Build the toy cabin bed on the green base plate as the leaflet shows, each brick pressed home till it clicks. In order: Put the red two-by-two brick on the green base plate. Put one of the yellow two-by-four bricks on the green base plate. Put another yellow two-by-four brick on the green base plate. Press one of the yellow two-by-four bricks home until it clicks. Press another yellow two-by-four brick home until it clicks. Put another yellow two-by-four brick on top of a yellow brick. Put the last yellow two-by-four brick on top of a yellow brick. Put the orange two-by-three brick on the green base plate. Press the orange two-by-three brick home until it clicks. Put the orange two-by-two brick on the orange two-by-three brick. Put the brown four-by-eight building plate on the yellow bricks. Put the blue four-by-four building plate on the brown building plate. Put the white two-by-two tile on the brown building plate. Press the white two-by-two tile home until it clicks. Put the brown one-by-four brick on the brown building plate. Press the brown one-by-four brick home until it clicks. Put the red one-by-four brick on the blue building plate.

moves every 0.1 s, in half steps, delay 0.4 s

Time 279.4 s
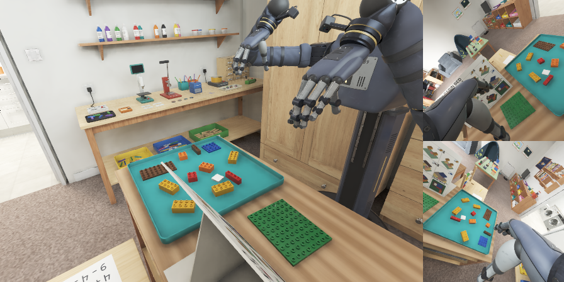C526 R540531449500600500408500462096t515488623i521606624m504606625r487607622l472604602e547527524 L557541354500600500592500539096t515512623i521394624m504394625r487393622l472396602e626555344

hold
R500494500 L500494500
R500482500e500482500 L500482500e500482500
R500466500e500466500 L500466500e500466500
R502452502e500454500 L502452502e498454500
R502448502e500452498 L502448502e496452501
R500452500e500454498 L500452500e498454500
R500456500e500458498 L500456500e500456500
R500458500e500458500 L500458500e500458500
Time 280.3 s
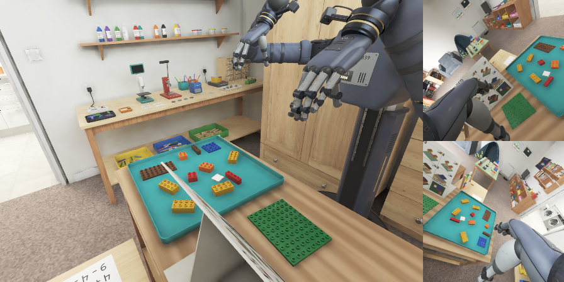C526 R540524449500600500408500462096t515488623i521606624m504606625r487607622l472604602e547521524 L557534354500600500592500539096t515512623i521394624m504394625r487393622l472396602e626548344

R500462500e500460502 L500462500e502462500
R500474500e501468504 L500474500e506470499
hold
hold
hold
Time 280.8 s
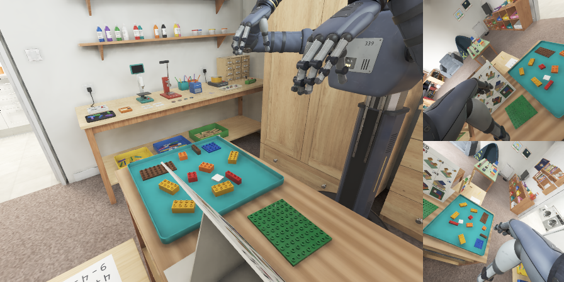C526 R540512449500600500408500462096t515488623i521606624m504606625r487607622l472604602e547509524 L557522354500600500592500539096t515512623i521394624m504394625r487393622l472396602e625537345

hold
hold
B501500502
B505500510
B513500525
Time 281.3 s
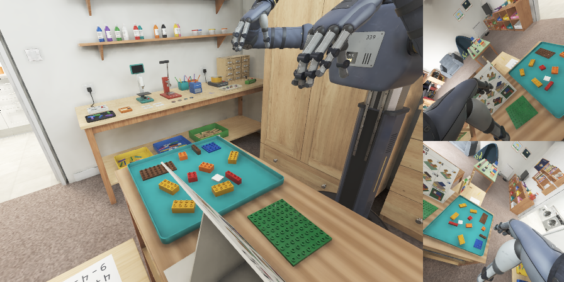C526 R540511449500600500408500462096t515488623i521606624m504606625r487607622l472604602e547507524 L557521354500600500592500539096t515512623i521394624m504394625r487393622l472396602e626535344

L499502496 B521501541
R497502490 B528501555
L499504490 B533502564
B537502570
R502500498 B538502572
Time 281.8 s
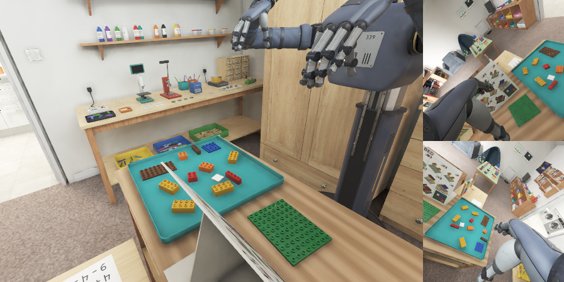C526 R538511440500600500410500455096t515488623i521606624m504606625r487607622l472604602e539507514 L561521346500600500589500545096t515512623i521394624m504394625r487393622l472396602e630535340

B537502570
B533502565
B529502556
R503498504 B523501543
B515501527
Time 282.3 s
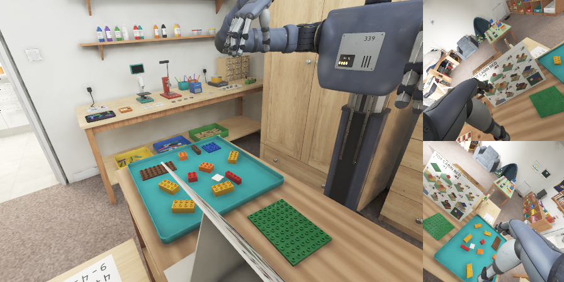C526 R532511397500600500425500434096t515488623i521606624m504606625r487607622l472604602e515507470 L578521312500600500575500566096t515512623i521394624m504394625r487393622l472396602e647535325

R499498508 B506500512
R498496510 L497496509
hold
hold
hold
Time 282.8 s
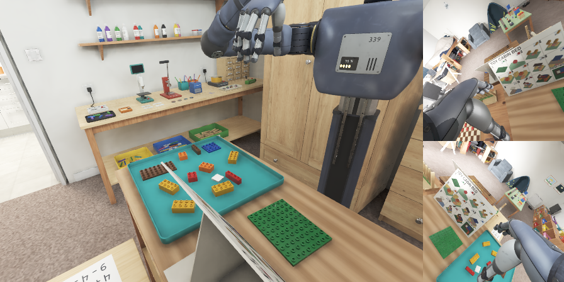C526 R534511374500600501434501424096t515488623i521606624m504606625r487607622l472604602e506507445 L591522296500600500565500576096t515512623i521394624m504394625r487393622l472396602e657535319

hold
hold
hold
hold
Rr500499500
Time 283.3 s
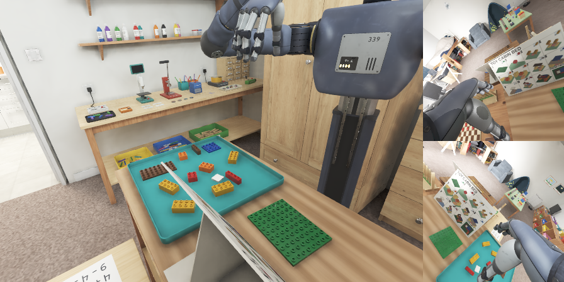C526 R534511375500600500434500425096t515488623i521606624m504606625r487607622l472604602e506507445 L591521297500600500566500576096t515512623i521394624m504394625r487393622l472396602e657535319

Ri501500500m501500500r500482501l500495503
Ri502500500r501452490l503467506
Rm502500500r502437461l507440489
Ri502500500r502455449l507442460
Rr502481459l502469454
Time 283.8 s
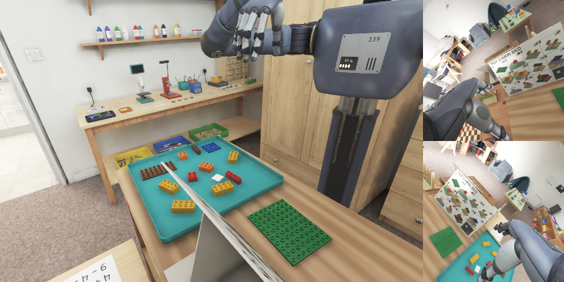C526 R534511375500600500434500425096t515488623i521606624m504606625r487603622l472604603e506507445 L591521297500600500566500576096t515512623i521394624m504394625r487393622l472396602e657535319

Rr501497482l501494468
Rr500499496l501501491
R498502500t500503501i500494501m500497500r500500495l501500496
R491514505500504500500t500511501i500485501m500488500e494502517
R479532511500508500500t500511501i500486501m500488500e490498538
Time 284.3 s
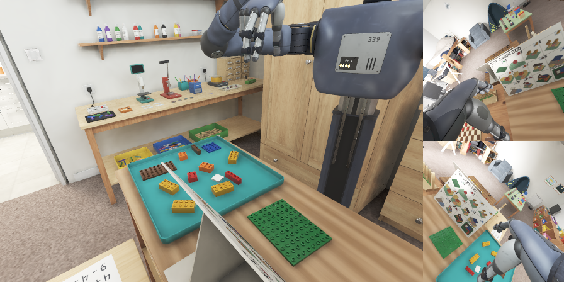C526 R534511375500600500434500425096t515488623i524605624m506606625r490540571l478539564e506507445 L591521297500600500566500576096t515512623i521394624m504394625r487393622l472396602e657535319

R466556517500512500500t500513500i500489500m500488500e485492563
R453574521500516500500t500511500i500490500m500488500e484494579
R445586526500520500500t500512500i500496500m500488500e487512575
R443588527500520500500t500507500i500496500m500495500
R443590525500520500500t500501500i500500499
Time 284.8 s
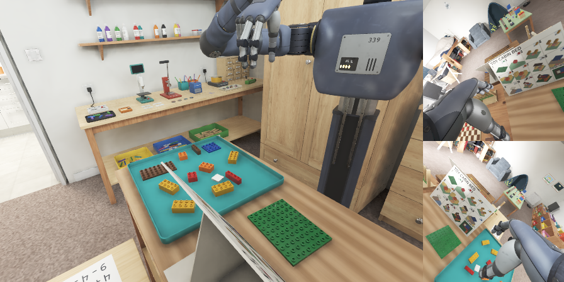C526 R529518377500600500430500428077t515500624i524590626m506594625r490540566l479539560e504506453 L591521297500600500566500576096t515512623i521394624m504394625r487393622l472396602e657535319

R443592525500520500500t500505500i500496500m500498500l500500499
R443590527498520500500t500501500i500498500m500498500l500501500
R443590527498520500500t500507499i500497500m500496499
R443590527500520500500t500499500i500501500m500499500l500500501
R443590527500522500500i500501500
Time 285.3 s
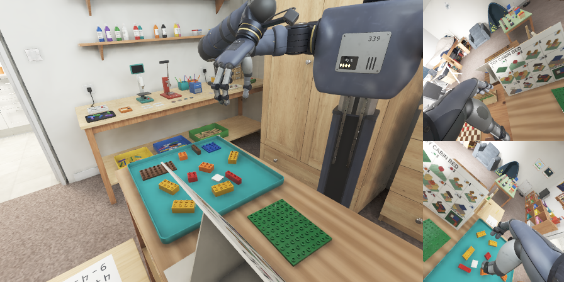C526 R514542384500600501418500442059t515510624i524584625m506585625r490540566l479539560e502514470 L591521297500600500566500576096t515512623i521394624m504394625r487393622l472396602e657535319

R443590525500522502500i500501500
R443590525500520502500
R443590527500520500500
R443590527500520500500
R445586526498520500500
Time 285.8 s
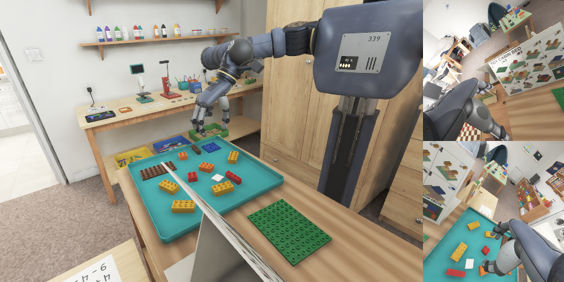C526 R499566391500600500409500459056t515512624i524582625m506582625r490540566l478539560e504524480 L591521297500600500566500576096t515512623i521394624m504394625r487393622l472396602e657535319

R451582524498518502500
R462566518500514502500
R477546510500510500500
R488524504
hold
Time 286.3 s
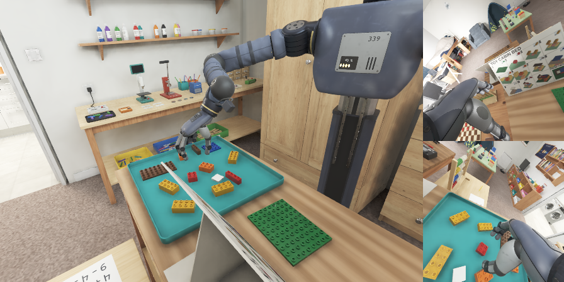C526 R485587397501600500403501474056t515511624i524582625m506582625r490540566l478539560e506530484 L591521297500600500566500576096t515512623i521394624m504394625r487393622l472396602e657535319

hold
hold
hold
R500518498t500504500i500497500m500497500e499502492
R497534494500500502500t500505500i500495500m500495500e500508488
R497540496t500505500i500495500m500495500
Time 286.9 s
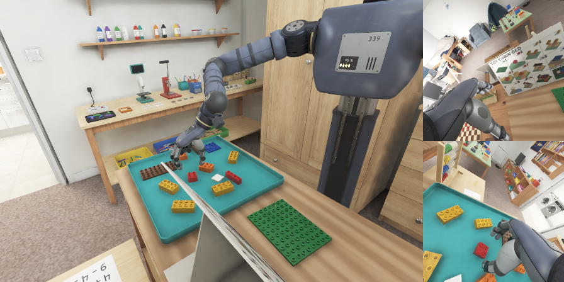C526 R481596399500600500402500480056t515511624i524582625m506582625r490540566l478539560e507533484 L591521297500600500566500576096t515512623i521394624m504394625r487393622l472396602e657535319

R500536498t500504500i500495500m500495500
R500528502t500504500i500495500m500495500
R502520500t500504500i500495500m500495500
R502514500t500504500i500495500m500495500
R500508500t500504500i500495500m500495500
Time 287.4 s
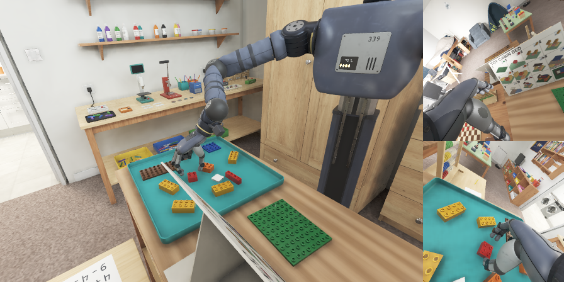C526 R480603398500600500402500480047t515516624i524578625m506577625r490540566l478539560e507535482 L591521297500600500566500576096t515512623i521394624m504394625r487393622l472396602e657535319

Rt500504500i500495500m500495500
R500500500t500504500i500495500m500495500
Rt500505500i500495500m500495500
Rt499500500i500495500m500498500
Rt500509498i499496499m500496498l500500499
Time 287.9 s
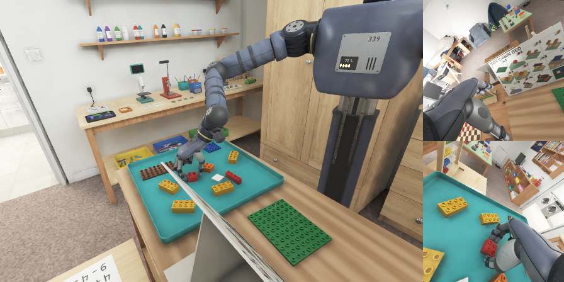C526 R480607398500600500402500480033t515521624i524570625m506570625r490540566l478539560e508537481 L591521297500600500566500576096t515512623i521394624m504394625r487393622l472396602e657535319

Rt502527491i498489496m500488494r500501498l501500497
R502496500t505543482i497482493m499481491r500500497
R502480498t506544479i497479491m499480490r500500497
R507460493t505544479i497477491m499478490r500500497l501500497
R528452473500496500500r500500497
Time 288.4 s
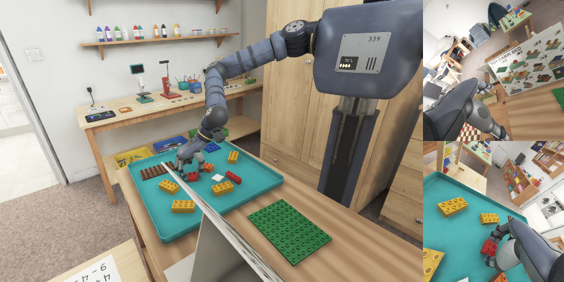C526 R480607398499600500402499480028t515523625i524566626m506566625r490540566l478539560e508537481 L591521297500600500566500576096t515512623i521394624m504394625r487393622l472396602e657535319

R555458451500492500500t505543480r500500497
R573474432500490500500r500500497l500500498e496504444
R580490425500488500500
R583498423500488500500t504543479m501479490r500501497l500500498
R586500424500488500500
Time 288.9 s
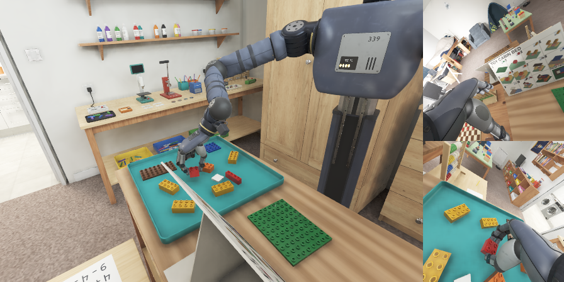C526 R486598392499600499403499477025t516526624i522566625m504565625r490540561l479539555e507536478 L591521297500600500566500576096t515512623i521394624m504394625r487393622l472396602e657535319

R584500425500488500500
R584500425500488500500r499501499l500501499e522516416
R583500423500488498500e526512415
R583500423500488500500e530512417
R584500425500488500500r500501499l500501499e536512416
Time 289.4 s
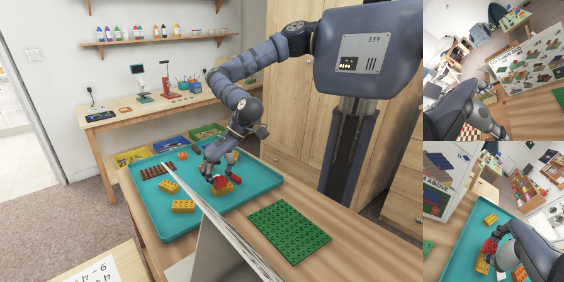C526 R509597372499600499406499467025t516526624i522566625m507565625r490541558l479539553e510542459 L591521297500600500566500576096t515512623i521394624m504394625r487393622l472396602e657535319

R584500425498488500500e542512419
R580506427498490500500e547512424
R571516435498490500500e547512434
R548528456e536514458
R523536478500496500500
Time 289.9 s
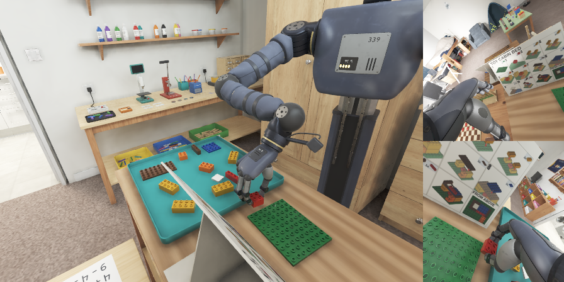C526 R531597352500600499410499457025t516526624i522566625m508565625r490542556l478541551e519545436 L591521297500600500566500576096t515512623i521394624m504394625r487393622l472396602e657535319

R507524495
R500508502
hold
R500500500
hold
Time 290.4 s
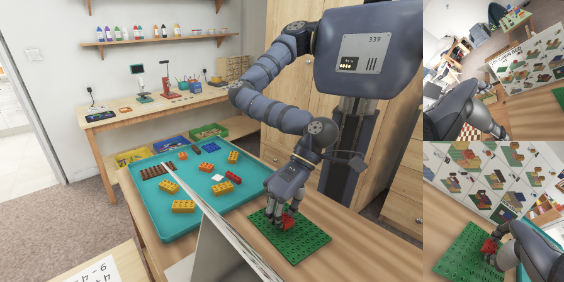C526 R542603341499600499412499452025t516526624i522566625m508565625r490542556l478541551e527548426 L591521297500600500566500576096t515512623i521394624m504394625r487393622l472396602e657535319

R496504499498498498500
R494510499498496498500
R494510501
R498506500
R500504500
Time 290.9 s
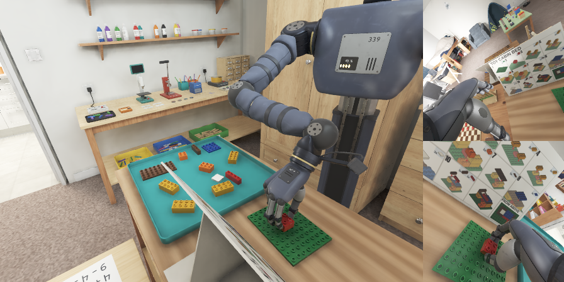C526 R542604341500600498413499451025t516526624i522566625m508565625r490542556l478541551e527548427 L591521297500600500566500576096t515512623i521394624m504394625r487393622l472396602e657535319

R502506500
hold
hold
R500514500
R500524500
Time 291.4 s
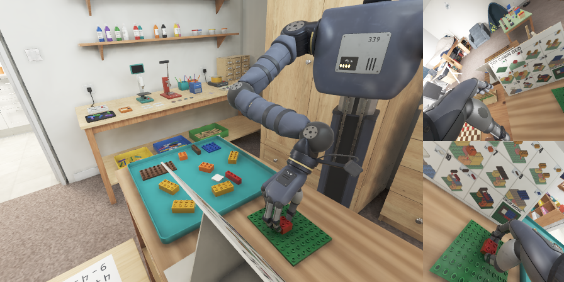C526 R541606341500600498413499450025t516526624i522566625m508565625r490542556l478541551e527549427 L591521297500600500566500576096t515512623i521394624m504394625r487393622l472396602e657535319

R500528502t504543479i499478492r500501499l500501500
R500526502
R500528500
hold
hold
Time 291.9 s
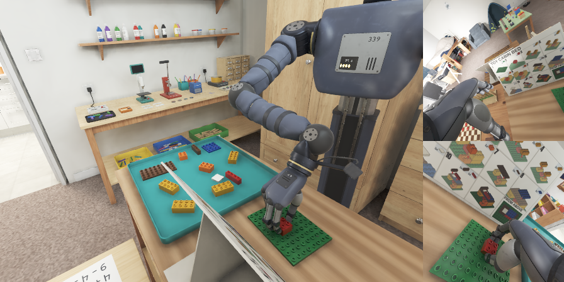C526 R541607341500600497413498451025t516526624i523565625m508565625r490542556l478541551e527550427 L591521298500600500566500575096t515512623i521394624m504394625r487393622l472396602e657535319

R502514500t503534487i496484494m498484493
R502504500t501512497i498494498m499494498
R502502500t500499500i500501500m500501500
Rt500498500i501502500m500502500
Rt500497500i501503500m501503500
R500500502t500497500i501504500m500504500
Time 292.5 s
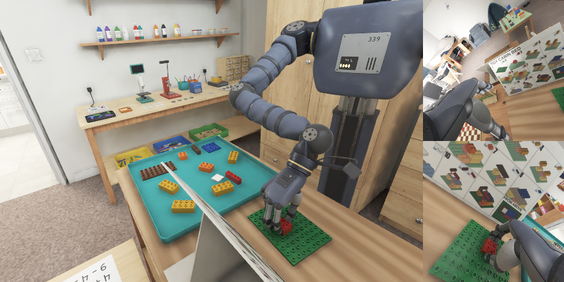C526 R541607341500600498413499451026t516525624i524565625m507565625r490543556l478542551e527550427 L591521297500600500566500576096t515512623i521394624m504394625r487393622l472396602e657535319

R500498500t499489500i500512500m500512500r500498504l501498503
R500494500t499482500i499519500m499519500r500499503l500499503
R498480502t499480500i498522500m499522500r500498507l500499504e492486499
R493468509t500487500m499515500r500499504l500499502
R476462526500502500500t500494500i499507500l501498504
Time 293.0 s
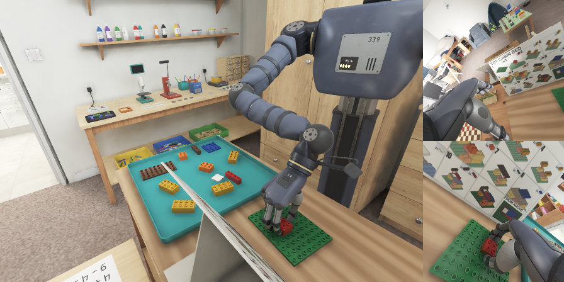C526 R541607341500600498413499450034t516521624i526570625m508570625r490543556l478542551e527550427 L591521297500600500566500576096t515512623i521394624m504394625r487393622l472396602e657535319

R459466547502504500500r500500502
R445478563502506500500r500500502l501499503
R438492572500506500500r500500502e456486571
R434498575500506500500r500500502l500500502e457484577
R436498574502506500500r500500502e463484578
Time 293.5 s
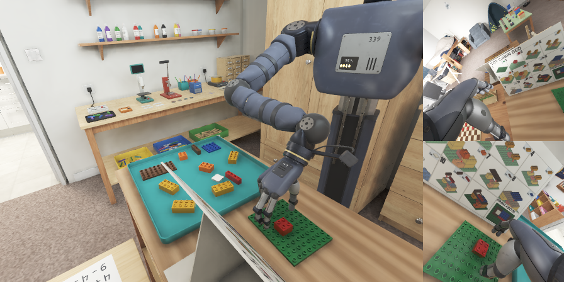C526 R538600345500600498413499451078t515500624i524593625m507593625r490540562l478539557e524547430 L591521297500600500566500576096t515512623i521394624m504394625r487393622l472396602e657535319

R438498574502506500500
R436498574502506500500
R440500570502506500500
R445500563
R459506547500504500500e489484550
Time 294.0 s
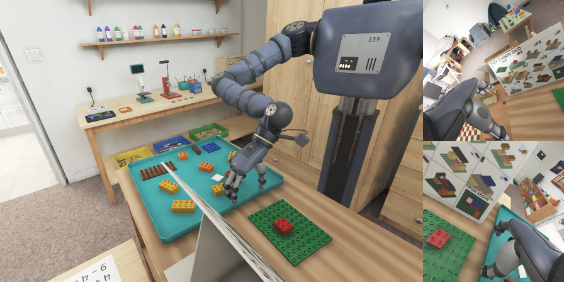C526 R520598366500600499410500457078t515500624i524593625m507593625r490540566l478539560e511543453 L591521297500600500566500575096t515512623i521394624m504394625r487393622l472396602e657535319

R474508530
R488506514
hold
hold
hold
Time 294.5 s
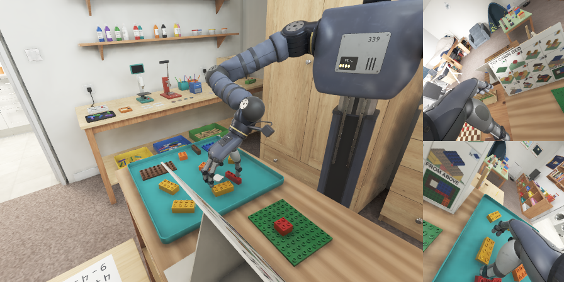C526 R507599381500600499408500460078t515500624i524593625m507593625r490540566l478539560e508539469 L591521297500600500566500576096t515512623i521394624m504394625r487393622l472396602e657535319

R498504498502500500500t500495500i500505500m500505500
R495510495
R495516495
R497522494t500499500
R498526498
R498528500
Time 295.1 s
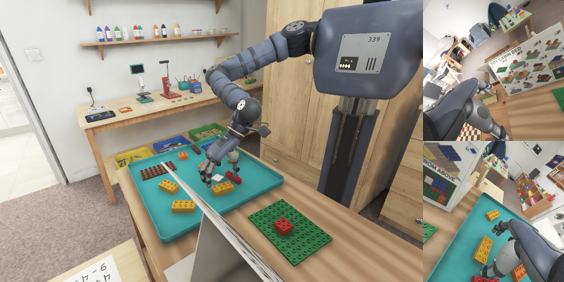C526 R506600381500600500408500460086t515496624i524597625m507597625r490540566l478539560e508539468 L591521297500600500566500576096t515512623i521394624m504394625r487393622l472396602e657535319

R500518500
R500506500
R500500500
hold
Rt500505500i500495500m500495500
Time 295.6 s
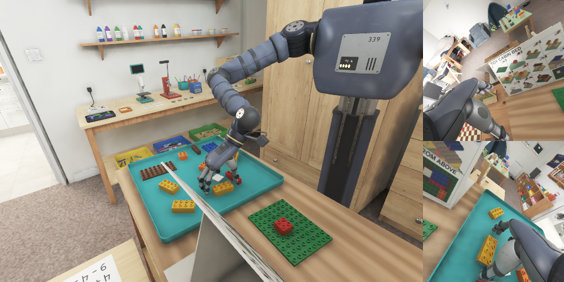C526 R505606380500600500408501460088t515495624i524598625m507598625r490540566l478539560e509542468 L591521297500600500566500576096t515512623i521394624m504394625r487393622l472396602e657535319

R500504500t500506500
R500508500t500506500i500495500m500494500
Rt500505500i500495500m500495500
Rt500506500i500495500m500495500
Rt500506500i500495500m500495500
Rt500505500i500495500m500495500
Rt500505500i500495500m500495500
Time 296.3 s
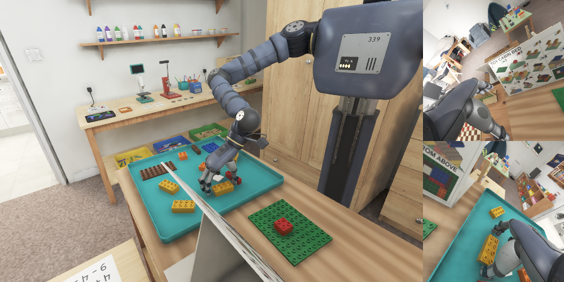C526 R505607380500600500408500460077t515501624i524593625m507592625r490540566l478539560e509543468 L591521297500600500566500576096t515512623i521394624m504394625r487393622l472396602e657535319

Rt500505500i500495500m500495500
Rt499500500i500495500m500495500
Rt500508500m500497500
Rt502527496i499488499m499489498r500500497l501501498
Rt504545489i498481497m499482495
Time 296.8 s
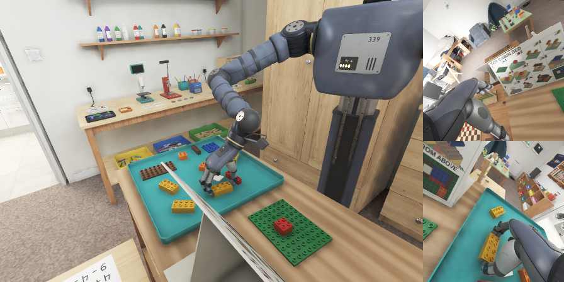C526 R505607380500600500408500460062t515508624i524585625m507585625r490540566l478539560e509543468 L591521297500600500566500576096t515512623i521394624m504394625r487393622l472396602e657535319

R500496500t504548486i498477496m499478494r500500497l501500497
R500480500t504548485i498474495m499476493r500500497l501500497
R503460495r500500497
R519446479r500500497l500500498
R538444456500498500500r500500497l500500498e498486450
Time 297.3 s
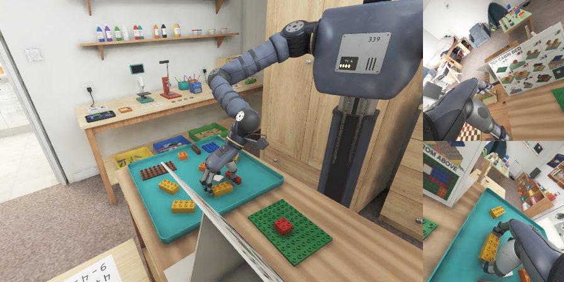C526 R505607380500600500408500460057t515511624i523583625m506583625r490540563l479539558e509543468 L591521297500600500566500576096t515512623i521394624m504394625r487393622l472396602e657535319

R557462433500496500500e507496426
R567486421500496500500r500501497l500501498e519510412
R570498417500496500500e530516404
R570498415500496500500e536514406
R572498414500496500500r499501499l500501498e543512407
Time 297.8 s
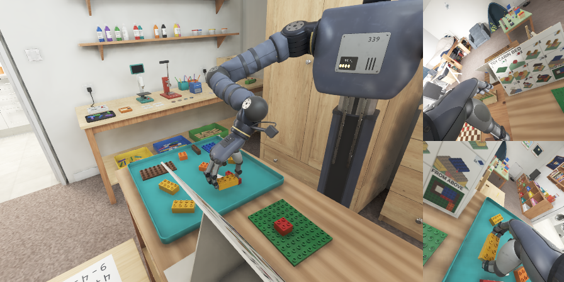C526 R513595372500600500409500459057t515511624i523583625m506583625r490540559l479539554e509540459 L591521297500600500566500576096t515512623i521394624m504394625r487393622l472396602e657535319

R572500416e547508410
R572498416498496500500e552504413
R570500417r500501499l500501499e557504419
R564514426498496500500e560506428
R555532437e558510443
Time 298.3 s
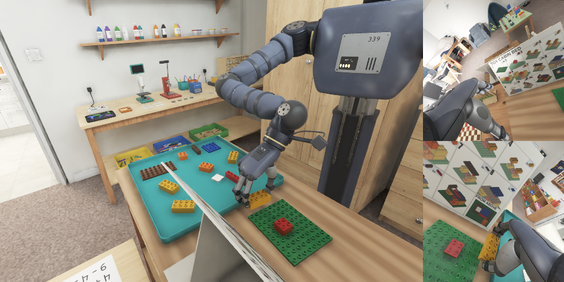C526 R532595349500600500410501456057t515511624i523583625m506583625r490541557l478541551e519543433 L591521297500600500566500576096t515512623i521394624m504394625r487393622l472396602e657535319

R534542460
R514540484
R500526498
R498510502
hold
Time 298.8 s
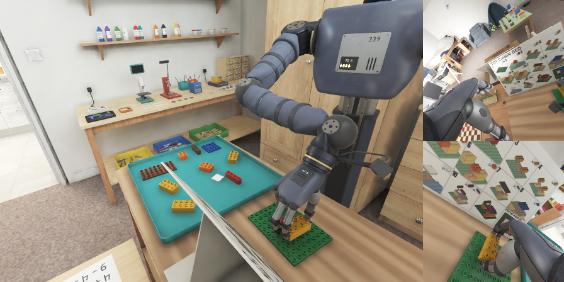C526 R547601331500600500411500454057t515511624i523583625m506583625r490542556l478542551e534545416 L591521297500600500566500576096t515512623i521394624m504394625r487393622l472396602e657535319

hold
R502504502500496500500
R502508502500494498500
R502508502
R500506500500498500500
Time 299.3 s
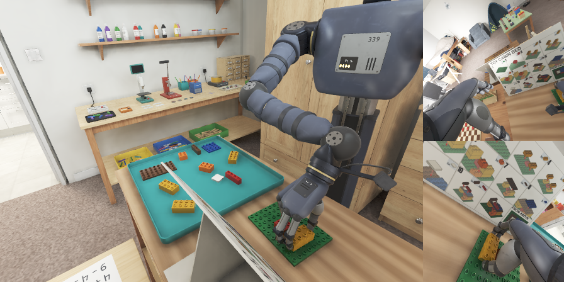C526 R547604331500600499411500454057t515511624i523583625m506583625r490542556l478542551e536547416 L591521297500600500566500576096t515512623i521394624m504394625r487393622l472396602e657535319

R500506500
R500506500
hold
hold
hold
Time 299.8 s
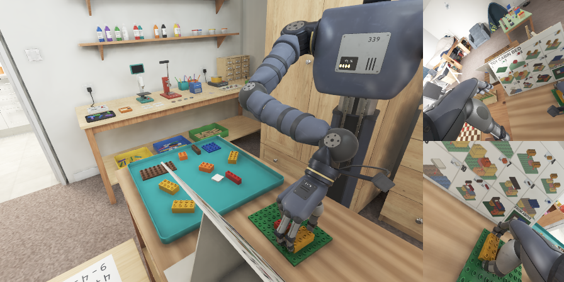C526 R548606331501600499413500451057t515511624i523583625m506583625r490542556l478542551e535548417 L591521297500600500566500576096t515512623i521394624m504394625r487393622l472396602e657535319

R500514500
R500522500
R500528502
R500536502
R500538502
R500536502
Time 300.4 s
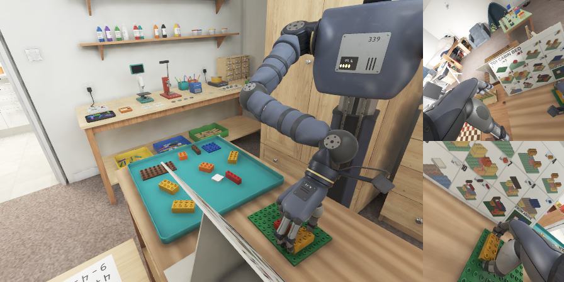C526 R548606330501600499413500451057t515511624i523583625m505583625r490542556l478542551e536548417 L591521298500600500566500576096t515512623i521394624m504394625r487393622l472396602e657535319

hold
hold
hold
R500520502t502526496i499487499m500488498
R500504502t501500500i500500501m500499500
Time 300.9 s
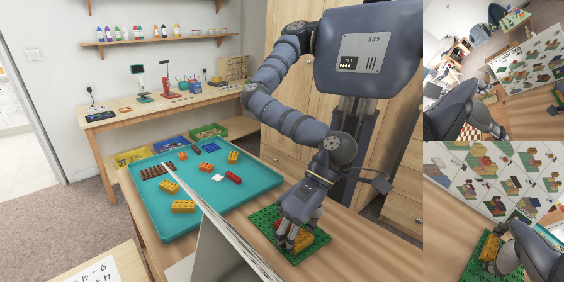C526 R548607330501600498413500451057t514510624i523582625m505582624r490542556l478542551e536549417 L592521298500600500566500575096t515512623i521394624m504394625r487393622l472396602e657535319

R500500502t500498500i500501500m500501500
Rt500497500i500502500m500502500
Rt500497500i500504500m500503500
R502500502t500492499i500508500m500508500r500499502l500499501
R502498500t500487499i500517499m501518500r500497503l501498505
R500494500t501489500i501516500m501515501r500499506l500498504
R494478503500502500500t501494501i501507500m501508501r500499504l501498504
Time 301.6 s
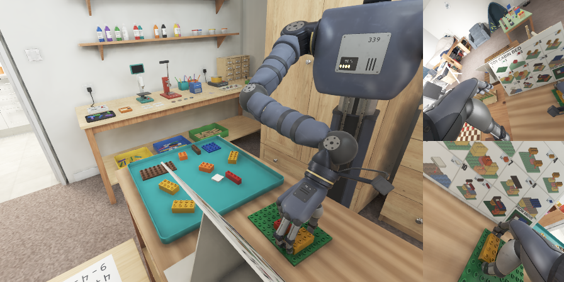C526 R548607330501600499413500451063t514507624i523585625m505585624r490542556l478542551e536549417 L591521297500600500566500576096t515512623i521394624m504394625r487393622l472396602e657535319

R487464510500506500500i500498500m500498500r500500503l500499504e482480503
R466462529500516500500t500501500r500500502l501499504
R444470547500526500500i500498500r500500502l500501503
R428484559502534500500t500501500r500500502l501500502
R425496564502536500500r500500502e466500542
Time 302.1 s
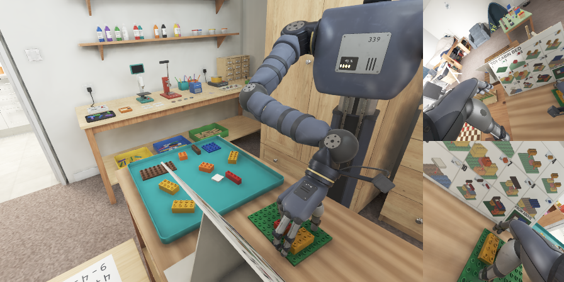C526 R547604331501600499412500452093t515494624i524601625m506601626r490540561l478539555e534547417 L591521297500600500566500576096t515512623i521394624m504394625r487393622l472396602e657535319

R423500566502538500500r500500502e466498544
R421498565500538500500r500500502e468500543
R418498561500536502500e472500543
R416500559502534502500e474496542
R411500554502524500500
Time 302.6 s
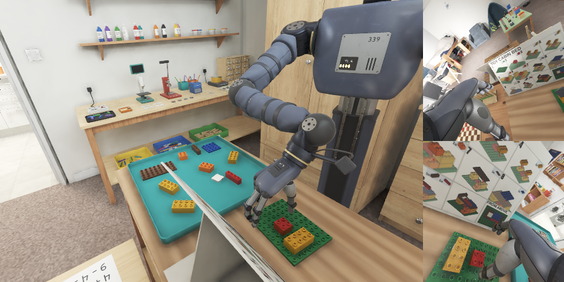C526 R531599345501600499403500477088t515495624i524598625m506598625r490540565l479539559e525546428 L591521297500600500566500575096t515512623i521394624m504394625r487393622l472396602e657535319

R404500549502512500500
R398498536
R396498524
R400498507e486478512
R406500496e491478497
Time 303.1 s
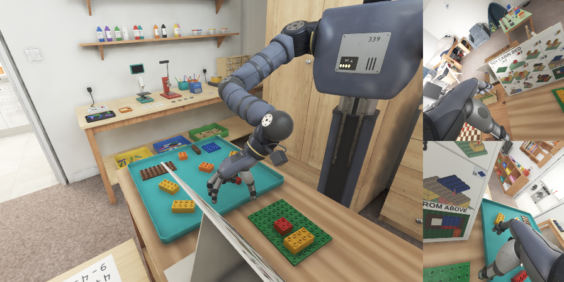C526 R508598360500600500400500505088t515495624i524598625m506598625r490540566l479539560e517545440 L591521297500600500566500576096t515512623i521394624m504394625r487393622l472396602e657535319

R428502493
R453508495
R479506497
R494502499
hold
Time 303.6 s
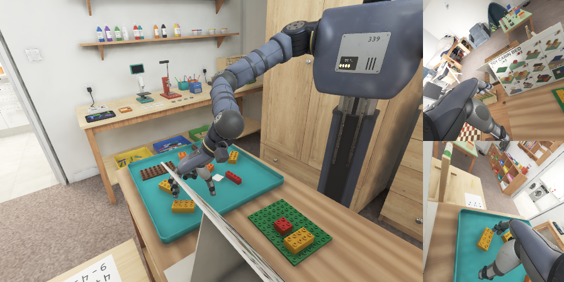C526 R482598364501600500400501506088t515495624i524598625m506598625r490540566l479539560e514540443 L591521297500600500566500576096t515512623i521394624m504394625r487393622l472396602e657535319

hold
R502512498t500504500i500496500m500495500
R502524498t500505500i500495500
R500532498i500495500m500494500
R500532498498500500500t500504500i500495500m500495500
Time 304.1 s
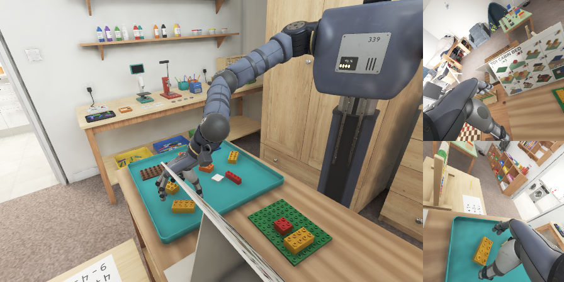C526 R477599363500600500400500506088t515495624i524598625m506598625r490540566l479539560e514540442 L591521297500600500566500576096t515512623i521394624m504394625r487393622l472396602e657535319

R502524500t500504500i500495500m500495500
R502514500t500504500i500495500m500495500
R500506500t500504500i500495500m500495500
Rt500504500i500495500m500495500
Rt500504500i500495500m500495500
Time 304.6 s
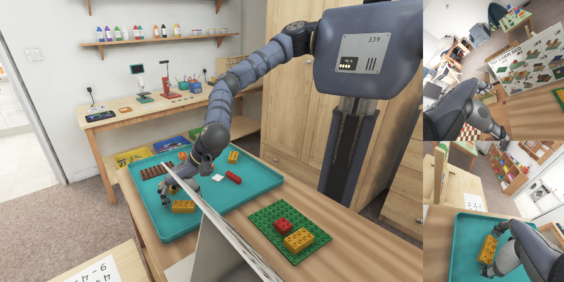C526 R477607363500600500400500506073t515502625i524590625m506590625r490540566l479539560e516543441 L591521297500600500566500576096t515512623i521394624m504394625r487393622l472396602e657535319

Rt500504500i500495500m500495500
Rt500504500i500495500m500495500
Rt500501500i500499500m501500500
R500496500t501519499i499492500m500493499r500500498l500500499
R500482500t502537493i499484498m500485496r500500497l500500497
R506466499500498500500t504548487i498477496m499477494
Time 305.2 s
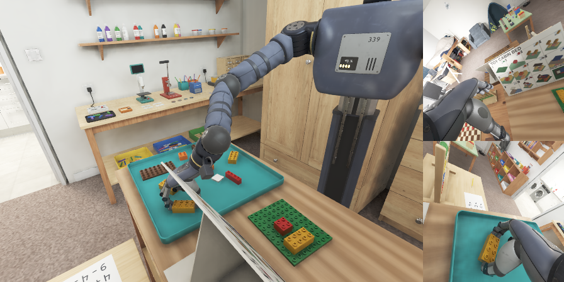C526 R477607363500600499400500506061t515506624i524582625m506582625r490540566l479539560e516544440 L591521297500600500566500576096t515512623i521394624m504394625r487393622l472396602e657535319

R530454496500490500500i498476495m499477493r500500497
R555452490500484500500t504547486i498473495m499474493r500500497l501501497
R577468486500478500500e492492511
R592488482500474500500m500475493r500500497e499500504
R598500481500474500500r500500497l500500498e504506499
R598502481500474500500e507510493
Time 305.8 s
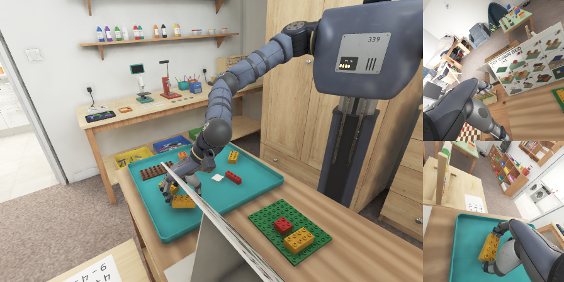C526 R480601362500600499400500503057t516510625i523582626m506582625r490540563l479539557e514542442 L591521297500600500566500576096t515512623i521394624m504394625r487393622l472396602e657535319

R598500479500472498500r500501498l500500498e508510489
R600500479500472498500e510510484
R598498481500474500500
R596502481500474500500r499501499l500501499
R588512483500474498500
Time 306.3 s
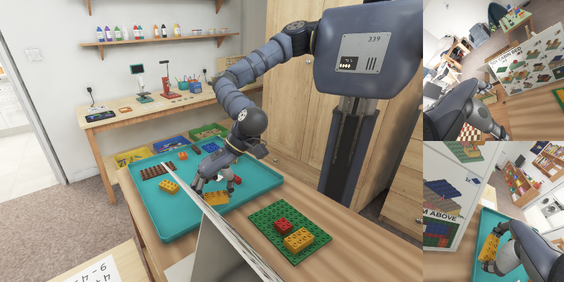C526 R506597357499600499402499478057t516510625i524581626m507582625r491540558l479540553e515543443 L591521297500600500566500576096t515512623i521394624m504394625r487393622l472396602e657535319

R575524487500478498500
R547532491500486500500r500501499l500501499
R521532495e509510495
R506520499500498498500
hold
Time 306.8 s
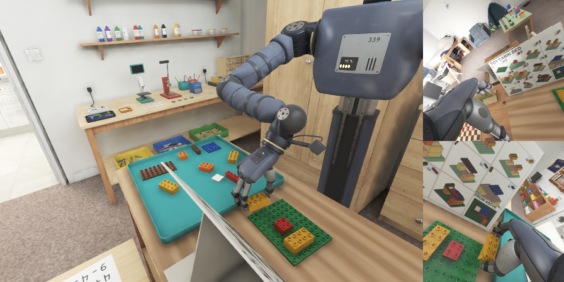C526 R531599352500600499411500455057t516510625i524581626m507582625r490541557l478541552e519547438 L591521297500600500566500576096t515512623i521394624m504394625r487393622l472396602e657535319

hold
hold
R500506500
R500510500500502500500
R500508500
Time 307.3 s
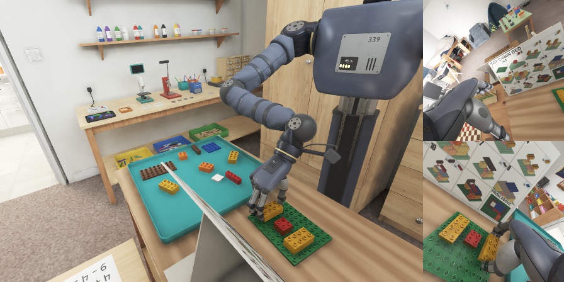C526 R536604352501600499413500451057t516510625i524581626m507582625r490542556l478542551e520548437 L591521297500600500566500576096t515512623i521394624m504394625r487393622l472396602e657535319

R500504500
R500506500
R502506500
R502504500
hold
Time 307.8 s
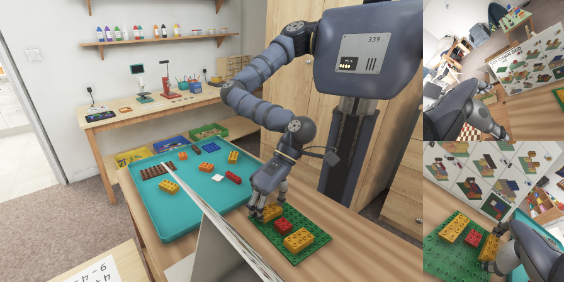C526 R536606351501600499413500451057t516510625i524581626m507582625r490542556l478542551e521549437 L591521297500600500566500576096t515512623i521394624m504394625r487393622l472396602e657535319

hold
R500514500
R500524500
R502530502
R502536502
R500538502
R500538502
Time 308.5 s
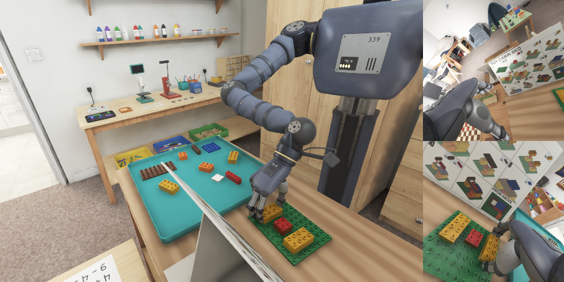C526 R536606351501600498413500451057t515509625i524581626m507581625r490542556l478542551e521550437 L591521297500600500566500576096t515512623i521394624m504394625r487393622l472396602e657535319

hold
hold
hold
R503542504
R503544504
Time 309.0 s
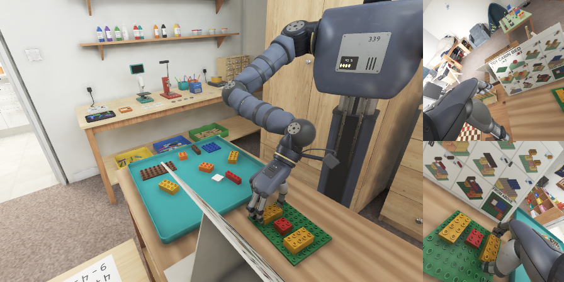C526 R536607351501600497412499452057t514508624i523580625m506580624r490542556l478542551e522550437 L592521298500600500566500575096t515512623i521394624m504394625r487393622l472396602e657535319

R503546504
hold
hold
R503526504
R503510504
R502508502
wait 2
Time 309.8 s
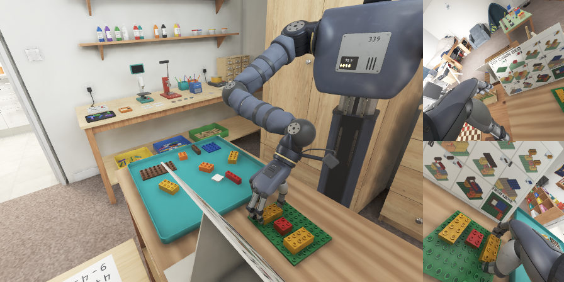C526 R536607351501600497412499452057t514508624i523580625m506580624r490542556l478542551e522550437 L592521298500600500566500576096t515512623i521394624m504394625r487393622l472396602e657535319

R502508502
Rt503538492i499482497m499482496r500501500
R502504502t501513499i500494499m500494499
R502502502t500499500i500501500m500501500r500499500e498494498
Rt500498500i500502500m500502500r500499500
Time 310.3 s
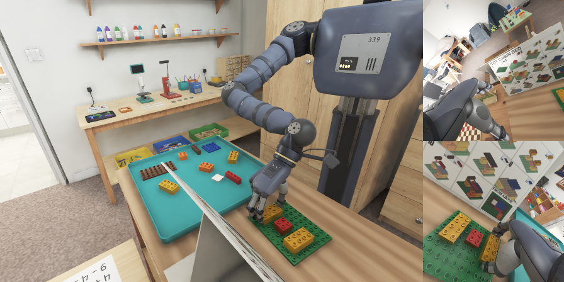C526 R536607351500600498412499452057t515509624i524580625m506581625r490542556l478542551e522550437 L591521297500600500566500576096t515512623i521394624m504394625r487393622l472396602e657535319

Rt500497500i500503500m500503500
R500500502t500497500i500504500m500504500
Rt500492499i500511500m500512500r500500503l500499503
R500498500t500495500i500508500m500512500r500499503
R500492500t500498500i500504500m500508500r500499507l501498506
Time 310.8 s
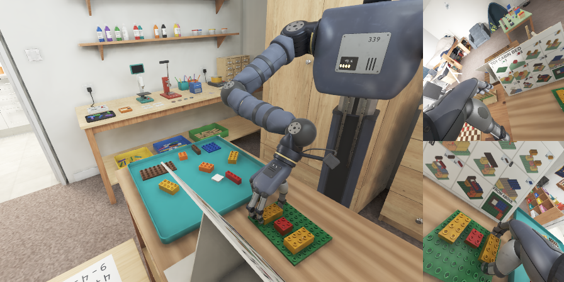C526 R536607351501600498413500451062t515506624i524583625m506583625r490542556l478542551e521550437 L591521297500600500566500576096t515512623i521394624m504394625r487393622l472396602e657535319

R500474500m500500501l501499503
R500460500502500502500t500502500m500496500l500500502
R500470500t500502500r500500502l500500502
R500490502m500498500r500500502
Rr500500502
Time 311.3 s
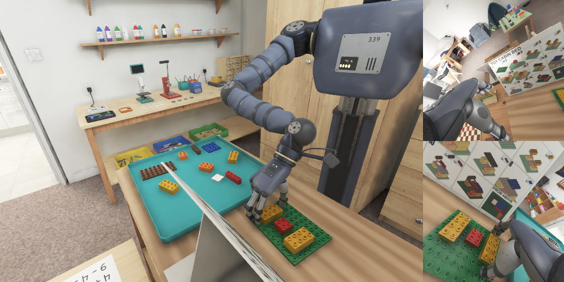C526 R536606352501600499413500451079t515500624i524592625m506595625r490541561l478540555e521549437 L591521297500600500566500576096t515512623i521394624m504394625r487393622l472396602e657535319

Rr500500502l500500502
Rt500506500i500496500m500496500
Rt500513500i500489500m500488500
R500502498t500513500i500489500m500488500
Rt500512500i500489500m500488500
Rt500510500i500488500m500488500
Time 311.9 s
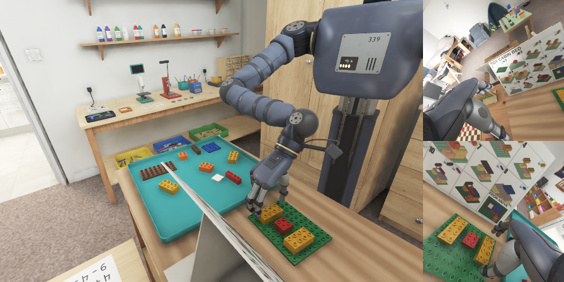C526 R536601352500600500413500451074t515502624i524592626m506591625r490540566l478539559e520547436 L591521297500600500566500576096t515512623i521394624m504394625r487393622l472396602e657535319

Rt500509500i500488500m500488500
Rt500509500i500487500m500488500
Rt500509500m500494500
Rt500509500i500494500m500494500
Rt500502499i499496499m500497499
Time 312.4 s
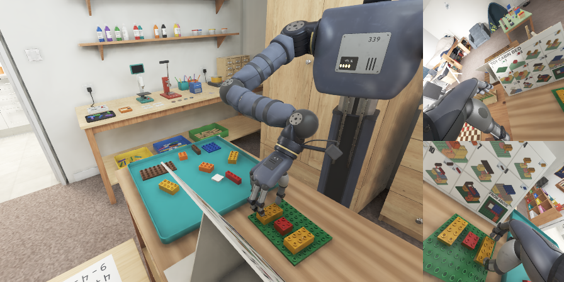C526 R536601352500600500413500451043t515518624i524577626m506575625r490540566l478540559e520547436 L591521297500600500566500576096t515512623i521394624m504394625r487393622l472396602e657535319

Rt501516495i498489497m499489496r500500498l501500498
Rt500501499i500498499m500498499r499500500l501500500
Rt501514496i499493498m500494498r500500498l501500499
Rt499494503i501505502m501504502r500500501l500500501
Rt500502500i500499500m500498500r500500499
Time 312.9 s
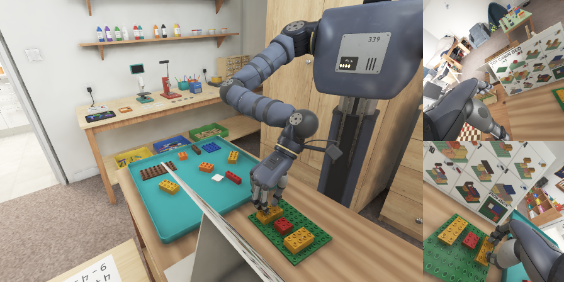C526 R536601352500600500413500451017t515530624i523562625m506562625r490540566l478540559e520547436 L591521297500600500566500576096t515512623i521394624m504394625r487393622l472396602e657535319

Rt501511496i499494498m499494498r500500498l500500498
Rt500496501i501502500m500503501r500500501l500500501
hold
Rr500500502
R500502500i500503501m500502501
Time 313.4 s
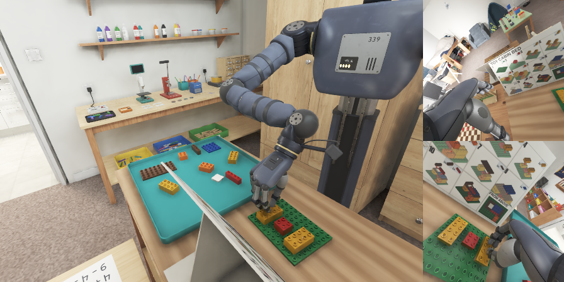C526 R536601352500600500413500451006t515537623i523558625m506558624r490540565l479539559e520547436 L591521297500600500566500576096t515512623i521394624m504394625r487393622l472396602e657535319

hold
hold
R500502500
hold
hold
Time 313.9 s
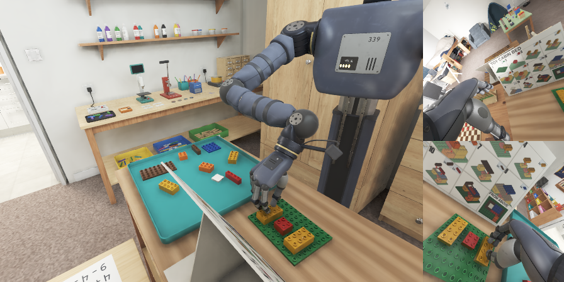C526 R536601352500600500413500451014t515533624i524561625m506561625r490540566l478539560e520548436 L591521297500600500566500576096t515512623i521394624m504394625r487393622l472396602e657535319

R500502500
hold
hold
R500502500
hold
hold
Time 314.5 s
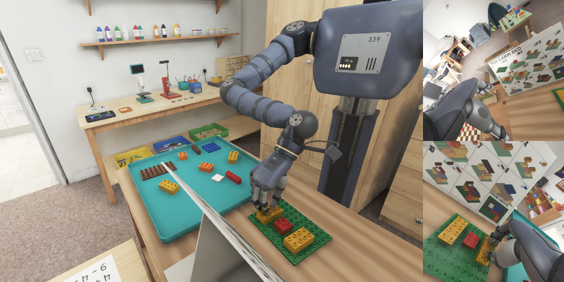C526 R536602351500600500413500451014t515532624i523562625m506561625r490540566l478539560e520548436 L591521297500600500566500576096t515512623i521394624m504394625r487393622l472396602e657535319

hold
R500502500
hold
R500504500
R500512500
R500520500
R500530502m501502501
R500538502m501503501
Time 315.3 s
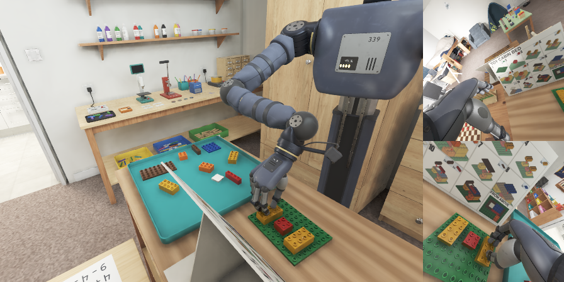C526 R536602351500600500413500451014t515532624i523561625m506561625r490540566l478539560e521548436 L591521297500600500566500576096t515512623i521394624m504394625r487393622l472396602e657535319

R502542502i501503501m501504502
R500546502e506510499
Rt501505499i501500500m500500501r500500499l500500499
R500546502i500499500m500499501r500500497l500500498
hold
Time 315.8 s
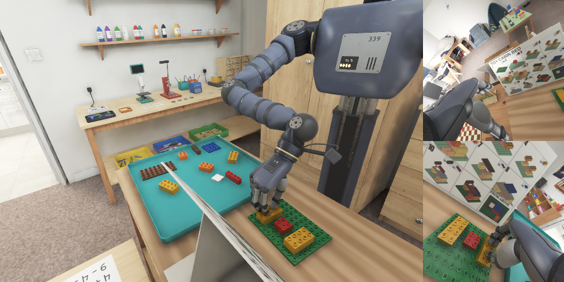C526 R536603351499600498412498452012t515532624i523559624m506559624r490540566l478539560e521549436 L592520298500600500566500575096t515512623i521394624m504394625r487393622l472396602e657535319

R500546502r500500497l501500498
Rt501506499l501500498
hold
R500544502r500501499
R500532502
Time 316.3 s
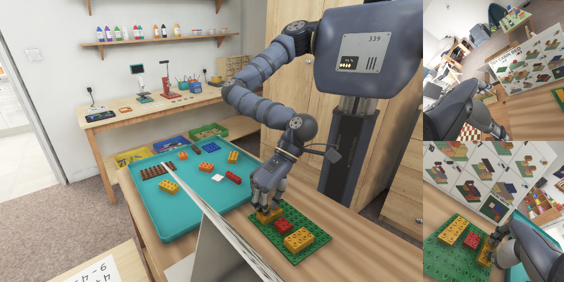C526 R536603351499600498412498452012t515532623i523558624m506559623r490540563l479539557e521548436 L592521298500600500566500576096t515512623i521394624m504394625r487393622l472396602e657535319

R500518502
R500508502
R502496502
R505480493l500500499
R509470480r500500499
R524476456t499496502i500503501m500502501r500498503l500499504
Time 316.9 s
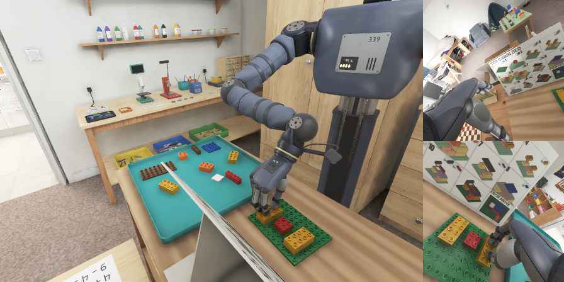C526 R535603351500600499413499452011t515533624i523558625m506559624r490541562l479540556e521548436 L591521297500600500565500576096t515512623i521394624m504394625r487393622l472396602e657535319

R534490432e539490434
R540498419e549490424
R539502421t500498500r500500502e554492429
R528514445r500501501
R513518476
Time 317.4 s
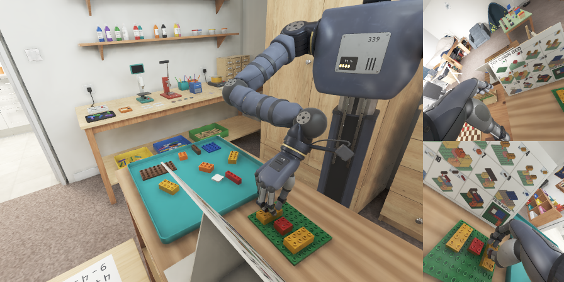C526 R540598343500600500413500451011t515534624i523560625m506560625r490539564l479539559e525546427 L591521297500600500566500576096t515512623i521394624m504394625r487393622l472396602e657535319

hold
hold
R500500500
hold
hold
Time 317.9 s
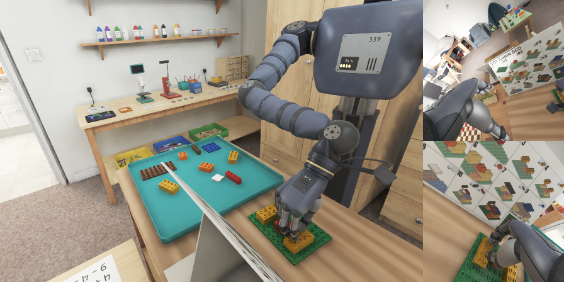C526 R546601331500600500413500451014t515532624i523561626m506561625r490540566l479539560e534546417 L591521297500600500566500576096t515512623i521394624m504394625r487393622l472396602e657535319

hold
R502506500
R506514499
R506520499
R502524502
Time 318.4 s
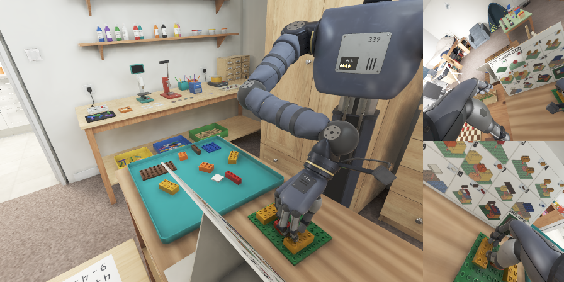C526 R546601331500600500413500451014t515532624i523561626m506561625r490540566l479539560e534546417 L591521297500600500566500576096t515512623i521394624m504394625r487393622l472396602e657535319

R502534502i501501500
R500542502
R500546502
R492548503t504497502
R490548503t504498502i500499500m500498500l500501499
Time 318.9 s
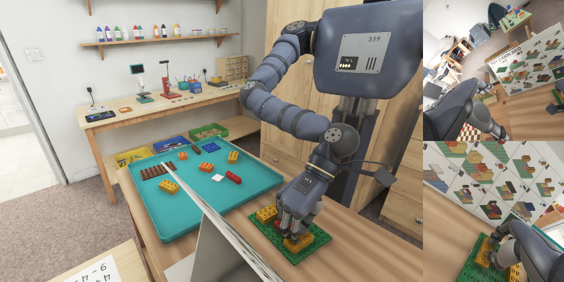C526 R547602330499600498413499452013t514533624i523561625m506561625r490540566l479539560e535547416 L592521298500600500566500575096t515512623i521394624m504394625r487393622l472396602e657535319

R491548505t505502500i499497499m500497498r500501498l500501498
Rr500500497l501500497
Rl501500497
Rm500497499r500500497
Rt505503501m500496499l500501498
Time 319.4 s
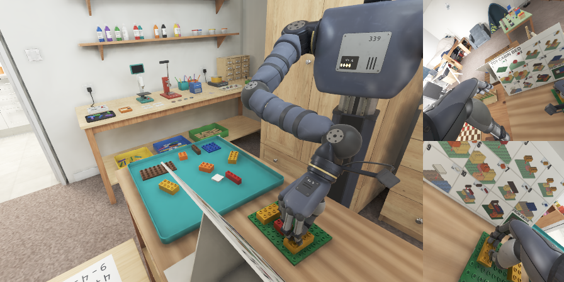C526 R548603330500600499413499451010t511536622i524560625m506561625r490540565l479539559e536547416 L592520298500600500566501576096t515512623i521394624m504394625r487393622l472396602e657535319

R491544505
R491528505t505496502i500504501m500502500r500500501l500500501
R491510505t504484503i501515501m500513501r500500502
R490500503t504476503i501520501m500520501r499501504l500499503
R494494503t502475502i501522500m500521501
R496488503t500479500i500521500m500519500r500500502l500500502
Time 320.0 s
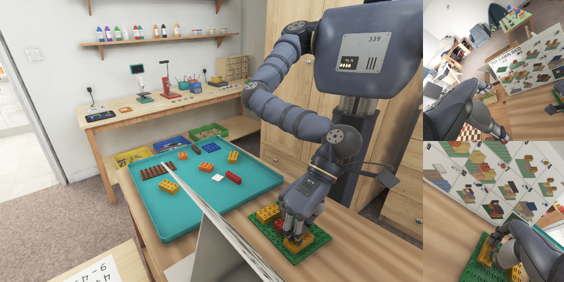C526 R548603330500600499413500451009t511536622i523559624m507561625r490540561l479540555e536548416 L592520298500600500566500576096t515512623i521394624m504394625r487393622l472396602e657535319

R496484503t500492500m500510500r500499501
R486484514500498500500t500499500i500501500m500501500r500499501e478488513
R473488532500496500500i500497500m500497500e462490532
R451492554500492500500i500496501m500496500e446494559
R438498572500488500500e435496581
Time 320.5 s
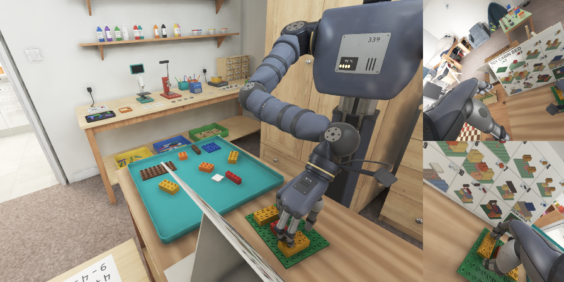C526 R547601330500600500413500451059t515510624i524584625m506585625r490541565l479539559e535547417 L591521297500600500566500575096t515512623i521394624m504394625r487393622l472396602e657535319

R430500583500486500500e431494595
R428500586500486500500e438490600
R426500584502486500500e447484603
R423500580502486498500e455480604
R419500577500488498500e461474603
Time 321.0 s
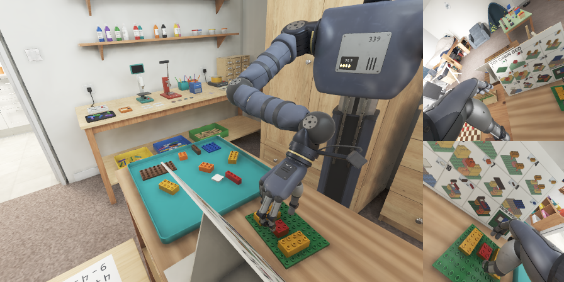C526 R536599343500600499416499445057t515511624i523583626m506583625r490540566l479539559e520545433 L591521297500600500566500575096t515512623i521394624m504394625r487393622l472396602e657535319

R414500574500488500500
R409500566500486500500
R406500559500486500500
R401498551500486500500
R398498546500486500500e492468552
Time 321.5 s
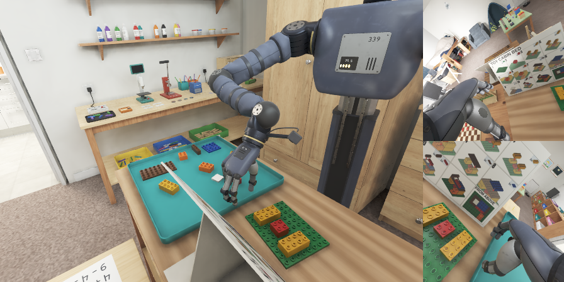C526 R517599363500600500423500436057t515511624i523582626m506583625r490540566l479539559e510540456 L591521297500600500566500576096t515512623i521394624m504394625r487393622l472396602e657535319

R393498538500488500500e493470535
R391500531500488500500e495478521
R395500528500486500500e498486512
R403500525500488500500e498488502
R426504519500492502500
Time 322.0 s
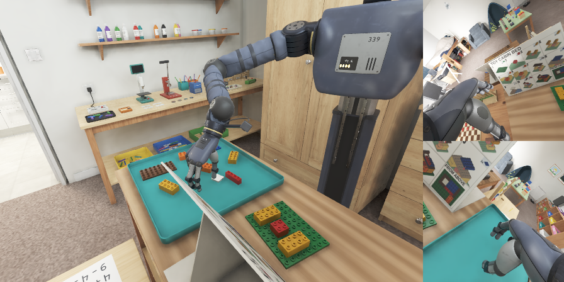C526 R488598379500600500433500426057t515511624i523582626m506583625r490540566l479539559e506531477 L591521297500600500566500576096t515512623i521394624m504394625r487393622l472396602e657535319

R451508511498494502500
R477508506
R492504503
hold
hold
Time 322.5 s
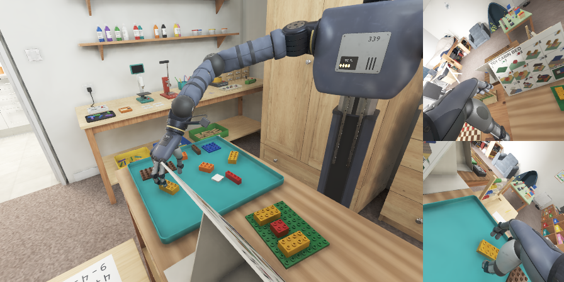C526 R464599385500600500441500420057t515511624i523582626m506583625r490540566l479539559e505529477 L591521297500600500566500576096t515512623i521394624m504394625r487393622l472396602e657535319

R502512500502498500500t500504500i500496500m500496500
R502526498m500495500
R502532498t500504500i500495500m500495500
R500532498t500504500i500495500m500495500
R500524500t500504500i500494500m500495500
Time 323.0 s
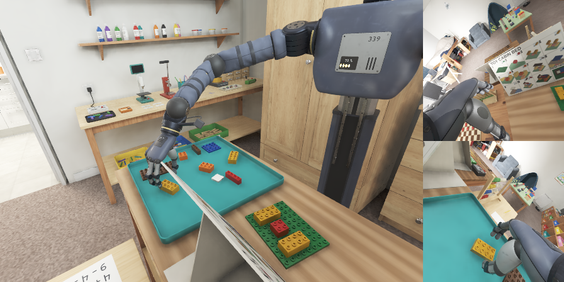C526 R462600386500600500442500419055t515511624i523582626m506582625r490540566l479539559e505530477 L591521297500600500566500576096t515512623i521394624m504394625r487393622l472396602e657535319

R500514500t500504500i500494500m500495500
R500506500t500504500i500494500m500495500
R502502500t500504500i500494500m500495500
Rt500504500i500494500m500495500
Rt500504500i500494500m500495500
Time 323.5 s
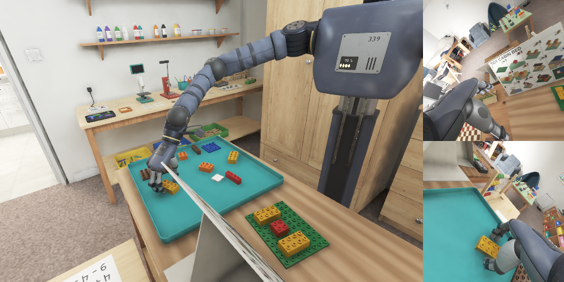C526 R462607386500600500442500419041t515518624i523573626m506574625r490540566l479539559e506533475 L591521297500600500566500576096t515512623i521394624m504394625r487393622l472396602e657535319

Rt500504500i500494500m500495500
Rt499500500i500499500m500495500
Rt500502500i500497499m500499500
Rt501519495i499490497m500493497r500500499l500500499
R500496500t504536487i498482493m499486493r500500497l500500497
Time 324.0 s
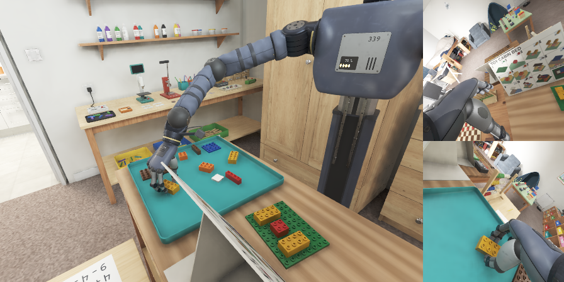C526 R462608385500600500442500419029t515522625i524566626m506567625r490540566l479539559e506533475 L591521297500600500566500576096t515512623i521394624m504394625r487393622l472396602e657535319

R502480500t506547479i497477491m499480490l501500497
R508462499500496500500t506544479i496476490r500500497
R533452493500488500500t506545479m498479490r500500497l501501498
R562454485500482500500i495476490l501501498
R588472477500476500500r500500497l500500498e496482513
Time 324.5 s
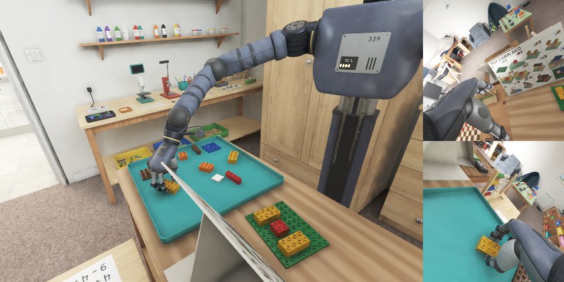C526 R462607385500600500442500419026t515524624i524564625m507565625r490540564l478539557e506533475 L591521297500600500566500576096t515512623i521394624m504394625r487393622l472396602e657535319

R599490475500472500500i497475490r500501497l500500498
R603498470500468500500
R602500466500468498500m502480490r500501497l500501498
R601500460500470498500
R598500455500470498500
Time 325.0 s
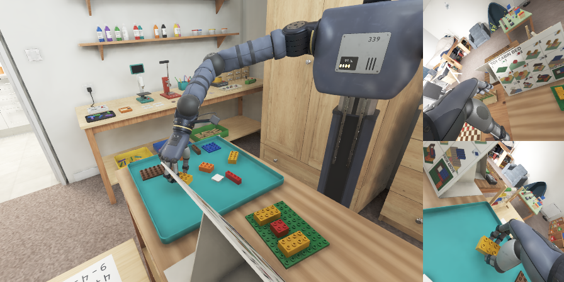C526 R480597381499600500457500410025t515524624i524564626m503564625r490540560l479540554e505528479 L591521297500600500566500576096t515512623i521394624m504394625r487393622l472396602e657535319

R593500448500470500500r500501499l500501499
R590500440500470500500e501506441
R587500432500468498500
R580498427500470498500r499502499
R575498424500470500500
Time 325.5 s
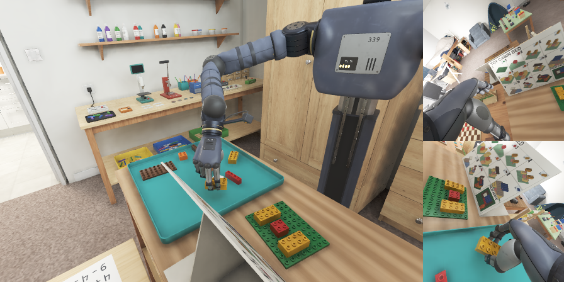C526 R506597370500600500485500401025t515524624i526563625m507565625r490541557l478541552e505531472 L591521297500600500566500576096t515512623i521394624m504394625r487393622l472396602e657535319

R571498421500470500500
R568500417500470500500
R566500415500470500500
R563500420498472500500e537502411
R558500427498474498500t508545478
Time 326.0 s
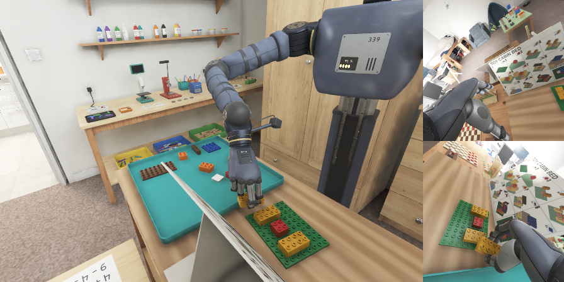C526 R528597350500600500513500401025t515524624i526563625m507565625r489543556l478542551e508534451 L591521297500600500566500576096t515512623i521394624m504394625r487393622l472396602e657535319

R544508445498480500500
R529514465500488500500
R512510486
R501502496
R498500500498500500500
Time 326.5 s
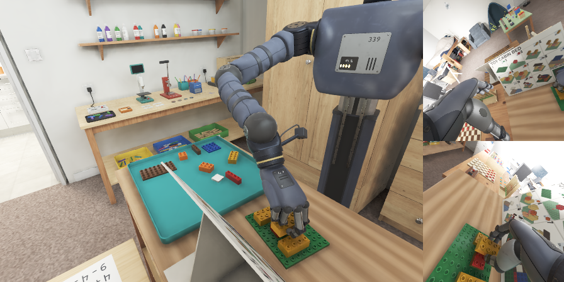C526 R542597331501600500536500407025t515524624i526563626m507564625r489543556l478542551e517535432 L591521297500600500566500576096t515512623i521394624m504394625r487393622l472396602e657535319

hold
hold
R498504498500502500500
R495508495i494475489
R495508497502502498500
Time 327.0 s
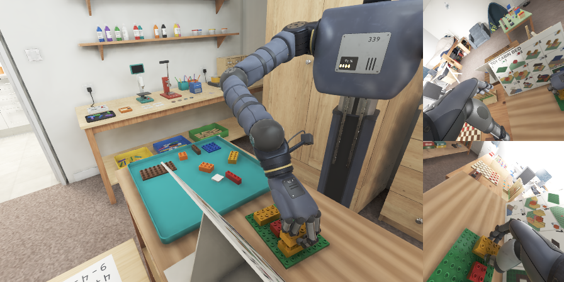C526 R545599328500600500539500408025t516524624i526563626m507564625r489543556l478542551e521537427 L591521297500600500566500576096t515512623i521394624m504394625r487393622l472396602e657535319

R498506498
R500506500500500500500
R502506500
hold
R500504502
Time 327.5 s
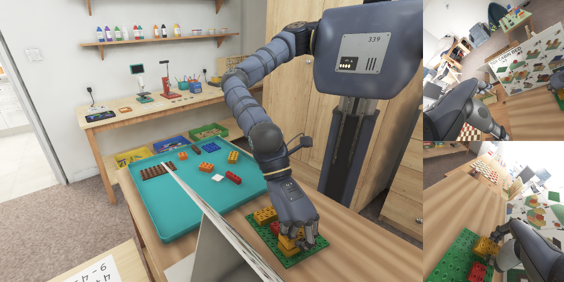C526 R544601328501600501538500407025t517524624i523564626m507564625r489543556l478542551e522538426 L591521297500600500566500576096t515512623i521394624m504394625r487393622l472396602e657535319

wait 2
R500502502
R500498502
R500498502500492500500t504544479m498481491
R500498502500486500500
R502502500500490498500
R500506500
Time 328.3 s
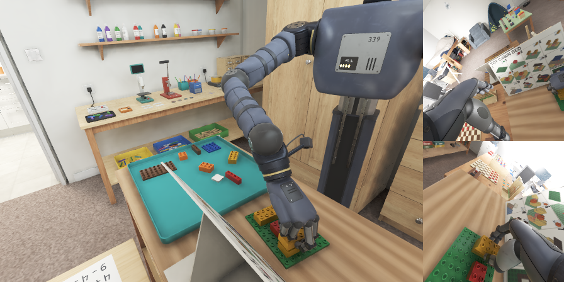C526 R544601328501600500538500408025t517524624i523564626m507564625r489543556l478542551e522538426 L591521297500600500566500576096t515512623i521394624m504394625r487393622l472396602e657535319

hold
hold
R500514500
R500524500
R498530502
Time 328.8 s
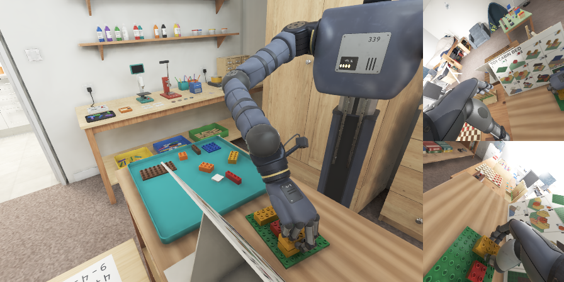C526 R544601328502600500544499410025t516524624i523564626m505564625r489543556l478542551e522539426 L591521297500600500566500576096t515512623i521394624m504394625r487393622l472396602e657535319

R498536502t504545479i497475490
R498538502
R498534502
R496536501
hold
hold
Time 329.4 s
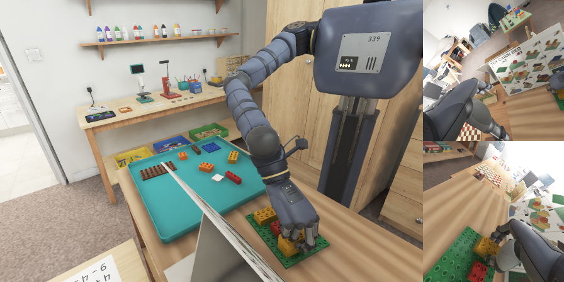C526 R545603328502600499544499410025t515524624i519564625m504563624r489543556l478542551e523540425 L592521298500600500566500575096t515512623i521394624m504394625r487393622l472396602e657535319

R494518501t504535487i503480493m501486494
R494504501t501513497i501494498m501495498
R494502501t500499500i499500500m500501500
R496502503t499498500i498502500m499502500
Rt499497500i499503500m499503500
R498500502t499497500i499504500m500504500 L500498502
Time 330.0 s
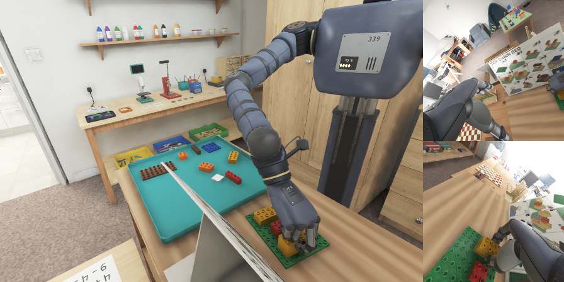C526 R545603328502600500544499410025t515523624i518564625m504563624r489543556l478542551e523540425 L592521298500600500566500576096t515512623i521394624m504394625r487393622l472396602e657535319

Rt500491500i501513500m501514501r500498504l501498503
R500494500t500490500i503515500m501516501r500499503l500499502e496488499
R500478502500498500500t501493500m501512501r500498507l501498505
R497460509i504505500m502505500r500500504l500499503
R493454533500492500500i504502500
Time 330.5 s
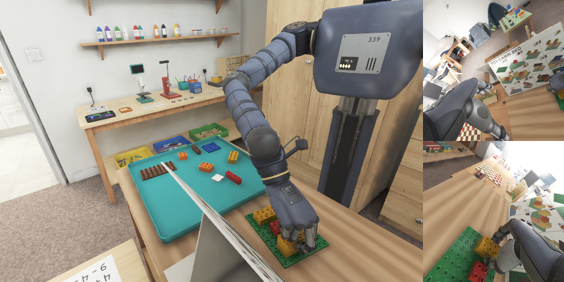C526 R544603328502600500544500410034t514519624i516568625m504568624r489543556l478542551e523540426 L591521297500600500566500576096t515512623i521394624m504394625r487393622l472396602e657535319

R485458563500484500500r500500502l500500502
R477476586500478500500t500501500i502500500r500500502
R472494599500476500500i501500500
R473506605500474500500r500500502l501500502
R475506605500474500500e471496587
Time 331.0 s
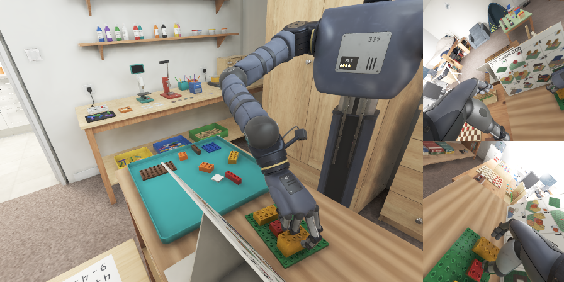C526 R543595333501600500548500412057t515511624i522582626m506582625r490541562l478539556e517535432 L591521297500600500566500576096t515512623i521394624m504394625r487393622l472396602e657535319

R475508605502474500500r500499501
R473506605502474500500r500499501
R474506607502472500500
R474506607502474500500
R473508605500474500500
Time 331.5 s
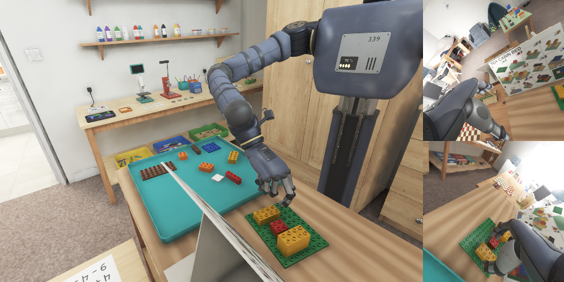C526 R536594359500600500566500425056t515511624i523582626m506582625r490541565l479539559e508535455 L591521297500600500566500575096t515512623i521394624m504394625r487393622l472396602e657535319

R473508605500474500500
R473508605502474500500e501480575
R473506605502474500500e503474572
R473506605502474498500
R473506605502474498500
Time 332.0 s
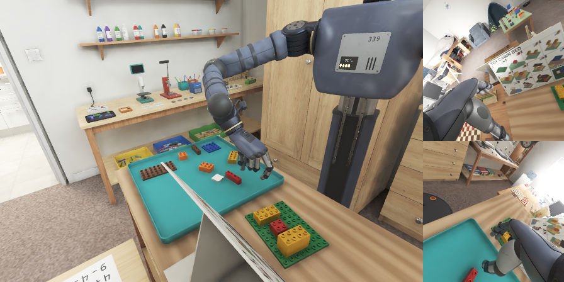C526 R529595387500600500582500443056t515511624i523582626m506582625r490540566l479539559e506533478 L591521297500600500566500576096t515512623i521394624m504394625r487393622l472396602e657535319

R475506601500474500500
R477508590500478500500
R482514567500484500500
R488518542502490500500
R495512519
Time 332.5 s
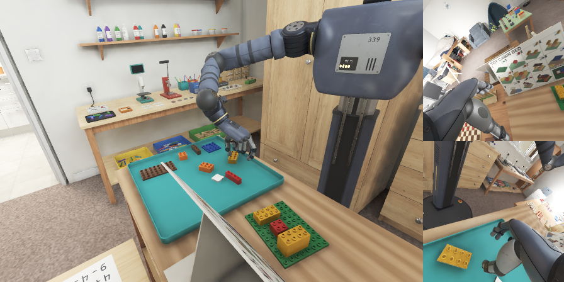C526 R522597415500600500593500464056t515511624i523582626m506582625r490540566l479539559e508527497 L591521297500600500566500576096t515512623i521394624m504394625r487393622l472396602e657535319

hold
hold
R500500500
R500502500t500504500i500496500m500496500
R505514493500498500500t500505500i500495500
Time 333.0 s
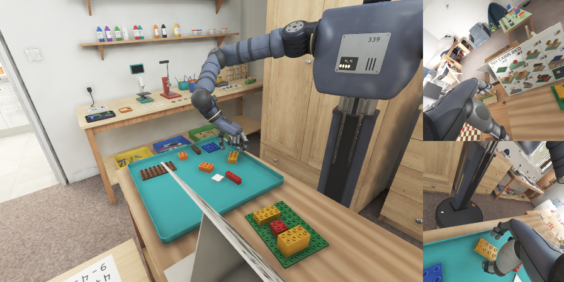C526 R518600428500600500597500474056t515511624i523582626m506582625r490540566l479539559e510525502 L591521297500600500566500576096t515512623i521394624m504394625r487393622l472396602e657535319

R510526486t500505500i500495500m500495500
R508532489t500504500i500495500m500495500
R503530495t500504500i500495500
R500522500t500504500i500495500m500496500
R500514502t500504500i500495500m500496500
Rt500504500i500495500m500496500
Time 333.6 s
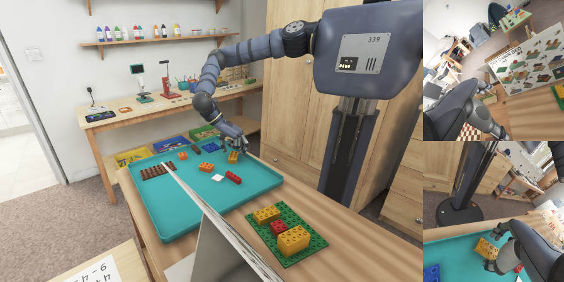C526 R519602427500600500597500475048t515515624i523578626m506578625r490540566l479539559e510527500 L591521297500600500566500576096t515512623i521394624m504394625r487393622l472396602e657535319

R500502500t500504500i500495500m500496500
Rt500504500i500494500m500496500
Rt500504500i500494500m500496500
Rt500499500i500499500m500496500
Rm500496501
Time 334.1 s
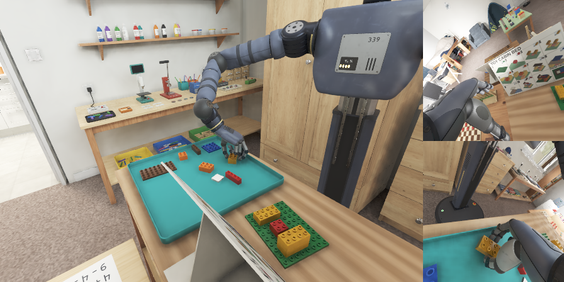C526 R520608426500600500597500475034t515521624i523570626m506571625r490540566l479539559e510529499 L591521297500600500566500576096t515512623i521394624m504394625r487393622l472396602e657535319

R500498500t501511498i499493498m500497499r500500499
R500480498t502530491i498484495m500490495r500500497l500500498
R501462492500502500500t505544481i497477492m499483491
R507450467500512500500t505545479i497476491m499480491r500500497l501500497
R513450439500524500500i497475490m499480490r500500497e491492479
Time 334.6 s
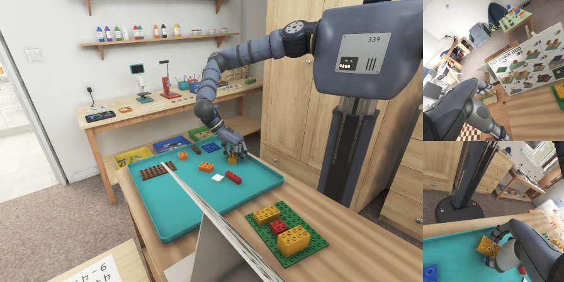C526 R520608426500600500597500475030t515521625i524567626m506566625r490540566l479539559e510529499 L591521297500600500566500576096t515512623i521394624m504394625r487393622l472396602e657535319

R517466412500530500500l501501498e486500458
R519484398500534500500m499479490r500500497l500500498
R520492394500536500500t507544479l500500498
R520492394500538500500r500501497l500500498
R520492394498536500500
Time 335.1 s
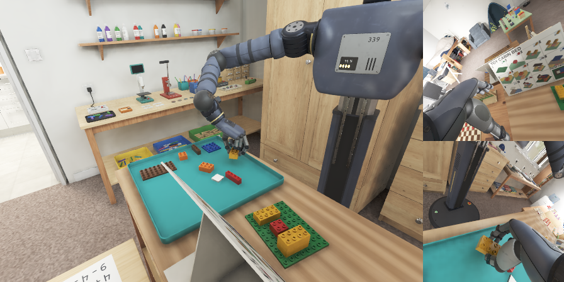C526 R521598419500600500594500466025t515526624i525565626m506566625r490540562l479539556e509527498 L591521297500600500566500576096t515512623i521394624m504394625r487393622l472396602e657535319

R520492394498536500500t508544478r500501498l500501498
R522492393498536500500
R520494394500536500500t509544478r500501498l500501498e501504423
R520494394500536500500
R518494394498536500500
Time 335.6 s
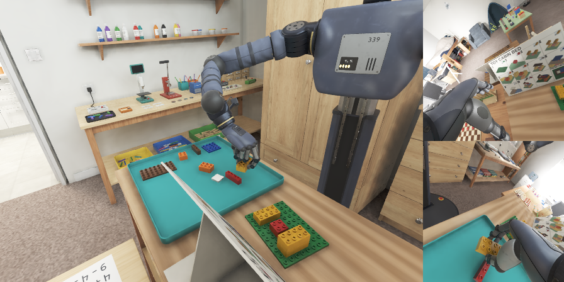C526 R527595389501600501576500435025t514525624i526564625m507566625r490541558l479540553e506532477 L591521297500600500566500576096t515512623i521394624m504394625r487393622l472396602e657535319

R520504402498534500500r500501499l500501499
R517516412498532500500
R512528444498522502500
R504534475498510502500
R499526494
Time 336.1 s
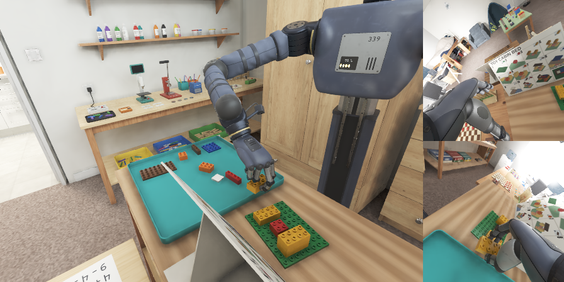C526 R532593360502600501551500414025t515525624i526564626m507566625r490542556l478541551e508534455 L591521297500600500566500576096t515512623i521394624m504394625r487393622l472396602e657535319

hold
Rt509544478i494475489
hold
R500500500500502500500
R498502500500508498500
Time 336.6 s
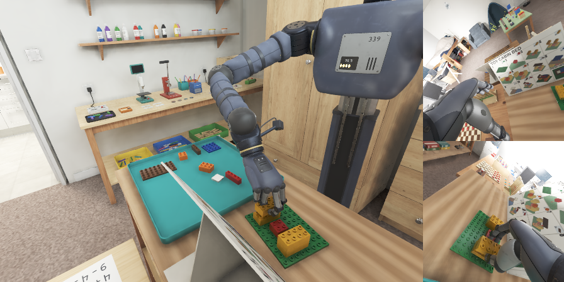C526 R535600350501600500540500408025t515525624i526564626m507566625r490542556l478542550e511537448 L591521297500600500566500576096t515512623i521394624m504394625r487393622l472396602e657535319

R496506501501514496500t507546478i487476489m498480491
R496508501
R498506500500504500500
R500506500t508546478i487475488
R500508502
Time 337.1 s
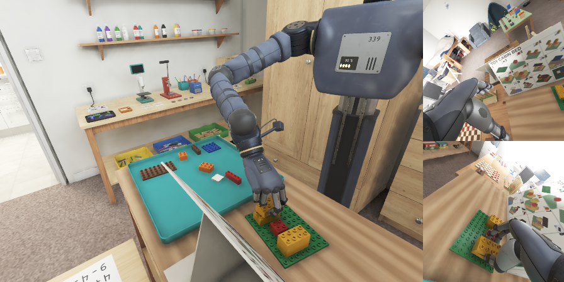C526 R534600350502600500536499407024t517524624i532562625m507565624r490542556l478542550e511538449 L591521297500600500566500576096t515512623i521394624m504394625r487393622l472396602e657535319

R500508500
Rt506546477i493474488m501483492
R500504502
hold
Rt499545478i502475490m500487494
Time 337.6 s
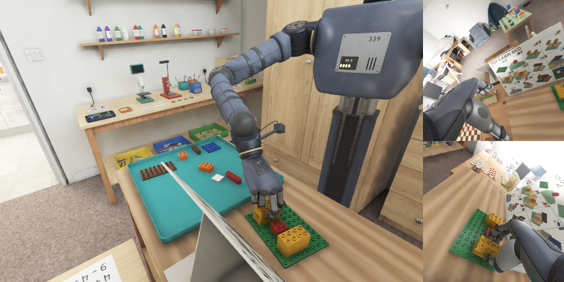C526 R534601350502600500533499406025t520524625i526564625m504563624r490542556l478542550e511538449 L591521297500600500566500576096t515512623i521394624m504394625r487393622l472396602e657535319

R502494500t495544479e496490499
R500488500500498500500t493544479m500489495
R500488498500486500500t493544479i498472488
R500494498500474500500m499485492
R500498498500470500500
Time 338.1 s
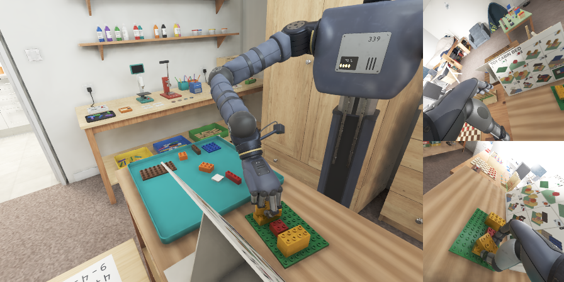C526 R534601350502600500533499406023t527526624i520566625m506560623r490542556l478542550e510538449 L591521297500600500566500576096t515512623i521394624m504394625r487393622l472396602e657535319

R498500500502472500500t502543480i498472489m499481491
R500504500502482500500
R500508500
R500508500
hold
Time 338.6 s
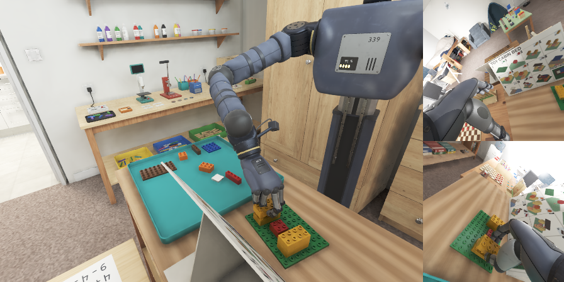C526 R534600350502600501549499413025t516526624i521566626m506566624r490542556l478542550e511538446 L591521297500600500566500576096t515512623i521394624m504394625r487393622l472396602e657535319

R500502500
R500504500
R500504500t502543479i501473489
hold
hold
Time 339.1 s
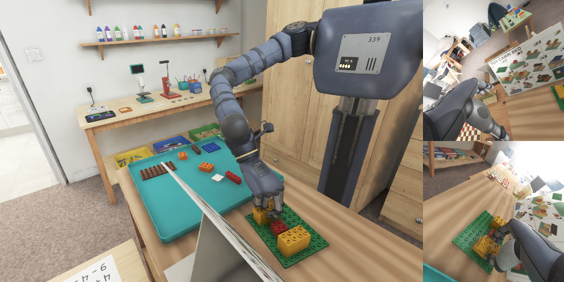C526 R534601350502600501554500416025t516526624i519566626m505565624r490542556l478542550e512539445 L591521297500600500566500576096t515512623i521394624m504394625r487393622l472396602e657535319

hold
R498496502t501543479
R500488502
R505488503498502500500
R507494505496504501500
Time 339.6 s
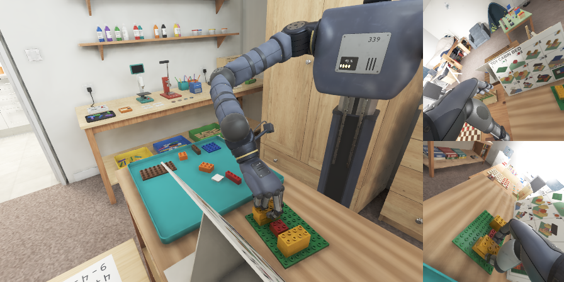C526 R534601350502600501554500416025t515525624i515566625m504564624r490542556l478542550e512539445 L591521297500600500566500576096t515512623i521394624m504394625r487393622l472396602e657535319

R505504505498504498500
R502508502
R500508500500500500500
hold
R500504500
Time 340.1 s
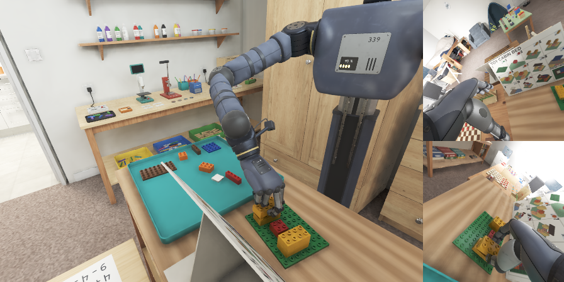C526 R535600350502600500552499415025t512525624i516565625m504565624r490542556l478542550e511538447 L591521297500600500566500576096t515512623i521394624m504394625r487393622l472396602e657535319

R500504502
R500504502
Rt503543480i504473489
hold
hold
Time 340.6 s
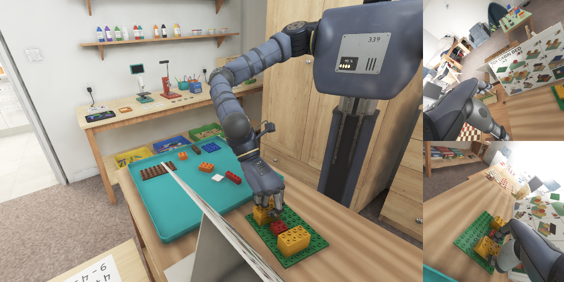C526 R535601350503600500552498415025t512525624i516565625m504565624r490542556l478542550e511539447 L591521297500600500566500576096t515512623i521394624m504394625r487393622l472396602e657535319

R500496502t508543481i498478491m500479491
R500488500500502500500t513543481i497481492
R502488500500510500500
R504494499500518500500t518542481m496477489
R504498499500522500500e493488509
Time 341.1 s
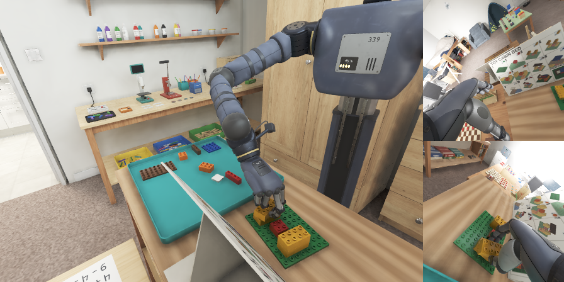C526 R535601351503600499552498414023t503526623i524561625m507567625r490542556l478542550e511539447 L591521297500600500566500576096t515512623i521394624m504394625r487393622l472396602e657535319

R502500502500522500500t519543480i495482492
R502504500500514500500
R502508500t517544479i495480491
R500506500
Ri496477491m497479491
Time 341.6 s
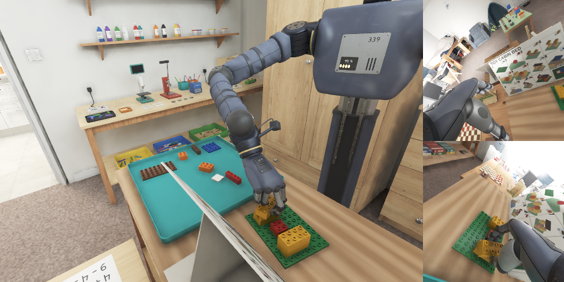C526 R535600350502600499540498408023t505526623i526561625m509567625r490542556l478542550e510537449 L591521297500600500566500576096t515512623i521394624m504394625r487393622l472396602e657535319

R500504500
R500506500i496476490m498482492
hold
hold
Rt504545478i498474489m499483492
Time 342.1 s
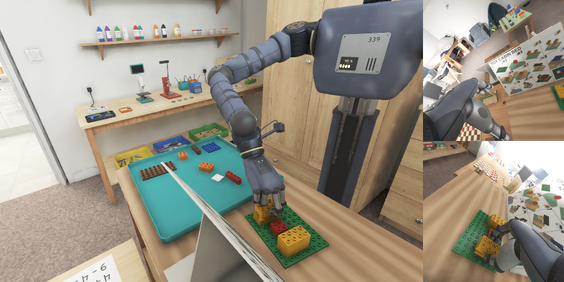C526 R535601351503600499536498407025t516524624i524565625m507564624r490542556l478542550e510537449 L591521297500600500566500576096t515512623i521394624m504394625r487393622l472396602e657535319

R500502500
R502502500
R502502502t501544479i504473489m501486494
hold
R501502504
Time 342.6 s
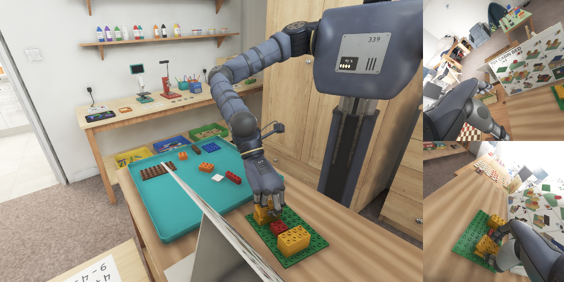C526 R535601350503600499536498407024t519525624i518565625m505563624r490542556l478542550e510538449 L591521297500600500566500576096t515512623i521394624m504394625r487393622l472396602e657535319

R498502502t499544479i499474489m499485493
hold
R498504498i496476490m499482492
Ri493479491
R500502498
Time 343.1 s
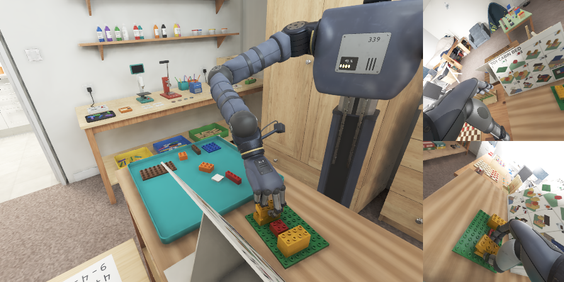C526 R536601351503600499536498407025t518525624i523565626m507564624r490542556l478542550e510538449 L591521297500600500566500576096t515512623i521394624m504394625r487393622l472396602e657535319

Rt509544480i496477491m498480491
R500502500
hold
hold
R500502500500500500500
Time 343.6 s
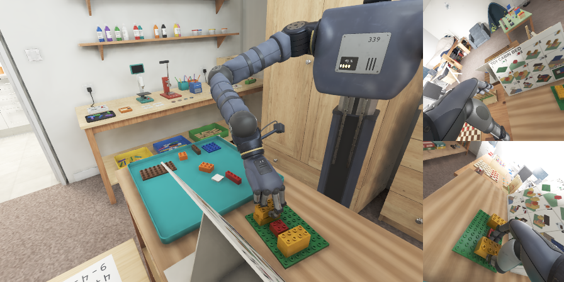C526 R535601351503600499536498407025t512525624i523564625m507566625r490542556l478542550e510538449 L591521297500600500566500576096t515512623i521394624m504394625r487393622l472396602e657535319

Rt510545479i494478491
R500496500
R500488500500502500500
R498488498500508498500
R495494497500514498500
R496504499i495476490
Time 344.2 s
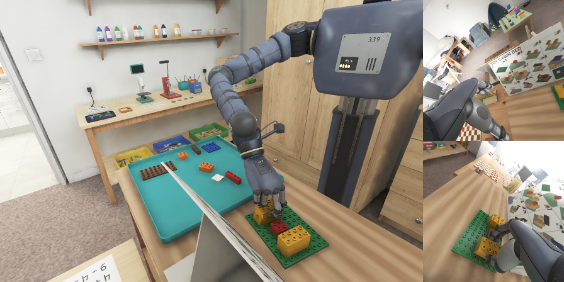C526 R535601350502600499536498407025t513525624i526564625m507566625r490542556l478542550e510538449 L591521297500600500566500576096t515512623i521394624m504394625r487393622l472396602e657535319

R498508500500504500500
R500508500
hold
R500502500
R500504500
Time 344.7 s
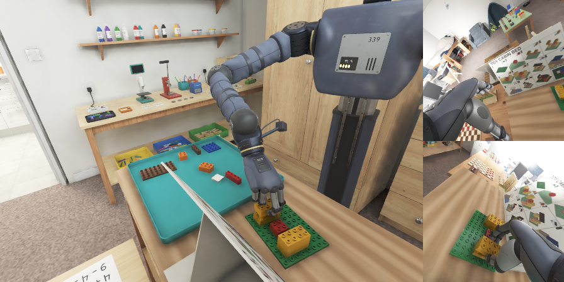C526 R535600350503600499530498405025t515525624i523565626m506565625r490542556l478542550e510537450 L591521297500600500566500576096t515512623i521394624m504394625r487393622l472396602e657535319

hold
Ri498474489m500483492
hold
hold
R500496500
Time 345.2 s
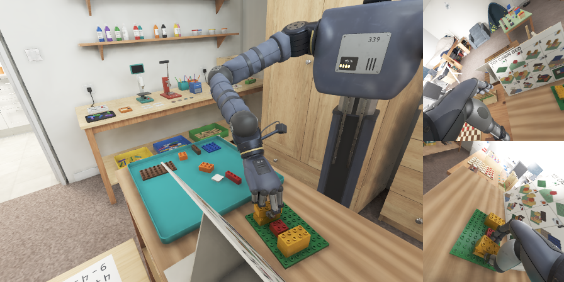C526 R535601350503600499529498404025t517525624i522565626m506564624r490542556l478542550e510538450 L591521297500600500566500576096t515512623i521394624m504394625r487393622l472396602e657535319

R500488500500498500500t503545479
R500488500498488500500
R500494500500478500500
R498500500500474500500
R498500498500476500500t501545479m499484493
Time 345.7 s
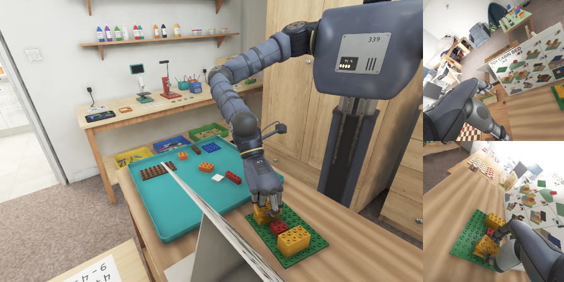C526 R535601350503600499530498405025t519525624i519565625m506563624r490542556l478542550e510537450 L591521297500600500566500576096t515512623i521394624m504394625r487393622l472396602e657535319

R500504500500484500500
R500508500
hold
R500502502
R500504502t501544479i501473489
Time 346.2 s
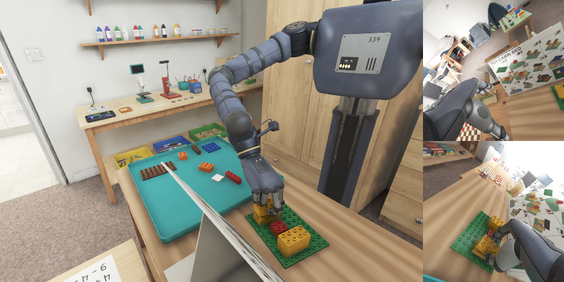C526 R534600350503600499547498412025t517525624i519565625m506563624r490542556l478542550e511538448 L591521297500600500566500576096t515512623i521394624m504394625r487393622l472396602e657535319

R500506500
hold
R498502500
R500502498t502544480i503472488
hold
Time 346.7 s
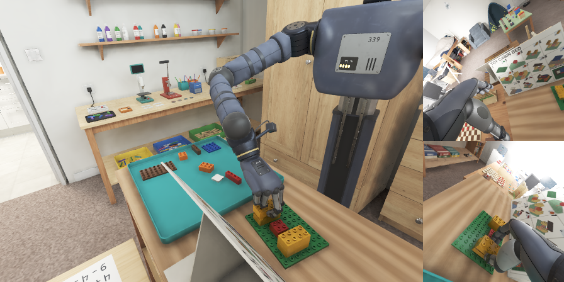C526 R534601350503600499548498412025t516525624i518565625m505564624r490542556l478542550e511539448 L591521297500600500566500576096t515512623i521394624m504394625r487393622l472396602e657535319

R502502500
R502502502
R503502504t502544480i502473489
hold
R498502502
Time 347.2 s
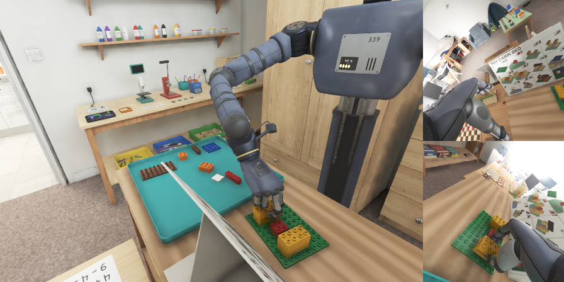C526 R534601350503600499548498412025t514525624i518565625m505564625r490542556l478542550e511539447 L591521297500600500566500576096t515512623i521394624m504394625r487393622l472396602e657535319

R496502501i504472488
R496502499e500496498
Ri501474489e499494496
Rt510544480i495484493m498479490
R502502500t516543481i495488495
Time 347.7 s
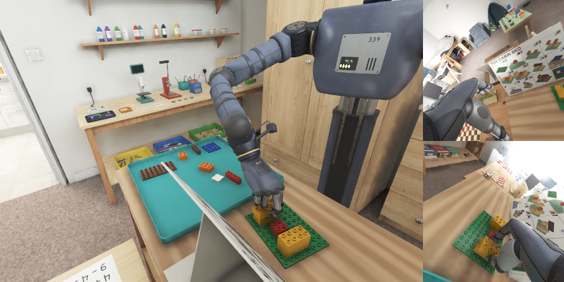C526 R534601350503600499548498412025t511525624i519565625m505565625r490542556l478542550e511539448 L591521297500600500566500576096t515512623i521394624m504394625r487393622l472396602e657535319

Rt519543481i496485494
Ri497482493m501479491
Ri496480492m502481492
hold
R502502500
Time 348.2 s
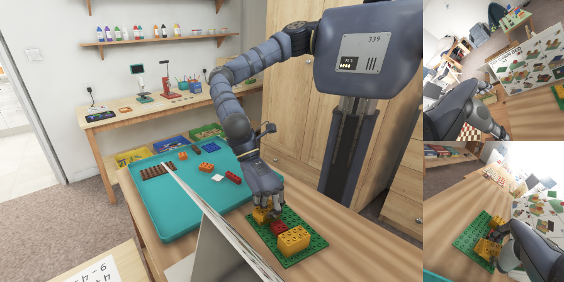C526 R534601350503600499548498412024t507525623i525563625m503566625r490542556l478542550e511538448 L591521297500600500566500576096t515512623i521394624m504394625r487393622l472396602e657535319

R502496500t512545479i497478491m499480491
R502488500500502500500
R502488498500510500500
R504492499500520500500t512545479i494480492m500481492
R506498501500524500500
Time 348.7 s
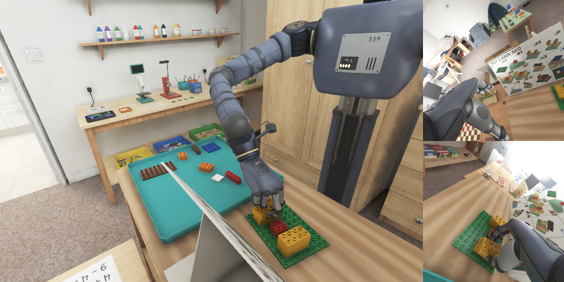C526 R534601350503600499548498412025t510525624i525563625m505566625r490542556l478542550e511538448 L591521297500600500566500576096t515512623i521394624m504394625r487393622l472396602e657535319

R506500501500524498500
R506504499500516498500i494477490m502484492
R502508500
R500508500i495474489
hold
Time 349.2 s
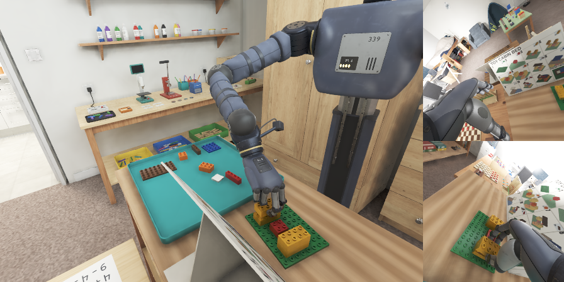C526 R535600350504600499533498406024t515525624i526565626m503563625r490542556l478542550e510537449 L591521297500600500566500576096t515512623i521394624m504394625r487393622l472396602e657535319

R500502500m500483492
R500504500
hold
hold
R502498502t503538484i496478492m499485494
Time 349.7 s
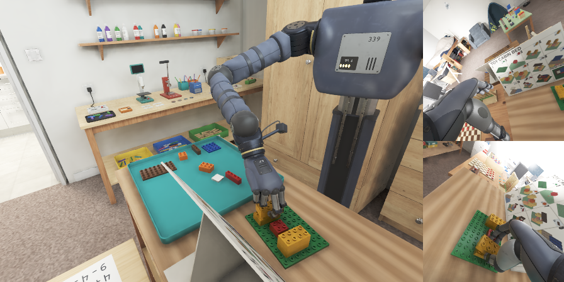C526 R536601350504600499530497405025t517525624i525566626m506564625r490542556l478542550e510537450 L591521297500600500566500576096t515512623i521394624m504394625r487393622l472396602e657535319

R500494502500498502500t503533487i497480493m499488495
R496492501500490500500t502530490i497482494m499490496
R494494499500480500500t502527491i497483494m500491496
R494498499500476498500t502525492i496484495m500492497
R494498499500476498500t502524493i497485495
R496500501500484500500t502523493m500493497
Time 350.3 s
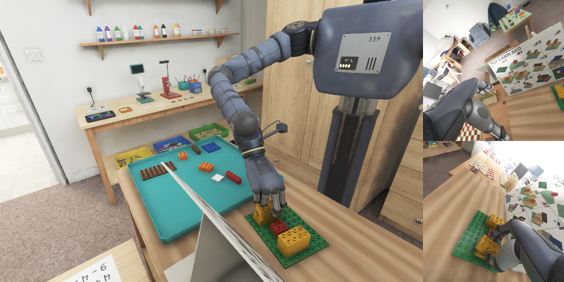C526 R536601350503600499532498405025t517525624i526566626m505565625r490542556l478542550e510537450 L591521297500600500566500576096t515512623i521394624m504394625r487393622l472396602e657535319

hold
R500500502500500500500t503522494i497486496
hold
R500500500500502500500
R502502500498508502500m500493498
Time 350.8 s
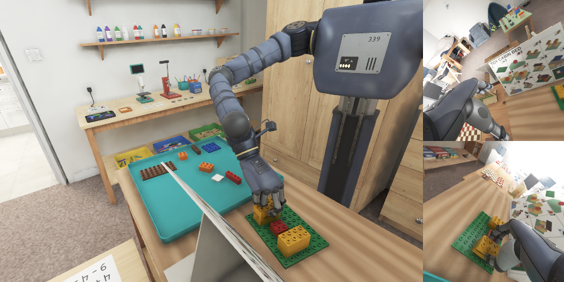C526 R534600350504600499548497412026t516524624i526565626m505565625r490542556l478542550e511538448 L591521297500600500566500576096t515512623i521394624m504394625r487393622l472396602e657535319

R502502500497512505500t503521494m500494498e493490507
R502502500496510503500
R502504500
R502508502
R500508500
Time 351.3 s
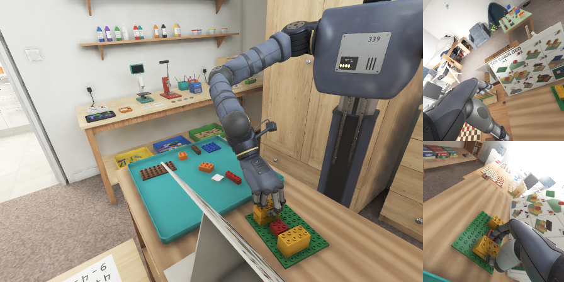C526 R535601350503600498545497411026t516524624i525566626m505565625r490542556l478542550e510537449 L591521297500600500566500576096t515512623i521394624m504394625r487393622l472396602e657535319

hold
hold
hold
R500514500t503525492i496483494m501491496l501500501
R500522500t505539484i495477491m500484493r500500501
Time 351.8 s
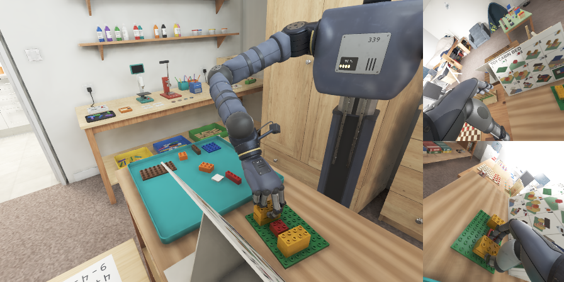C526 R535601350503600497542496409026t516524624i525566626m505566625r490542556l478542550e510537449 L591521297500600500566500576096t515512623i521394624m504394625r487393622l472396602e657535319

R500528502t506544480i495474489m500482492
R500534502t506545479r499501500
R498536502t505545479i496476491m500481491
R500534502i494477491
R500534502
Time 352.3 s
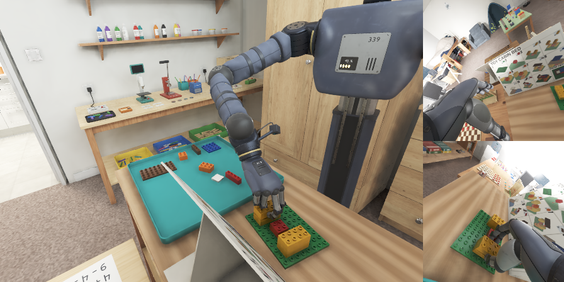C526 R535602350502600496542495409025t515524624i525564625m505564624r490542556l478542551e511538449 L592521298500600500566500575096t515512623i521394624m504394625r487393622l472396602e657535319

hold
hold
hold
R498518502t502525492i497488496m501490496
R498504502t500501500i500500501m500500501
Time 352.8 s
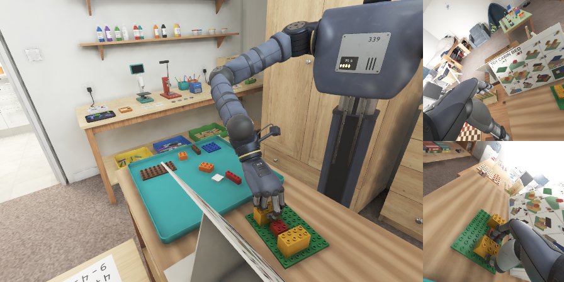C526 R535603350502600496542495409025t515524624i525564625m504564624r489543556l478542551e511539448 L592521298500600500566500575096t515512623i521394624m504394625r487393622l472396602e657535319

R498502500t500498500i500501500m500501500
Rt500497500i501502500m499502500
R500500502t500497499i500503499m499503499
Rt500494500i500509500m500508500r500499502l500499501
R500498500t500488500i499516500m501517501r500498505l501497503
R498494500t500491500i499513500m502513501r500499504l500499503
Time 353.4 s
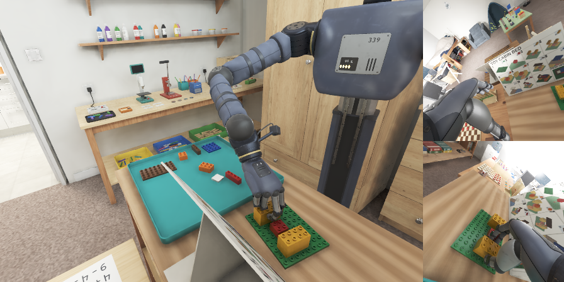C526 R535603350503600497542496409030t515521624i525567626m504566625r489543556l478542551e510538449 L591521297500600500565500576096t515512623i521394624m504394625r487393622l472396602e657535319

R498478500t500495500r501497504l501499506
R497464507500502500500r501498504
R484456527500512500500e482470531
R467458549502522500500r500500502l500500502e476464558
R454474568502530500500r500500502l500499501
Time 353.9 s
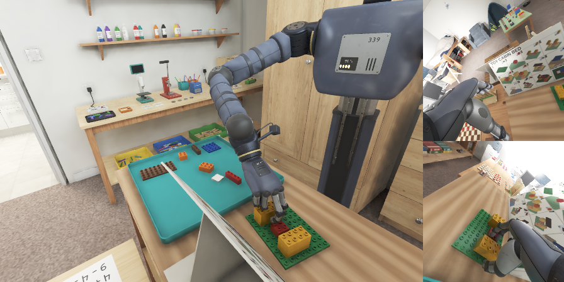C526 R534601350503600497542496409056t515511624i524582626m505582625r490541561l478540555e510537449 L591521297500600500566500576096t515512623i521394624m504394625r487393622l472396602e657535319

R449498580502534500500
R446508585502534502500r500501501
R444508583502534502500r499501501
R444506583502536500500
R446508583502536500500
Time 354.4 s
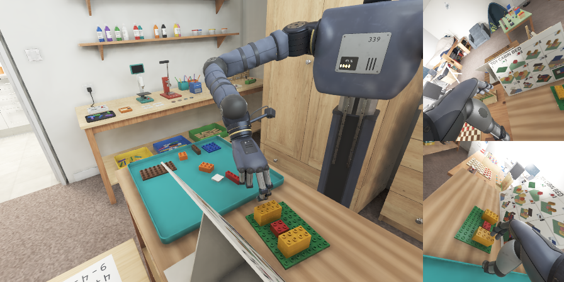C526 R527593362502600497525497403056t515511624i524582625m506582625r491539565l479539559e506531460 L591521297500600500566500575096t515512623i521394624m504394625r487393622l472396602e657535319

R446508583502534502500
R444508585502534500500
R444506583502536500500
R446508583502536500500
R449510578502532500500
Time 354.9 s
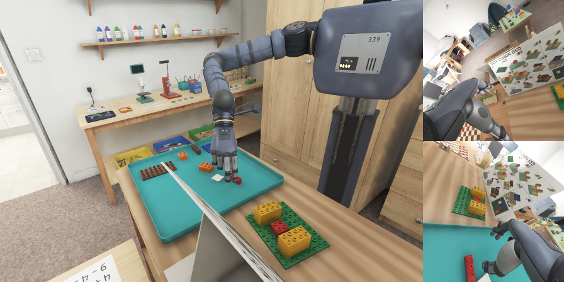C526 R510595386500600499489499401056t515511624i524582625m506582625r490540566l479539559e506528489 L591521297500600500566500576096t515512623i521394624m504394625r487393622l472396602e657535319

R452510572502530502500
R463512552502522502500
R477514534500514500500
R488510516
hold
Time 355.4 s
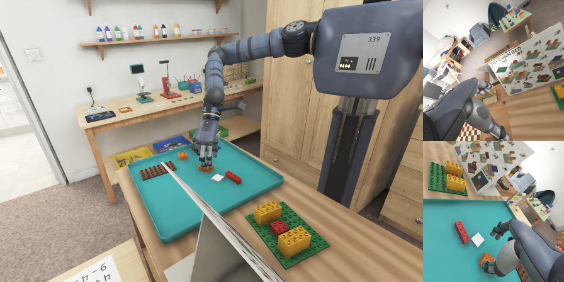C526 R496597408500600500459500409056t515511624i524582625m506582625r490540566l479539559e511522506 L591521297500600500566500576096t515512623i521394624m504394625r487393622l472396602e657535319

hold
R502500500
R502502500t500505500i500496500m501496500
R499514496i500495500m501495500e494500489
R499526490502500500500t500505500i500495500
R499530492t500504500i500495500m500495500
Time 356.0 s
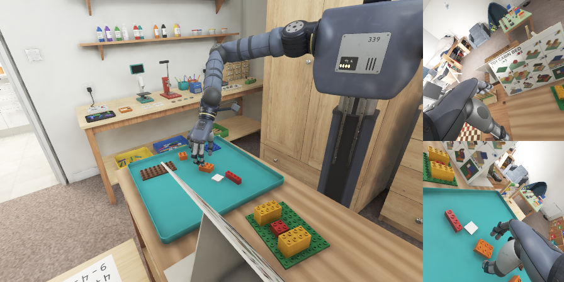C526 R493599412500600500454500411056t515511624i524582625m506582625r490540566l479539559e512522508 L591521297500600500566500576096t515512623i521394624m504394625r487393622l472396602e657535319

R500532498t500504500i500495500m500495500
R500524500t500504500i500495500m500495500
R502514500t500504500i500495500m500495500
R500506502t500504500i500495500m500495500
Ri500495500m500495500
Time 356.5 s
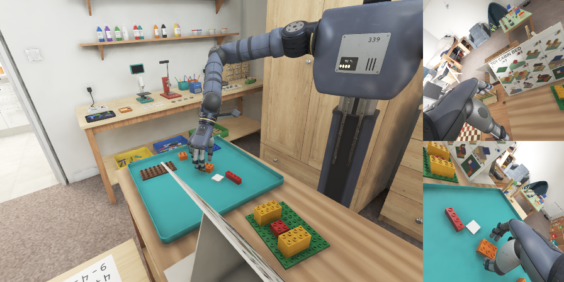C526 R492606411500600501454501411043t515517624i524575626m507575625r490540566l479539559e511524505 L591521297500600500566500576096t515512623i521394624m504394625r487393622l472396602e657535319

Rt500504500i500494500m500495500
Rt500504500i500494500m500495500
Rt500499500i500494500m500495500
Rt500504499i499498499m500498499
R500498500t501513497i499495498m499496498r500500498l500501498
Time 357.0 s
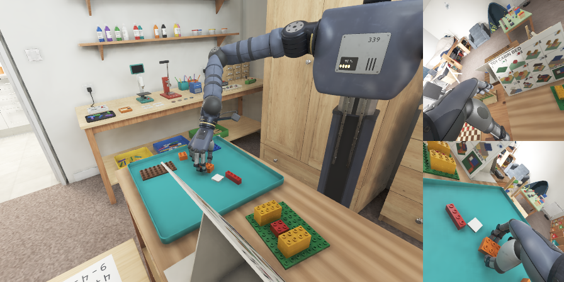C526 R493607411500600500454500411030t515522624i524567626m507567625r490540566l479539559e511524505 L591521297500600500566500576096t515512623i521394624m504394625r487393622l472396602e657535319

R500482500t502522495i498494498m499494497r500500497l501500497
R504462497500498500500t502521495i499492498m499492497
R518444483500490500500t502521495i499490497m500491496r500500497l501501497
R535438464500482500500i499488497m500490496r500500497l501501498
R556456445500474500500l500500498
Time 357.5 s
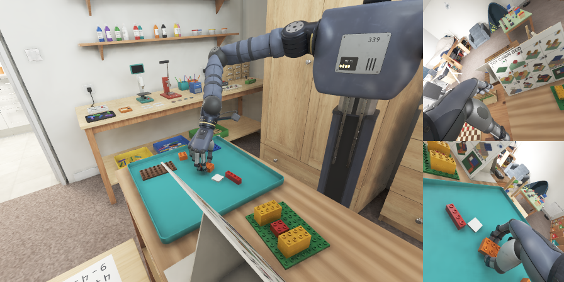C526 R493606411500600501454501411027t515523624i524565625m506565625r490540564l479539558e511524505 L591521297500600500566500576096t515512623i521394624m504394625r487393622l472396602e657535319

R570478431500470500500i498489497r500500497l500500498
R574490424500468500500
R575492424500466500500
R576492426500466498500r500501498l500501498e483516430
R576492426500468498500e485512425
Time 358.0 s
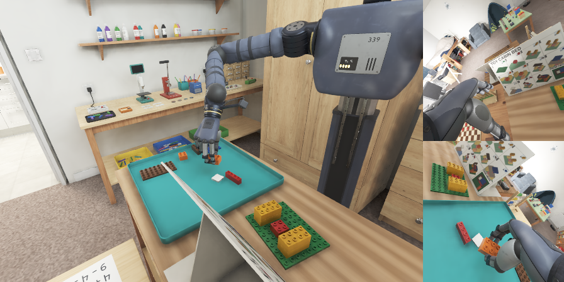C526 R504594400500600500470500405026t515524624i524565626m506565625r490540560l479540554e509523501 L591521297500600500566500576096t515512623i521394624m504394625r487393622l472396602e657535319

R576494426498468500500
R576494426498468500500r500501499l500501499
R574492426500468500500
R574492426500468500500
R576496426500468498500r500501499
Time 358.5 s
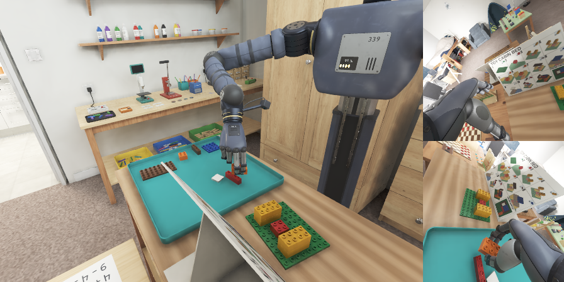C526 R524593380500600500501500400026t515524624i523565626m506565625r490541558l478541552e505529481 L591521297500600500566500576096t515512623i521394624m504394625r487393622l472396602e657535319

R572504430500468498500e513508411
R555532447498472500500
R535558464498478500500
R516562485
R504548497500496500500
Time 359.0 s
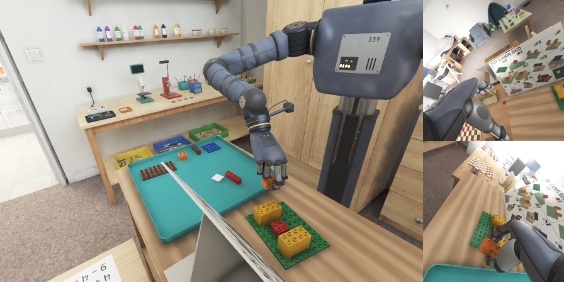C526 R544592361501600501530501405026t515524624i523565626m506565625r490542556l478542551e507532457 L591521297500600500566500576096t515512623i521394624m504394625r487393622l472396602e657535319

R500524502
hold
R500500500
hold
hold
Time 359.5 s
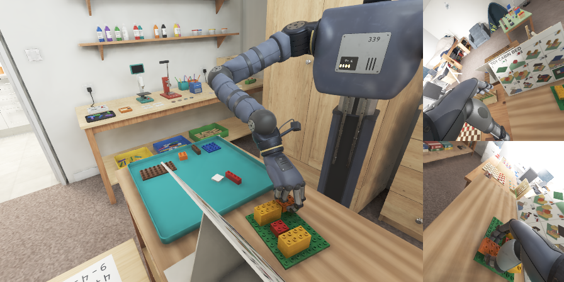C526 R549604356500600501540501408026t515524624i523565626m506565625r490542556l478542551e510538450 L591521297500600500566500576096t515512623i521394624m504394625r487393622l472396602e657535319

R498502498500500498500
R495506497499500496500
R495508497499500496500
R493506497
R496506499
R500506500
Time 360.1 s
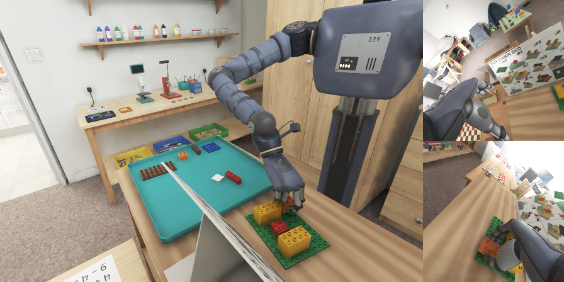C526 R548604356501600500540500408026t515524624i523565626m506565625r490542556l478542551e511539450 L591521297500600500566500576096t515512623i521394624m504394625r487393622l472396602e657535319

Rt501520495m499491497r499501499
R500504500
hold
R500502500
R500504500t502525493i499487496m500489496
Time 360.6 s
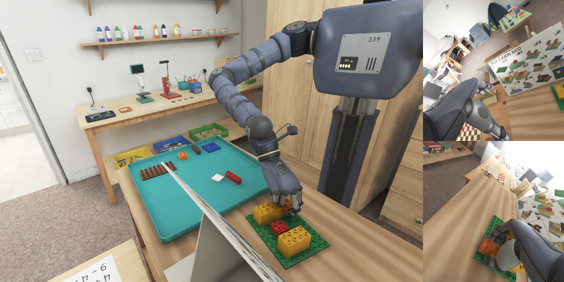C526 R547606355502600500540499408026t515524624i523565626m506565625r490542556l478542551e511540450 L591521297500600500566500576096t515512623i521394624m504394625r487393622l472396602e657535319

R500516500t504538484i498480492m500482492r500500501
R500528500t505544480i497478491m499480490
R500532502t505545479i496477491m499479491
R500534502t506545479m499479490r500500499
hold
hold
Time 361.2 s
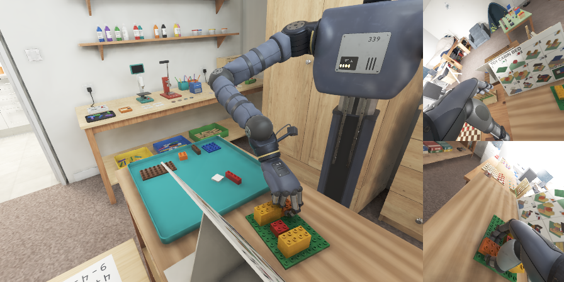C526 R547607355502600499540499408025t515524624i524564625m506564624r490543556l478542551e511540450 L591521298500600500566500575096t515512623i521394624m504394625r487393622l472396602e657535319

hold
hold
R500538502
R500540502
hold
hold
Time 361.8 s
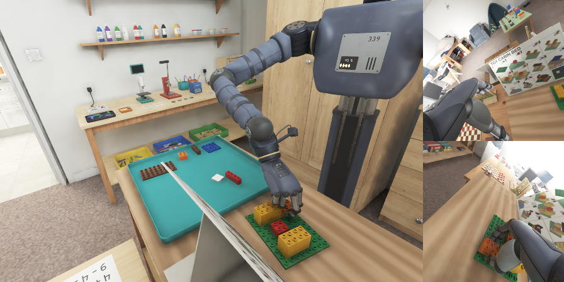C526 R548607355502600500540499408025t514524624i522564625m507564625r490543556l478542551e511540449 L592521298500600500566500575096t515512623i521394624m504394625r487393622l472396602e657535319

hold
R499524504
R499510504
R498508502e498498502
R500506502e498496500
hold
R500508502
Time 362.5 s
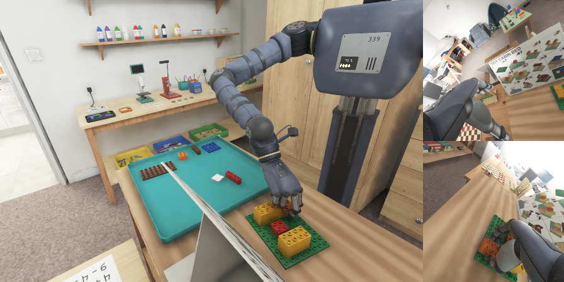C526 R548607355502600500540499408025t514524624i522564625m507564625r490543556l478542551e511540449 L591521297500600500565500576096t515512623i521394624m504394625r487393622l472396602e657535319

Rt504535487i499482494m498484493
R500504502t501513497i500494498m499494498
R500502502t500499500i500501500m500501500
R500502502t500498500i499502500m501502500
Rt500497500i499503500m501503500
R500500502t500496500i499504500m501503500
Rt501493500i500510500m500510500r500500503l501498504
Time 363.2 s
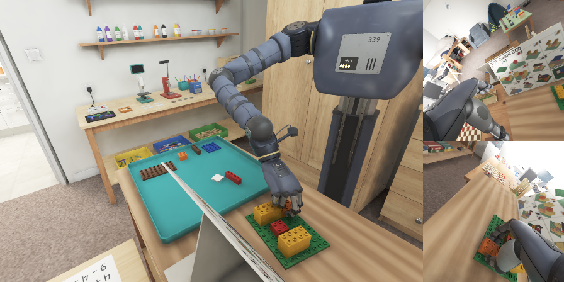C526 R548607355502600500540499408027t514523624i523565625m507565625r490543556l478542551e511539449 L591521297500600500566500576096t515512623i521394624m504394625r487393622l472396602e657535319

R500498500t501496500i501508500m499508500r500499504l500499503
R500494500t500499501i501505500r500498507l501498506
R498476500500500502500i501501500m499501500r500499504
R498460500499500506500t500502500r500501503l500500503
R500468500r500500502l500500502
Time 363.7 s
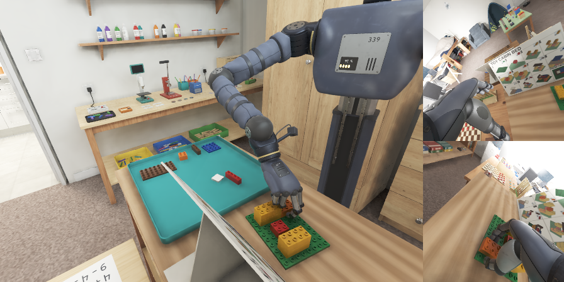C526 R548607355502600500540499408043t515516624i523574626m507574625r490542558l478540553e511539450 L591521297500600500566500576096t515512623i521394624m504394625r487393622l472396602e657535319

Rt500501500r500500502
hold
Rr500500501l501500501
Rt500504500i500495500m500496500r500499502
R500502500t500512500i500488500m500488500
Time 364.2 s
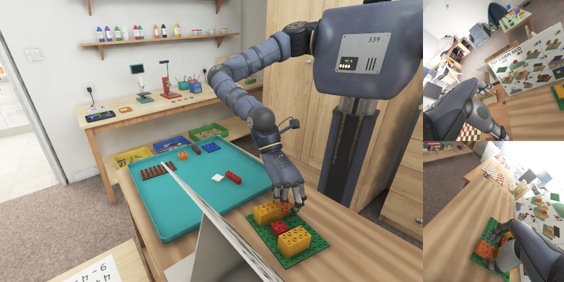C526 R547601355500600500540500408042t515518624i524575626m506575625r490541564l478539558e510537450 L591521297500600500566500576096t515512623i521394624m504394625r487393622l472396602e657535319

Rt500512500i500487500m500488500
R500504500t500505500i500498500m500495500
R500504500t501512497i499494498m500494498r500500499l500500499
R500504500t500502500i500497500m500497500r501500500l500500501
R500504500t501509497i500493498m500495498r500500499l500500499
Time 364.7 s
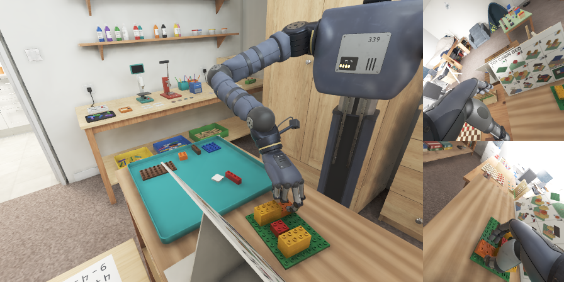C526 R547601355500600500540500408024t515527625i524566626m506566626r490540566l479539559e510537450 L591521297500600500566500576096t515512623i521394624m504394625r487393622l472396602e657535319

R500504500t502521491i499488496m499489495r500500497l500500498
R500504500t500502500i500499500m500499500r499500500l501500500
R500510500t501508498i499496499m500496499r500500499l500500499
R500518500t499487505i501506502m501507503r500500502l500500502
R498528502i501508503
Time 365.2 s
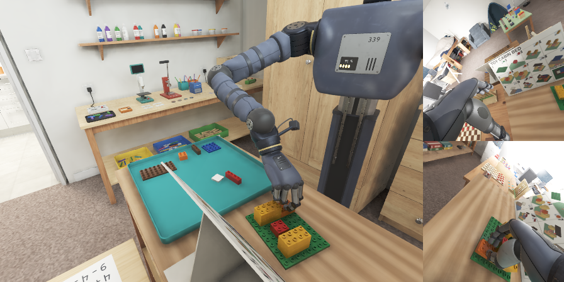C526 R547602355500600500540500408003t516539621i523557623m506558623r490540565l479539558e510537450 L591521297500600500566500576096t515512623i521394624m504394625r487393622l472396602e657535319

R497536505i502510504
R495540505t498489503i502512504m500505503
R493542507t498487503i502515505m500501501
R493542507t498487504i503518506
Rt498485504i503520507m500499500
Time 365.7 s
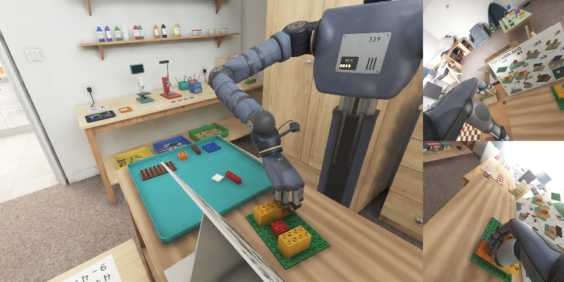C526 R548603354500600498540498408001t516541622i522552622m507561624r490540566l478539560e511538450 L592521298500600500566500576096t515512623i521394624m504394625r487393622l472396602e657535319

Rt498484504i504523507
Rt498482504i504525507
Rt497480504i505528507
Rt497479504i505530507
R493540507t497476504i505534507m500502500
R493522509t497477503i499497499
R494504511t497476503i497485497m500501500
R493490509t498476503i497483497
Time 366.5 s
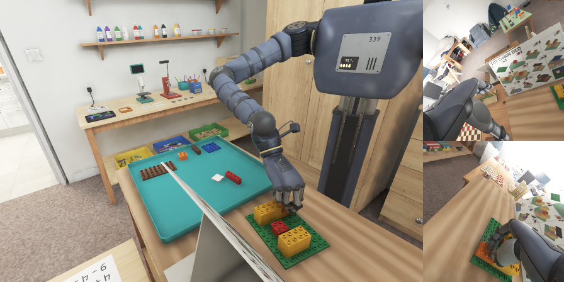C526 R548603354500600498540498408014t516537623i526572628m507561625r490540566l478539560e511539449 L592521298500600500566500576096t515512623i521394624m504394625r487393622l472396602e657535319

R495480505i499491498
R498472502t500495500e494482501
R502470500t501512499e494480499
R502482500t502517499
Rt502516498
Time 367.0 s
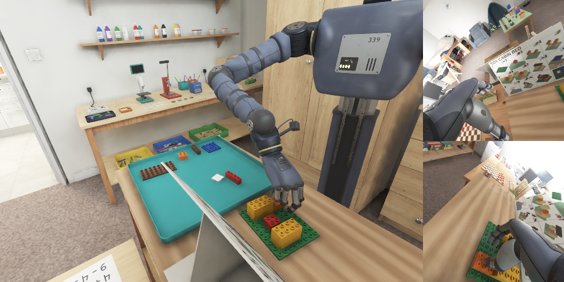C526 R547601355500600500540500408035t513513626i524564626m507563625r490540566l478539560e510537450 L591521297500600500566500575096t515512623i521394624m504394625r487393622l472396602e657535319

hold
hold
R490490512t500497500i500504500m500505500
R476482526t500488500i500513500m500513500
R454484545500502500500t500481500i500519500m500519500
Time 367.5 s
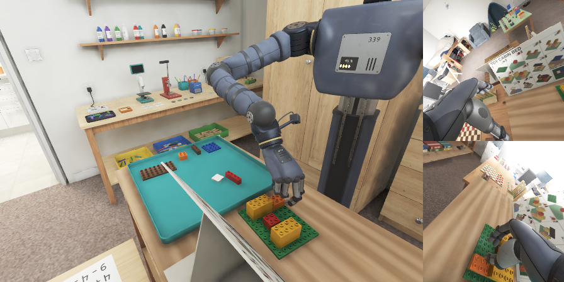C526 R547597355500600500540500408018t515530625i524563626m507563625r490540566l478539560e509535450 L591521297500600500566500576096t515512623i521394624m504394625r487393622l472396602e657535319

R437496564
R426502576500502500500
R425504578500502500500
R423504578e494476584
R423504578502502500500
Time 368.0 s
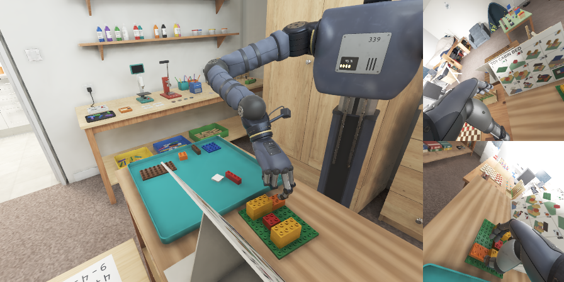C526 R538594364500600500539500408050t515514624i524580626m507580626r490540566l478539560e506532461 L591521297500600500566500576096t515512623i521394624m504394625r487393622l472396602e657535319

R423504578502504500500
R423504580
R423506580500502500500
R423504578500502500500
R423504578
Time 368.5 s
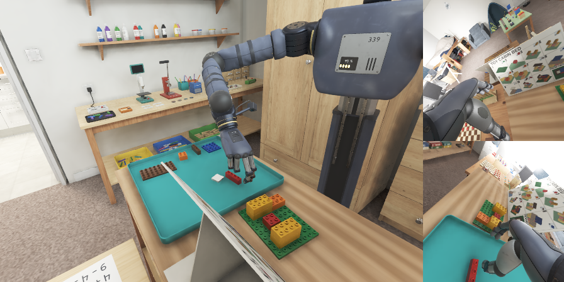C526 R517595385500600500537500407056t515511624i524582626m507582625r490540566l478539560e505527483 L591521297500600500566500576096t515512623i521394624m504394625r487393622l472396602e657535319

R423504578500502500500
R423504578
R423504578502502500500
R425504578502504500500e508484525
R425504578
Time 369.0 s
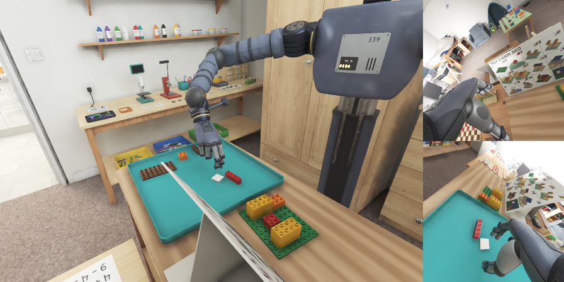C526 R497596406500600499535500406056t515511624i524582626m507582625r490540566l478539560e509524499 L591521297500600500566500576096t515512623i521394624m504394625r487393622l472396602e657535319

R426504576500502500500
R432506569500502500500
R447510552
R467512535
R484508517
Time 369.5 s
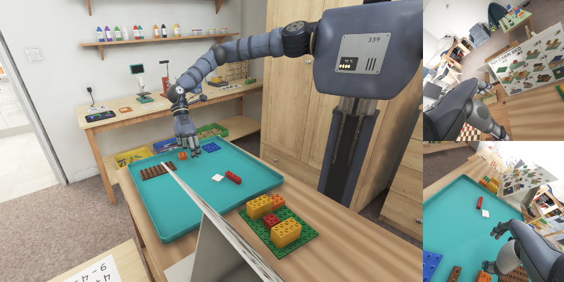C526 R476597427500600500533500406056t515511624i524582626m507582625r490540566l478539560e511521506 L591521297500600500566500576096t515512623i521394624m504394625r487393622l472396602e657535319

R495502505
hold
hold
R501512492t500505500i500496500m500496500
R502526486502502500500t500506500i500495500m500495500
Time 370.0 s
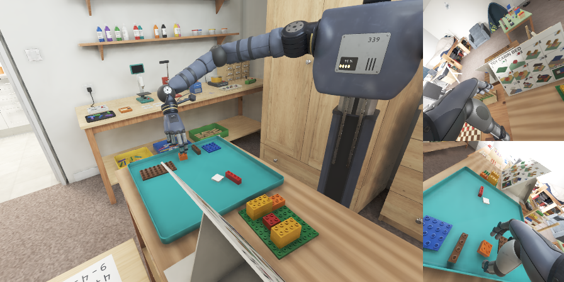C526 R468599436500600500533500405056t515511624i524582626m507582625r490540566l478539560e511523506 L591521297500600500566500576096t515512623i521394624m504394625r487393622l472396602e657535319

R502534490i500495500m500495500
R501532496t500504500i500495500m500495500
R502522500t500504500i500495500m500495500
R500514502i500494500m500495500
Rt500504500i500494500m500495500
Rt500504500i500494500m500495500
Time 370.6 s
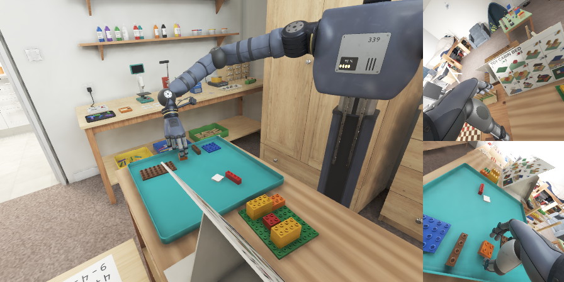C526 R468605434500600501532501405046t515516624i524577626m507577625r490540566l478539560e510526503 L591521297500600500566500576096t515512623i521394624m504394625r487393622l472396602e657535319

Ri500494500m500495500
Rt499504500i500494500m500494500
Rt499504500i500494500m500494500
Rt500499500i500499500m500494500
R502496500t501508499i499496499m500497499r500500499l501500499
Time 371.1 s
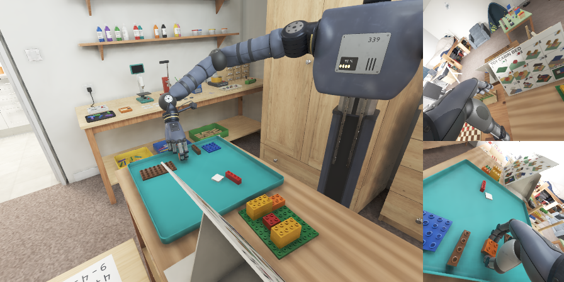C526 R468607434500600501532500405032t516522624i524568626m507570626r490540566l478539560e510526502 L591521297500600500566500576096t515512623i521394624m504394625r487393622l472396602e657535319

R502480500t502516496i499493497m499495497r500500497l501500497
R503460495t502524494i498490497m499493496
R521442479500498500500t502522494m499492496r500500497
R544440459i498488497m500490496r500500497l501500498
R564458440500496500500l501500498e499480504
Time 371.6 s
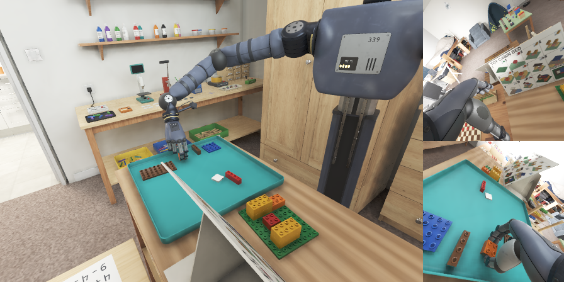C526 R468607434500600501532501405028t515521625i524565626m507565626r490540566l479539559e511526503 L591521297500600500566500576096t515512623i521394624m504394625r487393622l472396602e657535319

R576482426500496500500r500500497l500500498e495490491
R581494419500496498500r500500497l500500498
R583496421500496498500
R581494423498496500500t501521494r500501497l500501498
R581492421498496500500
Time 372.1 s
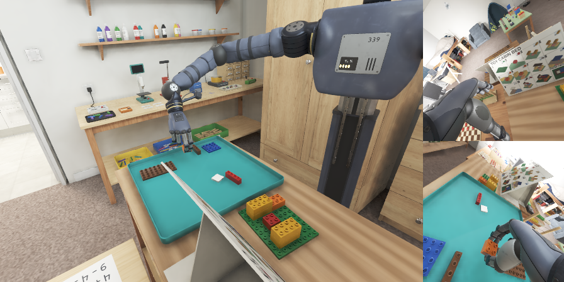C526 R476595426500600501533501406026t515524624i524565626m506565625r490540561l479539556e511521506 L591521297500600500566500576096t515512623i521394624m504394625r487393622l472396602e657535319

R581492421500496498500
R581494421500496498500r500501499l500501499e484508446
R581496421500496500500
R581494421500496500500
R583494423498496500500r499501499l500501499
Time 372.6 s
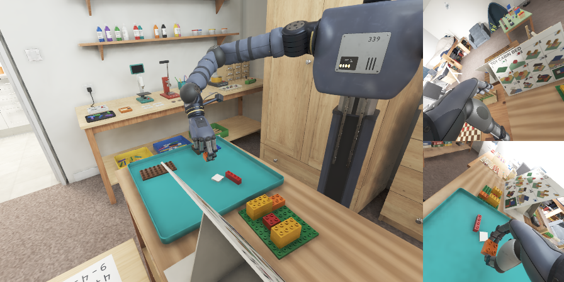C526 R500593403500600500537500407026t515524624i524564626m507565625r490541557l479540552e508524496 L591521297500600500566500576096t515512623i521394624m504394625r487393622l472396602e657535319

R581492423498496500500
R581492421500496500500
R579496421500496500500e501510413
R574512428e506512418
R563526438498496500500
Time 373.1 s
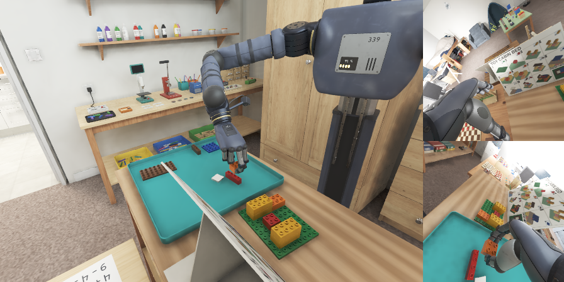C526 R523592381500600500541500409026t515524624i524564626m507565625r490542556l478542551e505528477 L591521297500600500566500576096t515512623i521394624m504394625r487393622l472396602e657535319

R541538461
R516540485
R502526500
R500510502
hold
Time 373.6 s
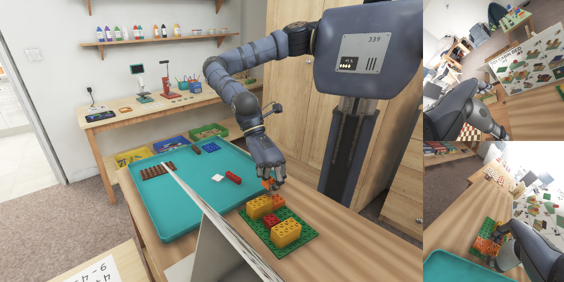C526 R542595363501600500544500410026t515524624i524564626m507565625r490542556l478542551e507533457 L591521297500600500566500576096t515512623i521394624m504394625r487393622l472396602e657535319

hold
R495502495501502496500
R491506491501502494500
R491508493501500496500
R493506497
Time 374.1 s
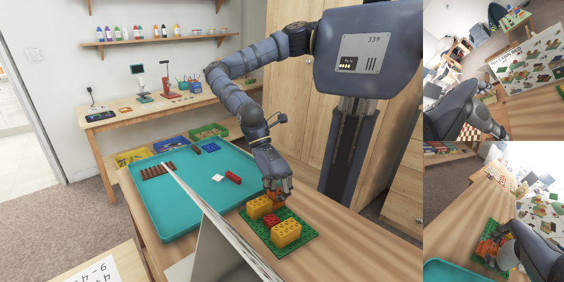C526 R543599362500600500544500410026t515524624i524564626m507565625r490542556l478542551e507534457 L591521297500600500566500576096t515512623i521394624m504394625r487393622l472396602e657535319

R498506498
R500506500
R500504500
hold
hold
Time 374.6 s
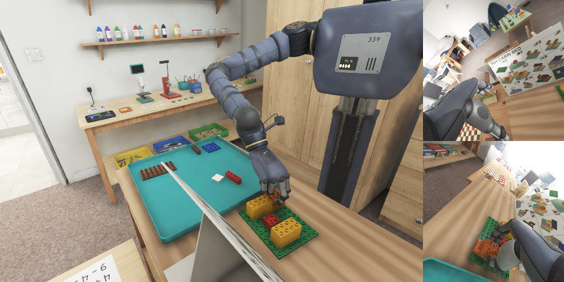C526 R541601360504600501543499410026t515524624i524564626m507565625r490542556l478542551e508536456 L591521297500600500566500576096t515512623i521394624m504394625r487393622l472396602e657535319

R500514500t504532489i498483494m499485494
R500524500t506544480i497477490m499479490
R500526502i497477490r500501500
R500524502t506546479i496477491
Rt505545479m496479490
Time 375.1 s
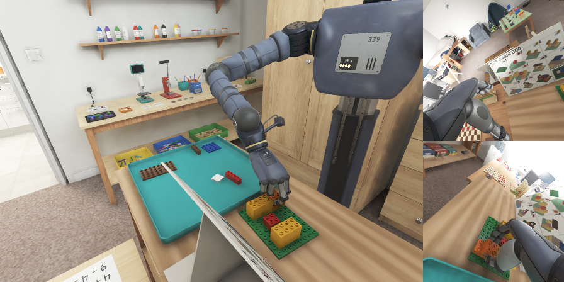C526 R541601360504600501543499410026t515524624i524564626m507565625r490542556l478542551e508536456 L591521297500600500566500576096t515512623i521394624m504394625r487393622l472396602e657535319

R503524504
hold
hold
hold
R498512500t505536487i497482494m502484493
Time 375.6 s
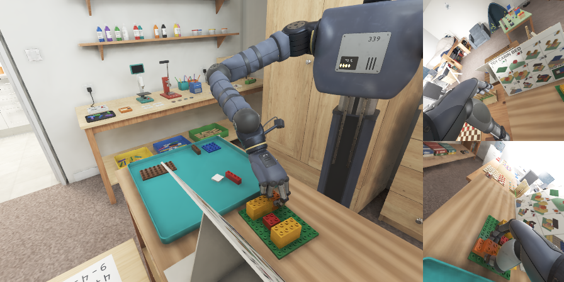C526 R541603360503600500543499410025t515524624i525563625m506564625r490543556l478542551e508537455 L591521298500600500566500575096t515512623i521394624m504394625r487393622l472396602e657535319

R498502500t501513497i499494498m501494498
R498502500t500499500i500501500m499500500
R498500500t500498500i500502500m499502500
Rt500497500i500503500m499503500
Rt500497500i500504500m499504500
R500498500t500494500i500511500m501510500r500498503l501498502
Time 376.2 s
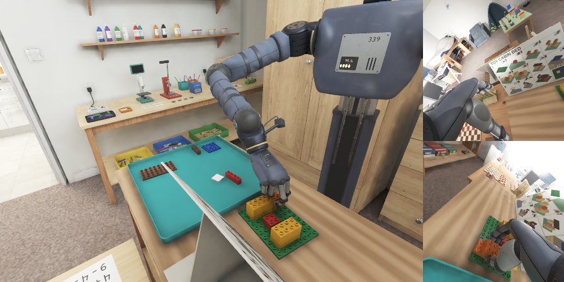C526 R541602360503600501544500410026t514523624i524564626m505565625r490543556l478542551e508537455 L591521297500600500566500576096t515512623i521394624m504394625r487393622l472396602e657535319

R500494500t501497500i500509500m502508500r500498506l500499503
R500478500t501499500i500506500m503505500r500499505l501498506
R500464500t501501500i500501500r500500503l500499503e492478503
R500456500r500500502e492474499
R500458502t500501500r500500502l500500502
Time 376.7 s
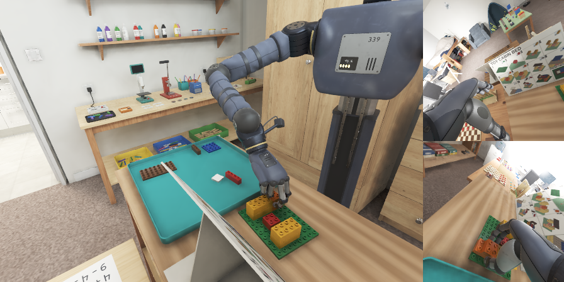C526 R541602360504600501543499410040t514517624i524572626m503573625r490542557l478541552e508536456 L591521297500600500566500576096t515512623i521394624m504394625r487393622l472396602e657535319

R500474502r500500502
Rr500500502
Rr500500502l501500502
hold
hold
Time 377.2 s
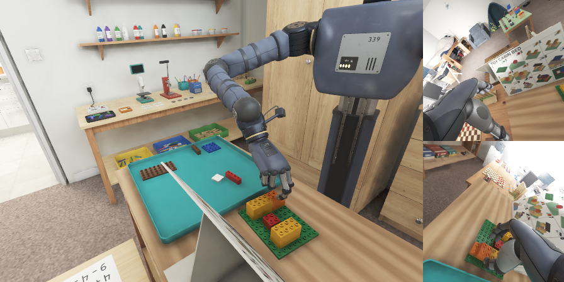C526 R541593361503600501543499410043t515518624i524576626m506575625r490541563l478540557e507531457 L591521297500600500566500576096t515512623i521394624m504394625r487393622l472396602e657535319

Rt500497501i499504501m500496498
Rt500488502i497514502m499481487
Rt500478501i495524500m499473471r500499501
Rt500475498i494525497m501474456
Rt500481497i494516496m501486467
Rm500496482l500499500
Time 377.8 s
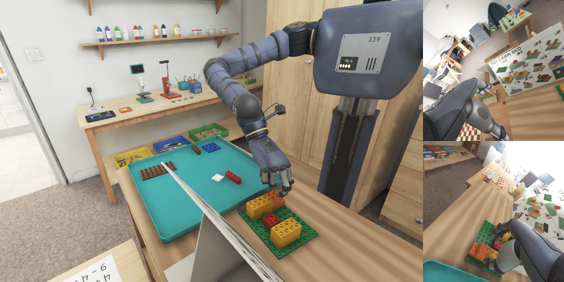C526 R541592361503600501543499410044t515516625i523578626m506573624r490541565l479540559e507531456 L591521297500600500566500576096t515512623i521394624m504394625r487393622l472396602e657535319

Rm501499494
Rm500500495
R500500500500502500500t500508501i500496501
R492500503500508500500t500515502i500489502
R485500508500514500500t500514501i500489501
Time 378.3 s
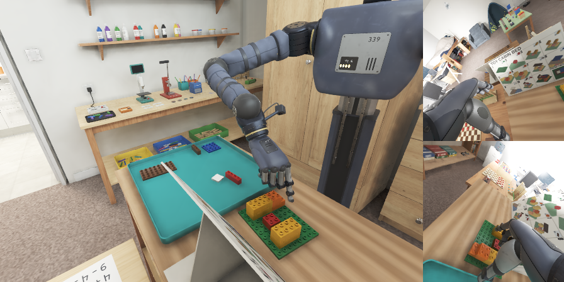C526 R541593361504600501543499410071t515489623i515605624m506543579r490540566l479539559e507531456 L591521297500600500566500576096t515512623i521394624m504394625r487393622l472396602e657535319

R474502516500524500500t500505500i500494500
R467502521500532500500t500503500i500496500
R461502524500536500500t500504500i500496500
R461500522500538500500t500510500i500490501m500500498r500500498l500501499
R461502522500538500500t500503500i500497500m501500500r500500499l500501500
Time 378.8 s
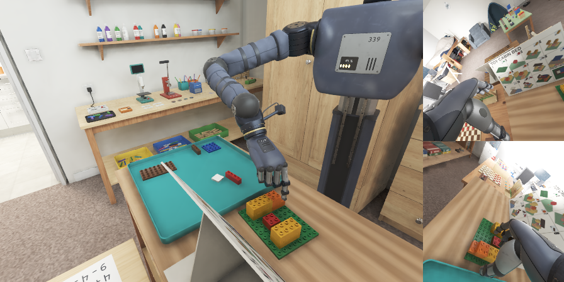C526 R538593362504600501534499406052t515502625i515594625m506543574r490540566l479539559e506531460 L591521297500600500566500576096t515512623i521394624m504394625r487393622l472396602e657535319

R461502524500538502500t500497500i500501500r500500501l500500501
R459504524500538502500m500500501r500500501
R459502524500538500500
R459502524500538500500
R461502522500538502500e501500520
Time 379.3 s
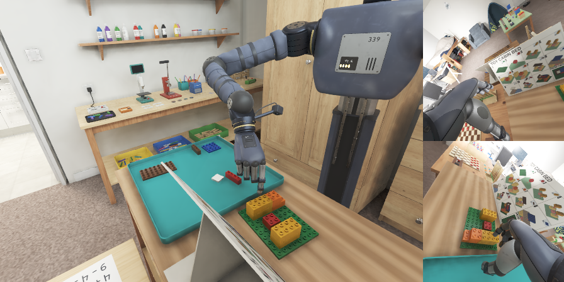C526 R527593368503600499499499400044t515507625i515588626m507543574r490540565l478539559e505531469 L591521297500600500566500576096t515512623i521394624m504394625r487393622l472396602e657535319

R461502522500538502500e500498516
R461502522500538500500
R459502524500538500500
R461502524502538500500
R461502524502538502500
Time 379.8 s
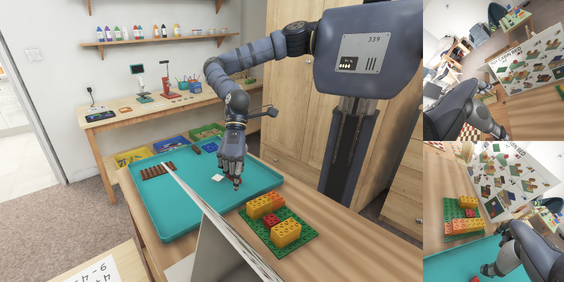C526 R516594374502600498465499406049t515503625i515590626m506543574r490540566l478539560e506532476 L591521297500600500566500576096t515512623i521394624m504394625r487393622l472396602e657535319

R459502522500538502500
R459504522500538500500
R461502522500538500500
R461502524502538502500
R461502524502538502500
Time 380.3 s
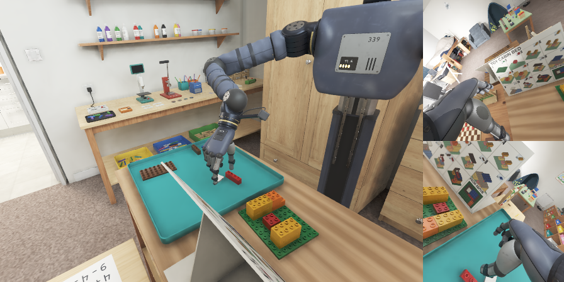C526 R505594381502600498434499425049t515503625i515590626m506543574r490540566l478539560e506533479 L591521297500600500566500576096t515512623i521394624m504394625r487393622l472396602e657535319

R461502522500538500500
R461502522500538500500e499498494
R459502522502538500500
R459502522502538502500
R461504524502538500500
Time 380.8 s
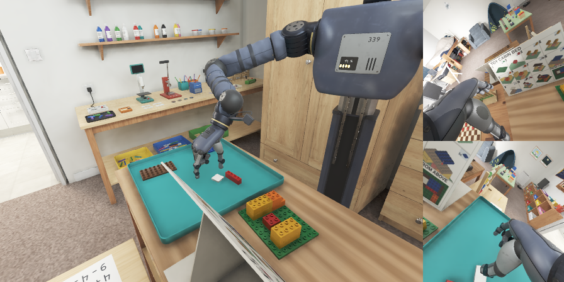C526 R495595387501600497412500453049t515503625i515590626m506543574r490540566l478539560e507535480 L591521297500600500566500576096t515512623i521394624m504394625r487393622l472396602e657535319

R461502524500538500500
R461500522500538500500
R461502522502538502500
R461502522502538502500
R459502522500538500500
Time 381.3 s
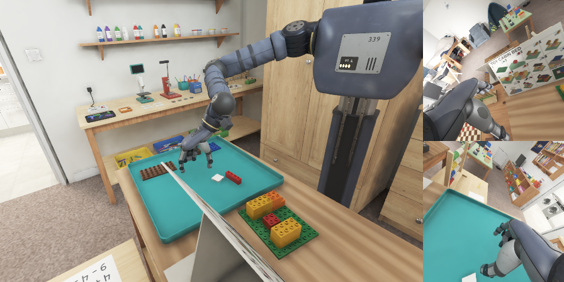C526 R484596393500600498401500487049t515503625i515590626m506543574r490540566l478539560e507535478 L591521297500600500566500576096t515512623i521394624m504394625r487393622l472396602e657535319

R459502522500538500500e498496484
R459502524500538500500
R461500524502538500500
R461502524502538500500
R461502522500538500500
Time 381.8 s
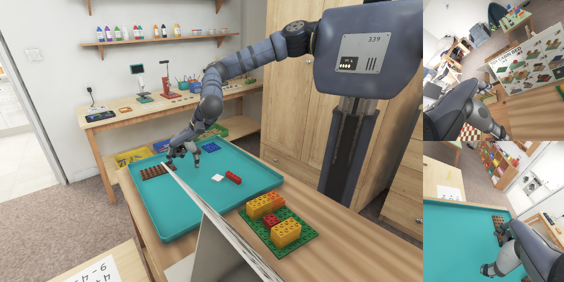C526 R473596399500600499402500522049t515503625i515590626m506543574r490540566l478539560e507536474 L591521297500600500566500576096t515512623i521394624m504394625r487393622l472396602e657535319

R459502522500538500500
R461500522500538500500
R459500522502538502500
R461502522502538500500
R461502522500538500500
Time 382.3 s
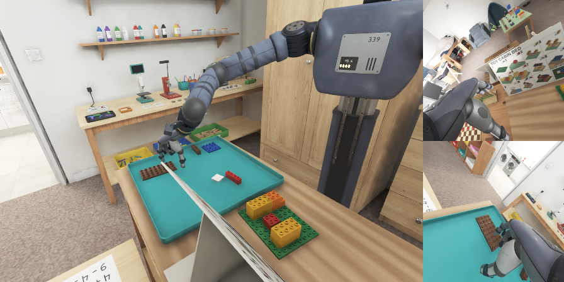C526 R462597405500600499416501555049t515503625i515590626m506543574r490540566l478539560e507537469 L591521297500600500566500576096t515512623i521394624m504394625r487393622l472396602e657535319

R459504524500536500500
R461506522500534500500
R470508517500528502500
R483508511500518502500
R493504505500508500500
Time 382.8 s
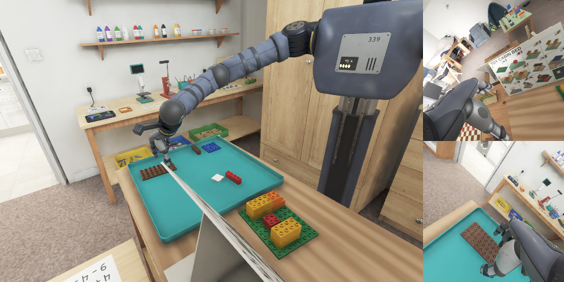C526 R451598412500600500440500580049t515503625i515590626m506543574r490540566l478539560e508537460 L591521297500600500566500576096t515512623i521394624m504394625r487393622l472396602e657535319

hold
hold
R502512498502500502500
R504524497
R504532497
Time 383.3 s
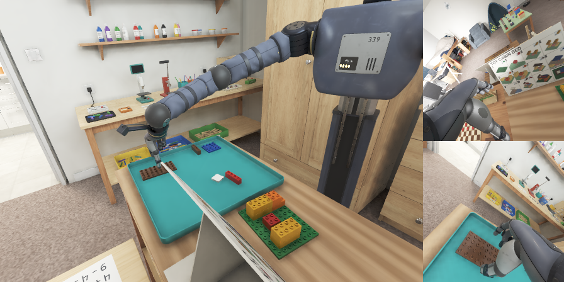C526 R447599414500600500453501588049t515503625i515590626m506543574r490540566l478539560e509537454 L591521297500600500566500576096t515512623i521394624m504394625r487393622l472396602e657535319

R502532500
R502528500
R500522500
R500514500
R500508500
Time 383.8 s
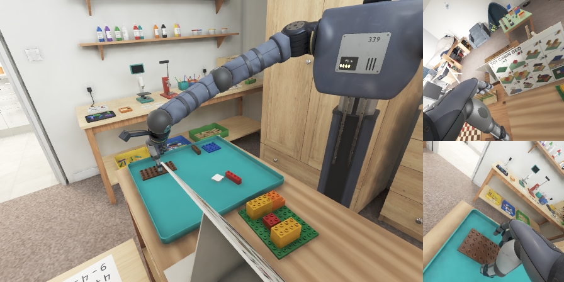C526 R447605414500600501453499588049t515503625i515590626m506543574r490540566l478539560e511540451 L591521297500600500566500576096t515512623i521394624m504394625r487393622l472396602e657535319

hold
hold
R500504500t501501499i500498497
R500506500t500505493i500496494
R502510500t501506492i500495492
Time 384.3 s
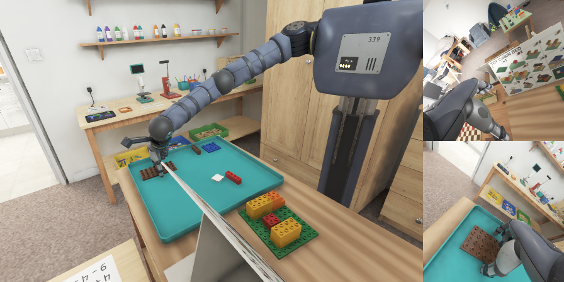C526 R447609414500600500453499588049t515503625i515590626m506543574r490540566l478539560e512541449 L591521297500600500566500576096t515512623i521394624m504394625r487393622l472396602e657535319

R500514502t500505493i500496492
R500512500t500505492i500496492
R500512502t500506491i500496492
R500514502t500505497i500498501
R500510500t500505502i501495503m500500498r500500498l501500498
R500508500t500504504i501494504m500500497r500500497l501500497
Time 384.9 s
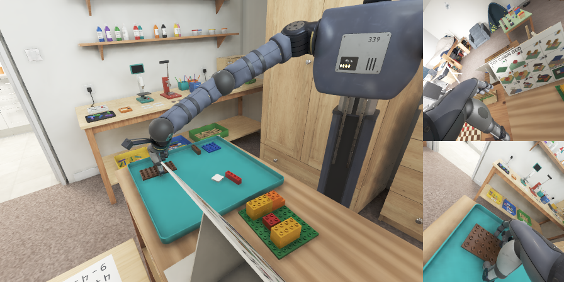C526 R447610414500600500453500588041t515508616i515584616m506543574r490540566l478539560e512542449 L591521297500600500566500576096t515512623i521394624m504394625r487393622l472396602e657535319

R500510500m500500497
R500508500m500500497r500501498l500501498
R500502500
R500498500
R500492500t500504500i500494500m500500499r500500498l500500499e495490507
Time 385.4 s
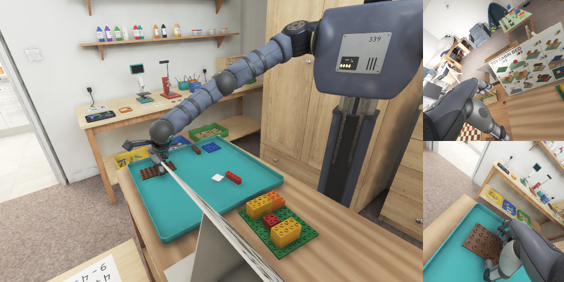C526 R447611414499600500453499588037t515511613i515584615m506543572r490540564l479539558e513542448 L592521297500600500566500576096t515512623i521394624m504394625r487393622l472396602e657535319

R500484500
R500478500t500504499i500496499
R500472500t500504499i500497499
R500472500t500505499i500496499m500500499r500501499l500501499
R502482500t500504499i500497499m500500498
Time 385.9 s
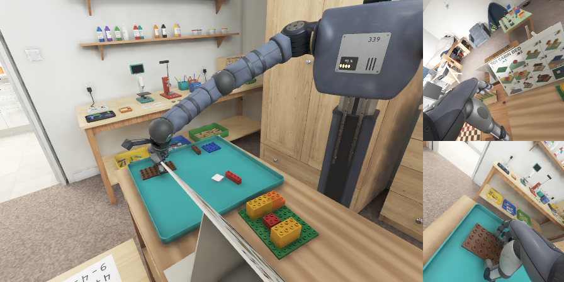C526 R447610414499600501453499588034t515513615i515580616m506544569r490541562l479540556e511540449 L591521297500600500566500576096t515512623i521394624m504394625r487393622l472396602e657535319

Rt500496497i500503495m500500505r500499505l501499504
Rt501498494i501502493m500500506
Rt501499494i501501494r500499505
Ri501497497
Rt500504498i500496499
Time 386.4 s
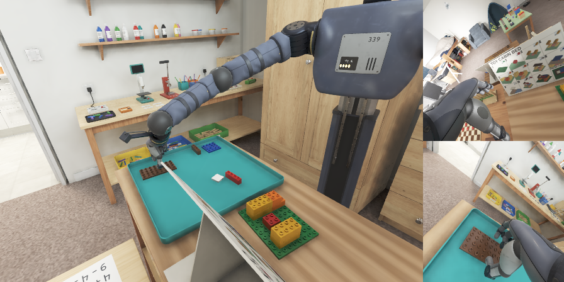C526 R447604414499600500453499588027t515518613i515576614m506544568r490541560l478541555e510539452 L591521297500600500566500576096t515512623i521394624m504394625r487393622l472396602e657535319

Rt500505499i500495500
Ri500495500
Rt501504500i501495500
Ri501495500
Ri501495500
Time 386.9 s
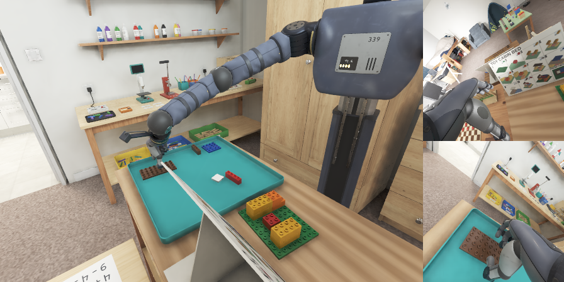C526 R447604414500600500453499588026t516518607i516575607m506544574r490540566l479539559e510539452 L591521297500600500566500576096t515512623i521394624m504394625r487393622l472396602e657535319

Rt500501500i500495500
Rt500503500i500495500
Rt500504500i500495501
Rt501504500i501495500
Rt501504500i501495500
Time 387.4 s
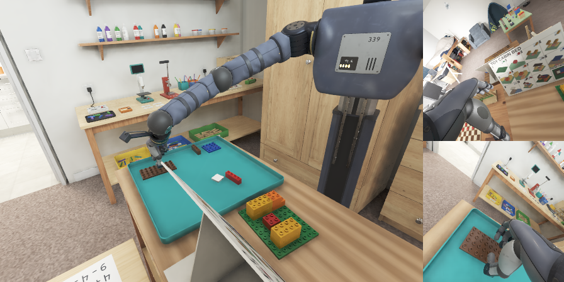C526 R447604414500600500453499588018t517523607i518567607m506544574r490540566l479539559e510539452 L591521297500600500566500576096t515512623i521394624m504394625r487393622l472396602e657535319

Rt501504500i501494500
Rt500504500i500495500
Rt500504500i500495500
Rt500504500i501495500
Rt500504500i501495500
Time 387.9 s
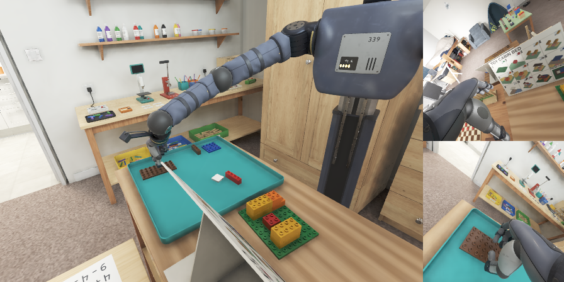C526 R447604414500600500453499588009t518528607i518560608m506543574r490540566l479539559e510539452 L591521297500600500566500576096t515512623i521394624m504394625r487393622l472396602e657535319

Rt500504499
Rt500504499
Rt500495500i498512500
Rt499485500i497521499
Rt498478504i496527503
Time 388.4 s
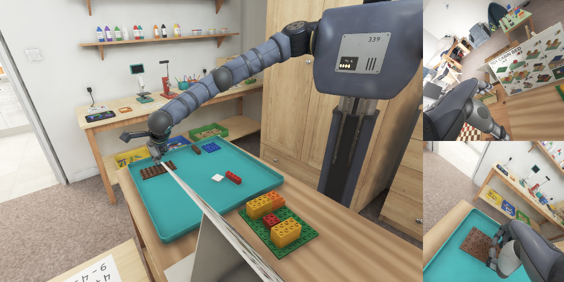C526 R447604414500600500453499588000t518534607i519552608m506543574r490540566l479539559e510539452 L591521297500600500566500576096t515512623i521394624m504394625r487393622l472396602e657535319

Rt497482510i497527514
Rt498482516i498520517
Rt502487514
Rt502491508
Rt500497502
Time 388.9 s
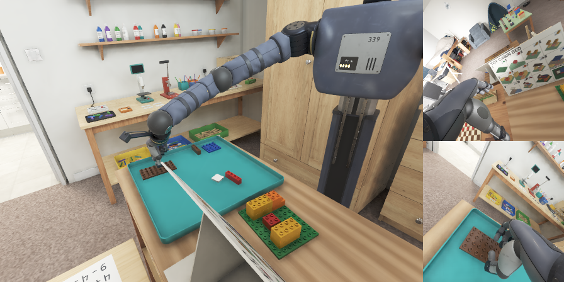C526 R447604414500600500453499588019t517523607i517571609m506544574r490540566l479539559e510539452 L591521297500600500566500576096t515512623i521394624m504394625r487393622l472396602e657535319

Rt499499500
hold
R500494500t499499500
R500484500
R500478500
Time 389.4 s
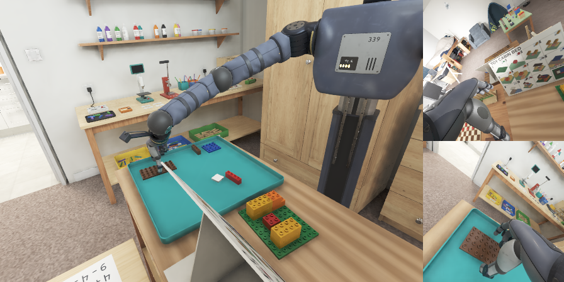C526 R447604414500600500453499588049t516504625i515591626m506544574r490540566l479539559e510539452 L591521297500600500566500576096t515512623i521394624m504394625r487393622l472396602e657535319

R500478500
R500482500
R498490500
hold
hold
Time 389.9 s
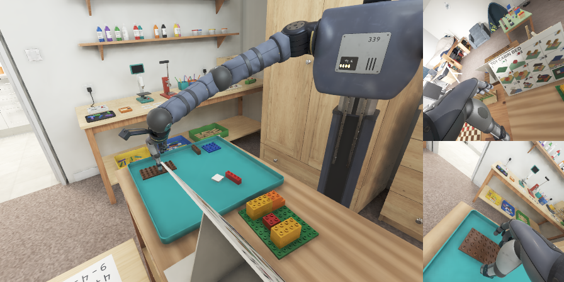C526 R447601414500600500453499588049t515503624i515591626m506544574r490540566l479539559e509537453 L591521297500600500566500576096t515512623i521394624m504394625r487393622l472396602e657535319

hold
R501512504498498498500
R501524508
R501532508
R498532502
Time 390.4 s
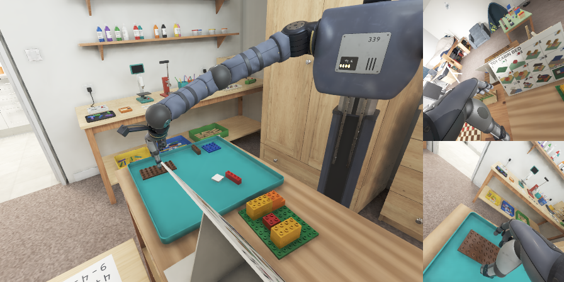C526 R447599414500600500453499588049t515503624i515591626m506544574r490540566l479539559e509537453 L591521297500600500566500576096t515512623i521394624m504394625r487393622l472396602e657535319

R500528500
R502522500
R502514500
R500506500
R498502500
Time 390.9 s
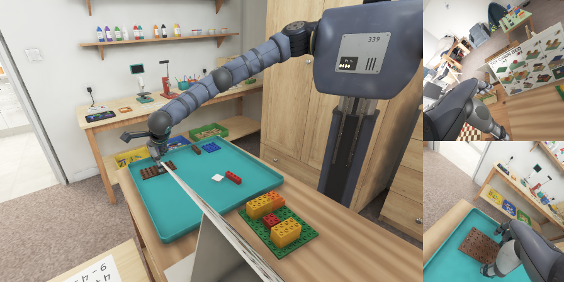C526 R447607415501600500452501588049t515503624i515591626m506544574r490540566l479539559e510540452 L591521297500600500566500576096t515512623i521394624m504394625r487393622l472396602e657535319

hold
hold
R500504500t500501499i500498498
R502506500t500505493i500496495
R502510500i500494493
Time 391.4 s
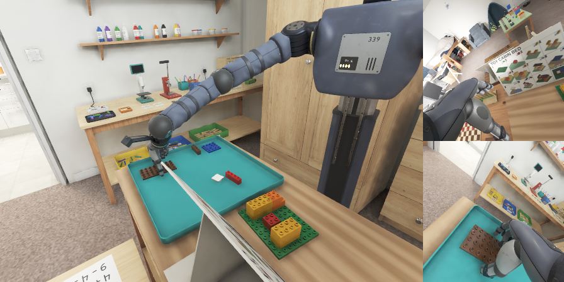C526 R447609415500600500452501588049t515503624i515591626m506544574r490540566l479539559e511541451 L591521297500600500566500576096t515512623i521394624m504394625r487393622l472396602e657535319

R500514500t500504493i500495492
R500514500t500505491i500495492
R502514500t501506491i501495493
R500512500t501505496i501498500
R500510500t500504502i501494502m500500499r500500499l500500499
Rt499503504m500500497r500500498l500500498
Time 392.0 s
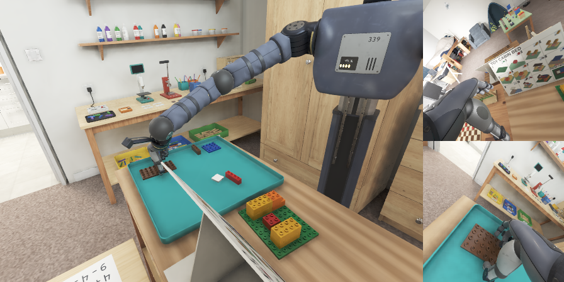C526 R447610415500600500452500588041t515508617i514585617m506544574r490540566l479539559e512542450 L591521297500600500566500576096t515512623i521394624m504394625r487393622l472396602e657535319

Rt499505500i501492499r500500497
R498508500m500500497l500501498
R498502500
R500494500m500500498r500501498l500501498
R500488500
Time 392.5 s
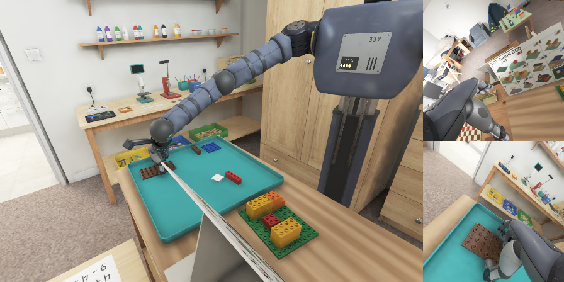C526 R447611415500600500452500588038t515511613i515584615m506544572r490540565l479539558e512542450 L592521297500600500566500576096t515512623i521394624m504394625r487393622l472396602e657535319

R500484500
R500478502t501506499m500500499r500501499
R500472502t501507499i501494499m500500498r500501498l500500499
R500470500
R500480500t500508498i500492498m500500498r499500498l500500498
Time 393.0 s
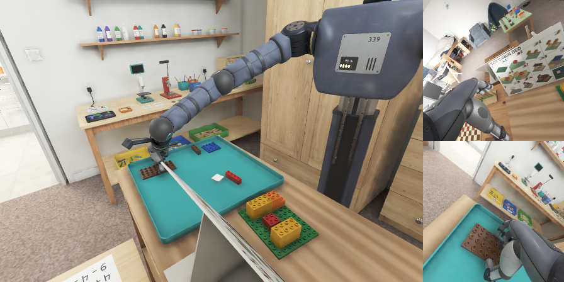C526 R447610414500600500452501588035t515512612i515581613m506544569r490541562l478540556e511541451 L591521297500600500566500576096t515512623i521394624m504394625r487393622l472396602e657535319

hold
Rt500510498i501490498m500501498r500501498l500501498
hold
R502498498500498500500t500512498i502488497m500501498r500501498
R505482495500496500500e494488511
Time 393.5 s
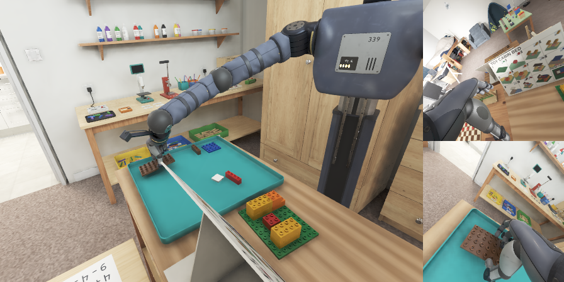C526 R447604415500600499452501588035t515513612i515581614m506544567r490542560l478540554e510539453 L591521297500600500566500576096t515512623i521394624m504394625r487393622l472396602e657535319

R515466490500492500500m500500498r500501498l500501499
R535464475498482502500
R558474457498472502500
R571484447498466502500
R572492443498464502500
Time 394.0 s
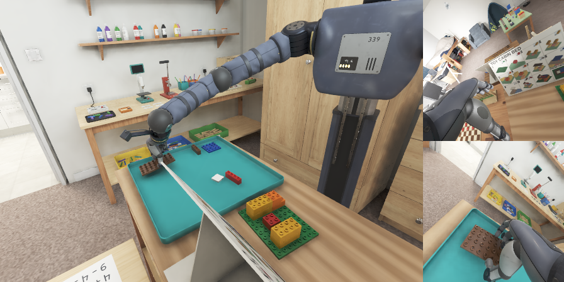C526 R448601414500600500450501587035t515513612i515581613m506545565r490542557l478541552e509538456 L591521297500600500566500576096t515512623i521394624m504394625r487393622l472396602e657535319

R574496442498462502500e501504506
R574498442498462502500e502504502
R574496442496464503500e501502496
R574496442496464503500
R572494443496462503500
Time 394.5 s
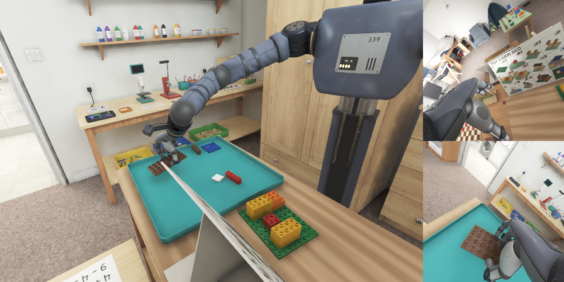C526 R464596401498600498428500570035t515513612i515581613m506545563r490543556l478542551e508539461 L591521297500600500566500576096t515512623i521394624m504394625r487393622l472396602e657535319

R573496445496462501500
R573496445496462501500
R574496442496462501500e506504475
R574496442496464501500e506500473
R572494443496464501500e506500473
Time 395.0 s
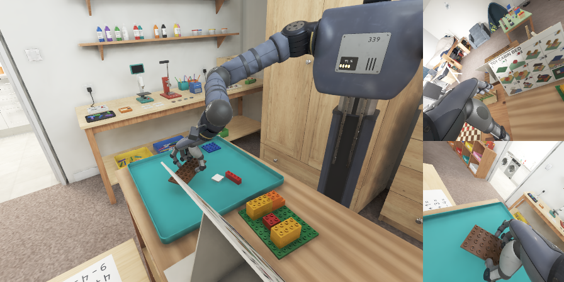C526 R484595386496600494409499541035t515513612i515581613m506545563r490543556l478542551e509541459 L591521297500600500566500576096t515512623i521394624m504394625r487393622l472396602e657535319

R572496443496462501500
R572496443496462501500
R573496445496462501500
R573494445494462499500e511502468
R572494443494464499500e511498466
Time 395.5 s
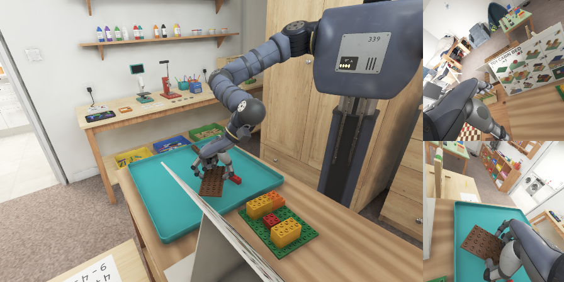C526 R504594370498599490400499507035t515513612i515581613m506545563r490543556l478542551e511542451 L591521297500600500566500576096t515512623i521394624m504394625r487393622l472396602e657535319

R570496443496464501500e513500464
R571500445496464501500e517504463
R565506450496468499500e517506467
R547516463498476498500
R527524480498484498500
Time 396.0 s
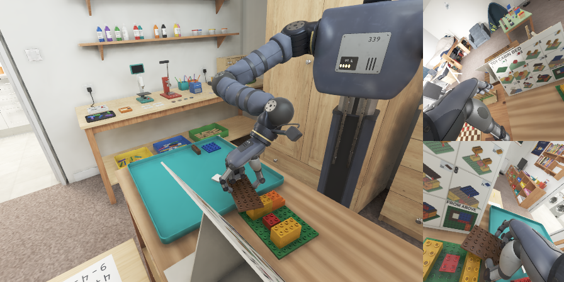C526 R521593356502599486403498476035t515513612i515581613m506545563r490543556l478542551e514542444 L591521297500600500566500576096t515512623i521394624m504394625r487393622l472396602e657535319

R511518492
hold
hold
hold
R498506502500502500500
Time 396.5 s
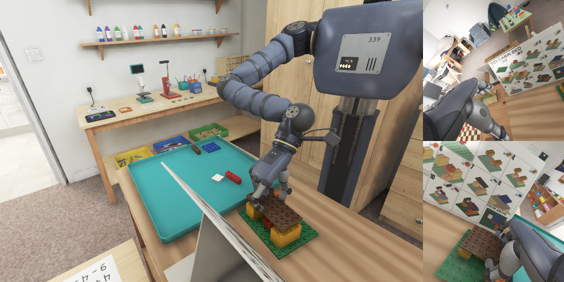C526 R536597345506599485412498452035t515513612i515581613m506545563r490543556l478542551e518545437 L591521297500600500566500576096t515512623i521394624m504394625r487393622l472396602e657535319

R497512505
R497510505
R498506502
R500506500
R500506500
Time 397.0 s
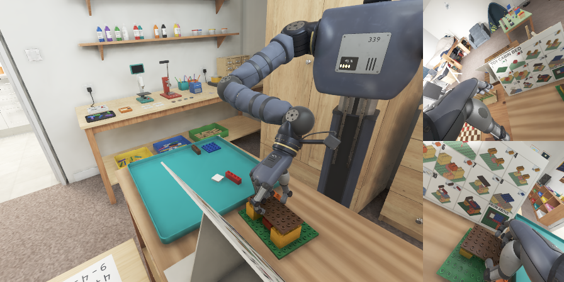C526 R536598345506599484412498452035t515513612i515581613m506545563r490543556l478542551e518545437 L591521297500600500566500576096t515512623i521394624m504394625r487393622l472396602e657535319

R500504500
hold
hold
R500518500t500517497i502482495
R500530500t501519496i503480494
R500538502t501520496
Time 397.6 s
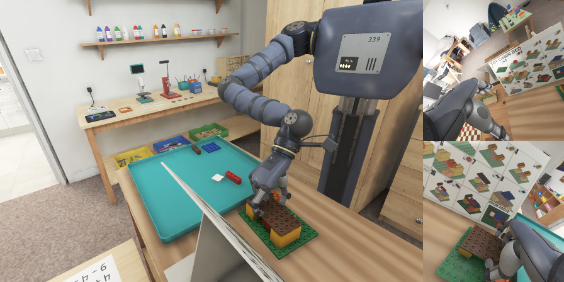C526 R536599345506599484412498452035t515513612i515581613m506545563r490543556l478542551e519546438 L591521297500600500566500576096t515512623i521394624m504394625r487393622l472396602e657535319

R500548502t502520496
R500550502l501500499
R498552500506500497500
R498550500509500493500e506506497
R498548500510498488500
R498546500510498486500t501520498i502481498
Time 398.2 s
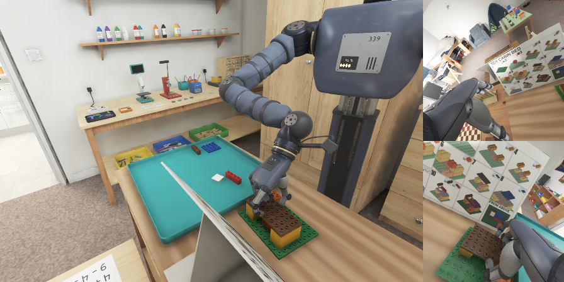C526 R536600345505598482412496453036t515513610i515581612m506545563r490543556l478542551e519547438 L592520298500600500566500575096t515512623i521394624m504394625r487393622l472396602e657535319

R498544500510498486500
R502544502506500497500t501517499i502487501l500500501
R505544503501502506500t500514499i501491502m500500501r499499501l500499501
R507544505498502512500t501515496i501490499l500499502
R505544503496502513500t501511498i501493500m500500502r500499502
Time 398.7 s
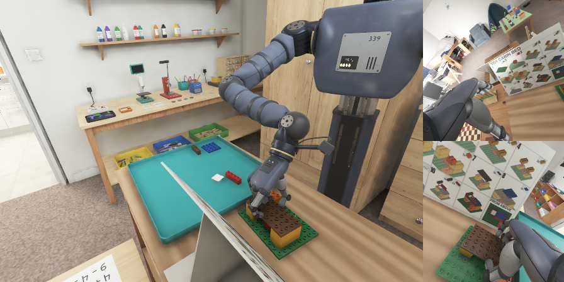C526 R535601345511598485412503452037t515511611i515580609m506545563r490543556l478542551e519546438 L592521298500600500566500575096t515512623i521394624m504394625r487393622l472396602e657535319

R502544502499502508500t500507499i500495500m500499503r500499503l501499502
R498540502i501493501m500499504r500499503l501499503
hold
Rt500507500i501491502m500500502r500500502
hold
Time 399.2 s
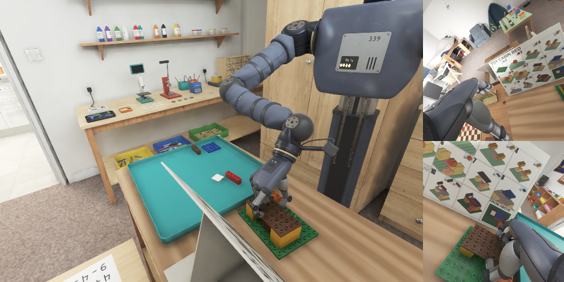C526 R536602345502598481412492453036t516513608i515583609m506545565r490542558l478541552e520548437 L592521298500600500566500576096t515512623i521394624m504394625r487393622l472396602e657535319

Rt500509499i501490501
Ri501489501
R496526503507500493500
R496518501509500491500t500511499i501488501m500500499r500500499l500500499
R496512501508500489500
R496508501t500512498i501486500m500500498r500500498
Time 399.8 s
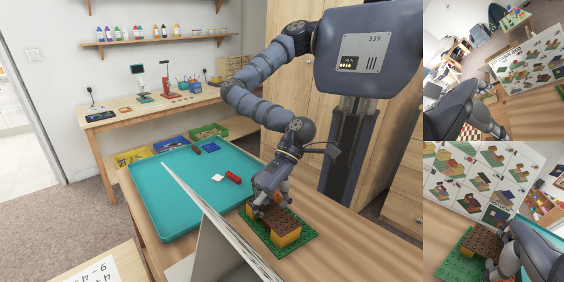C526 R536602345500598480412490454036t516513609i515583608m506544569r490541561l479540555e520548437 L592520298500600500566500576096t515512623i521394624m504394625r487393622l472396602e657535319

R496510501505498493500
Rt500508499i501491500
Rt500506499i501494501m500500501r500500501
hold
R498512502t500506499m500500502r500500502l501500501
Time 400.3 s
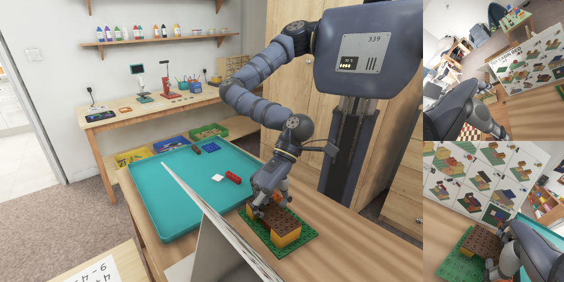C526 R536601345505598483412496453036t516512609i515582609m506544567r490541560l478540554e519547437 L591521297500600500566500576096t515512623i521394624m504394625r487393622l472396602e657535319

R498506502t502504504i500497506m500500503r500500502l501500502
R498500500t498498511i499504513m500500505r500499503l501499504
R500498500t494491513i499509514m500500505r500498504l500499504
R500502502t497491510i501509511m500500504
R498500500t500491505i501508505r500500502e497494496
R498488498t504497502i501503502r500501501l500500501e495488497
R500482500t502498501i500501500e495490497
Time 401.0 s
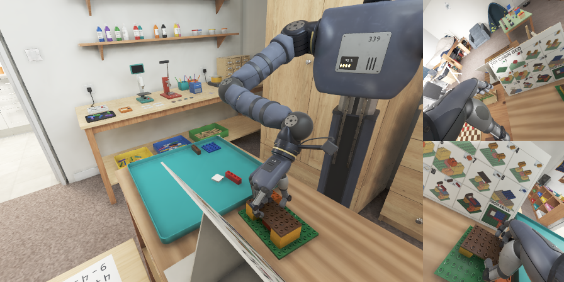C526 R536599345505598483412497453036t516511617i515581618m506544571r490541563l479539557e519546438 L591521298500600500566500576096t515512623i521394624m504394625r487393622l472396602e657535319

R501478504r500500501e494490501
R496474513
R490472528
R479482560502500502500
R471494587504498501500
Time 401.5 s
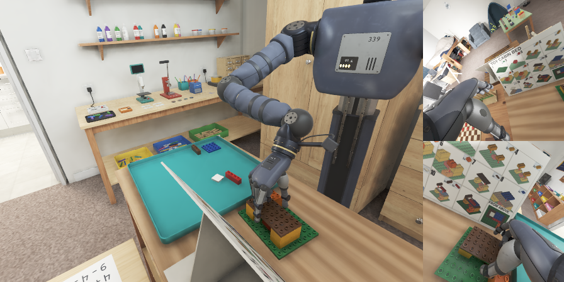C526 R536598345506599485412498453051t515502625i516592626m506544574r490540566l478539560e518544437 L591521297500600500566500576096t515512623i521394624m504394625r487393622l472396602e657535319

R465502602504498501500e465484592
R463504605504498501500e469478600
R463506607506498501500e477478603
R463506607506498501500e484474606
R463506605504498501500
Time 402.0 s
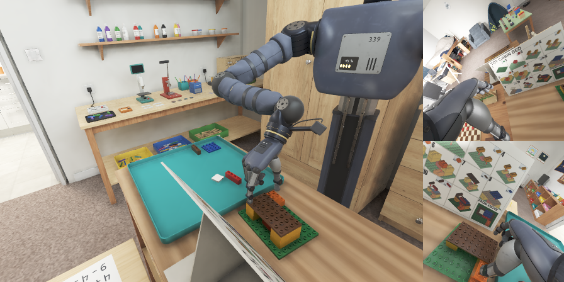C526 R530593360505599486412498452052t515501625i515592626m506544574r490540566l478539560e511541453 L591521297500600500566500575096t515512623i521394624m504394625r487393622l472396602e657535319

R463506605504498501500
R463506607506498501500
R463506607506498501500
R463504605504498501500
R463504605504498501500
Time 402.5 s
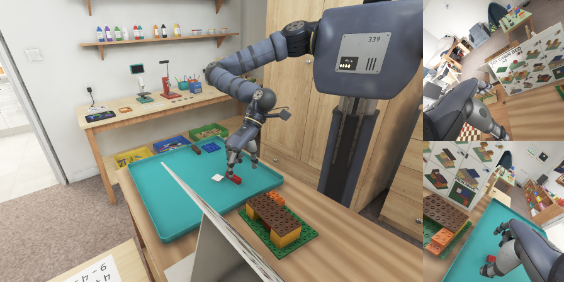C526 R520594388504599490413498450052t515501625i515592626m506544574r490540566l478539560e507534482 L591521297500600500566500576096t515512623i521394624m504394625r487393622l472396602e657535319

R463506607504498501500
R463506607504498501500
R463506607505498503500
R463504605505498503500
R465506600504498501500
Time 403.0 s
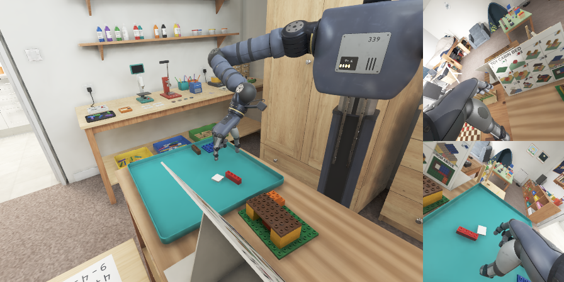C526 R510596417502600494414499449052t515501625i515592626m506544574r490540566l478539560e513521510 L591521297500600500566500576096t515512623i521394624m504394625r487393622l472396602e657535319

R468506594504498501500
R475510573e536466535
R483512547502500500500
R491508524
hold
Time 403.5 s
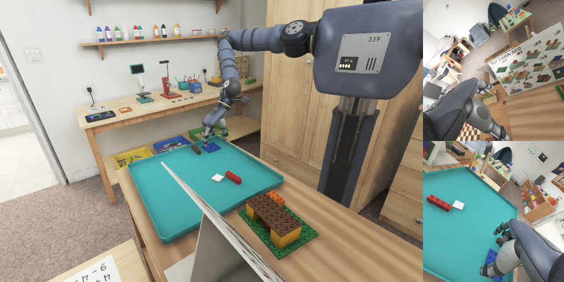C526 R500597445500600498415499447052t515501625i515592626m506544574r490540566l478539560e526504528 L591521297500600500566500576096t515512623i521394624m504394625r487393622l472396602e657535319

hold
hold
R499512494i500499500
R498524488502500502500t500506500i500492500m500500499r500500499l500500499
R499532490t500500499i500499500m500500499r500501500l501500500
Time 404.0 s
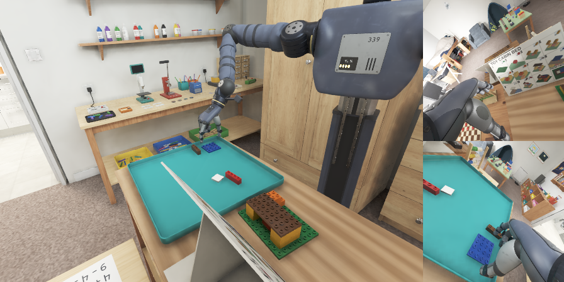C526 R497599454500600500416500447052t515501625i515592626m506544574r490540566l478539560e529502531 L591521297500600500566500576096t515512623i521394624m504394625r487393622l472396602e657535319

R498532498t500508500i500491500m500500498r500500498l500500499
R500528500t500499500i500503500m500500501r500500501l501500500
R500522500t500499500m500500501
R502514502r500500501l500500501
R500508502
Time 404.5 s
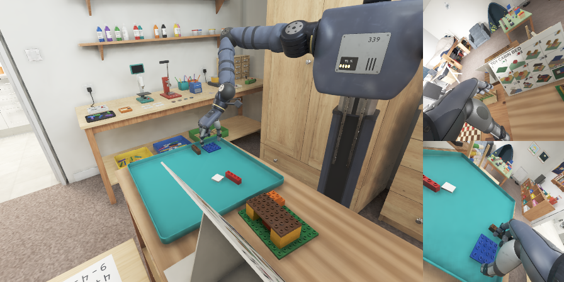C526 R497605453500600501415500447047t515504624i515588626m506544573r490540566l479539559e525506528 L591521297500600500566500576096t515512623i521394624m504394625r487393622l472396602e657535319

hold
hold
hold
R500504500t500503496i499496493
R500506500t500505492
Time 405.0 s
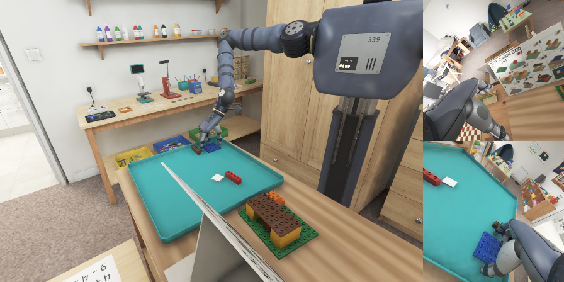C526 R497609453499600501415500447049t515503624i515590626m506544574r490540566l479539560e524508527 L591521297500600500566500576096t515512623i521394624m504394625r487393622l472396602e657535319

R500510500i500496492
R500512498t500504493i500496492
R500512500t500506491i500496493
R500512500i501495493
R500510500t500505500i501496502r500500499l500500499
R500510500i501495503m500500498r500500498l500500498
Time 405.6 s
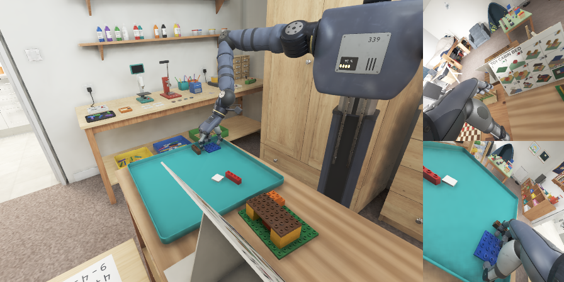C526 R497610452500600501416500446041t515508616i515584616m506544574r490540566l479539560e523509526 L591521297500600500566500576096t515512623i521394624m504394625r487393622l472396602e657535319

Rm500500497r500500497l501500497
Rt500505502m500500497r500500497
R500506502m500500497l501501498
R500500502
R500496502i501494501m500500498r500501498l500501499
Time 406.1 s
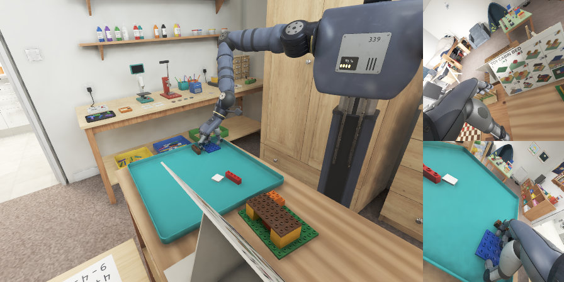C526 R497611452499600500416499446038t515511613i515583614m506544573r490540564l479539558e523510525 L592521297500600500566500576096t515512623i521394624m504394625r487393622l472396602e657535319

R500492502
R500484500t500503500l500500499
R500478500t500504499i500496499
R500472500t500504499i500496499
R500472500t500506498i500495498m500500499r499501499l500500499
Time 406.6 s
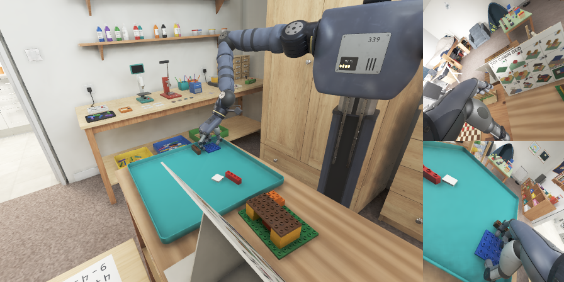C526 R497610453500600501416500446035t515513614i516582616m506544569r490541561l479540556e523509526 L591521297500600500566500576096t515512623i521394624m504394625r487393622l472396602e657535319

R500482500m500500498
Rt501507499i501493499r500501498l500501498
Rt500508499i501492499m500501498
Rt500509499i501491498m500501498r500501498
R502498498i501490497m500501498l500500499
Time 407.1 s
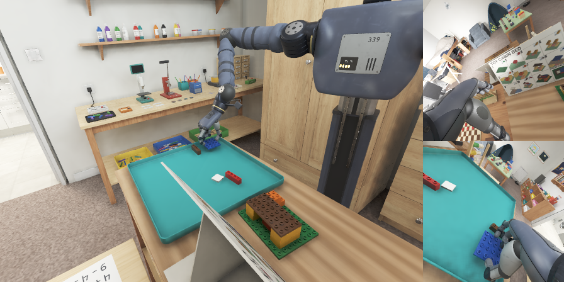C526 R497604453499600501415500447034t515513614i515581615m506544568r490541560l479540555e526506528 L591521297500600500566500576096t515512623i521394624m504394625r487393622l472396602e657535319

R505484491t500510498i501489497m500500498r500501498l500500499
R509470476
R519470449498500500500t501512498m500500498r500500498l500501498
R528480419498502498500
R534488402498502498500
R535492398498502498500
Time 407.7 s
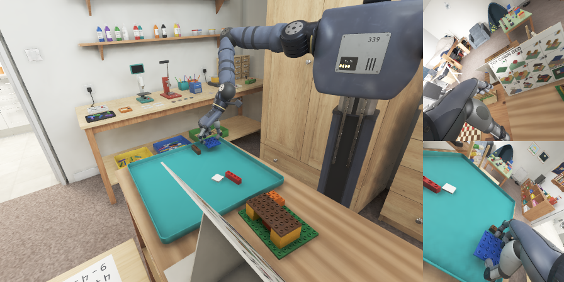C526 R497602451500600501415500447035t515513614i515580615m506545565r490543558l478541553e526505528 L591521297500600500566500576096t515512623i521394624m504394625r487393622l472396602e657535319

R535492398498502498500
R537492395e452554412
R537492397498502500500e459554403
R535492396496502501500e467550400
R537494397496502499500
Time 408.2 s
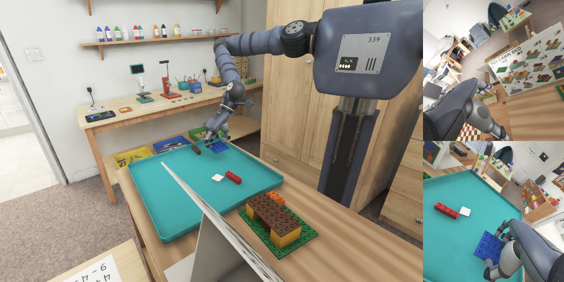C526 R506597426501600498415500448035t515513614i515580615m506545563r490543556l478542551e515519514 L591521297500600500566500576096t515512623i521394624m504394625r487393622l472396602e657535319

R535492398
R537494397498502498500
R537492397
R537492397496502501500e504526390
R537492397496502501500e512520389
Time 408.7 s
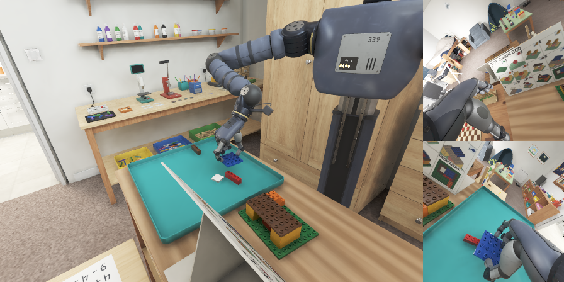C526 R516595398502600496414499449035t515513614i515580615m506545563r490543556l478542551e507532487 L591521297500600500566500576096t515512623i521394624m504394625r487393622l472396602e657535319

R537492397496502499500e518518394
R535494398498502498500e525516397
R534494402498502500500e530512402
R533496410496502501500t499512498r500501500e533508412
R524504434
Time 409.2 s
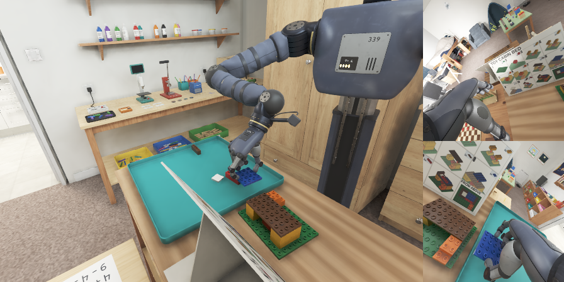C526 R526594370503600493413499451035t515513614i515580615m506545563r490543556l478542551e509539457 L591521297500600500566500576096t515512623i521394624m504394625r487393622l472396602e657535319

R516512457
R507512481
hold
hold
hold
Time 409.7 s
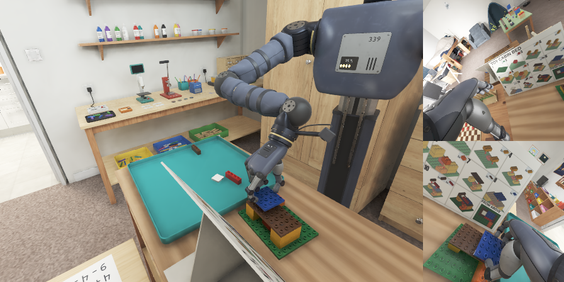C526 R534594349503600492412498452035t514513614i515581615m506545563r490543556l478542551e517542437 L591521297500600500566500576096t515512623i521394624m504394625r487393622l472396602e657535319

R500504500499504496500
R498510500499506494500
R498510500
R500508500
R500506500t501511498
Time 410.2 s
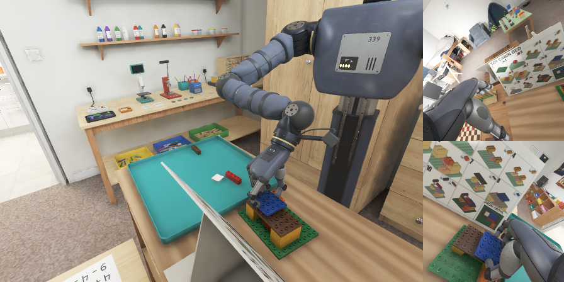C526 R534595349503600491412499453035t514513614i515581615m506545563r490543556l478542551e517543437 L591521297500600500566500576096t515512623i521394624m504394625r487393622l472396602e657535319

R500506500
R500504502
hold
hold
R500516500t502514497i502486497
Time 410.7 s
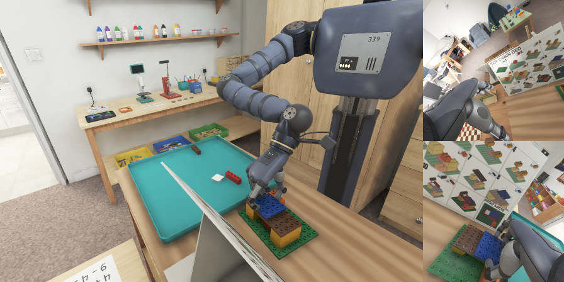C526 R534597348505599491411500455035t514513614i515581615m506545563r490543556l478542551e518544437 L591521297500600500566500576096t515512623i521394624m504394625r487393622l472396602e657535319

R500530500t502519496i502482495
R502538502i502482496
R502546502t502520496i502481495
R500550502
R500552502
R498546502507500493500
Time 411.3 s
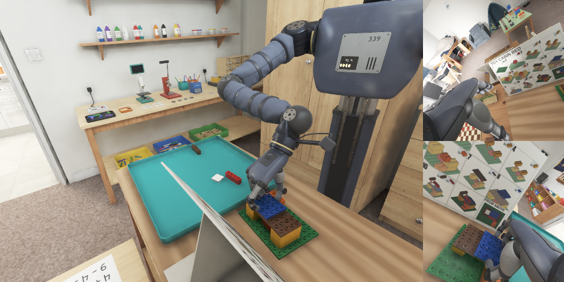C526 R534598348504599490411499455036t514512612i515581614m506545563r490543556l478542551e518545437 L592520298500600500566500575096t515512623i521394624m504394625r487393622l472396602e657535319

R498546502510498486500
R498546500512498484500e502504500
R500544502510498486500t503522495i503482496
R505544503506500497500
R507542505501502508500t502523494i502485498
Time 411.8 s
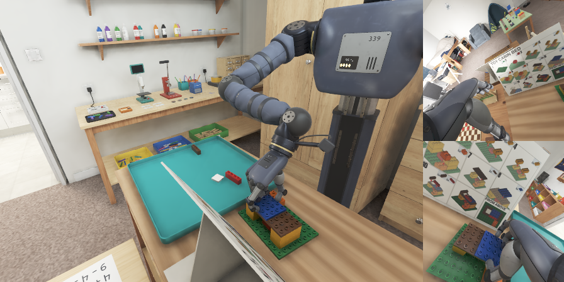C526 R533599348507599491411502454037t514511611i515579611m506545563r490543556l478542551e518545438 L592520298500600500566500575096t515512623i521394624m504394625r487393622l472396602e657535319

R507542505496502513500t501519496i501488499
R507542503496502515500
R502540502500500510500t502518498i502484498m500500501r500499501l501500501
R498540502503500504500
Rt502512500i502487499l501499501
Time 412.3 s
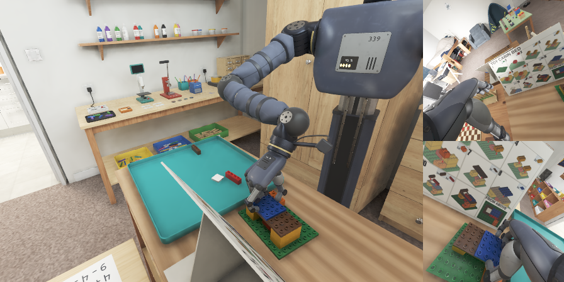C526 R534600348505599489411500455037t514511609i515581610m506545563r490543556l478542551e518545437 L592520298500600500566500576096t515512623i521394624m504394625r487393622l472396602e657535319

Rt501508501i501491500m500499502r499500501l500499502
Rt501505501i500493500m500499503r500499503l500499502
Rm500499504r500499503l500499503
R498534500
R496526501505500495500m500500503r500499502l501499502
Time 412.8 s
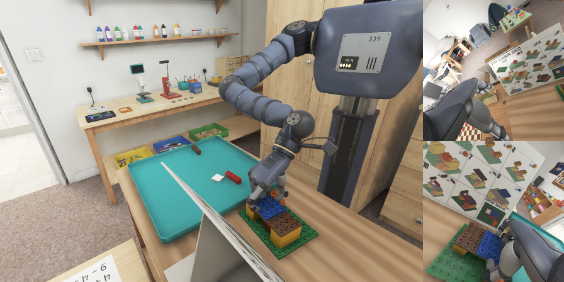C526 R534600349500599487411494455036t515513608i515583610m506545564r490542557l479541552e519546437 L592520298500600500566500576096t515512623i521394624m504394625r487393622l472396602e657535319

R496516501507500491500t501506500
R496510501507500491500t501507500i501492502m500500501r500500501
R496508501507500491500t500506500i500494502
R498508500
hold
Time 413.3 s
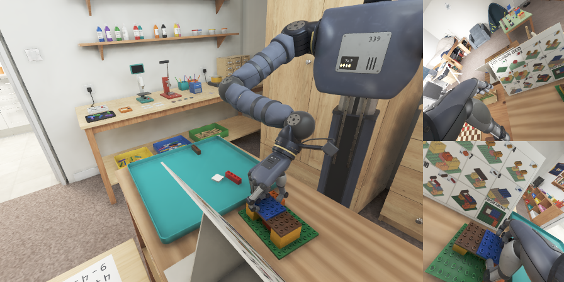C526 R534600348501599488411496455036t515512609i515582609m506544569r490541561l479539556e519546437 L592521298500600500566500576096t515512623i521394624m504394625r487393622l472396602e657535319

hold
R498506502t501505501i500496502m500500501r500500501l500500501
R498500502t501501508i500501510m500500502r500500502l500500502
R498496502t501494512i500506513m500500504r500499503
R500498502t497490511i500512512m500500504r500499503l500500502
R500500500t498489507i500511507r500500502l500500502
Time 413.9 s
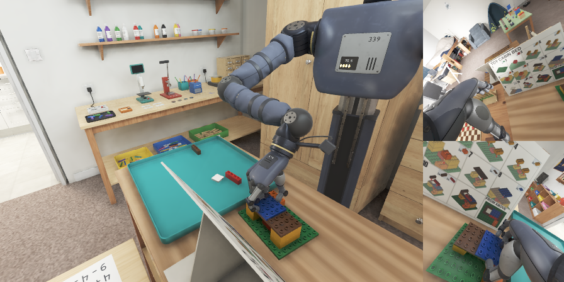C526 R534599348504599490411499455035t515512611i515581611m506544570r490541562l479539556e518545437 L591521297500600500566500576096t515512623i521394624m504394625r487393622l472396602e657535319

R500488498t502495503r500500502e495488497
R500480500t502498501i500501501
R500480502t502500500i500499500
R500484500t499500500
R500488500
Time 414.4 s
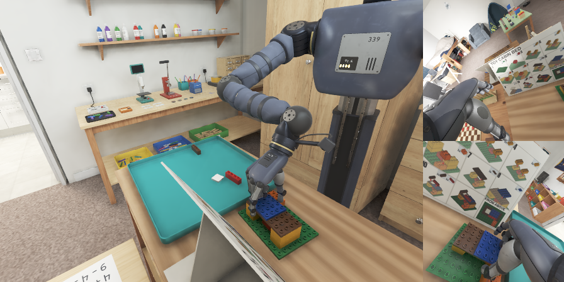C526 R534597349505599491411501455052t514501624i515593626m506544574r490540565l479539559e518544437 L591521297500600500566500576096t515512623i521394624m504394625r487393622l472396602e657535319

R500492500t499500500
hold
R500500500
hold
R498502502t500502500i500497499
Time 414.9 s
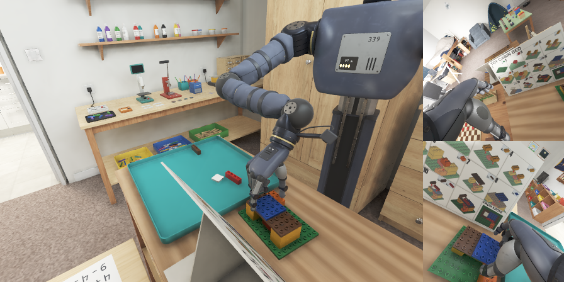C526 R534593349505599491411501455052t515501625i515592626m506544574r490540566l479539559e517542437 L591521297500600500566500576096t515512623i521394624m504394625r487393622l472396602e657535319

R492504513500496500500t500506495i500489487
R482506529502492502500t500510488i500488484
R467510549502488502500t501512483i501490484
R457512565502484502500t501509486i501498492e467486576
R451516576504482501500i501497497e467480588
R447516581505480503500t499501499i500499499e472480593
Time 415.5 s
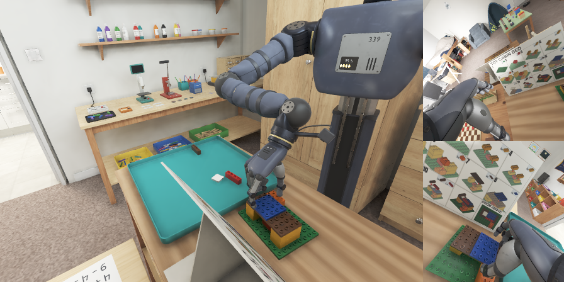C526 R532594351505600492412500452039t515508620i515581615m506544574r490540566l479539559e515542440 L591521297500600500566500576096t515512623i521394624m504394625r487393622l472396602e657535319

R447516581505480503500t500505499i501494499m500500498r500500498l500500499e478480598
R447516581505480503500t500501499i500499500m500500501r499500500l501500500e484478597
R447516581503480504500t500501499m500500501e490472595
R447516581503480504500m500500501r500500501l500500501
R451516576503482504500t500499500
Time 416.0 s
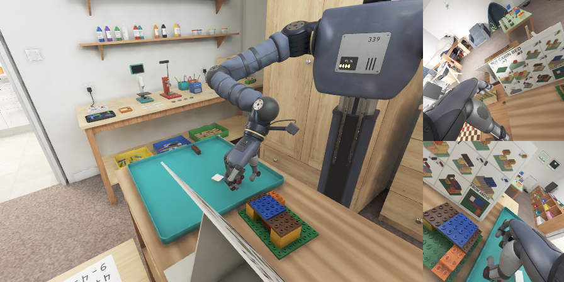C526 R519598371503600496421500438027t516517607i516576607m506544574r490540566l479539559e508538464 L591521297500600500566500576096t515512623i521394624m504394625r487393622l472396602e657535319

R456516567502484502500
R467516549502488502500
R478516532502492502500
R490510516
hold
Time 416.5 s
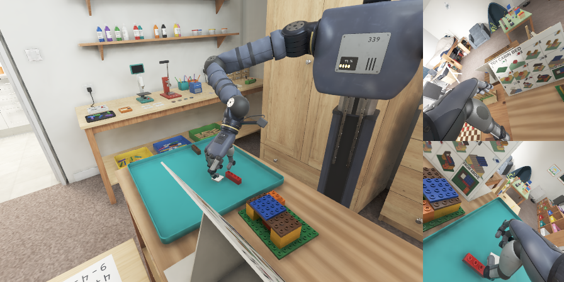C526 R505602392500600499433499425027t516518606i516575607m506544574r490540566l478539560e507531487 L591521297500600500566500576096t515512623i521394624m504394625r487393622l472396602e657535319

hold
hold
R502514500
R502528500
R500536502
R500534500
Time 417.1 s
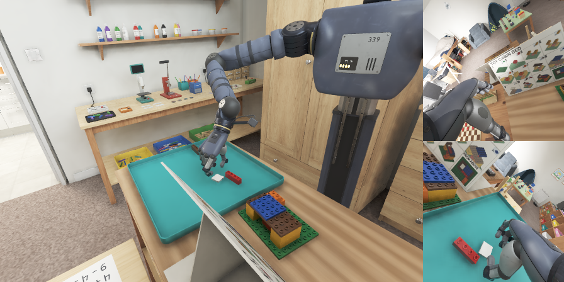C526 R502604396500600500436500423027t516518606i516575607m506544574r490540566l478539560e507529491 L591521297500600500566500576096t515512623i521394624m504394625r487393622l472396602e657535319

R502528500
R500520500
R500514500
R500510500
hold
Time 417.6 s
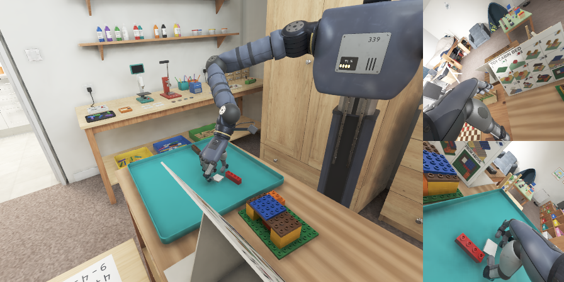C526 R503612396500600500436500423027t516518606i516576607m506544574r490540566l478539560e508533490 L591521297500600500566500576096t515512623i521394624m504394625r487393622l472396602e657535319

Ri500501501
hold
hold
Rt501503500i500497501
Rt501504500i500496501
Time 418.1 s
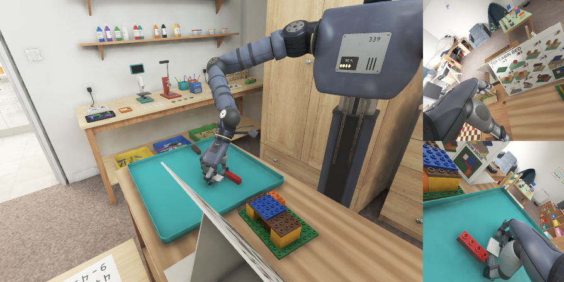C526 R502613396500600499436499423027t516518606i516576607m506544574r490540566l478539560e508534489 L591521297500600500566500575096t515512623i521394624m504394625r487393622l472396602e657535319

hold
Rt500503501i500496501
Ri500496501
Ri500496501
Rt500497500i500496500
Ri500496500
Ri500496501
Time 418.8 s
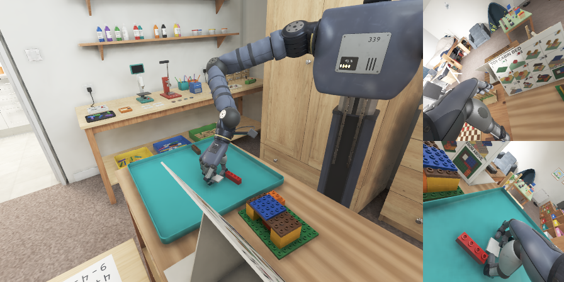C526 R502613396499600499436499423020t516522606i517571607m506544574r490540566l478539560e508534489 L591521297500600500566500576096t515512623i521394624m504394625r487393622l472396602e657535319

R503508504i500496501
Ri500496501
Rt500501500i500499500
Rt500503500i500499499m500500498r500500498l501500498
Rt501505500i501497499m500500497r500500497
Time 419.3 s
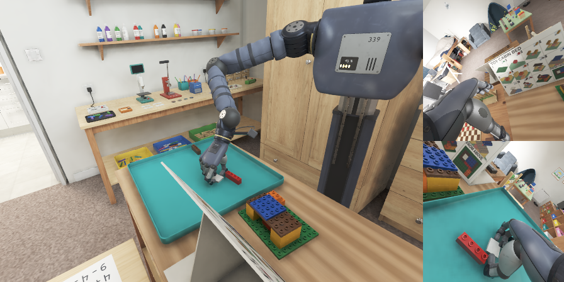C526 R502613396500600499436499423019t516521606i517566607m506543574r490540566l478539560e508534489 L591521297500600500566500576096t515512623i521394624m504394625r487393622l472396602e657535319

Rm500500497l501500497
R500500502t501504500i501494499m500500497r500500497l501500497
R498494500m500500497r500500497
R498486500m500500497r500500497l500500498
R500480500m500500497r500500497l500500498e496484501
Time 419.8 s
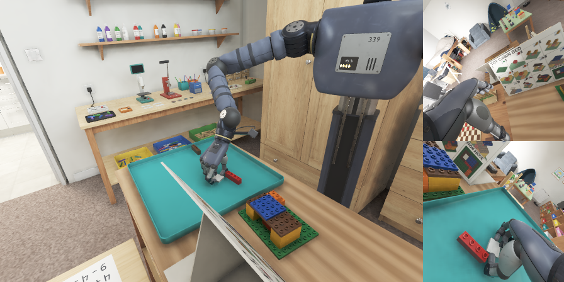C526 R503613396500600499436499423017t516523606i518566607m506544572r490540564l479539558e508534489 L591521297500600500566500575096t515512623i521394624m504394625r487393622l472396602e657535319

R502478502
R500478500m500500497r500501497l500501498
R500486500
Rt499503497m500500497l500501498
Rm500501498r499501498
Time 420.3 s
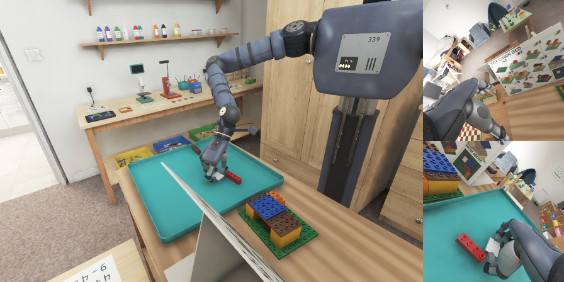C526 R502610396500600500436500423016t518524607i518566608m506544567r490540560l479539554e508531490 L591521297500600500566500575096t515512623i521394624m504394625r487393622l472396602e657535319

hold
R502496500
R503482495t499502498m500501499r500502499l500501499
R508466487500502498500
R523460462500508498500
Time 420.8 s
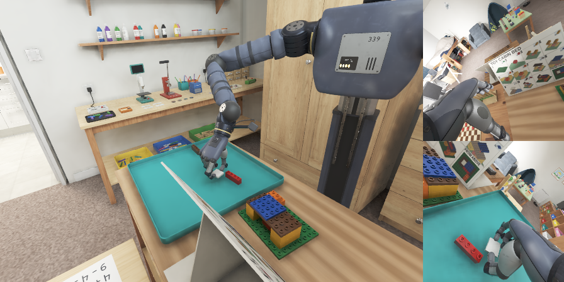C526 R502608396500600500436500423016t517524607i518566608m506544564r490541557l479541552e508531490 L591521297500600500566500576096t515512623i521394624m504394625r487393622l472396602e657535319

R539464435500512498500
R550472418498514498500
R555482409498516498500e497526401
R557488408498516498500e504524392
R557486408498516498500e514524391
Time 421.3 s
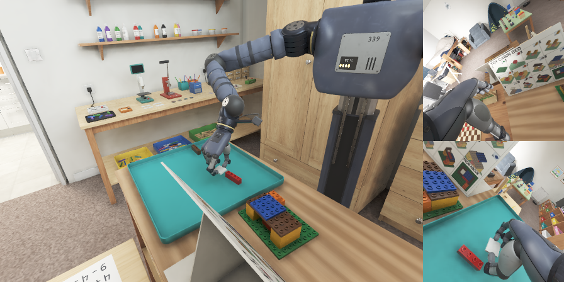C526 R507600389501600499432500426017t517524607i518566608m506545563r490543556l478542551e506531484 L591521297500600500566500576096t515512623i521394624m504394625r487393622l472396602e657535319

R557486408498516498500e522524393
R557486408496516499500e528518393
R557486408496516499500
R555488411498516498500
R554494415498516498500
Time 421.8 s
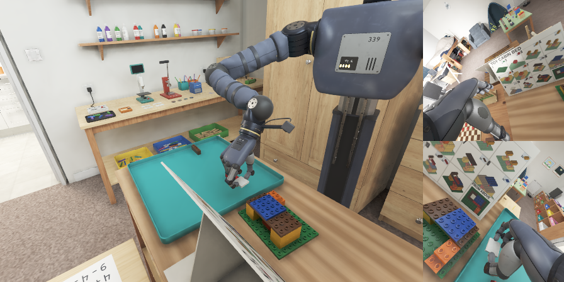C526 R522596364503600497422500437017t517524606i518566608m506545563r490543556l478542551e509538456 L591521297500600500566500576096t515512623i521394624m504394625r487393622l472396602e657535319

R549502422496514499500
R534516446496510499500e538508444
R518526473
R505520491
hold
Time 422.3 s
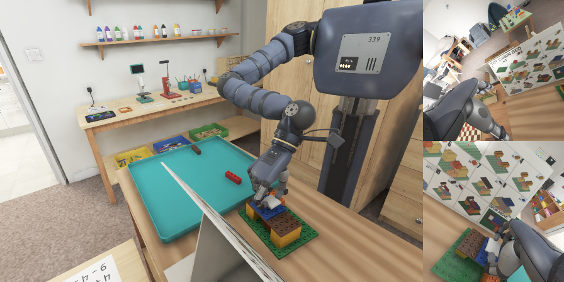C526 R537594341504600493414500449017t517524606i518566608m506545563r490543556l478542551e521542430 L591521297500600500566500576096t515512623i521394624m504394625r487393622l472396602e657535319

hold
hold
R502506502496504503500
R502510502495506505500
R502510502496504503500
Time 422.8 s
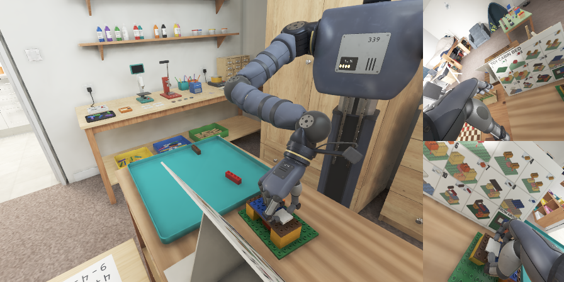C526 R539598337504600492413500451017t517524606i518566608m506545563r490543556l478542551e524543426 L591521297500600500566500576096t515512623i521394624m504394625r487393622l472396602e657535319

R498506502
R498504502
R499502504
R498504502
R498506502
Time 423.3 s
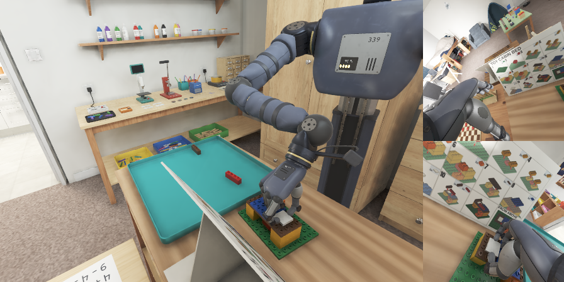C526 R539600337502599490412497454017t517524606i518566608m506545563r490543556l478542551e525545427 L591521297500600500566500576096t515512623i521394624m504394625r487393622l472396602e657535319

hold
hold
R500502500t499502499i501495497
R500500500t499501500i500498499
R500498500t500499500i500501500
R500494500t500497500i500502500
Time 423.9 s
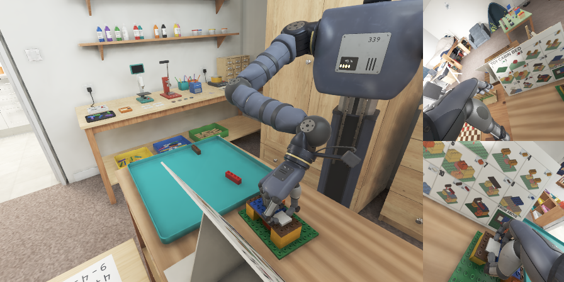C526 R539600338502599489412497454017t517524606i518566608m506545563r490543556l478542551e525545427 L591521297500600500566500576096t515512623i521394624m504394625r487393622l472396602e657535319

R500490500t500496500i500504500
R500486500502500502500t499495500i499505500m500500501
R500484500510500502500t500497500i499507500m500499505r500499502l500499501
R502484498519500503500t500499500i499505500m500499506r500498506l501498505
R502490498517500504500t500501500m500500506r500498504l500498504
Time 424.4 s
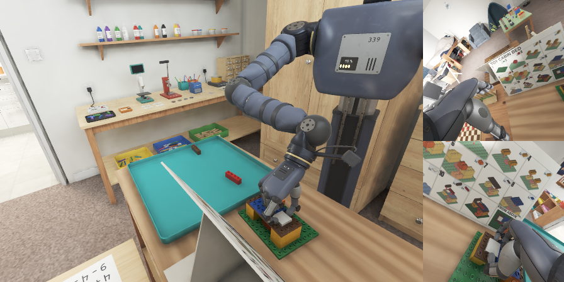C526 R539599337502599490411497454021t517521606i518568608m506545563r490543556l478542551e524545427 L591521297500600500566500576096t515512623i521394624m504394625r487393622l472396602e657535319

Rm500500506r500499507l501498504
Rm500499505r500499505l500499505
Rm500499504
Rt500504500i500495500r500500502
R500502500t501511500i501488500r500500501
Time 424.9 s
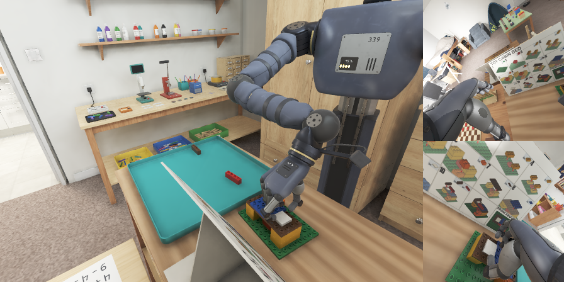C526 R539597338500600500412500453026t516519607i516575608m506545570r490541561l478539555e526542423 L591521297500600500566500576096t515512623i521394624m504394625r487393622l472396602e657535319

R500504500i501488500
R498506502i501494500
R498504502t500501500i500498499
R500504500t501503497i502491495m500500498r500500498l501501499
R500506500t500499500i500498500m500500501r500500501l501500500
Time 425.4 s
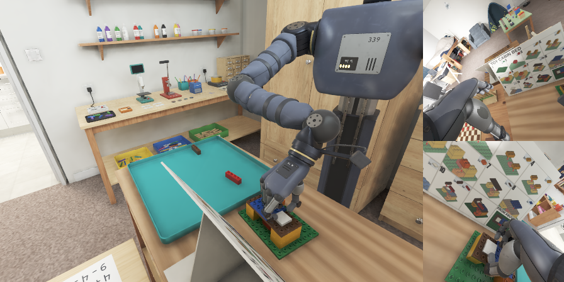C526 R539597338500600500412500453012t517527607i517565608m506544574r490540566l478539559e526542423 L591521297500600500566500576096t515512623i521394624m504394625r487393622l472396602e657535319

R500506500t500502500m500500501r500500501
R500506502t500506498i500496499m500500499r499500500l500500499
R500510502t500502500i500501500m500501500r499500500l500500501
R500516502m500500501r499500500
R500520500i499504502m500500501r500500501l500500501
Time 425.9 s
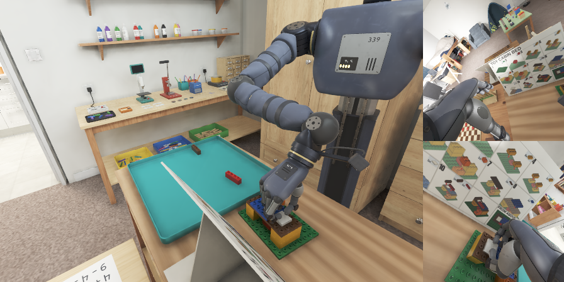C526 R539598338500600500412500453006t518531606i518560607m506543574r490540566l479539559e526543423 L591521297500600500566500576096t515512623i521394624m504394625r487393622l472396602e657535319

R500526500t500497502i499504502
R500526500i499504503
R500526502t500497503
Ri499505504
Rt501496505i499505505
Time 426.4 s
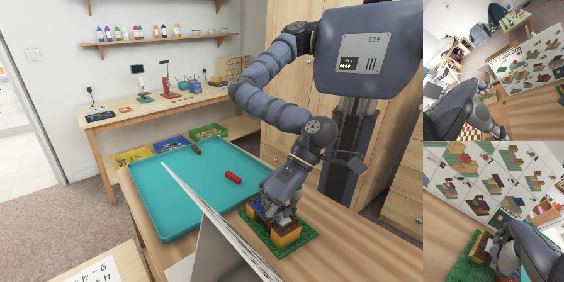C526 R539600338499600499412499453002t517534604i519559605m506544574r490540566l478539560e527544423 L591521298500600500566500576096t515512623i521394624m504394625r487393622l472396602e657535319

Rt501495505i499506505
Ri498506506
Rt500494505i498507506
R498528500t501493505
Rt501493505i498508506
R500526502t501492505i498509506
R500518502e500498500
R498506502t501492505i498510506
R498500500t501492505
R498496502
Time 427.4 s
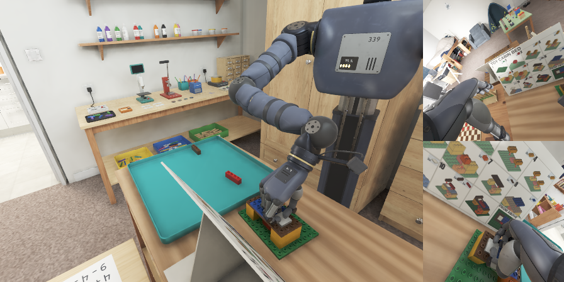C526 R539600338499600498412499453002t517534605i518559606m506544574r490540566l478539560e527544423 L592521298500600500566500576096t515512623i521394624m504394625r487393622l472396602e657535319

R500492502t500497502i499504502
R500484502t500498501i501495497
R502472500t499502498i501493496
R500466500t499505496i501494496
R500464500t500505497
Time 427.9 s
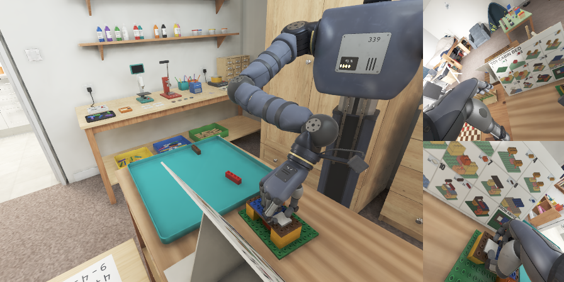C526 R539599338500600500412500453014t518528610i516569612m506544574r490540566l478539560e526543423 L591521297500600500566500576096t515512623i521394624m504394625r487393622l472396602e657535319

R500466500t500504498
R500478500t500502499
hold
hold
hold
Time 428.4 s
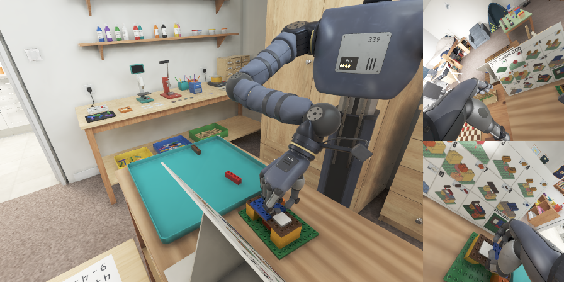C526 R539591338500600500412500453007t518531607i518562608m506543574r490540566l478539560e525540423 L591521297500600500566500576096t515512623i521394624m504394625r487393622l472396602e657535319

hold
Rt500497504i499504506m500500504
Rt500485514i500517515m499504521
Rt502468518i502532517m497527544
Rt499464512i507537509m499555545
Rt499472504i505523502m500553529
Rt497485499i504510499m503539508
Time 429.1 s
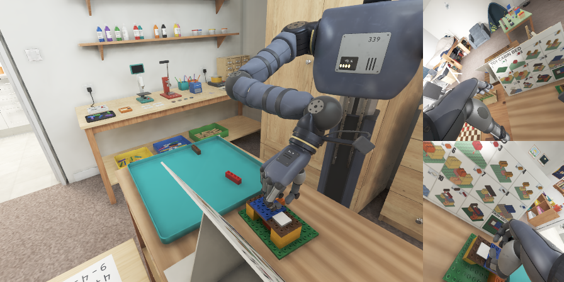C526 R539589338500600500412500453008t517531609i517565612m506543576r490540566l478539560e525539422 L591521297500600500566500576096t515512623i521394624m504394625r487393622l472396602e657535319

Rt498492498i502504499m502517500
hold
hold
Rt500499500
R498500502t500508502i500496501m500496500
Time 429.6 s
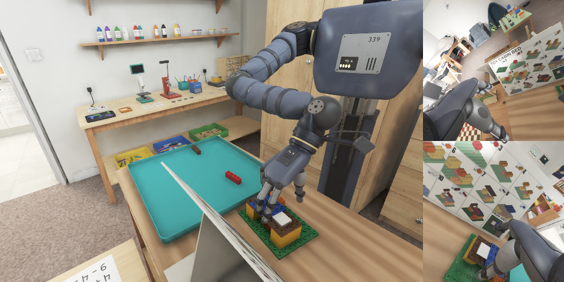C526 R539589338500600500412500453096t516490624i523604625m506602626r490540566l478539560e525539422 L591521297500600500566500576096t515512623i521394624m504394625r487393622l472396602e657535319

R492500515t500518502i500488501m500488500
R481502535t500516501m500488500e475496532
R468504559t500511500i500493499m500488500e462496554
R457504579t500510500i500493499m500488500e453498576
R451506590t500514500i500490500m500488500e453500590
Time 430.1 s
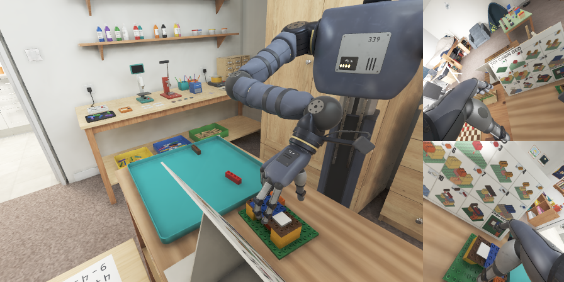C526 R539589338500600500412500453096t515491624i524601626m506604625r490540566l478539560e524539424 L591521297500600500566500576096t515512623i521394624m504394625r487393622l472396602e657535319

R450508595t500513500i500489500m500488500e456498598
R450508595t500504500i500489500m500489500e461492601
R450508597t500502500i500495500m500495500
R450506595t500502500i500495500m500496500
R450508595500498500500t500502500i500499500m500499500r500500499
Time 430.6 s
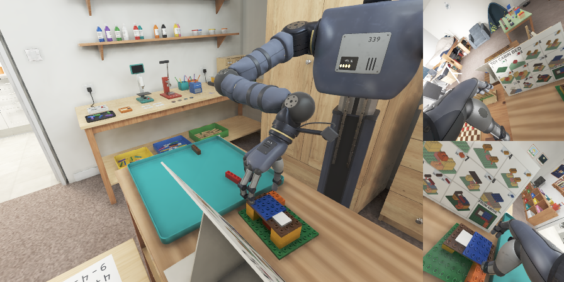C526 R528590357500600500412499453056t515514625i524585626m506584625r490540566l478539560e512539444 L591521297500600500566500575096t515512623i521394624m504394625r487393622l472396602e657535319

R450506595t500508499i500495499m500495499r500500498l501500498
R450508597t500502500i500497500m500498500r501500500l501500500e494468608
R450506597t499500500i500498500m500499500
R450506595t500497500m500502500r500500501l500500501
R450508595t500498500m500501500
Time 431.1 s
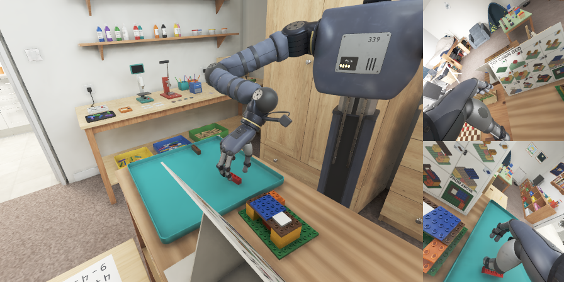C526 R515593382499600499412499452042t515519625i524576626m506575625r490540566l478539560e506535473 L591521297500600500566500576096t515512623i521394624m504394625r487393622l472396602e657535319

R448508595
R448506597
R450506597500498500500
R452508594
R450508595
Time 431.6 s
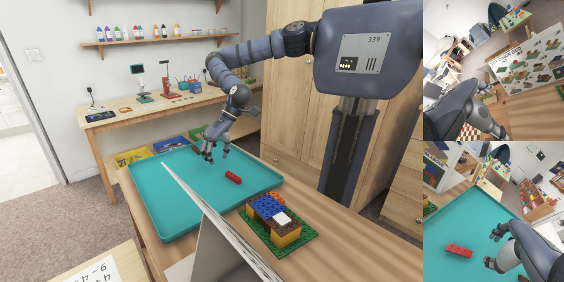C526 R501595408499600500412499452040t515520624i524574626m506574625r490540566l479539560e509525500 L591521297500600500566500576096t515512623i521394624m504394625r487393622l472396602e657535319

R451506592
R454508586
R463510566
R476512544
R489508522
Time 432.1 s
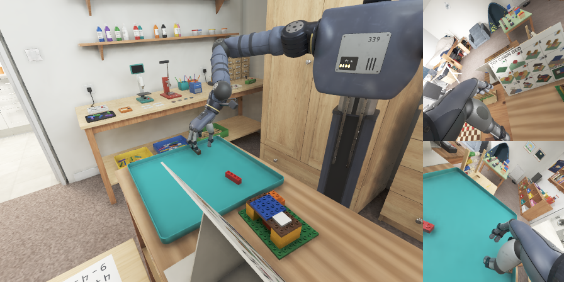C526 R489596431499600500413499452040t515519624i524574626m506574625r490540566l479539560e517515517 L591521297500600500566500576096t515512623i521394624m504394625r487393622l472396602e657535319

hold
hold
R500500500
R500502500t500504500i500496500m500497500
R500512500502498498500t500505500i500495500m500496500
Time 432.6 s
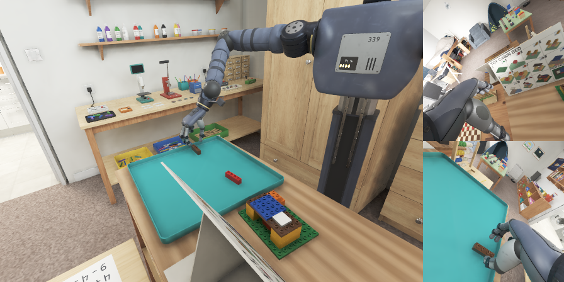C526 R480599446500600499413499452040t515519624i524574626m506574625r490540566l479539560e522509525 L591521297500600500566500576096t515512623i521394624m504394625r487393622l472396602e657535319

R502524500t500505500i500495500m500496500
R502532500t500505500i500494500m500496500
R500532502t500504500i500494500m500496500
R500524500t500504500i500494500m500496500
R502514500t500504500i500494500m500496500
R500506500t500504500i500494500m500496500
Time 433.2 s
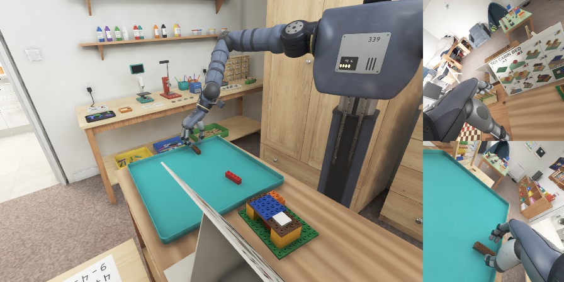C526 R481602447501600500413501451030t515524624i524569626m506570625r490540566l479539560e521510523 L591521297500600500566500576096t515512623i521394624m504394625r487393622l472396602e657535319

Rt500504500i500494500m500496500
Rt500504500i500494500m500496500
Rt499500500i500499500m500496501
Rm500496500
Rm500495500
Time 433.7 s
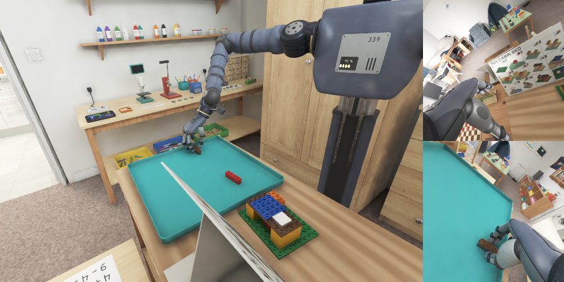C526 R481607447501600500413501451018t515530624i524560626m506565625r490540566l479539560e520512522 L591521297500600500566500576096t515512623i521394624m504394625r487393622l472396602e657535319

R500498500m500494499
R500482500t501505499i499497499m500499499
R502460498500498500500t501513497i499493498m500497498r500500498l500500498
R513442478500488500500t502520494i498490497m500495497r500500497l501500497
R527438449500478500500t502522493i498489496m499491496
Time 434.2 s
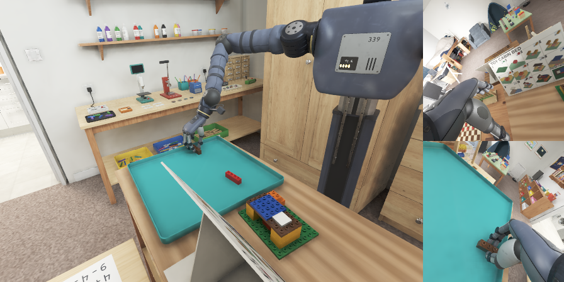C526 R480607447501600500413501451014t515529625i524558626m506558626r490540566l479539560e520512522 L591521297500600500566500576096t515512623i521394624m504394625r487393622l472396602e657535319

R541456425500470500500i498488496m499490496r500500497l501501497
R551478407500466500500r500500497
R552490399500464500500l501500498
R552492399498462500500r500500497l500500498e466536447
R554494401498462500500e465528441
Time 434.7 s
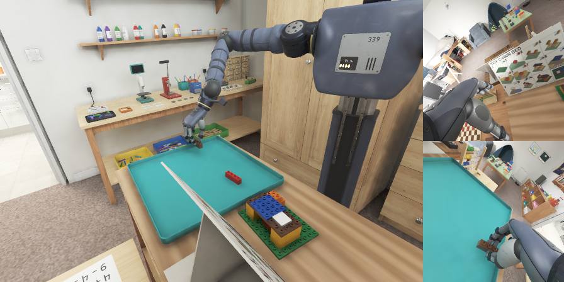C526 R484595440500600500419500442011t515532624i524557626m506558625r490540563l479539557e521510523 L591521297500600500566500576096t515512623i521394624m504394625r487393622l472396602e657535319

R554492401498462500500r500501497l500500498e466528434
R554492401500462500500e469536432
R554492401500464498500r500501498l500501498e472536423
R554494401500464498500e473528417
R552492399498462500500e477522412
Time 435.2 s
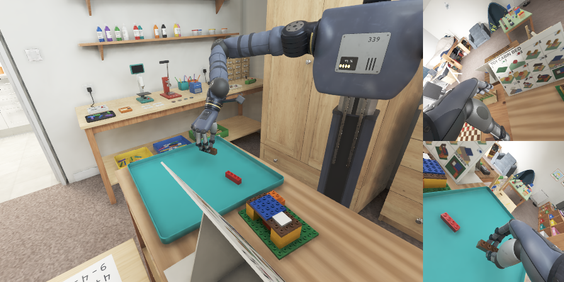C526 R499592413500600500443500418010t514532625i524556626m506558625r490540559l479540554e512519508 L591521297500600500566500576096t515512623i521394624m504394625r487393622l472396602e657535319

R554492399498462500500r500501499l500501499e482522408
R554492401498464500500e487518403
R554492401498464500500e491512402
R552492401498464500500r499501499
R552490401498462500500
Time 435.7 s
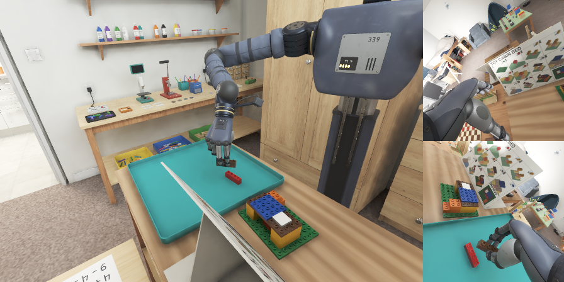C526 R513590386500600500475500403010t514532625i524556626m506558625r490541557l478541552e505527485 L591521297500600500566500576096t515512623i521394624m504394625r487393622l472396602e657535319

R554490401500462498500
R554492401500464498500
R552492401498464500500
R550498405498466500500
R547502412498468500500e542506403
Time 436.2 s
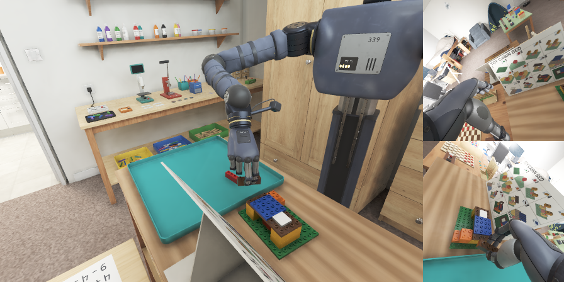C526 R527588359501600500510499400010t514532625i524556626m506558625r490542556l478542551e506529458 L591521297500600500566500576096t515512623i521394624m504394625r487393622l472396602e657535319

R535516438498476500500e536508430
R519528467498486500500
R506524489
R500508498498498500500t504521492i497489495r500501500
hold
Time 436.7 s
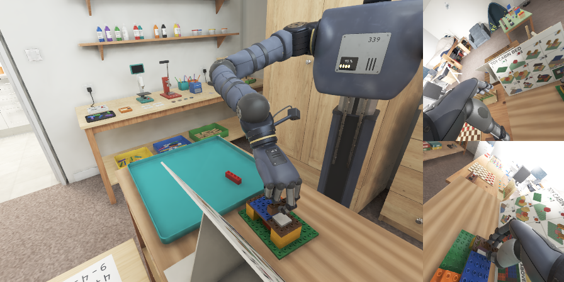C526 R541588334502600500540499408010t514532625i524556626m506558625r490542556l478542551e515531432 L591521297500600500566500576096t515512623i521394624m504394625r487393622l472396602e657535319

hold
R502506498500504498500
R501512496501506496500
R502512498
R500506500
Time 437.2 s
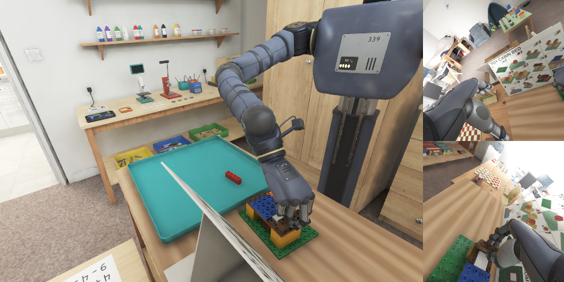C526 R542591332502600499544498410010t515532624i524557626m506558625r490543556l478542551e517533430 L591521297500600500566500576096t515512623i521394624m504394625r487393622l472396602e657535319

R499504504
hold
R499504504
R498506502
hold
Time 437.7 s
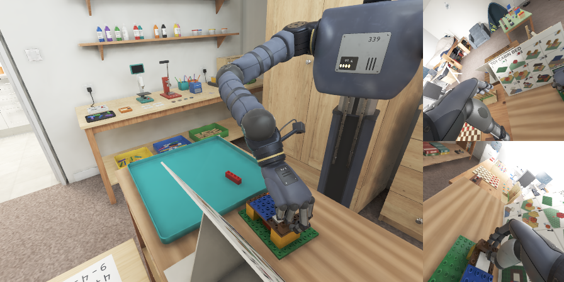C526 R543594331504600500542498409010t515532624i524557626m506558625r490543556l478542551e518535430 L591521297500600500566500576096t515512623i521394624m504394625r487393622l472396602e657535319

hold
hold
R500500500t503520493
R500498500
R500498500500498498500
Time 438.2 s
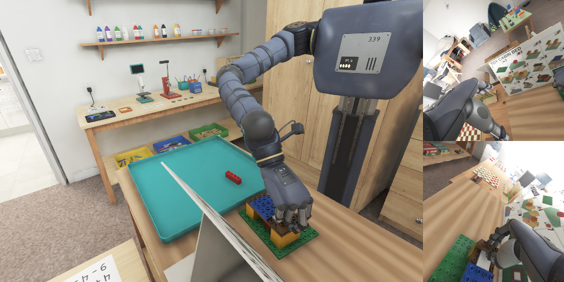C526 R542594332503600500542498409010t515532624i524557626m506558625r490543556l478542551e517535431 L591521297500600500566500576096t515512623i521394624m504394625r487393622l472396602e657535319

hold
R500502500500498498500
R500504500
hold
R500504500
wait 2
R500514502t503526490i497485494m499488494
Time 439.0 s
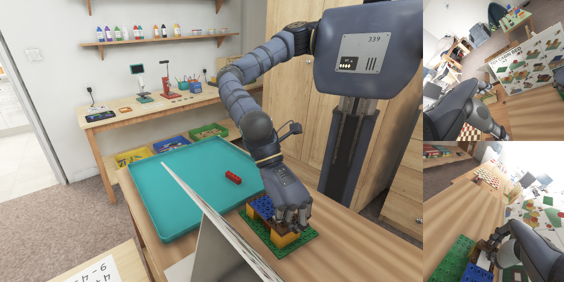C526 R542594332505600499543497410010t515532624i524557626m506558625r490543556l478542551e518536430 L591521297500600500566500576096t515512623i521394624m504394625r487393622l472396602e657535319

R500524502t503528489i497484493m499487493
R500528502
R500530500
Rt503529488i496486494
hold
R500530502
hold
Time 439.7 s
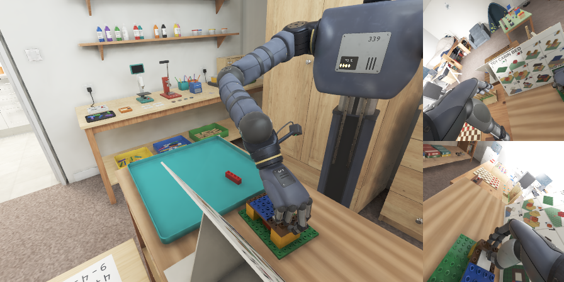C526 R542595332505600499543497410010t515532624i525556625m506557625r490543556l478542551e518536430 L591521298500600500566500575096t515512623i521394624m504394625r487393622l472396602e657535319

hold
R500534502
R500536502
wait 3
R500522502
R500510502
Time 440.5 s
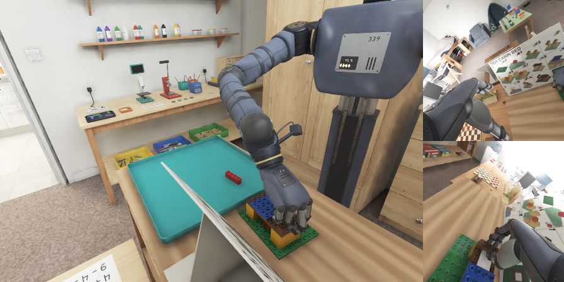C526 R542595332505600499543497410010t515532624i525556625m506557625r490543556l478542551e518537430 L592521298500600500566500576096t515512623i521394624m504394625r487393622l472396602e657535319

R500506500
hold
hold
hold
R500504502t503522493i497489496m500490496
R500502502t501508498i499496499m500497499
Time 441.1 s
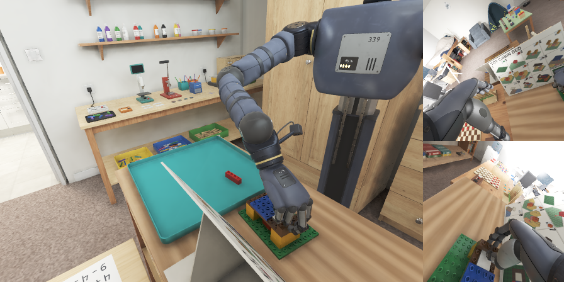C526 R542595332505600500543498410010t515532624i525556625m506557625r490543556l478542551e518536430 L591521297500600500566500576096t515512623i521394624m504394625r487393622l472396602e657535319

Rt500499500i500501500m500501500
R500502502t500498500i500502500m500502500
Rt500497500i500503500m500503500
R500500500t500496500i500504500m500504500
R500498500t500493500i500509500m500508500r500498503l500499504
R500494500t501493500m500506500r500497504l500499503
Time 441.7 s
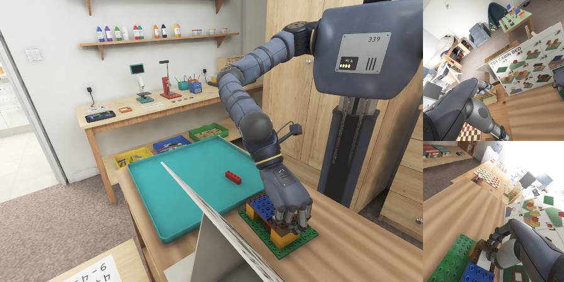C526 R542595332505600499543497410013t515531624i525558626m506559625r490543556l478542551e518536431 L591521297500600500566500576096t515512623i521394624m504394625r487393622l472396602e657535319

R500478500499500506500t501497500i499505500r500499505l501498506
R502464500500500510500t500501501r500499503l501500503
R502472500501500508500r500500502l500500503e493474497
Rt500502500r500500502l500500502e497486496
R500500500r500500502
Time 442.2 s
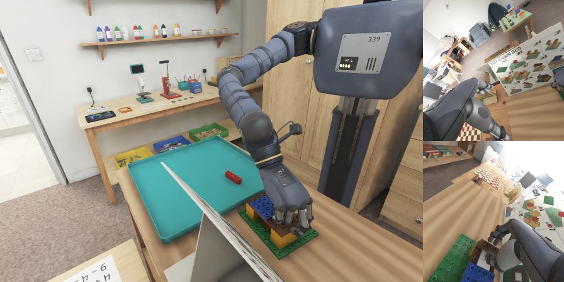C526 R542594332504600500543498410028t515524624i525567626m506567625r490541559l478540554e517535431 L591521297500600500566500576096t515512623i521394624m504394625r487393622l472396602e657535319

Rr500500502
Rt500505500i500494500m500496500r500500503l501499502
R500502500m500495500
R500506500m500495500r500500502
R500508500t500503499i500497499m500498499
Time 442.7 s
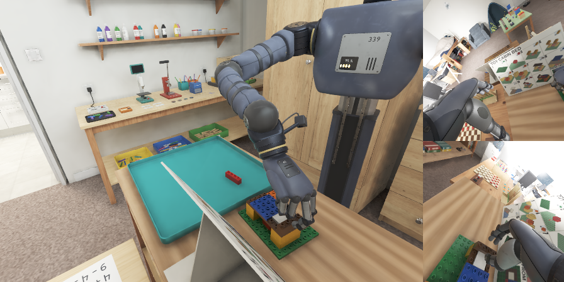C526 R542590332500600500543500410027t515526624i524568626m506567625r490541563l478540558e516532430 L591521297500600500566500576096t515512623i521394624m504394625r487393622l472396602e657535319

R500510500t501511497i499494498m500495498r500500498l500501498
R500514500t500503499i500498499m500498499r500499500l500500499
R500518502t501507498i499496499m500496499r500500498l500500498
R500520502t501510496i499495498m500495498r500500497l501500497
R500522500t499495502i500503501m500502501r500500501l500500501
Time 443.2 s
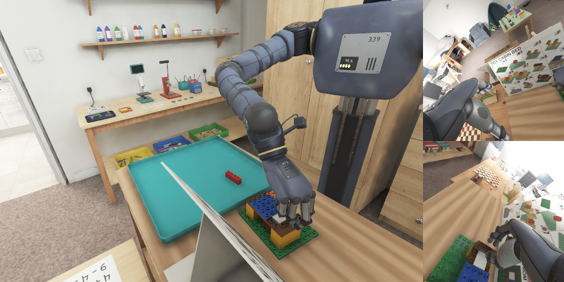C526 R542591332500600500543500410015t515532624i524561625m506562625r490540566l479539560e517533430 L591521297500600500566500576096t515512623i521394624m504394625r487393622l472396602e657535319

R500524500t499493503i501505501
R500528500t499491504i501506502m501505502r500500502l500500502
Rt499490504i501502501m500502501r500500501l500500501
Rt499490503
R496532503t500489503
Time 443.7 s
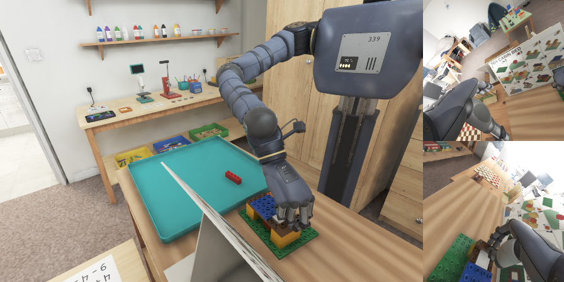C526 R542593332500600499543499410005t516538622i523558624m506559624r490540564l479539558e517534430 L591521298500600500566500575096t515512623i521394624m504394625r487393622l472396602e657535319

Rt500489503
Rt500488503
Rt500488503
R495530505t500487503
R495518505
R495504505t499486503
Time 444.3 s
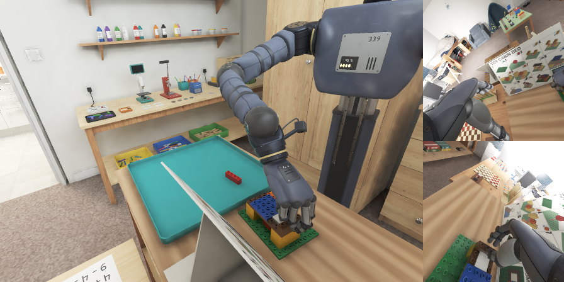C526 R543593331500600499543499410011t515536624i524562626m506562625r490540566l478539560e518534429 L592521298500600500566500576096t515512623i521394624m504394625r487393622l472396602e657535319

R495490505t499485502
R497478505
R500466502t500503499
R502468502t501509498
R502480500t501510498
hold
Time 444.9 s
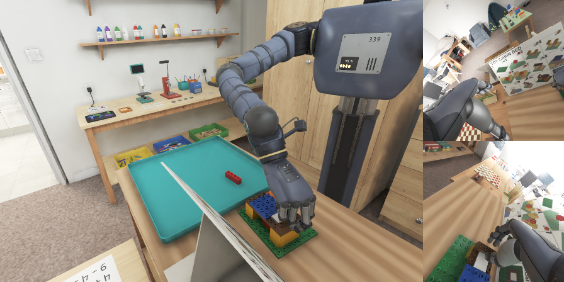C526 R542591332500600500543500410024t514523627i524562626m506562625r490540566l478539560e517533430 L591521297500600500566500576096t515512623i521394624m504394625r487393622l472396602e657535319

hold
hold
R496502511500508500500t500496500i499504500m500504500e492492511
R489504524500516500500t500488500i499513500m500513500e482488527
R484508539500524500500t500488500
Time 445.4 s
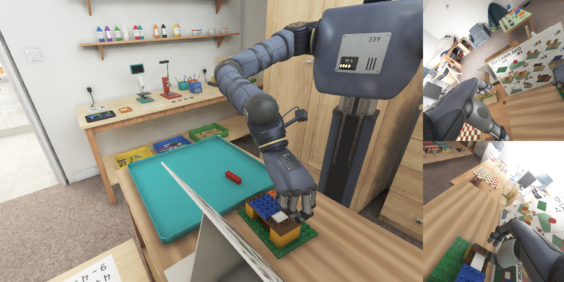C526 R542586332500600500543500410015t515531624i524562626m506562625r490540566l478539560e516531430 L591521297500600500566500576096t515512623i521394624m504394625r487393622l472396602e657535319

R479510552500530500500
R476510558500534500500
R474510558500536500500
R475512560500536500500
R477512560500538500500
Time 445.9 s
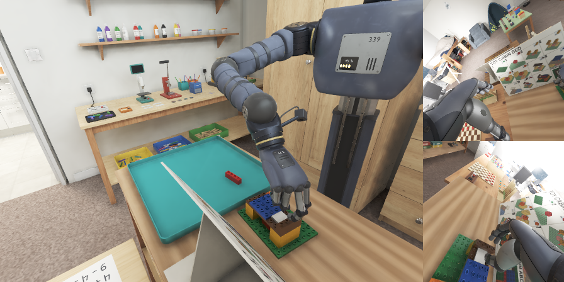C526 R540587338500600500530500405037t515521624i523573626m506573625r490540566l478539560e511529439 L591521297500600500566500576096t515512623i521394624m504394625r487393622l472396602e657535319

R474510558500538498500
R475512560502538498500
R475512560502536500500
R476510558500536500500
R474510558500538500500
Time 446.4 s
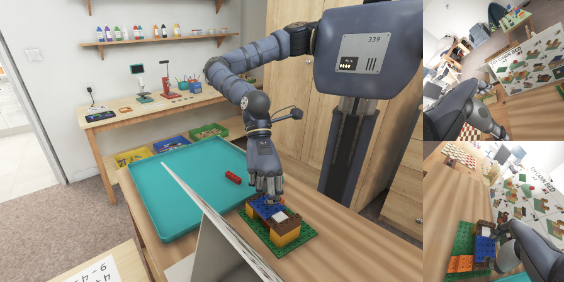C526 R533590354500600499497499400040t515519624i523575626m506575625r490540566l478539560e507531455 L591521297500600500566500576096t515512623i521394624m504394625r487393622l472396602e657535319

R475512560502538500500
R475512560502536500500e500500542
R474512558500536502500e500498542
R474510558500536502500
R477512560502536500500
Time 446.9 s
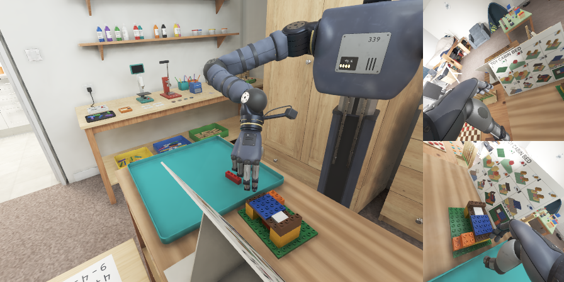C526 R527593368500600499466499406040t515519624i523575626m506575625r490540566l478539560e506533467 L591521297500600500566500576096t515512623i521394624m504394625r487393622l472396602e657535319

R476512558502536500500
R477514552500534500500
R484514541500526500500
R488514528500516500500
R494508513502508500500
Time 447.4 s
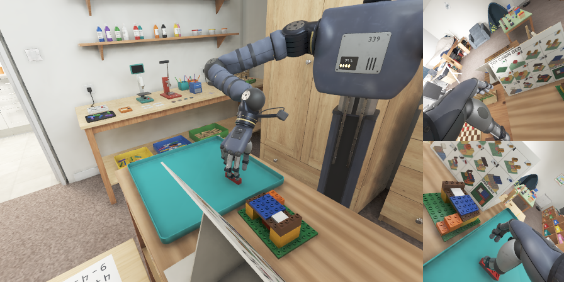C526 R519596386500600500434500425040t515519624i523575626m506575625r490540566l478539560e507534481 L591521297500600500566500576096t515512623i521394624m504394625r487393622l472396602e657535319

R499502504
R500500500500500500500
hold
hold
R500512502t500505500i500494500m500496500
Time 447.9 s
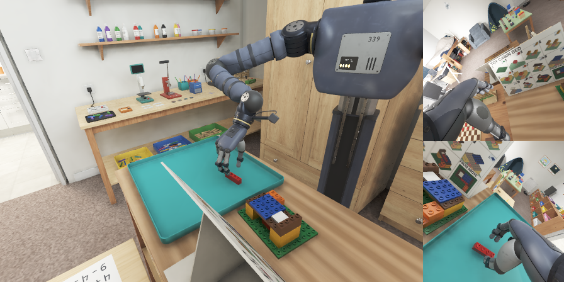C526 R515599394500600500422500438040t515519624i523575626m506575625r490540566l478539560e508535485 L591521297500600500566500576096t515512623i521394624m504394625r487393622l472396602e657535319

R500526502m500495500
R502534502t500505500i500493500m500495500
R500532500t500504500i500493500m500495500
R500524500t500504500i500493500m500495500
R502514500t500504500i500493499m500495500
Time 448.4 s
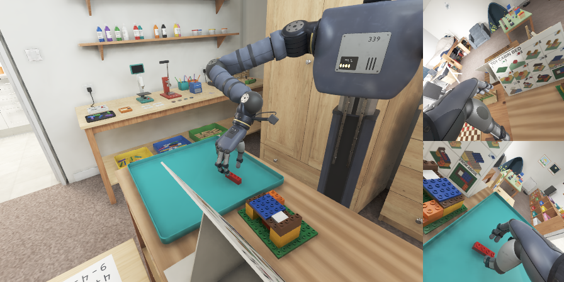C526 R515601394500600500422500437034t515523624i523570626m506572625r490540566l478539560e508536485 L591521297500600500566500576096t515512623i521394624m504394625r487393622l472396602e657535319

Rt500504500i500493499m500495500
Rt500504500i500494500m500495500
Rt500504500m500495500
Rt500504500i500497500m500495500
Rt500499500i500500499m500495500
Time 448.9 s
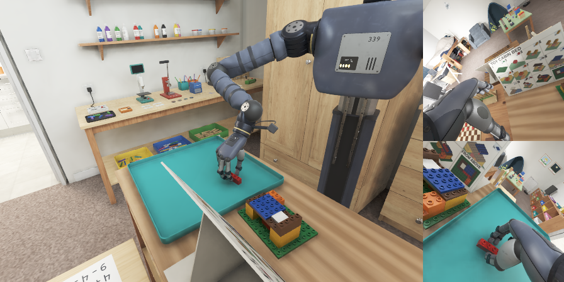C526 R516607394500600500422500437019t515528624i523560625m506564626r490540566l478539560e509538484 L591521297500600500566500576096t515512623i521394624m504394625r487393622l472396602e657535319

Rm500495500
R500498500t500505499i500496499m500498499
R500484500t501515496i499493498m500497497r500501498l501500498e495488497
R501464496t502522493i498490497m500494496r500500497e491480497
R511448478500504500500t502523492i498489496m500491495l501501497
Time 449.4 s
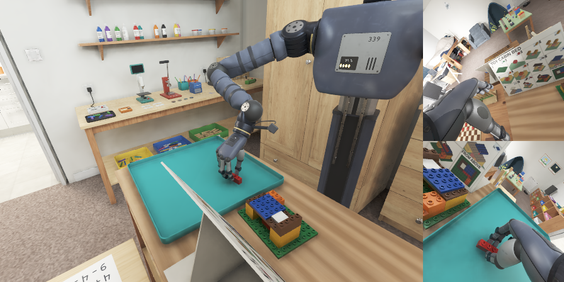C526 R516607394500600500422500437014t515529625i524558625m506558626r490540566l478539560e509538484 L591521297500600500566500576096t515512623i521394624m504394625r487393622l472396602e657535319

R524440456500508500500t502521493r500500497
R537450434500510500500m499491496r500500497l501500497
R542466419500510500500r500500497l500500498
R546476414500512502500r500500497l500500498e511518387
R548476414498512502500i497489496r500501497l500500498e518512388
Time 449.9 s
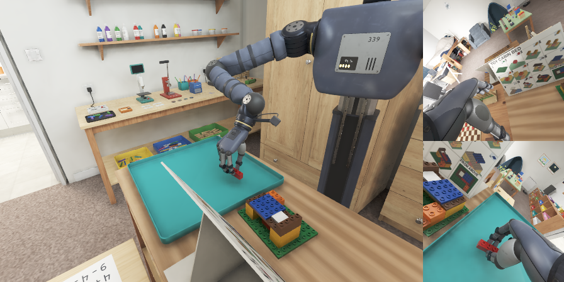C526 R518597390500600499420500440010t515532624i524557625m507558625r490540563l479540557e507536479 L591521297500600500566500576096t515512623i521394624m504394625r487393622l472396602e657535319

R548476414498512500500e526510391
R546478414498512500500t503521493r500501498l500501498e533508394
R544484417498510500500
R539494425498510500500
R527510449i498488495r499501499l500501499
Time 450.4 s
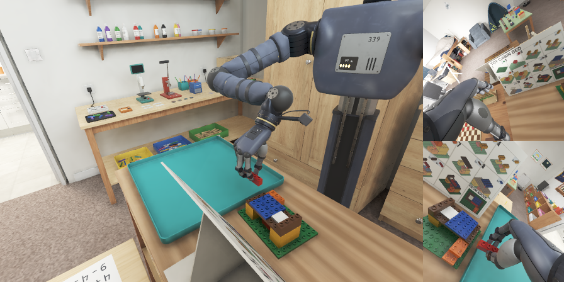C526 R530589367499600499414499449010t515532624i524557626m506558625r490541558l479540553e511540451 L591521297500600500566500576096t515512623i521394624m504394625r487393622l472396602e657535319

R515522476500504502500
R505518493
Rr500501499
hold
hold
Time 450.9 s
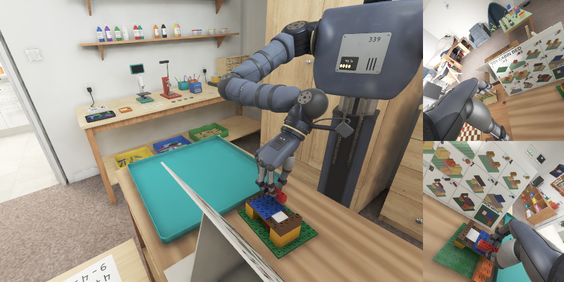C526 R539590351499600499411498455010t515532624i524556625m506558625r490542557l478541552e520543433 L591521297500600500566500576096t515512623i521394624m504394625r487393622l472396602e657535319

R499504504491504497500
R495508509485506494500
R495508509489506496500
R499506504
R502506500
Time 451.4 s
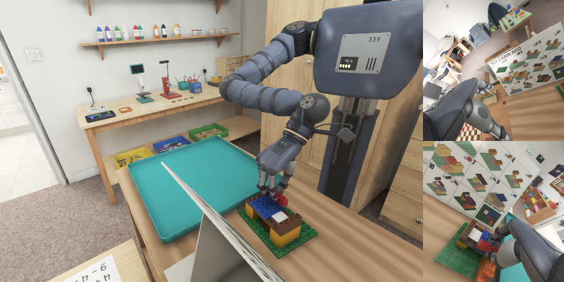C526 R539591351499600496410498456010t515532624i524556625m506558625r490542556l478541551e520544433 L591521297500600500566500576096t515512623i521394624m504394625r487393622l472396602e657535319

R502508500
hold
Rt504521493i497488495m500492497
hold
hold
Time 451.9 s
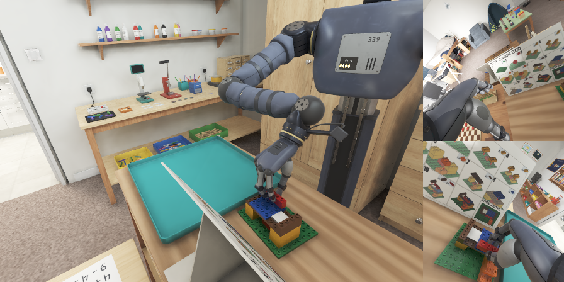C526 R538593352501600491409497459010t515532624i524556625m506558625r490542556l478541551e519546436 L591521297500600500566500576096t515512623i521394624m504394625r487393622l472396602e657535319

R500514500t504524491i497486494m499490495r500501500
R500524500t505528489i497484493m499489494
R500526502
R500526500m499489495
R500526500
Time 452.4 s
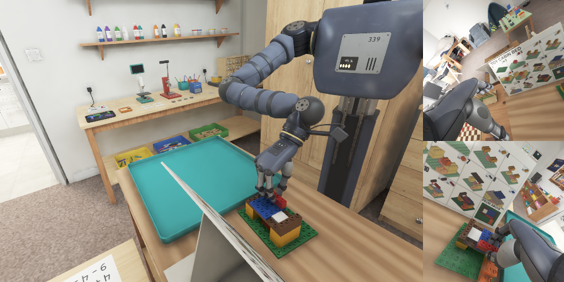C526 R538593352501600491409497459010t515532624i524556625m506557625r490542556l478541551e519546436 L591521297500600500566500576096t515512623i521394624m504394625r487393622l472396602e657535319

Rt503529488i496486494m499488494
hold
hold
hold
R500514500t501515496i498493498m500494498e498496498
R500504500t500500501i500499500m500499500
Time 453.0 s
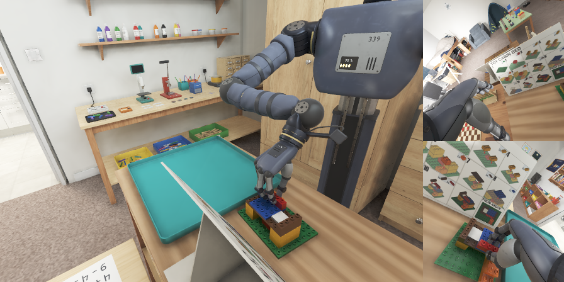C526 R538594352501600490409497459009t515532624i525556625m506557624r490543556l478541551e520547437 L591521298500600500566500575096t515512623i521394624m504394625r487393622l472396602e657535319

R500502500t500498500i500501500m500501500
Rt500498500i500502500m500502500
Rt500497499i500504499m500504499
R500498502t500493499i501511499m500509500r500499502l500499501
Rt500486500i499520500m500517501r500500504l500499504
R500494500t500480500i500525500m500523501r500499504l500499503
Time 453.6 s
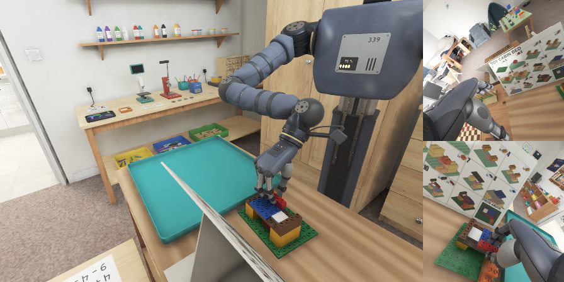C526 R538594352501600492409497459014t515529625i525557626m506558625r490543556l478541551e519546436 L591521297500600500566500576096t515512623i521394624m504394625r487393622l472396602e657535319

R500480500t500481500i498522500m500522500l501498503
R500460500i499513500m500514500r500497504l501499504
R503436506r500498504l501499504
R506420515502500500500
R516420538506500501500r500500502l500500502e482462501
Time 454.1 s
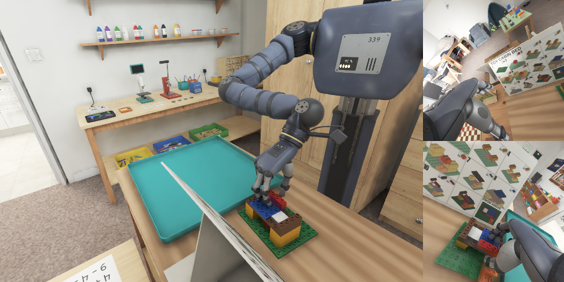C526 R538593352501600492409497459052t514513624i525580625m506579625r490542560l478540555e519545436 L591521297500600500566500576096t515512623i521394624m504394625r487393622l472396602e657535319

R523428557508500501500r500500502e481462507
R529444570508500501500e477452510
R529458572508500501500e474440512
R523472559508500501500e479440507
R516482540e486452504
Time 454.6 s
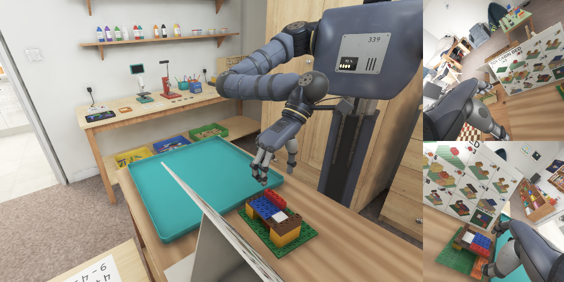C526 R541575357500600494409498459071t514504624i524590625m506589625r490540565l479539559e515537436 L591521297500600500566500575096t515512623i521394624m504394625r487393622l472396602e657535319

R509492521506500499500e492472501
hold
hold
R500500500500500500500
R500500500
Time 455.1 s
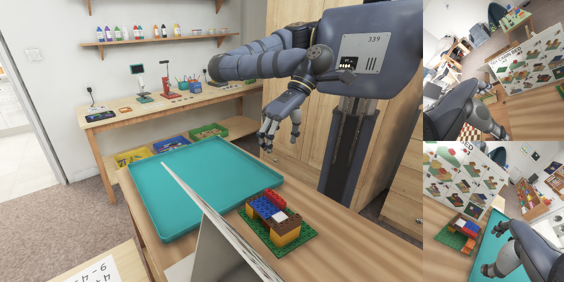C526 R546566372500600498409499459071t514504624i524590625m506589625r490540566l478539560e511526438 L591521297500600500566500575096t515512623i521394624m504394625r487393622l472396602e657535319

hold
hold
hold
hold
hold
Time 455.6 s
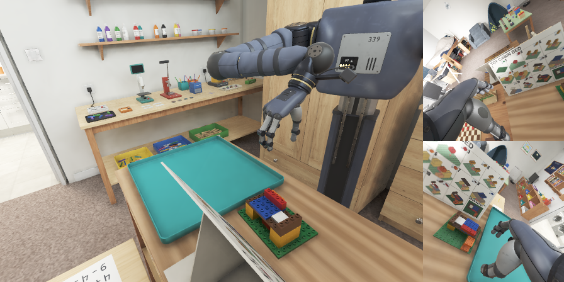C526 R546566373500600500409500459071t514504624i524590625m506589625r490540566l478539560e511524438 L591521297500600500566500576096t515512623i521394624m504394625r487393622l472396602e657535319

hold
hold
hold
hold
hold
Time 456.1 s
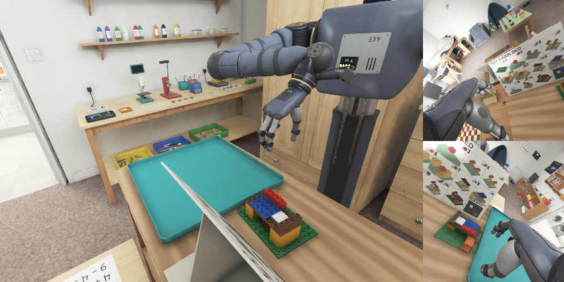C526 R546566373500600500409500459071t514504624i524590625m506589625r490540566l478539560e511525438 L591521297500600500566500576096t515512623i521394624m504394625r487393622l472396602e657535319

done
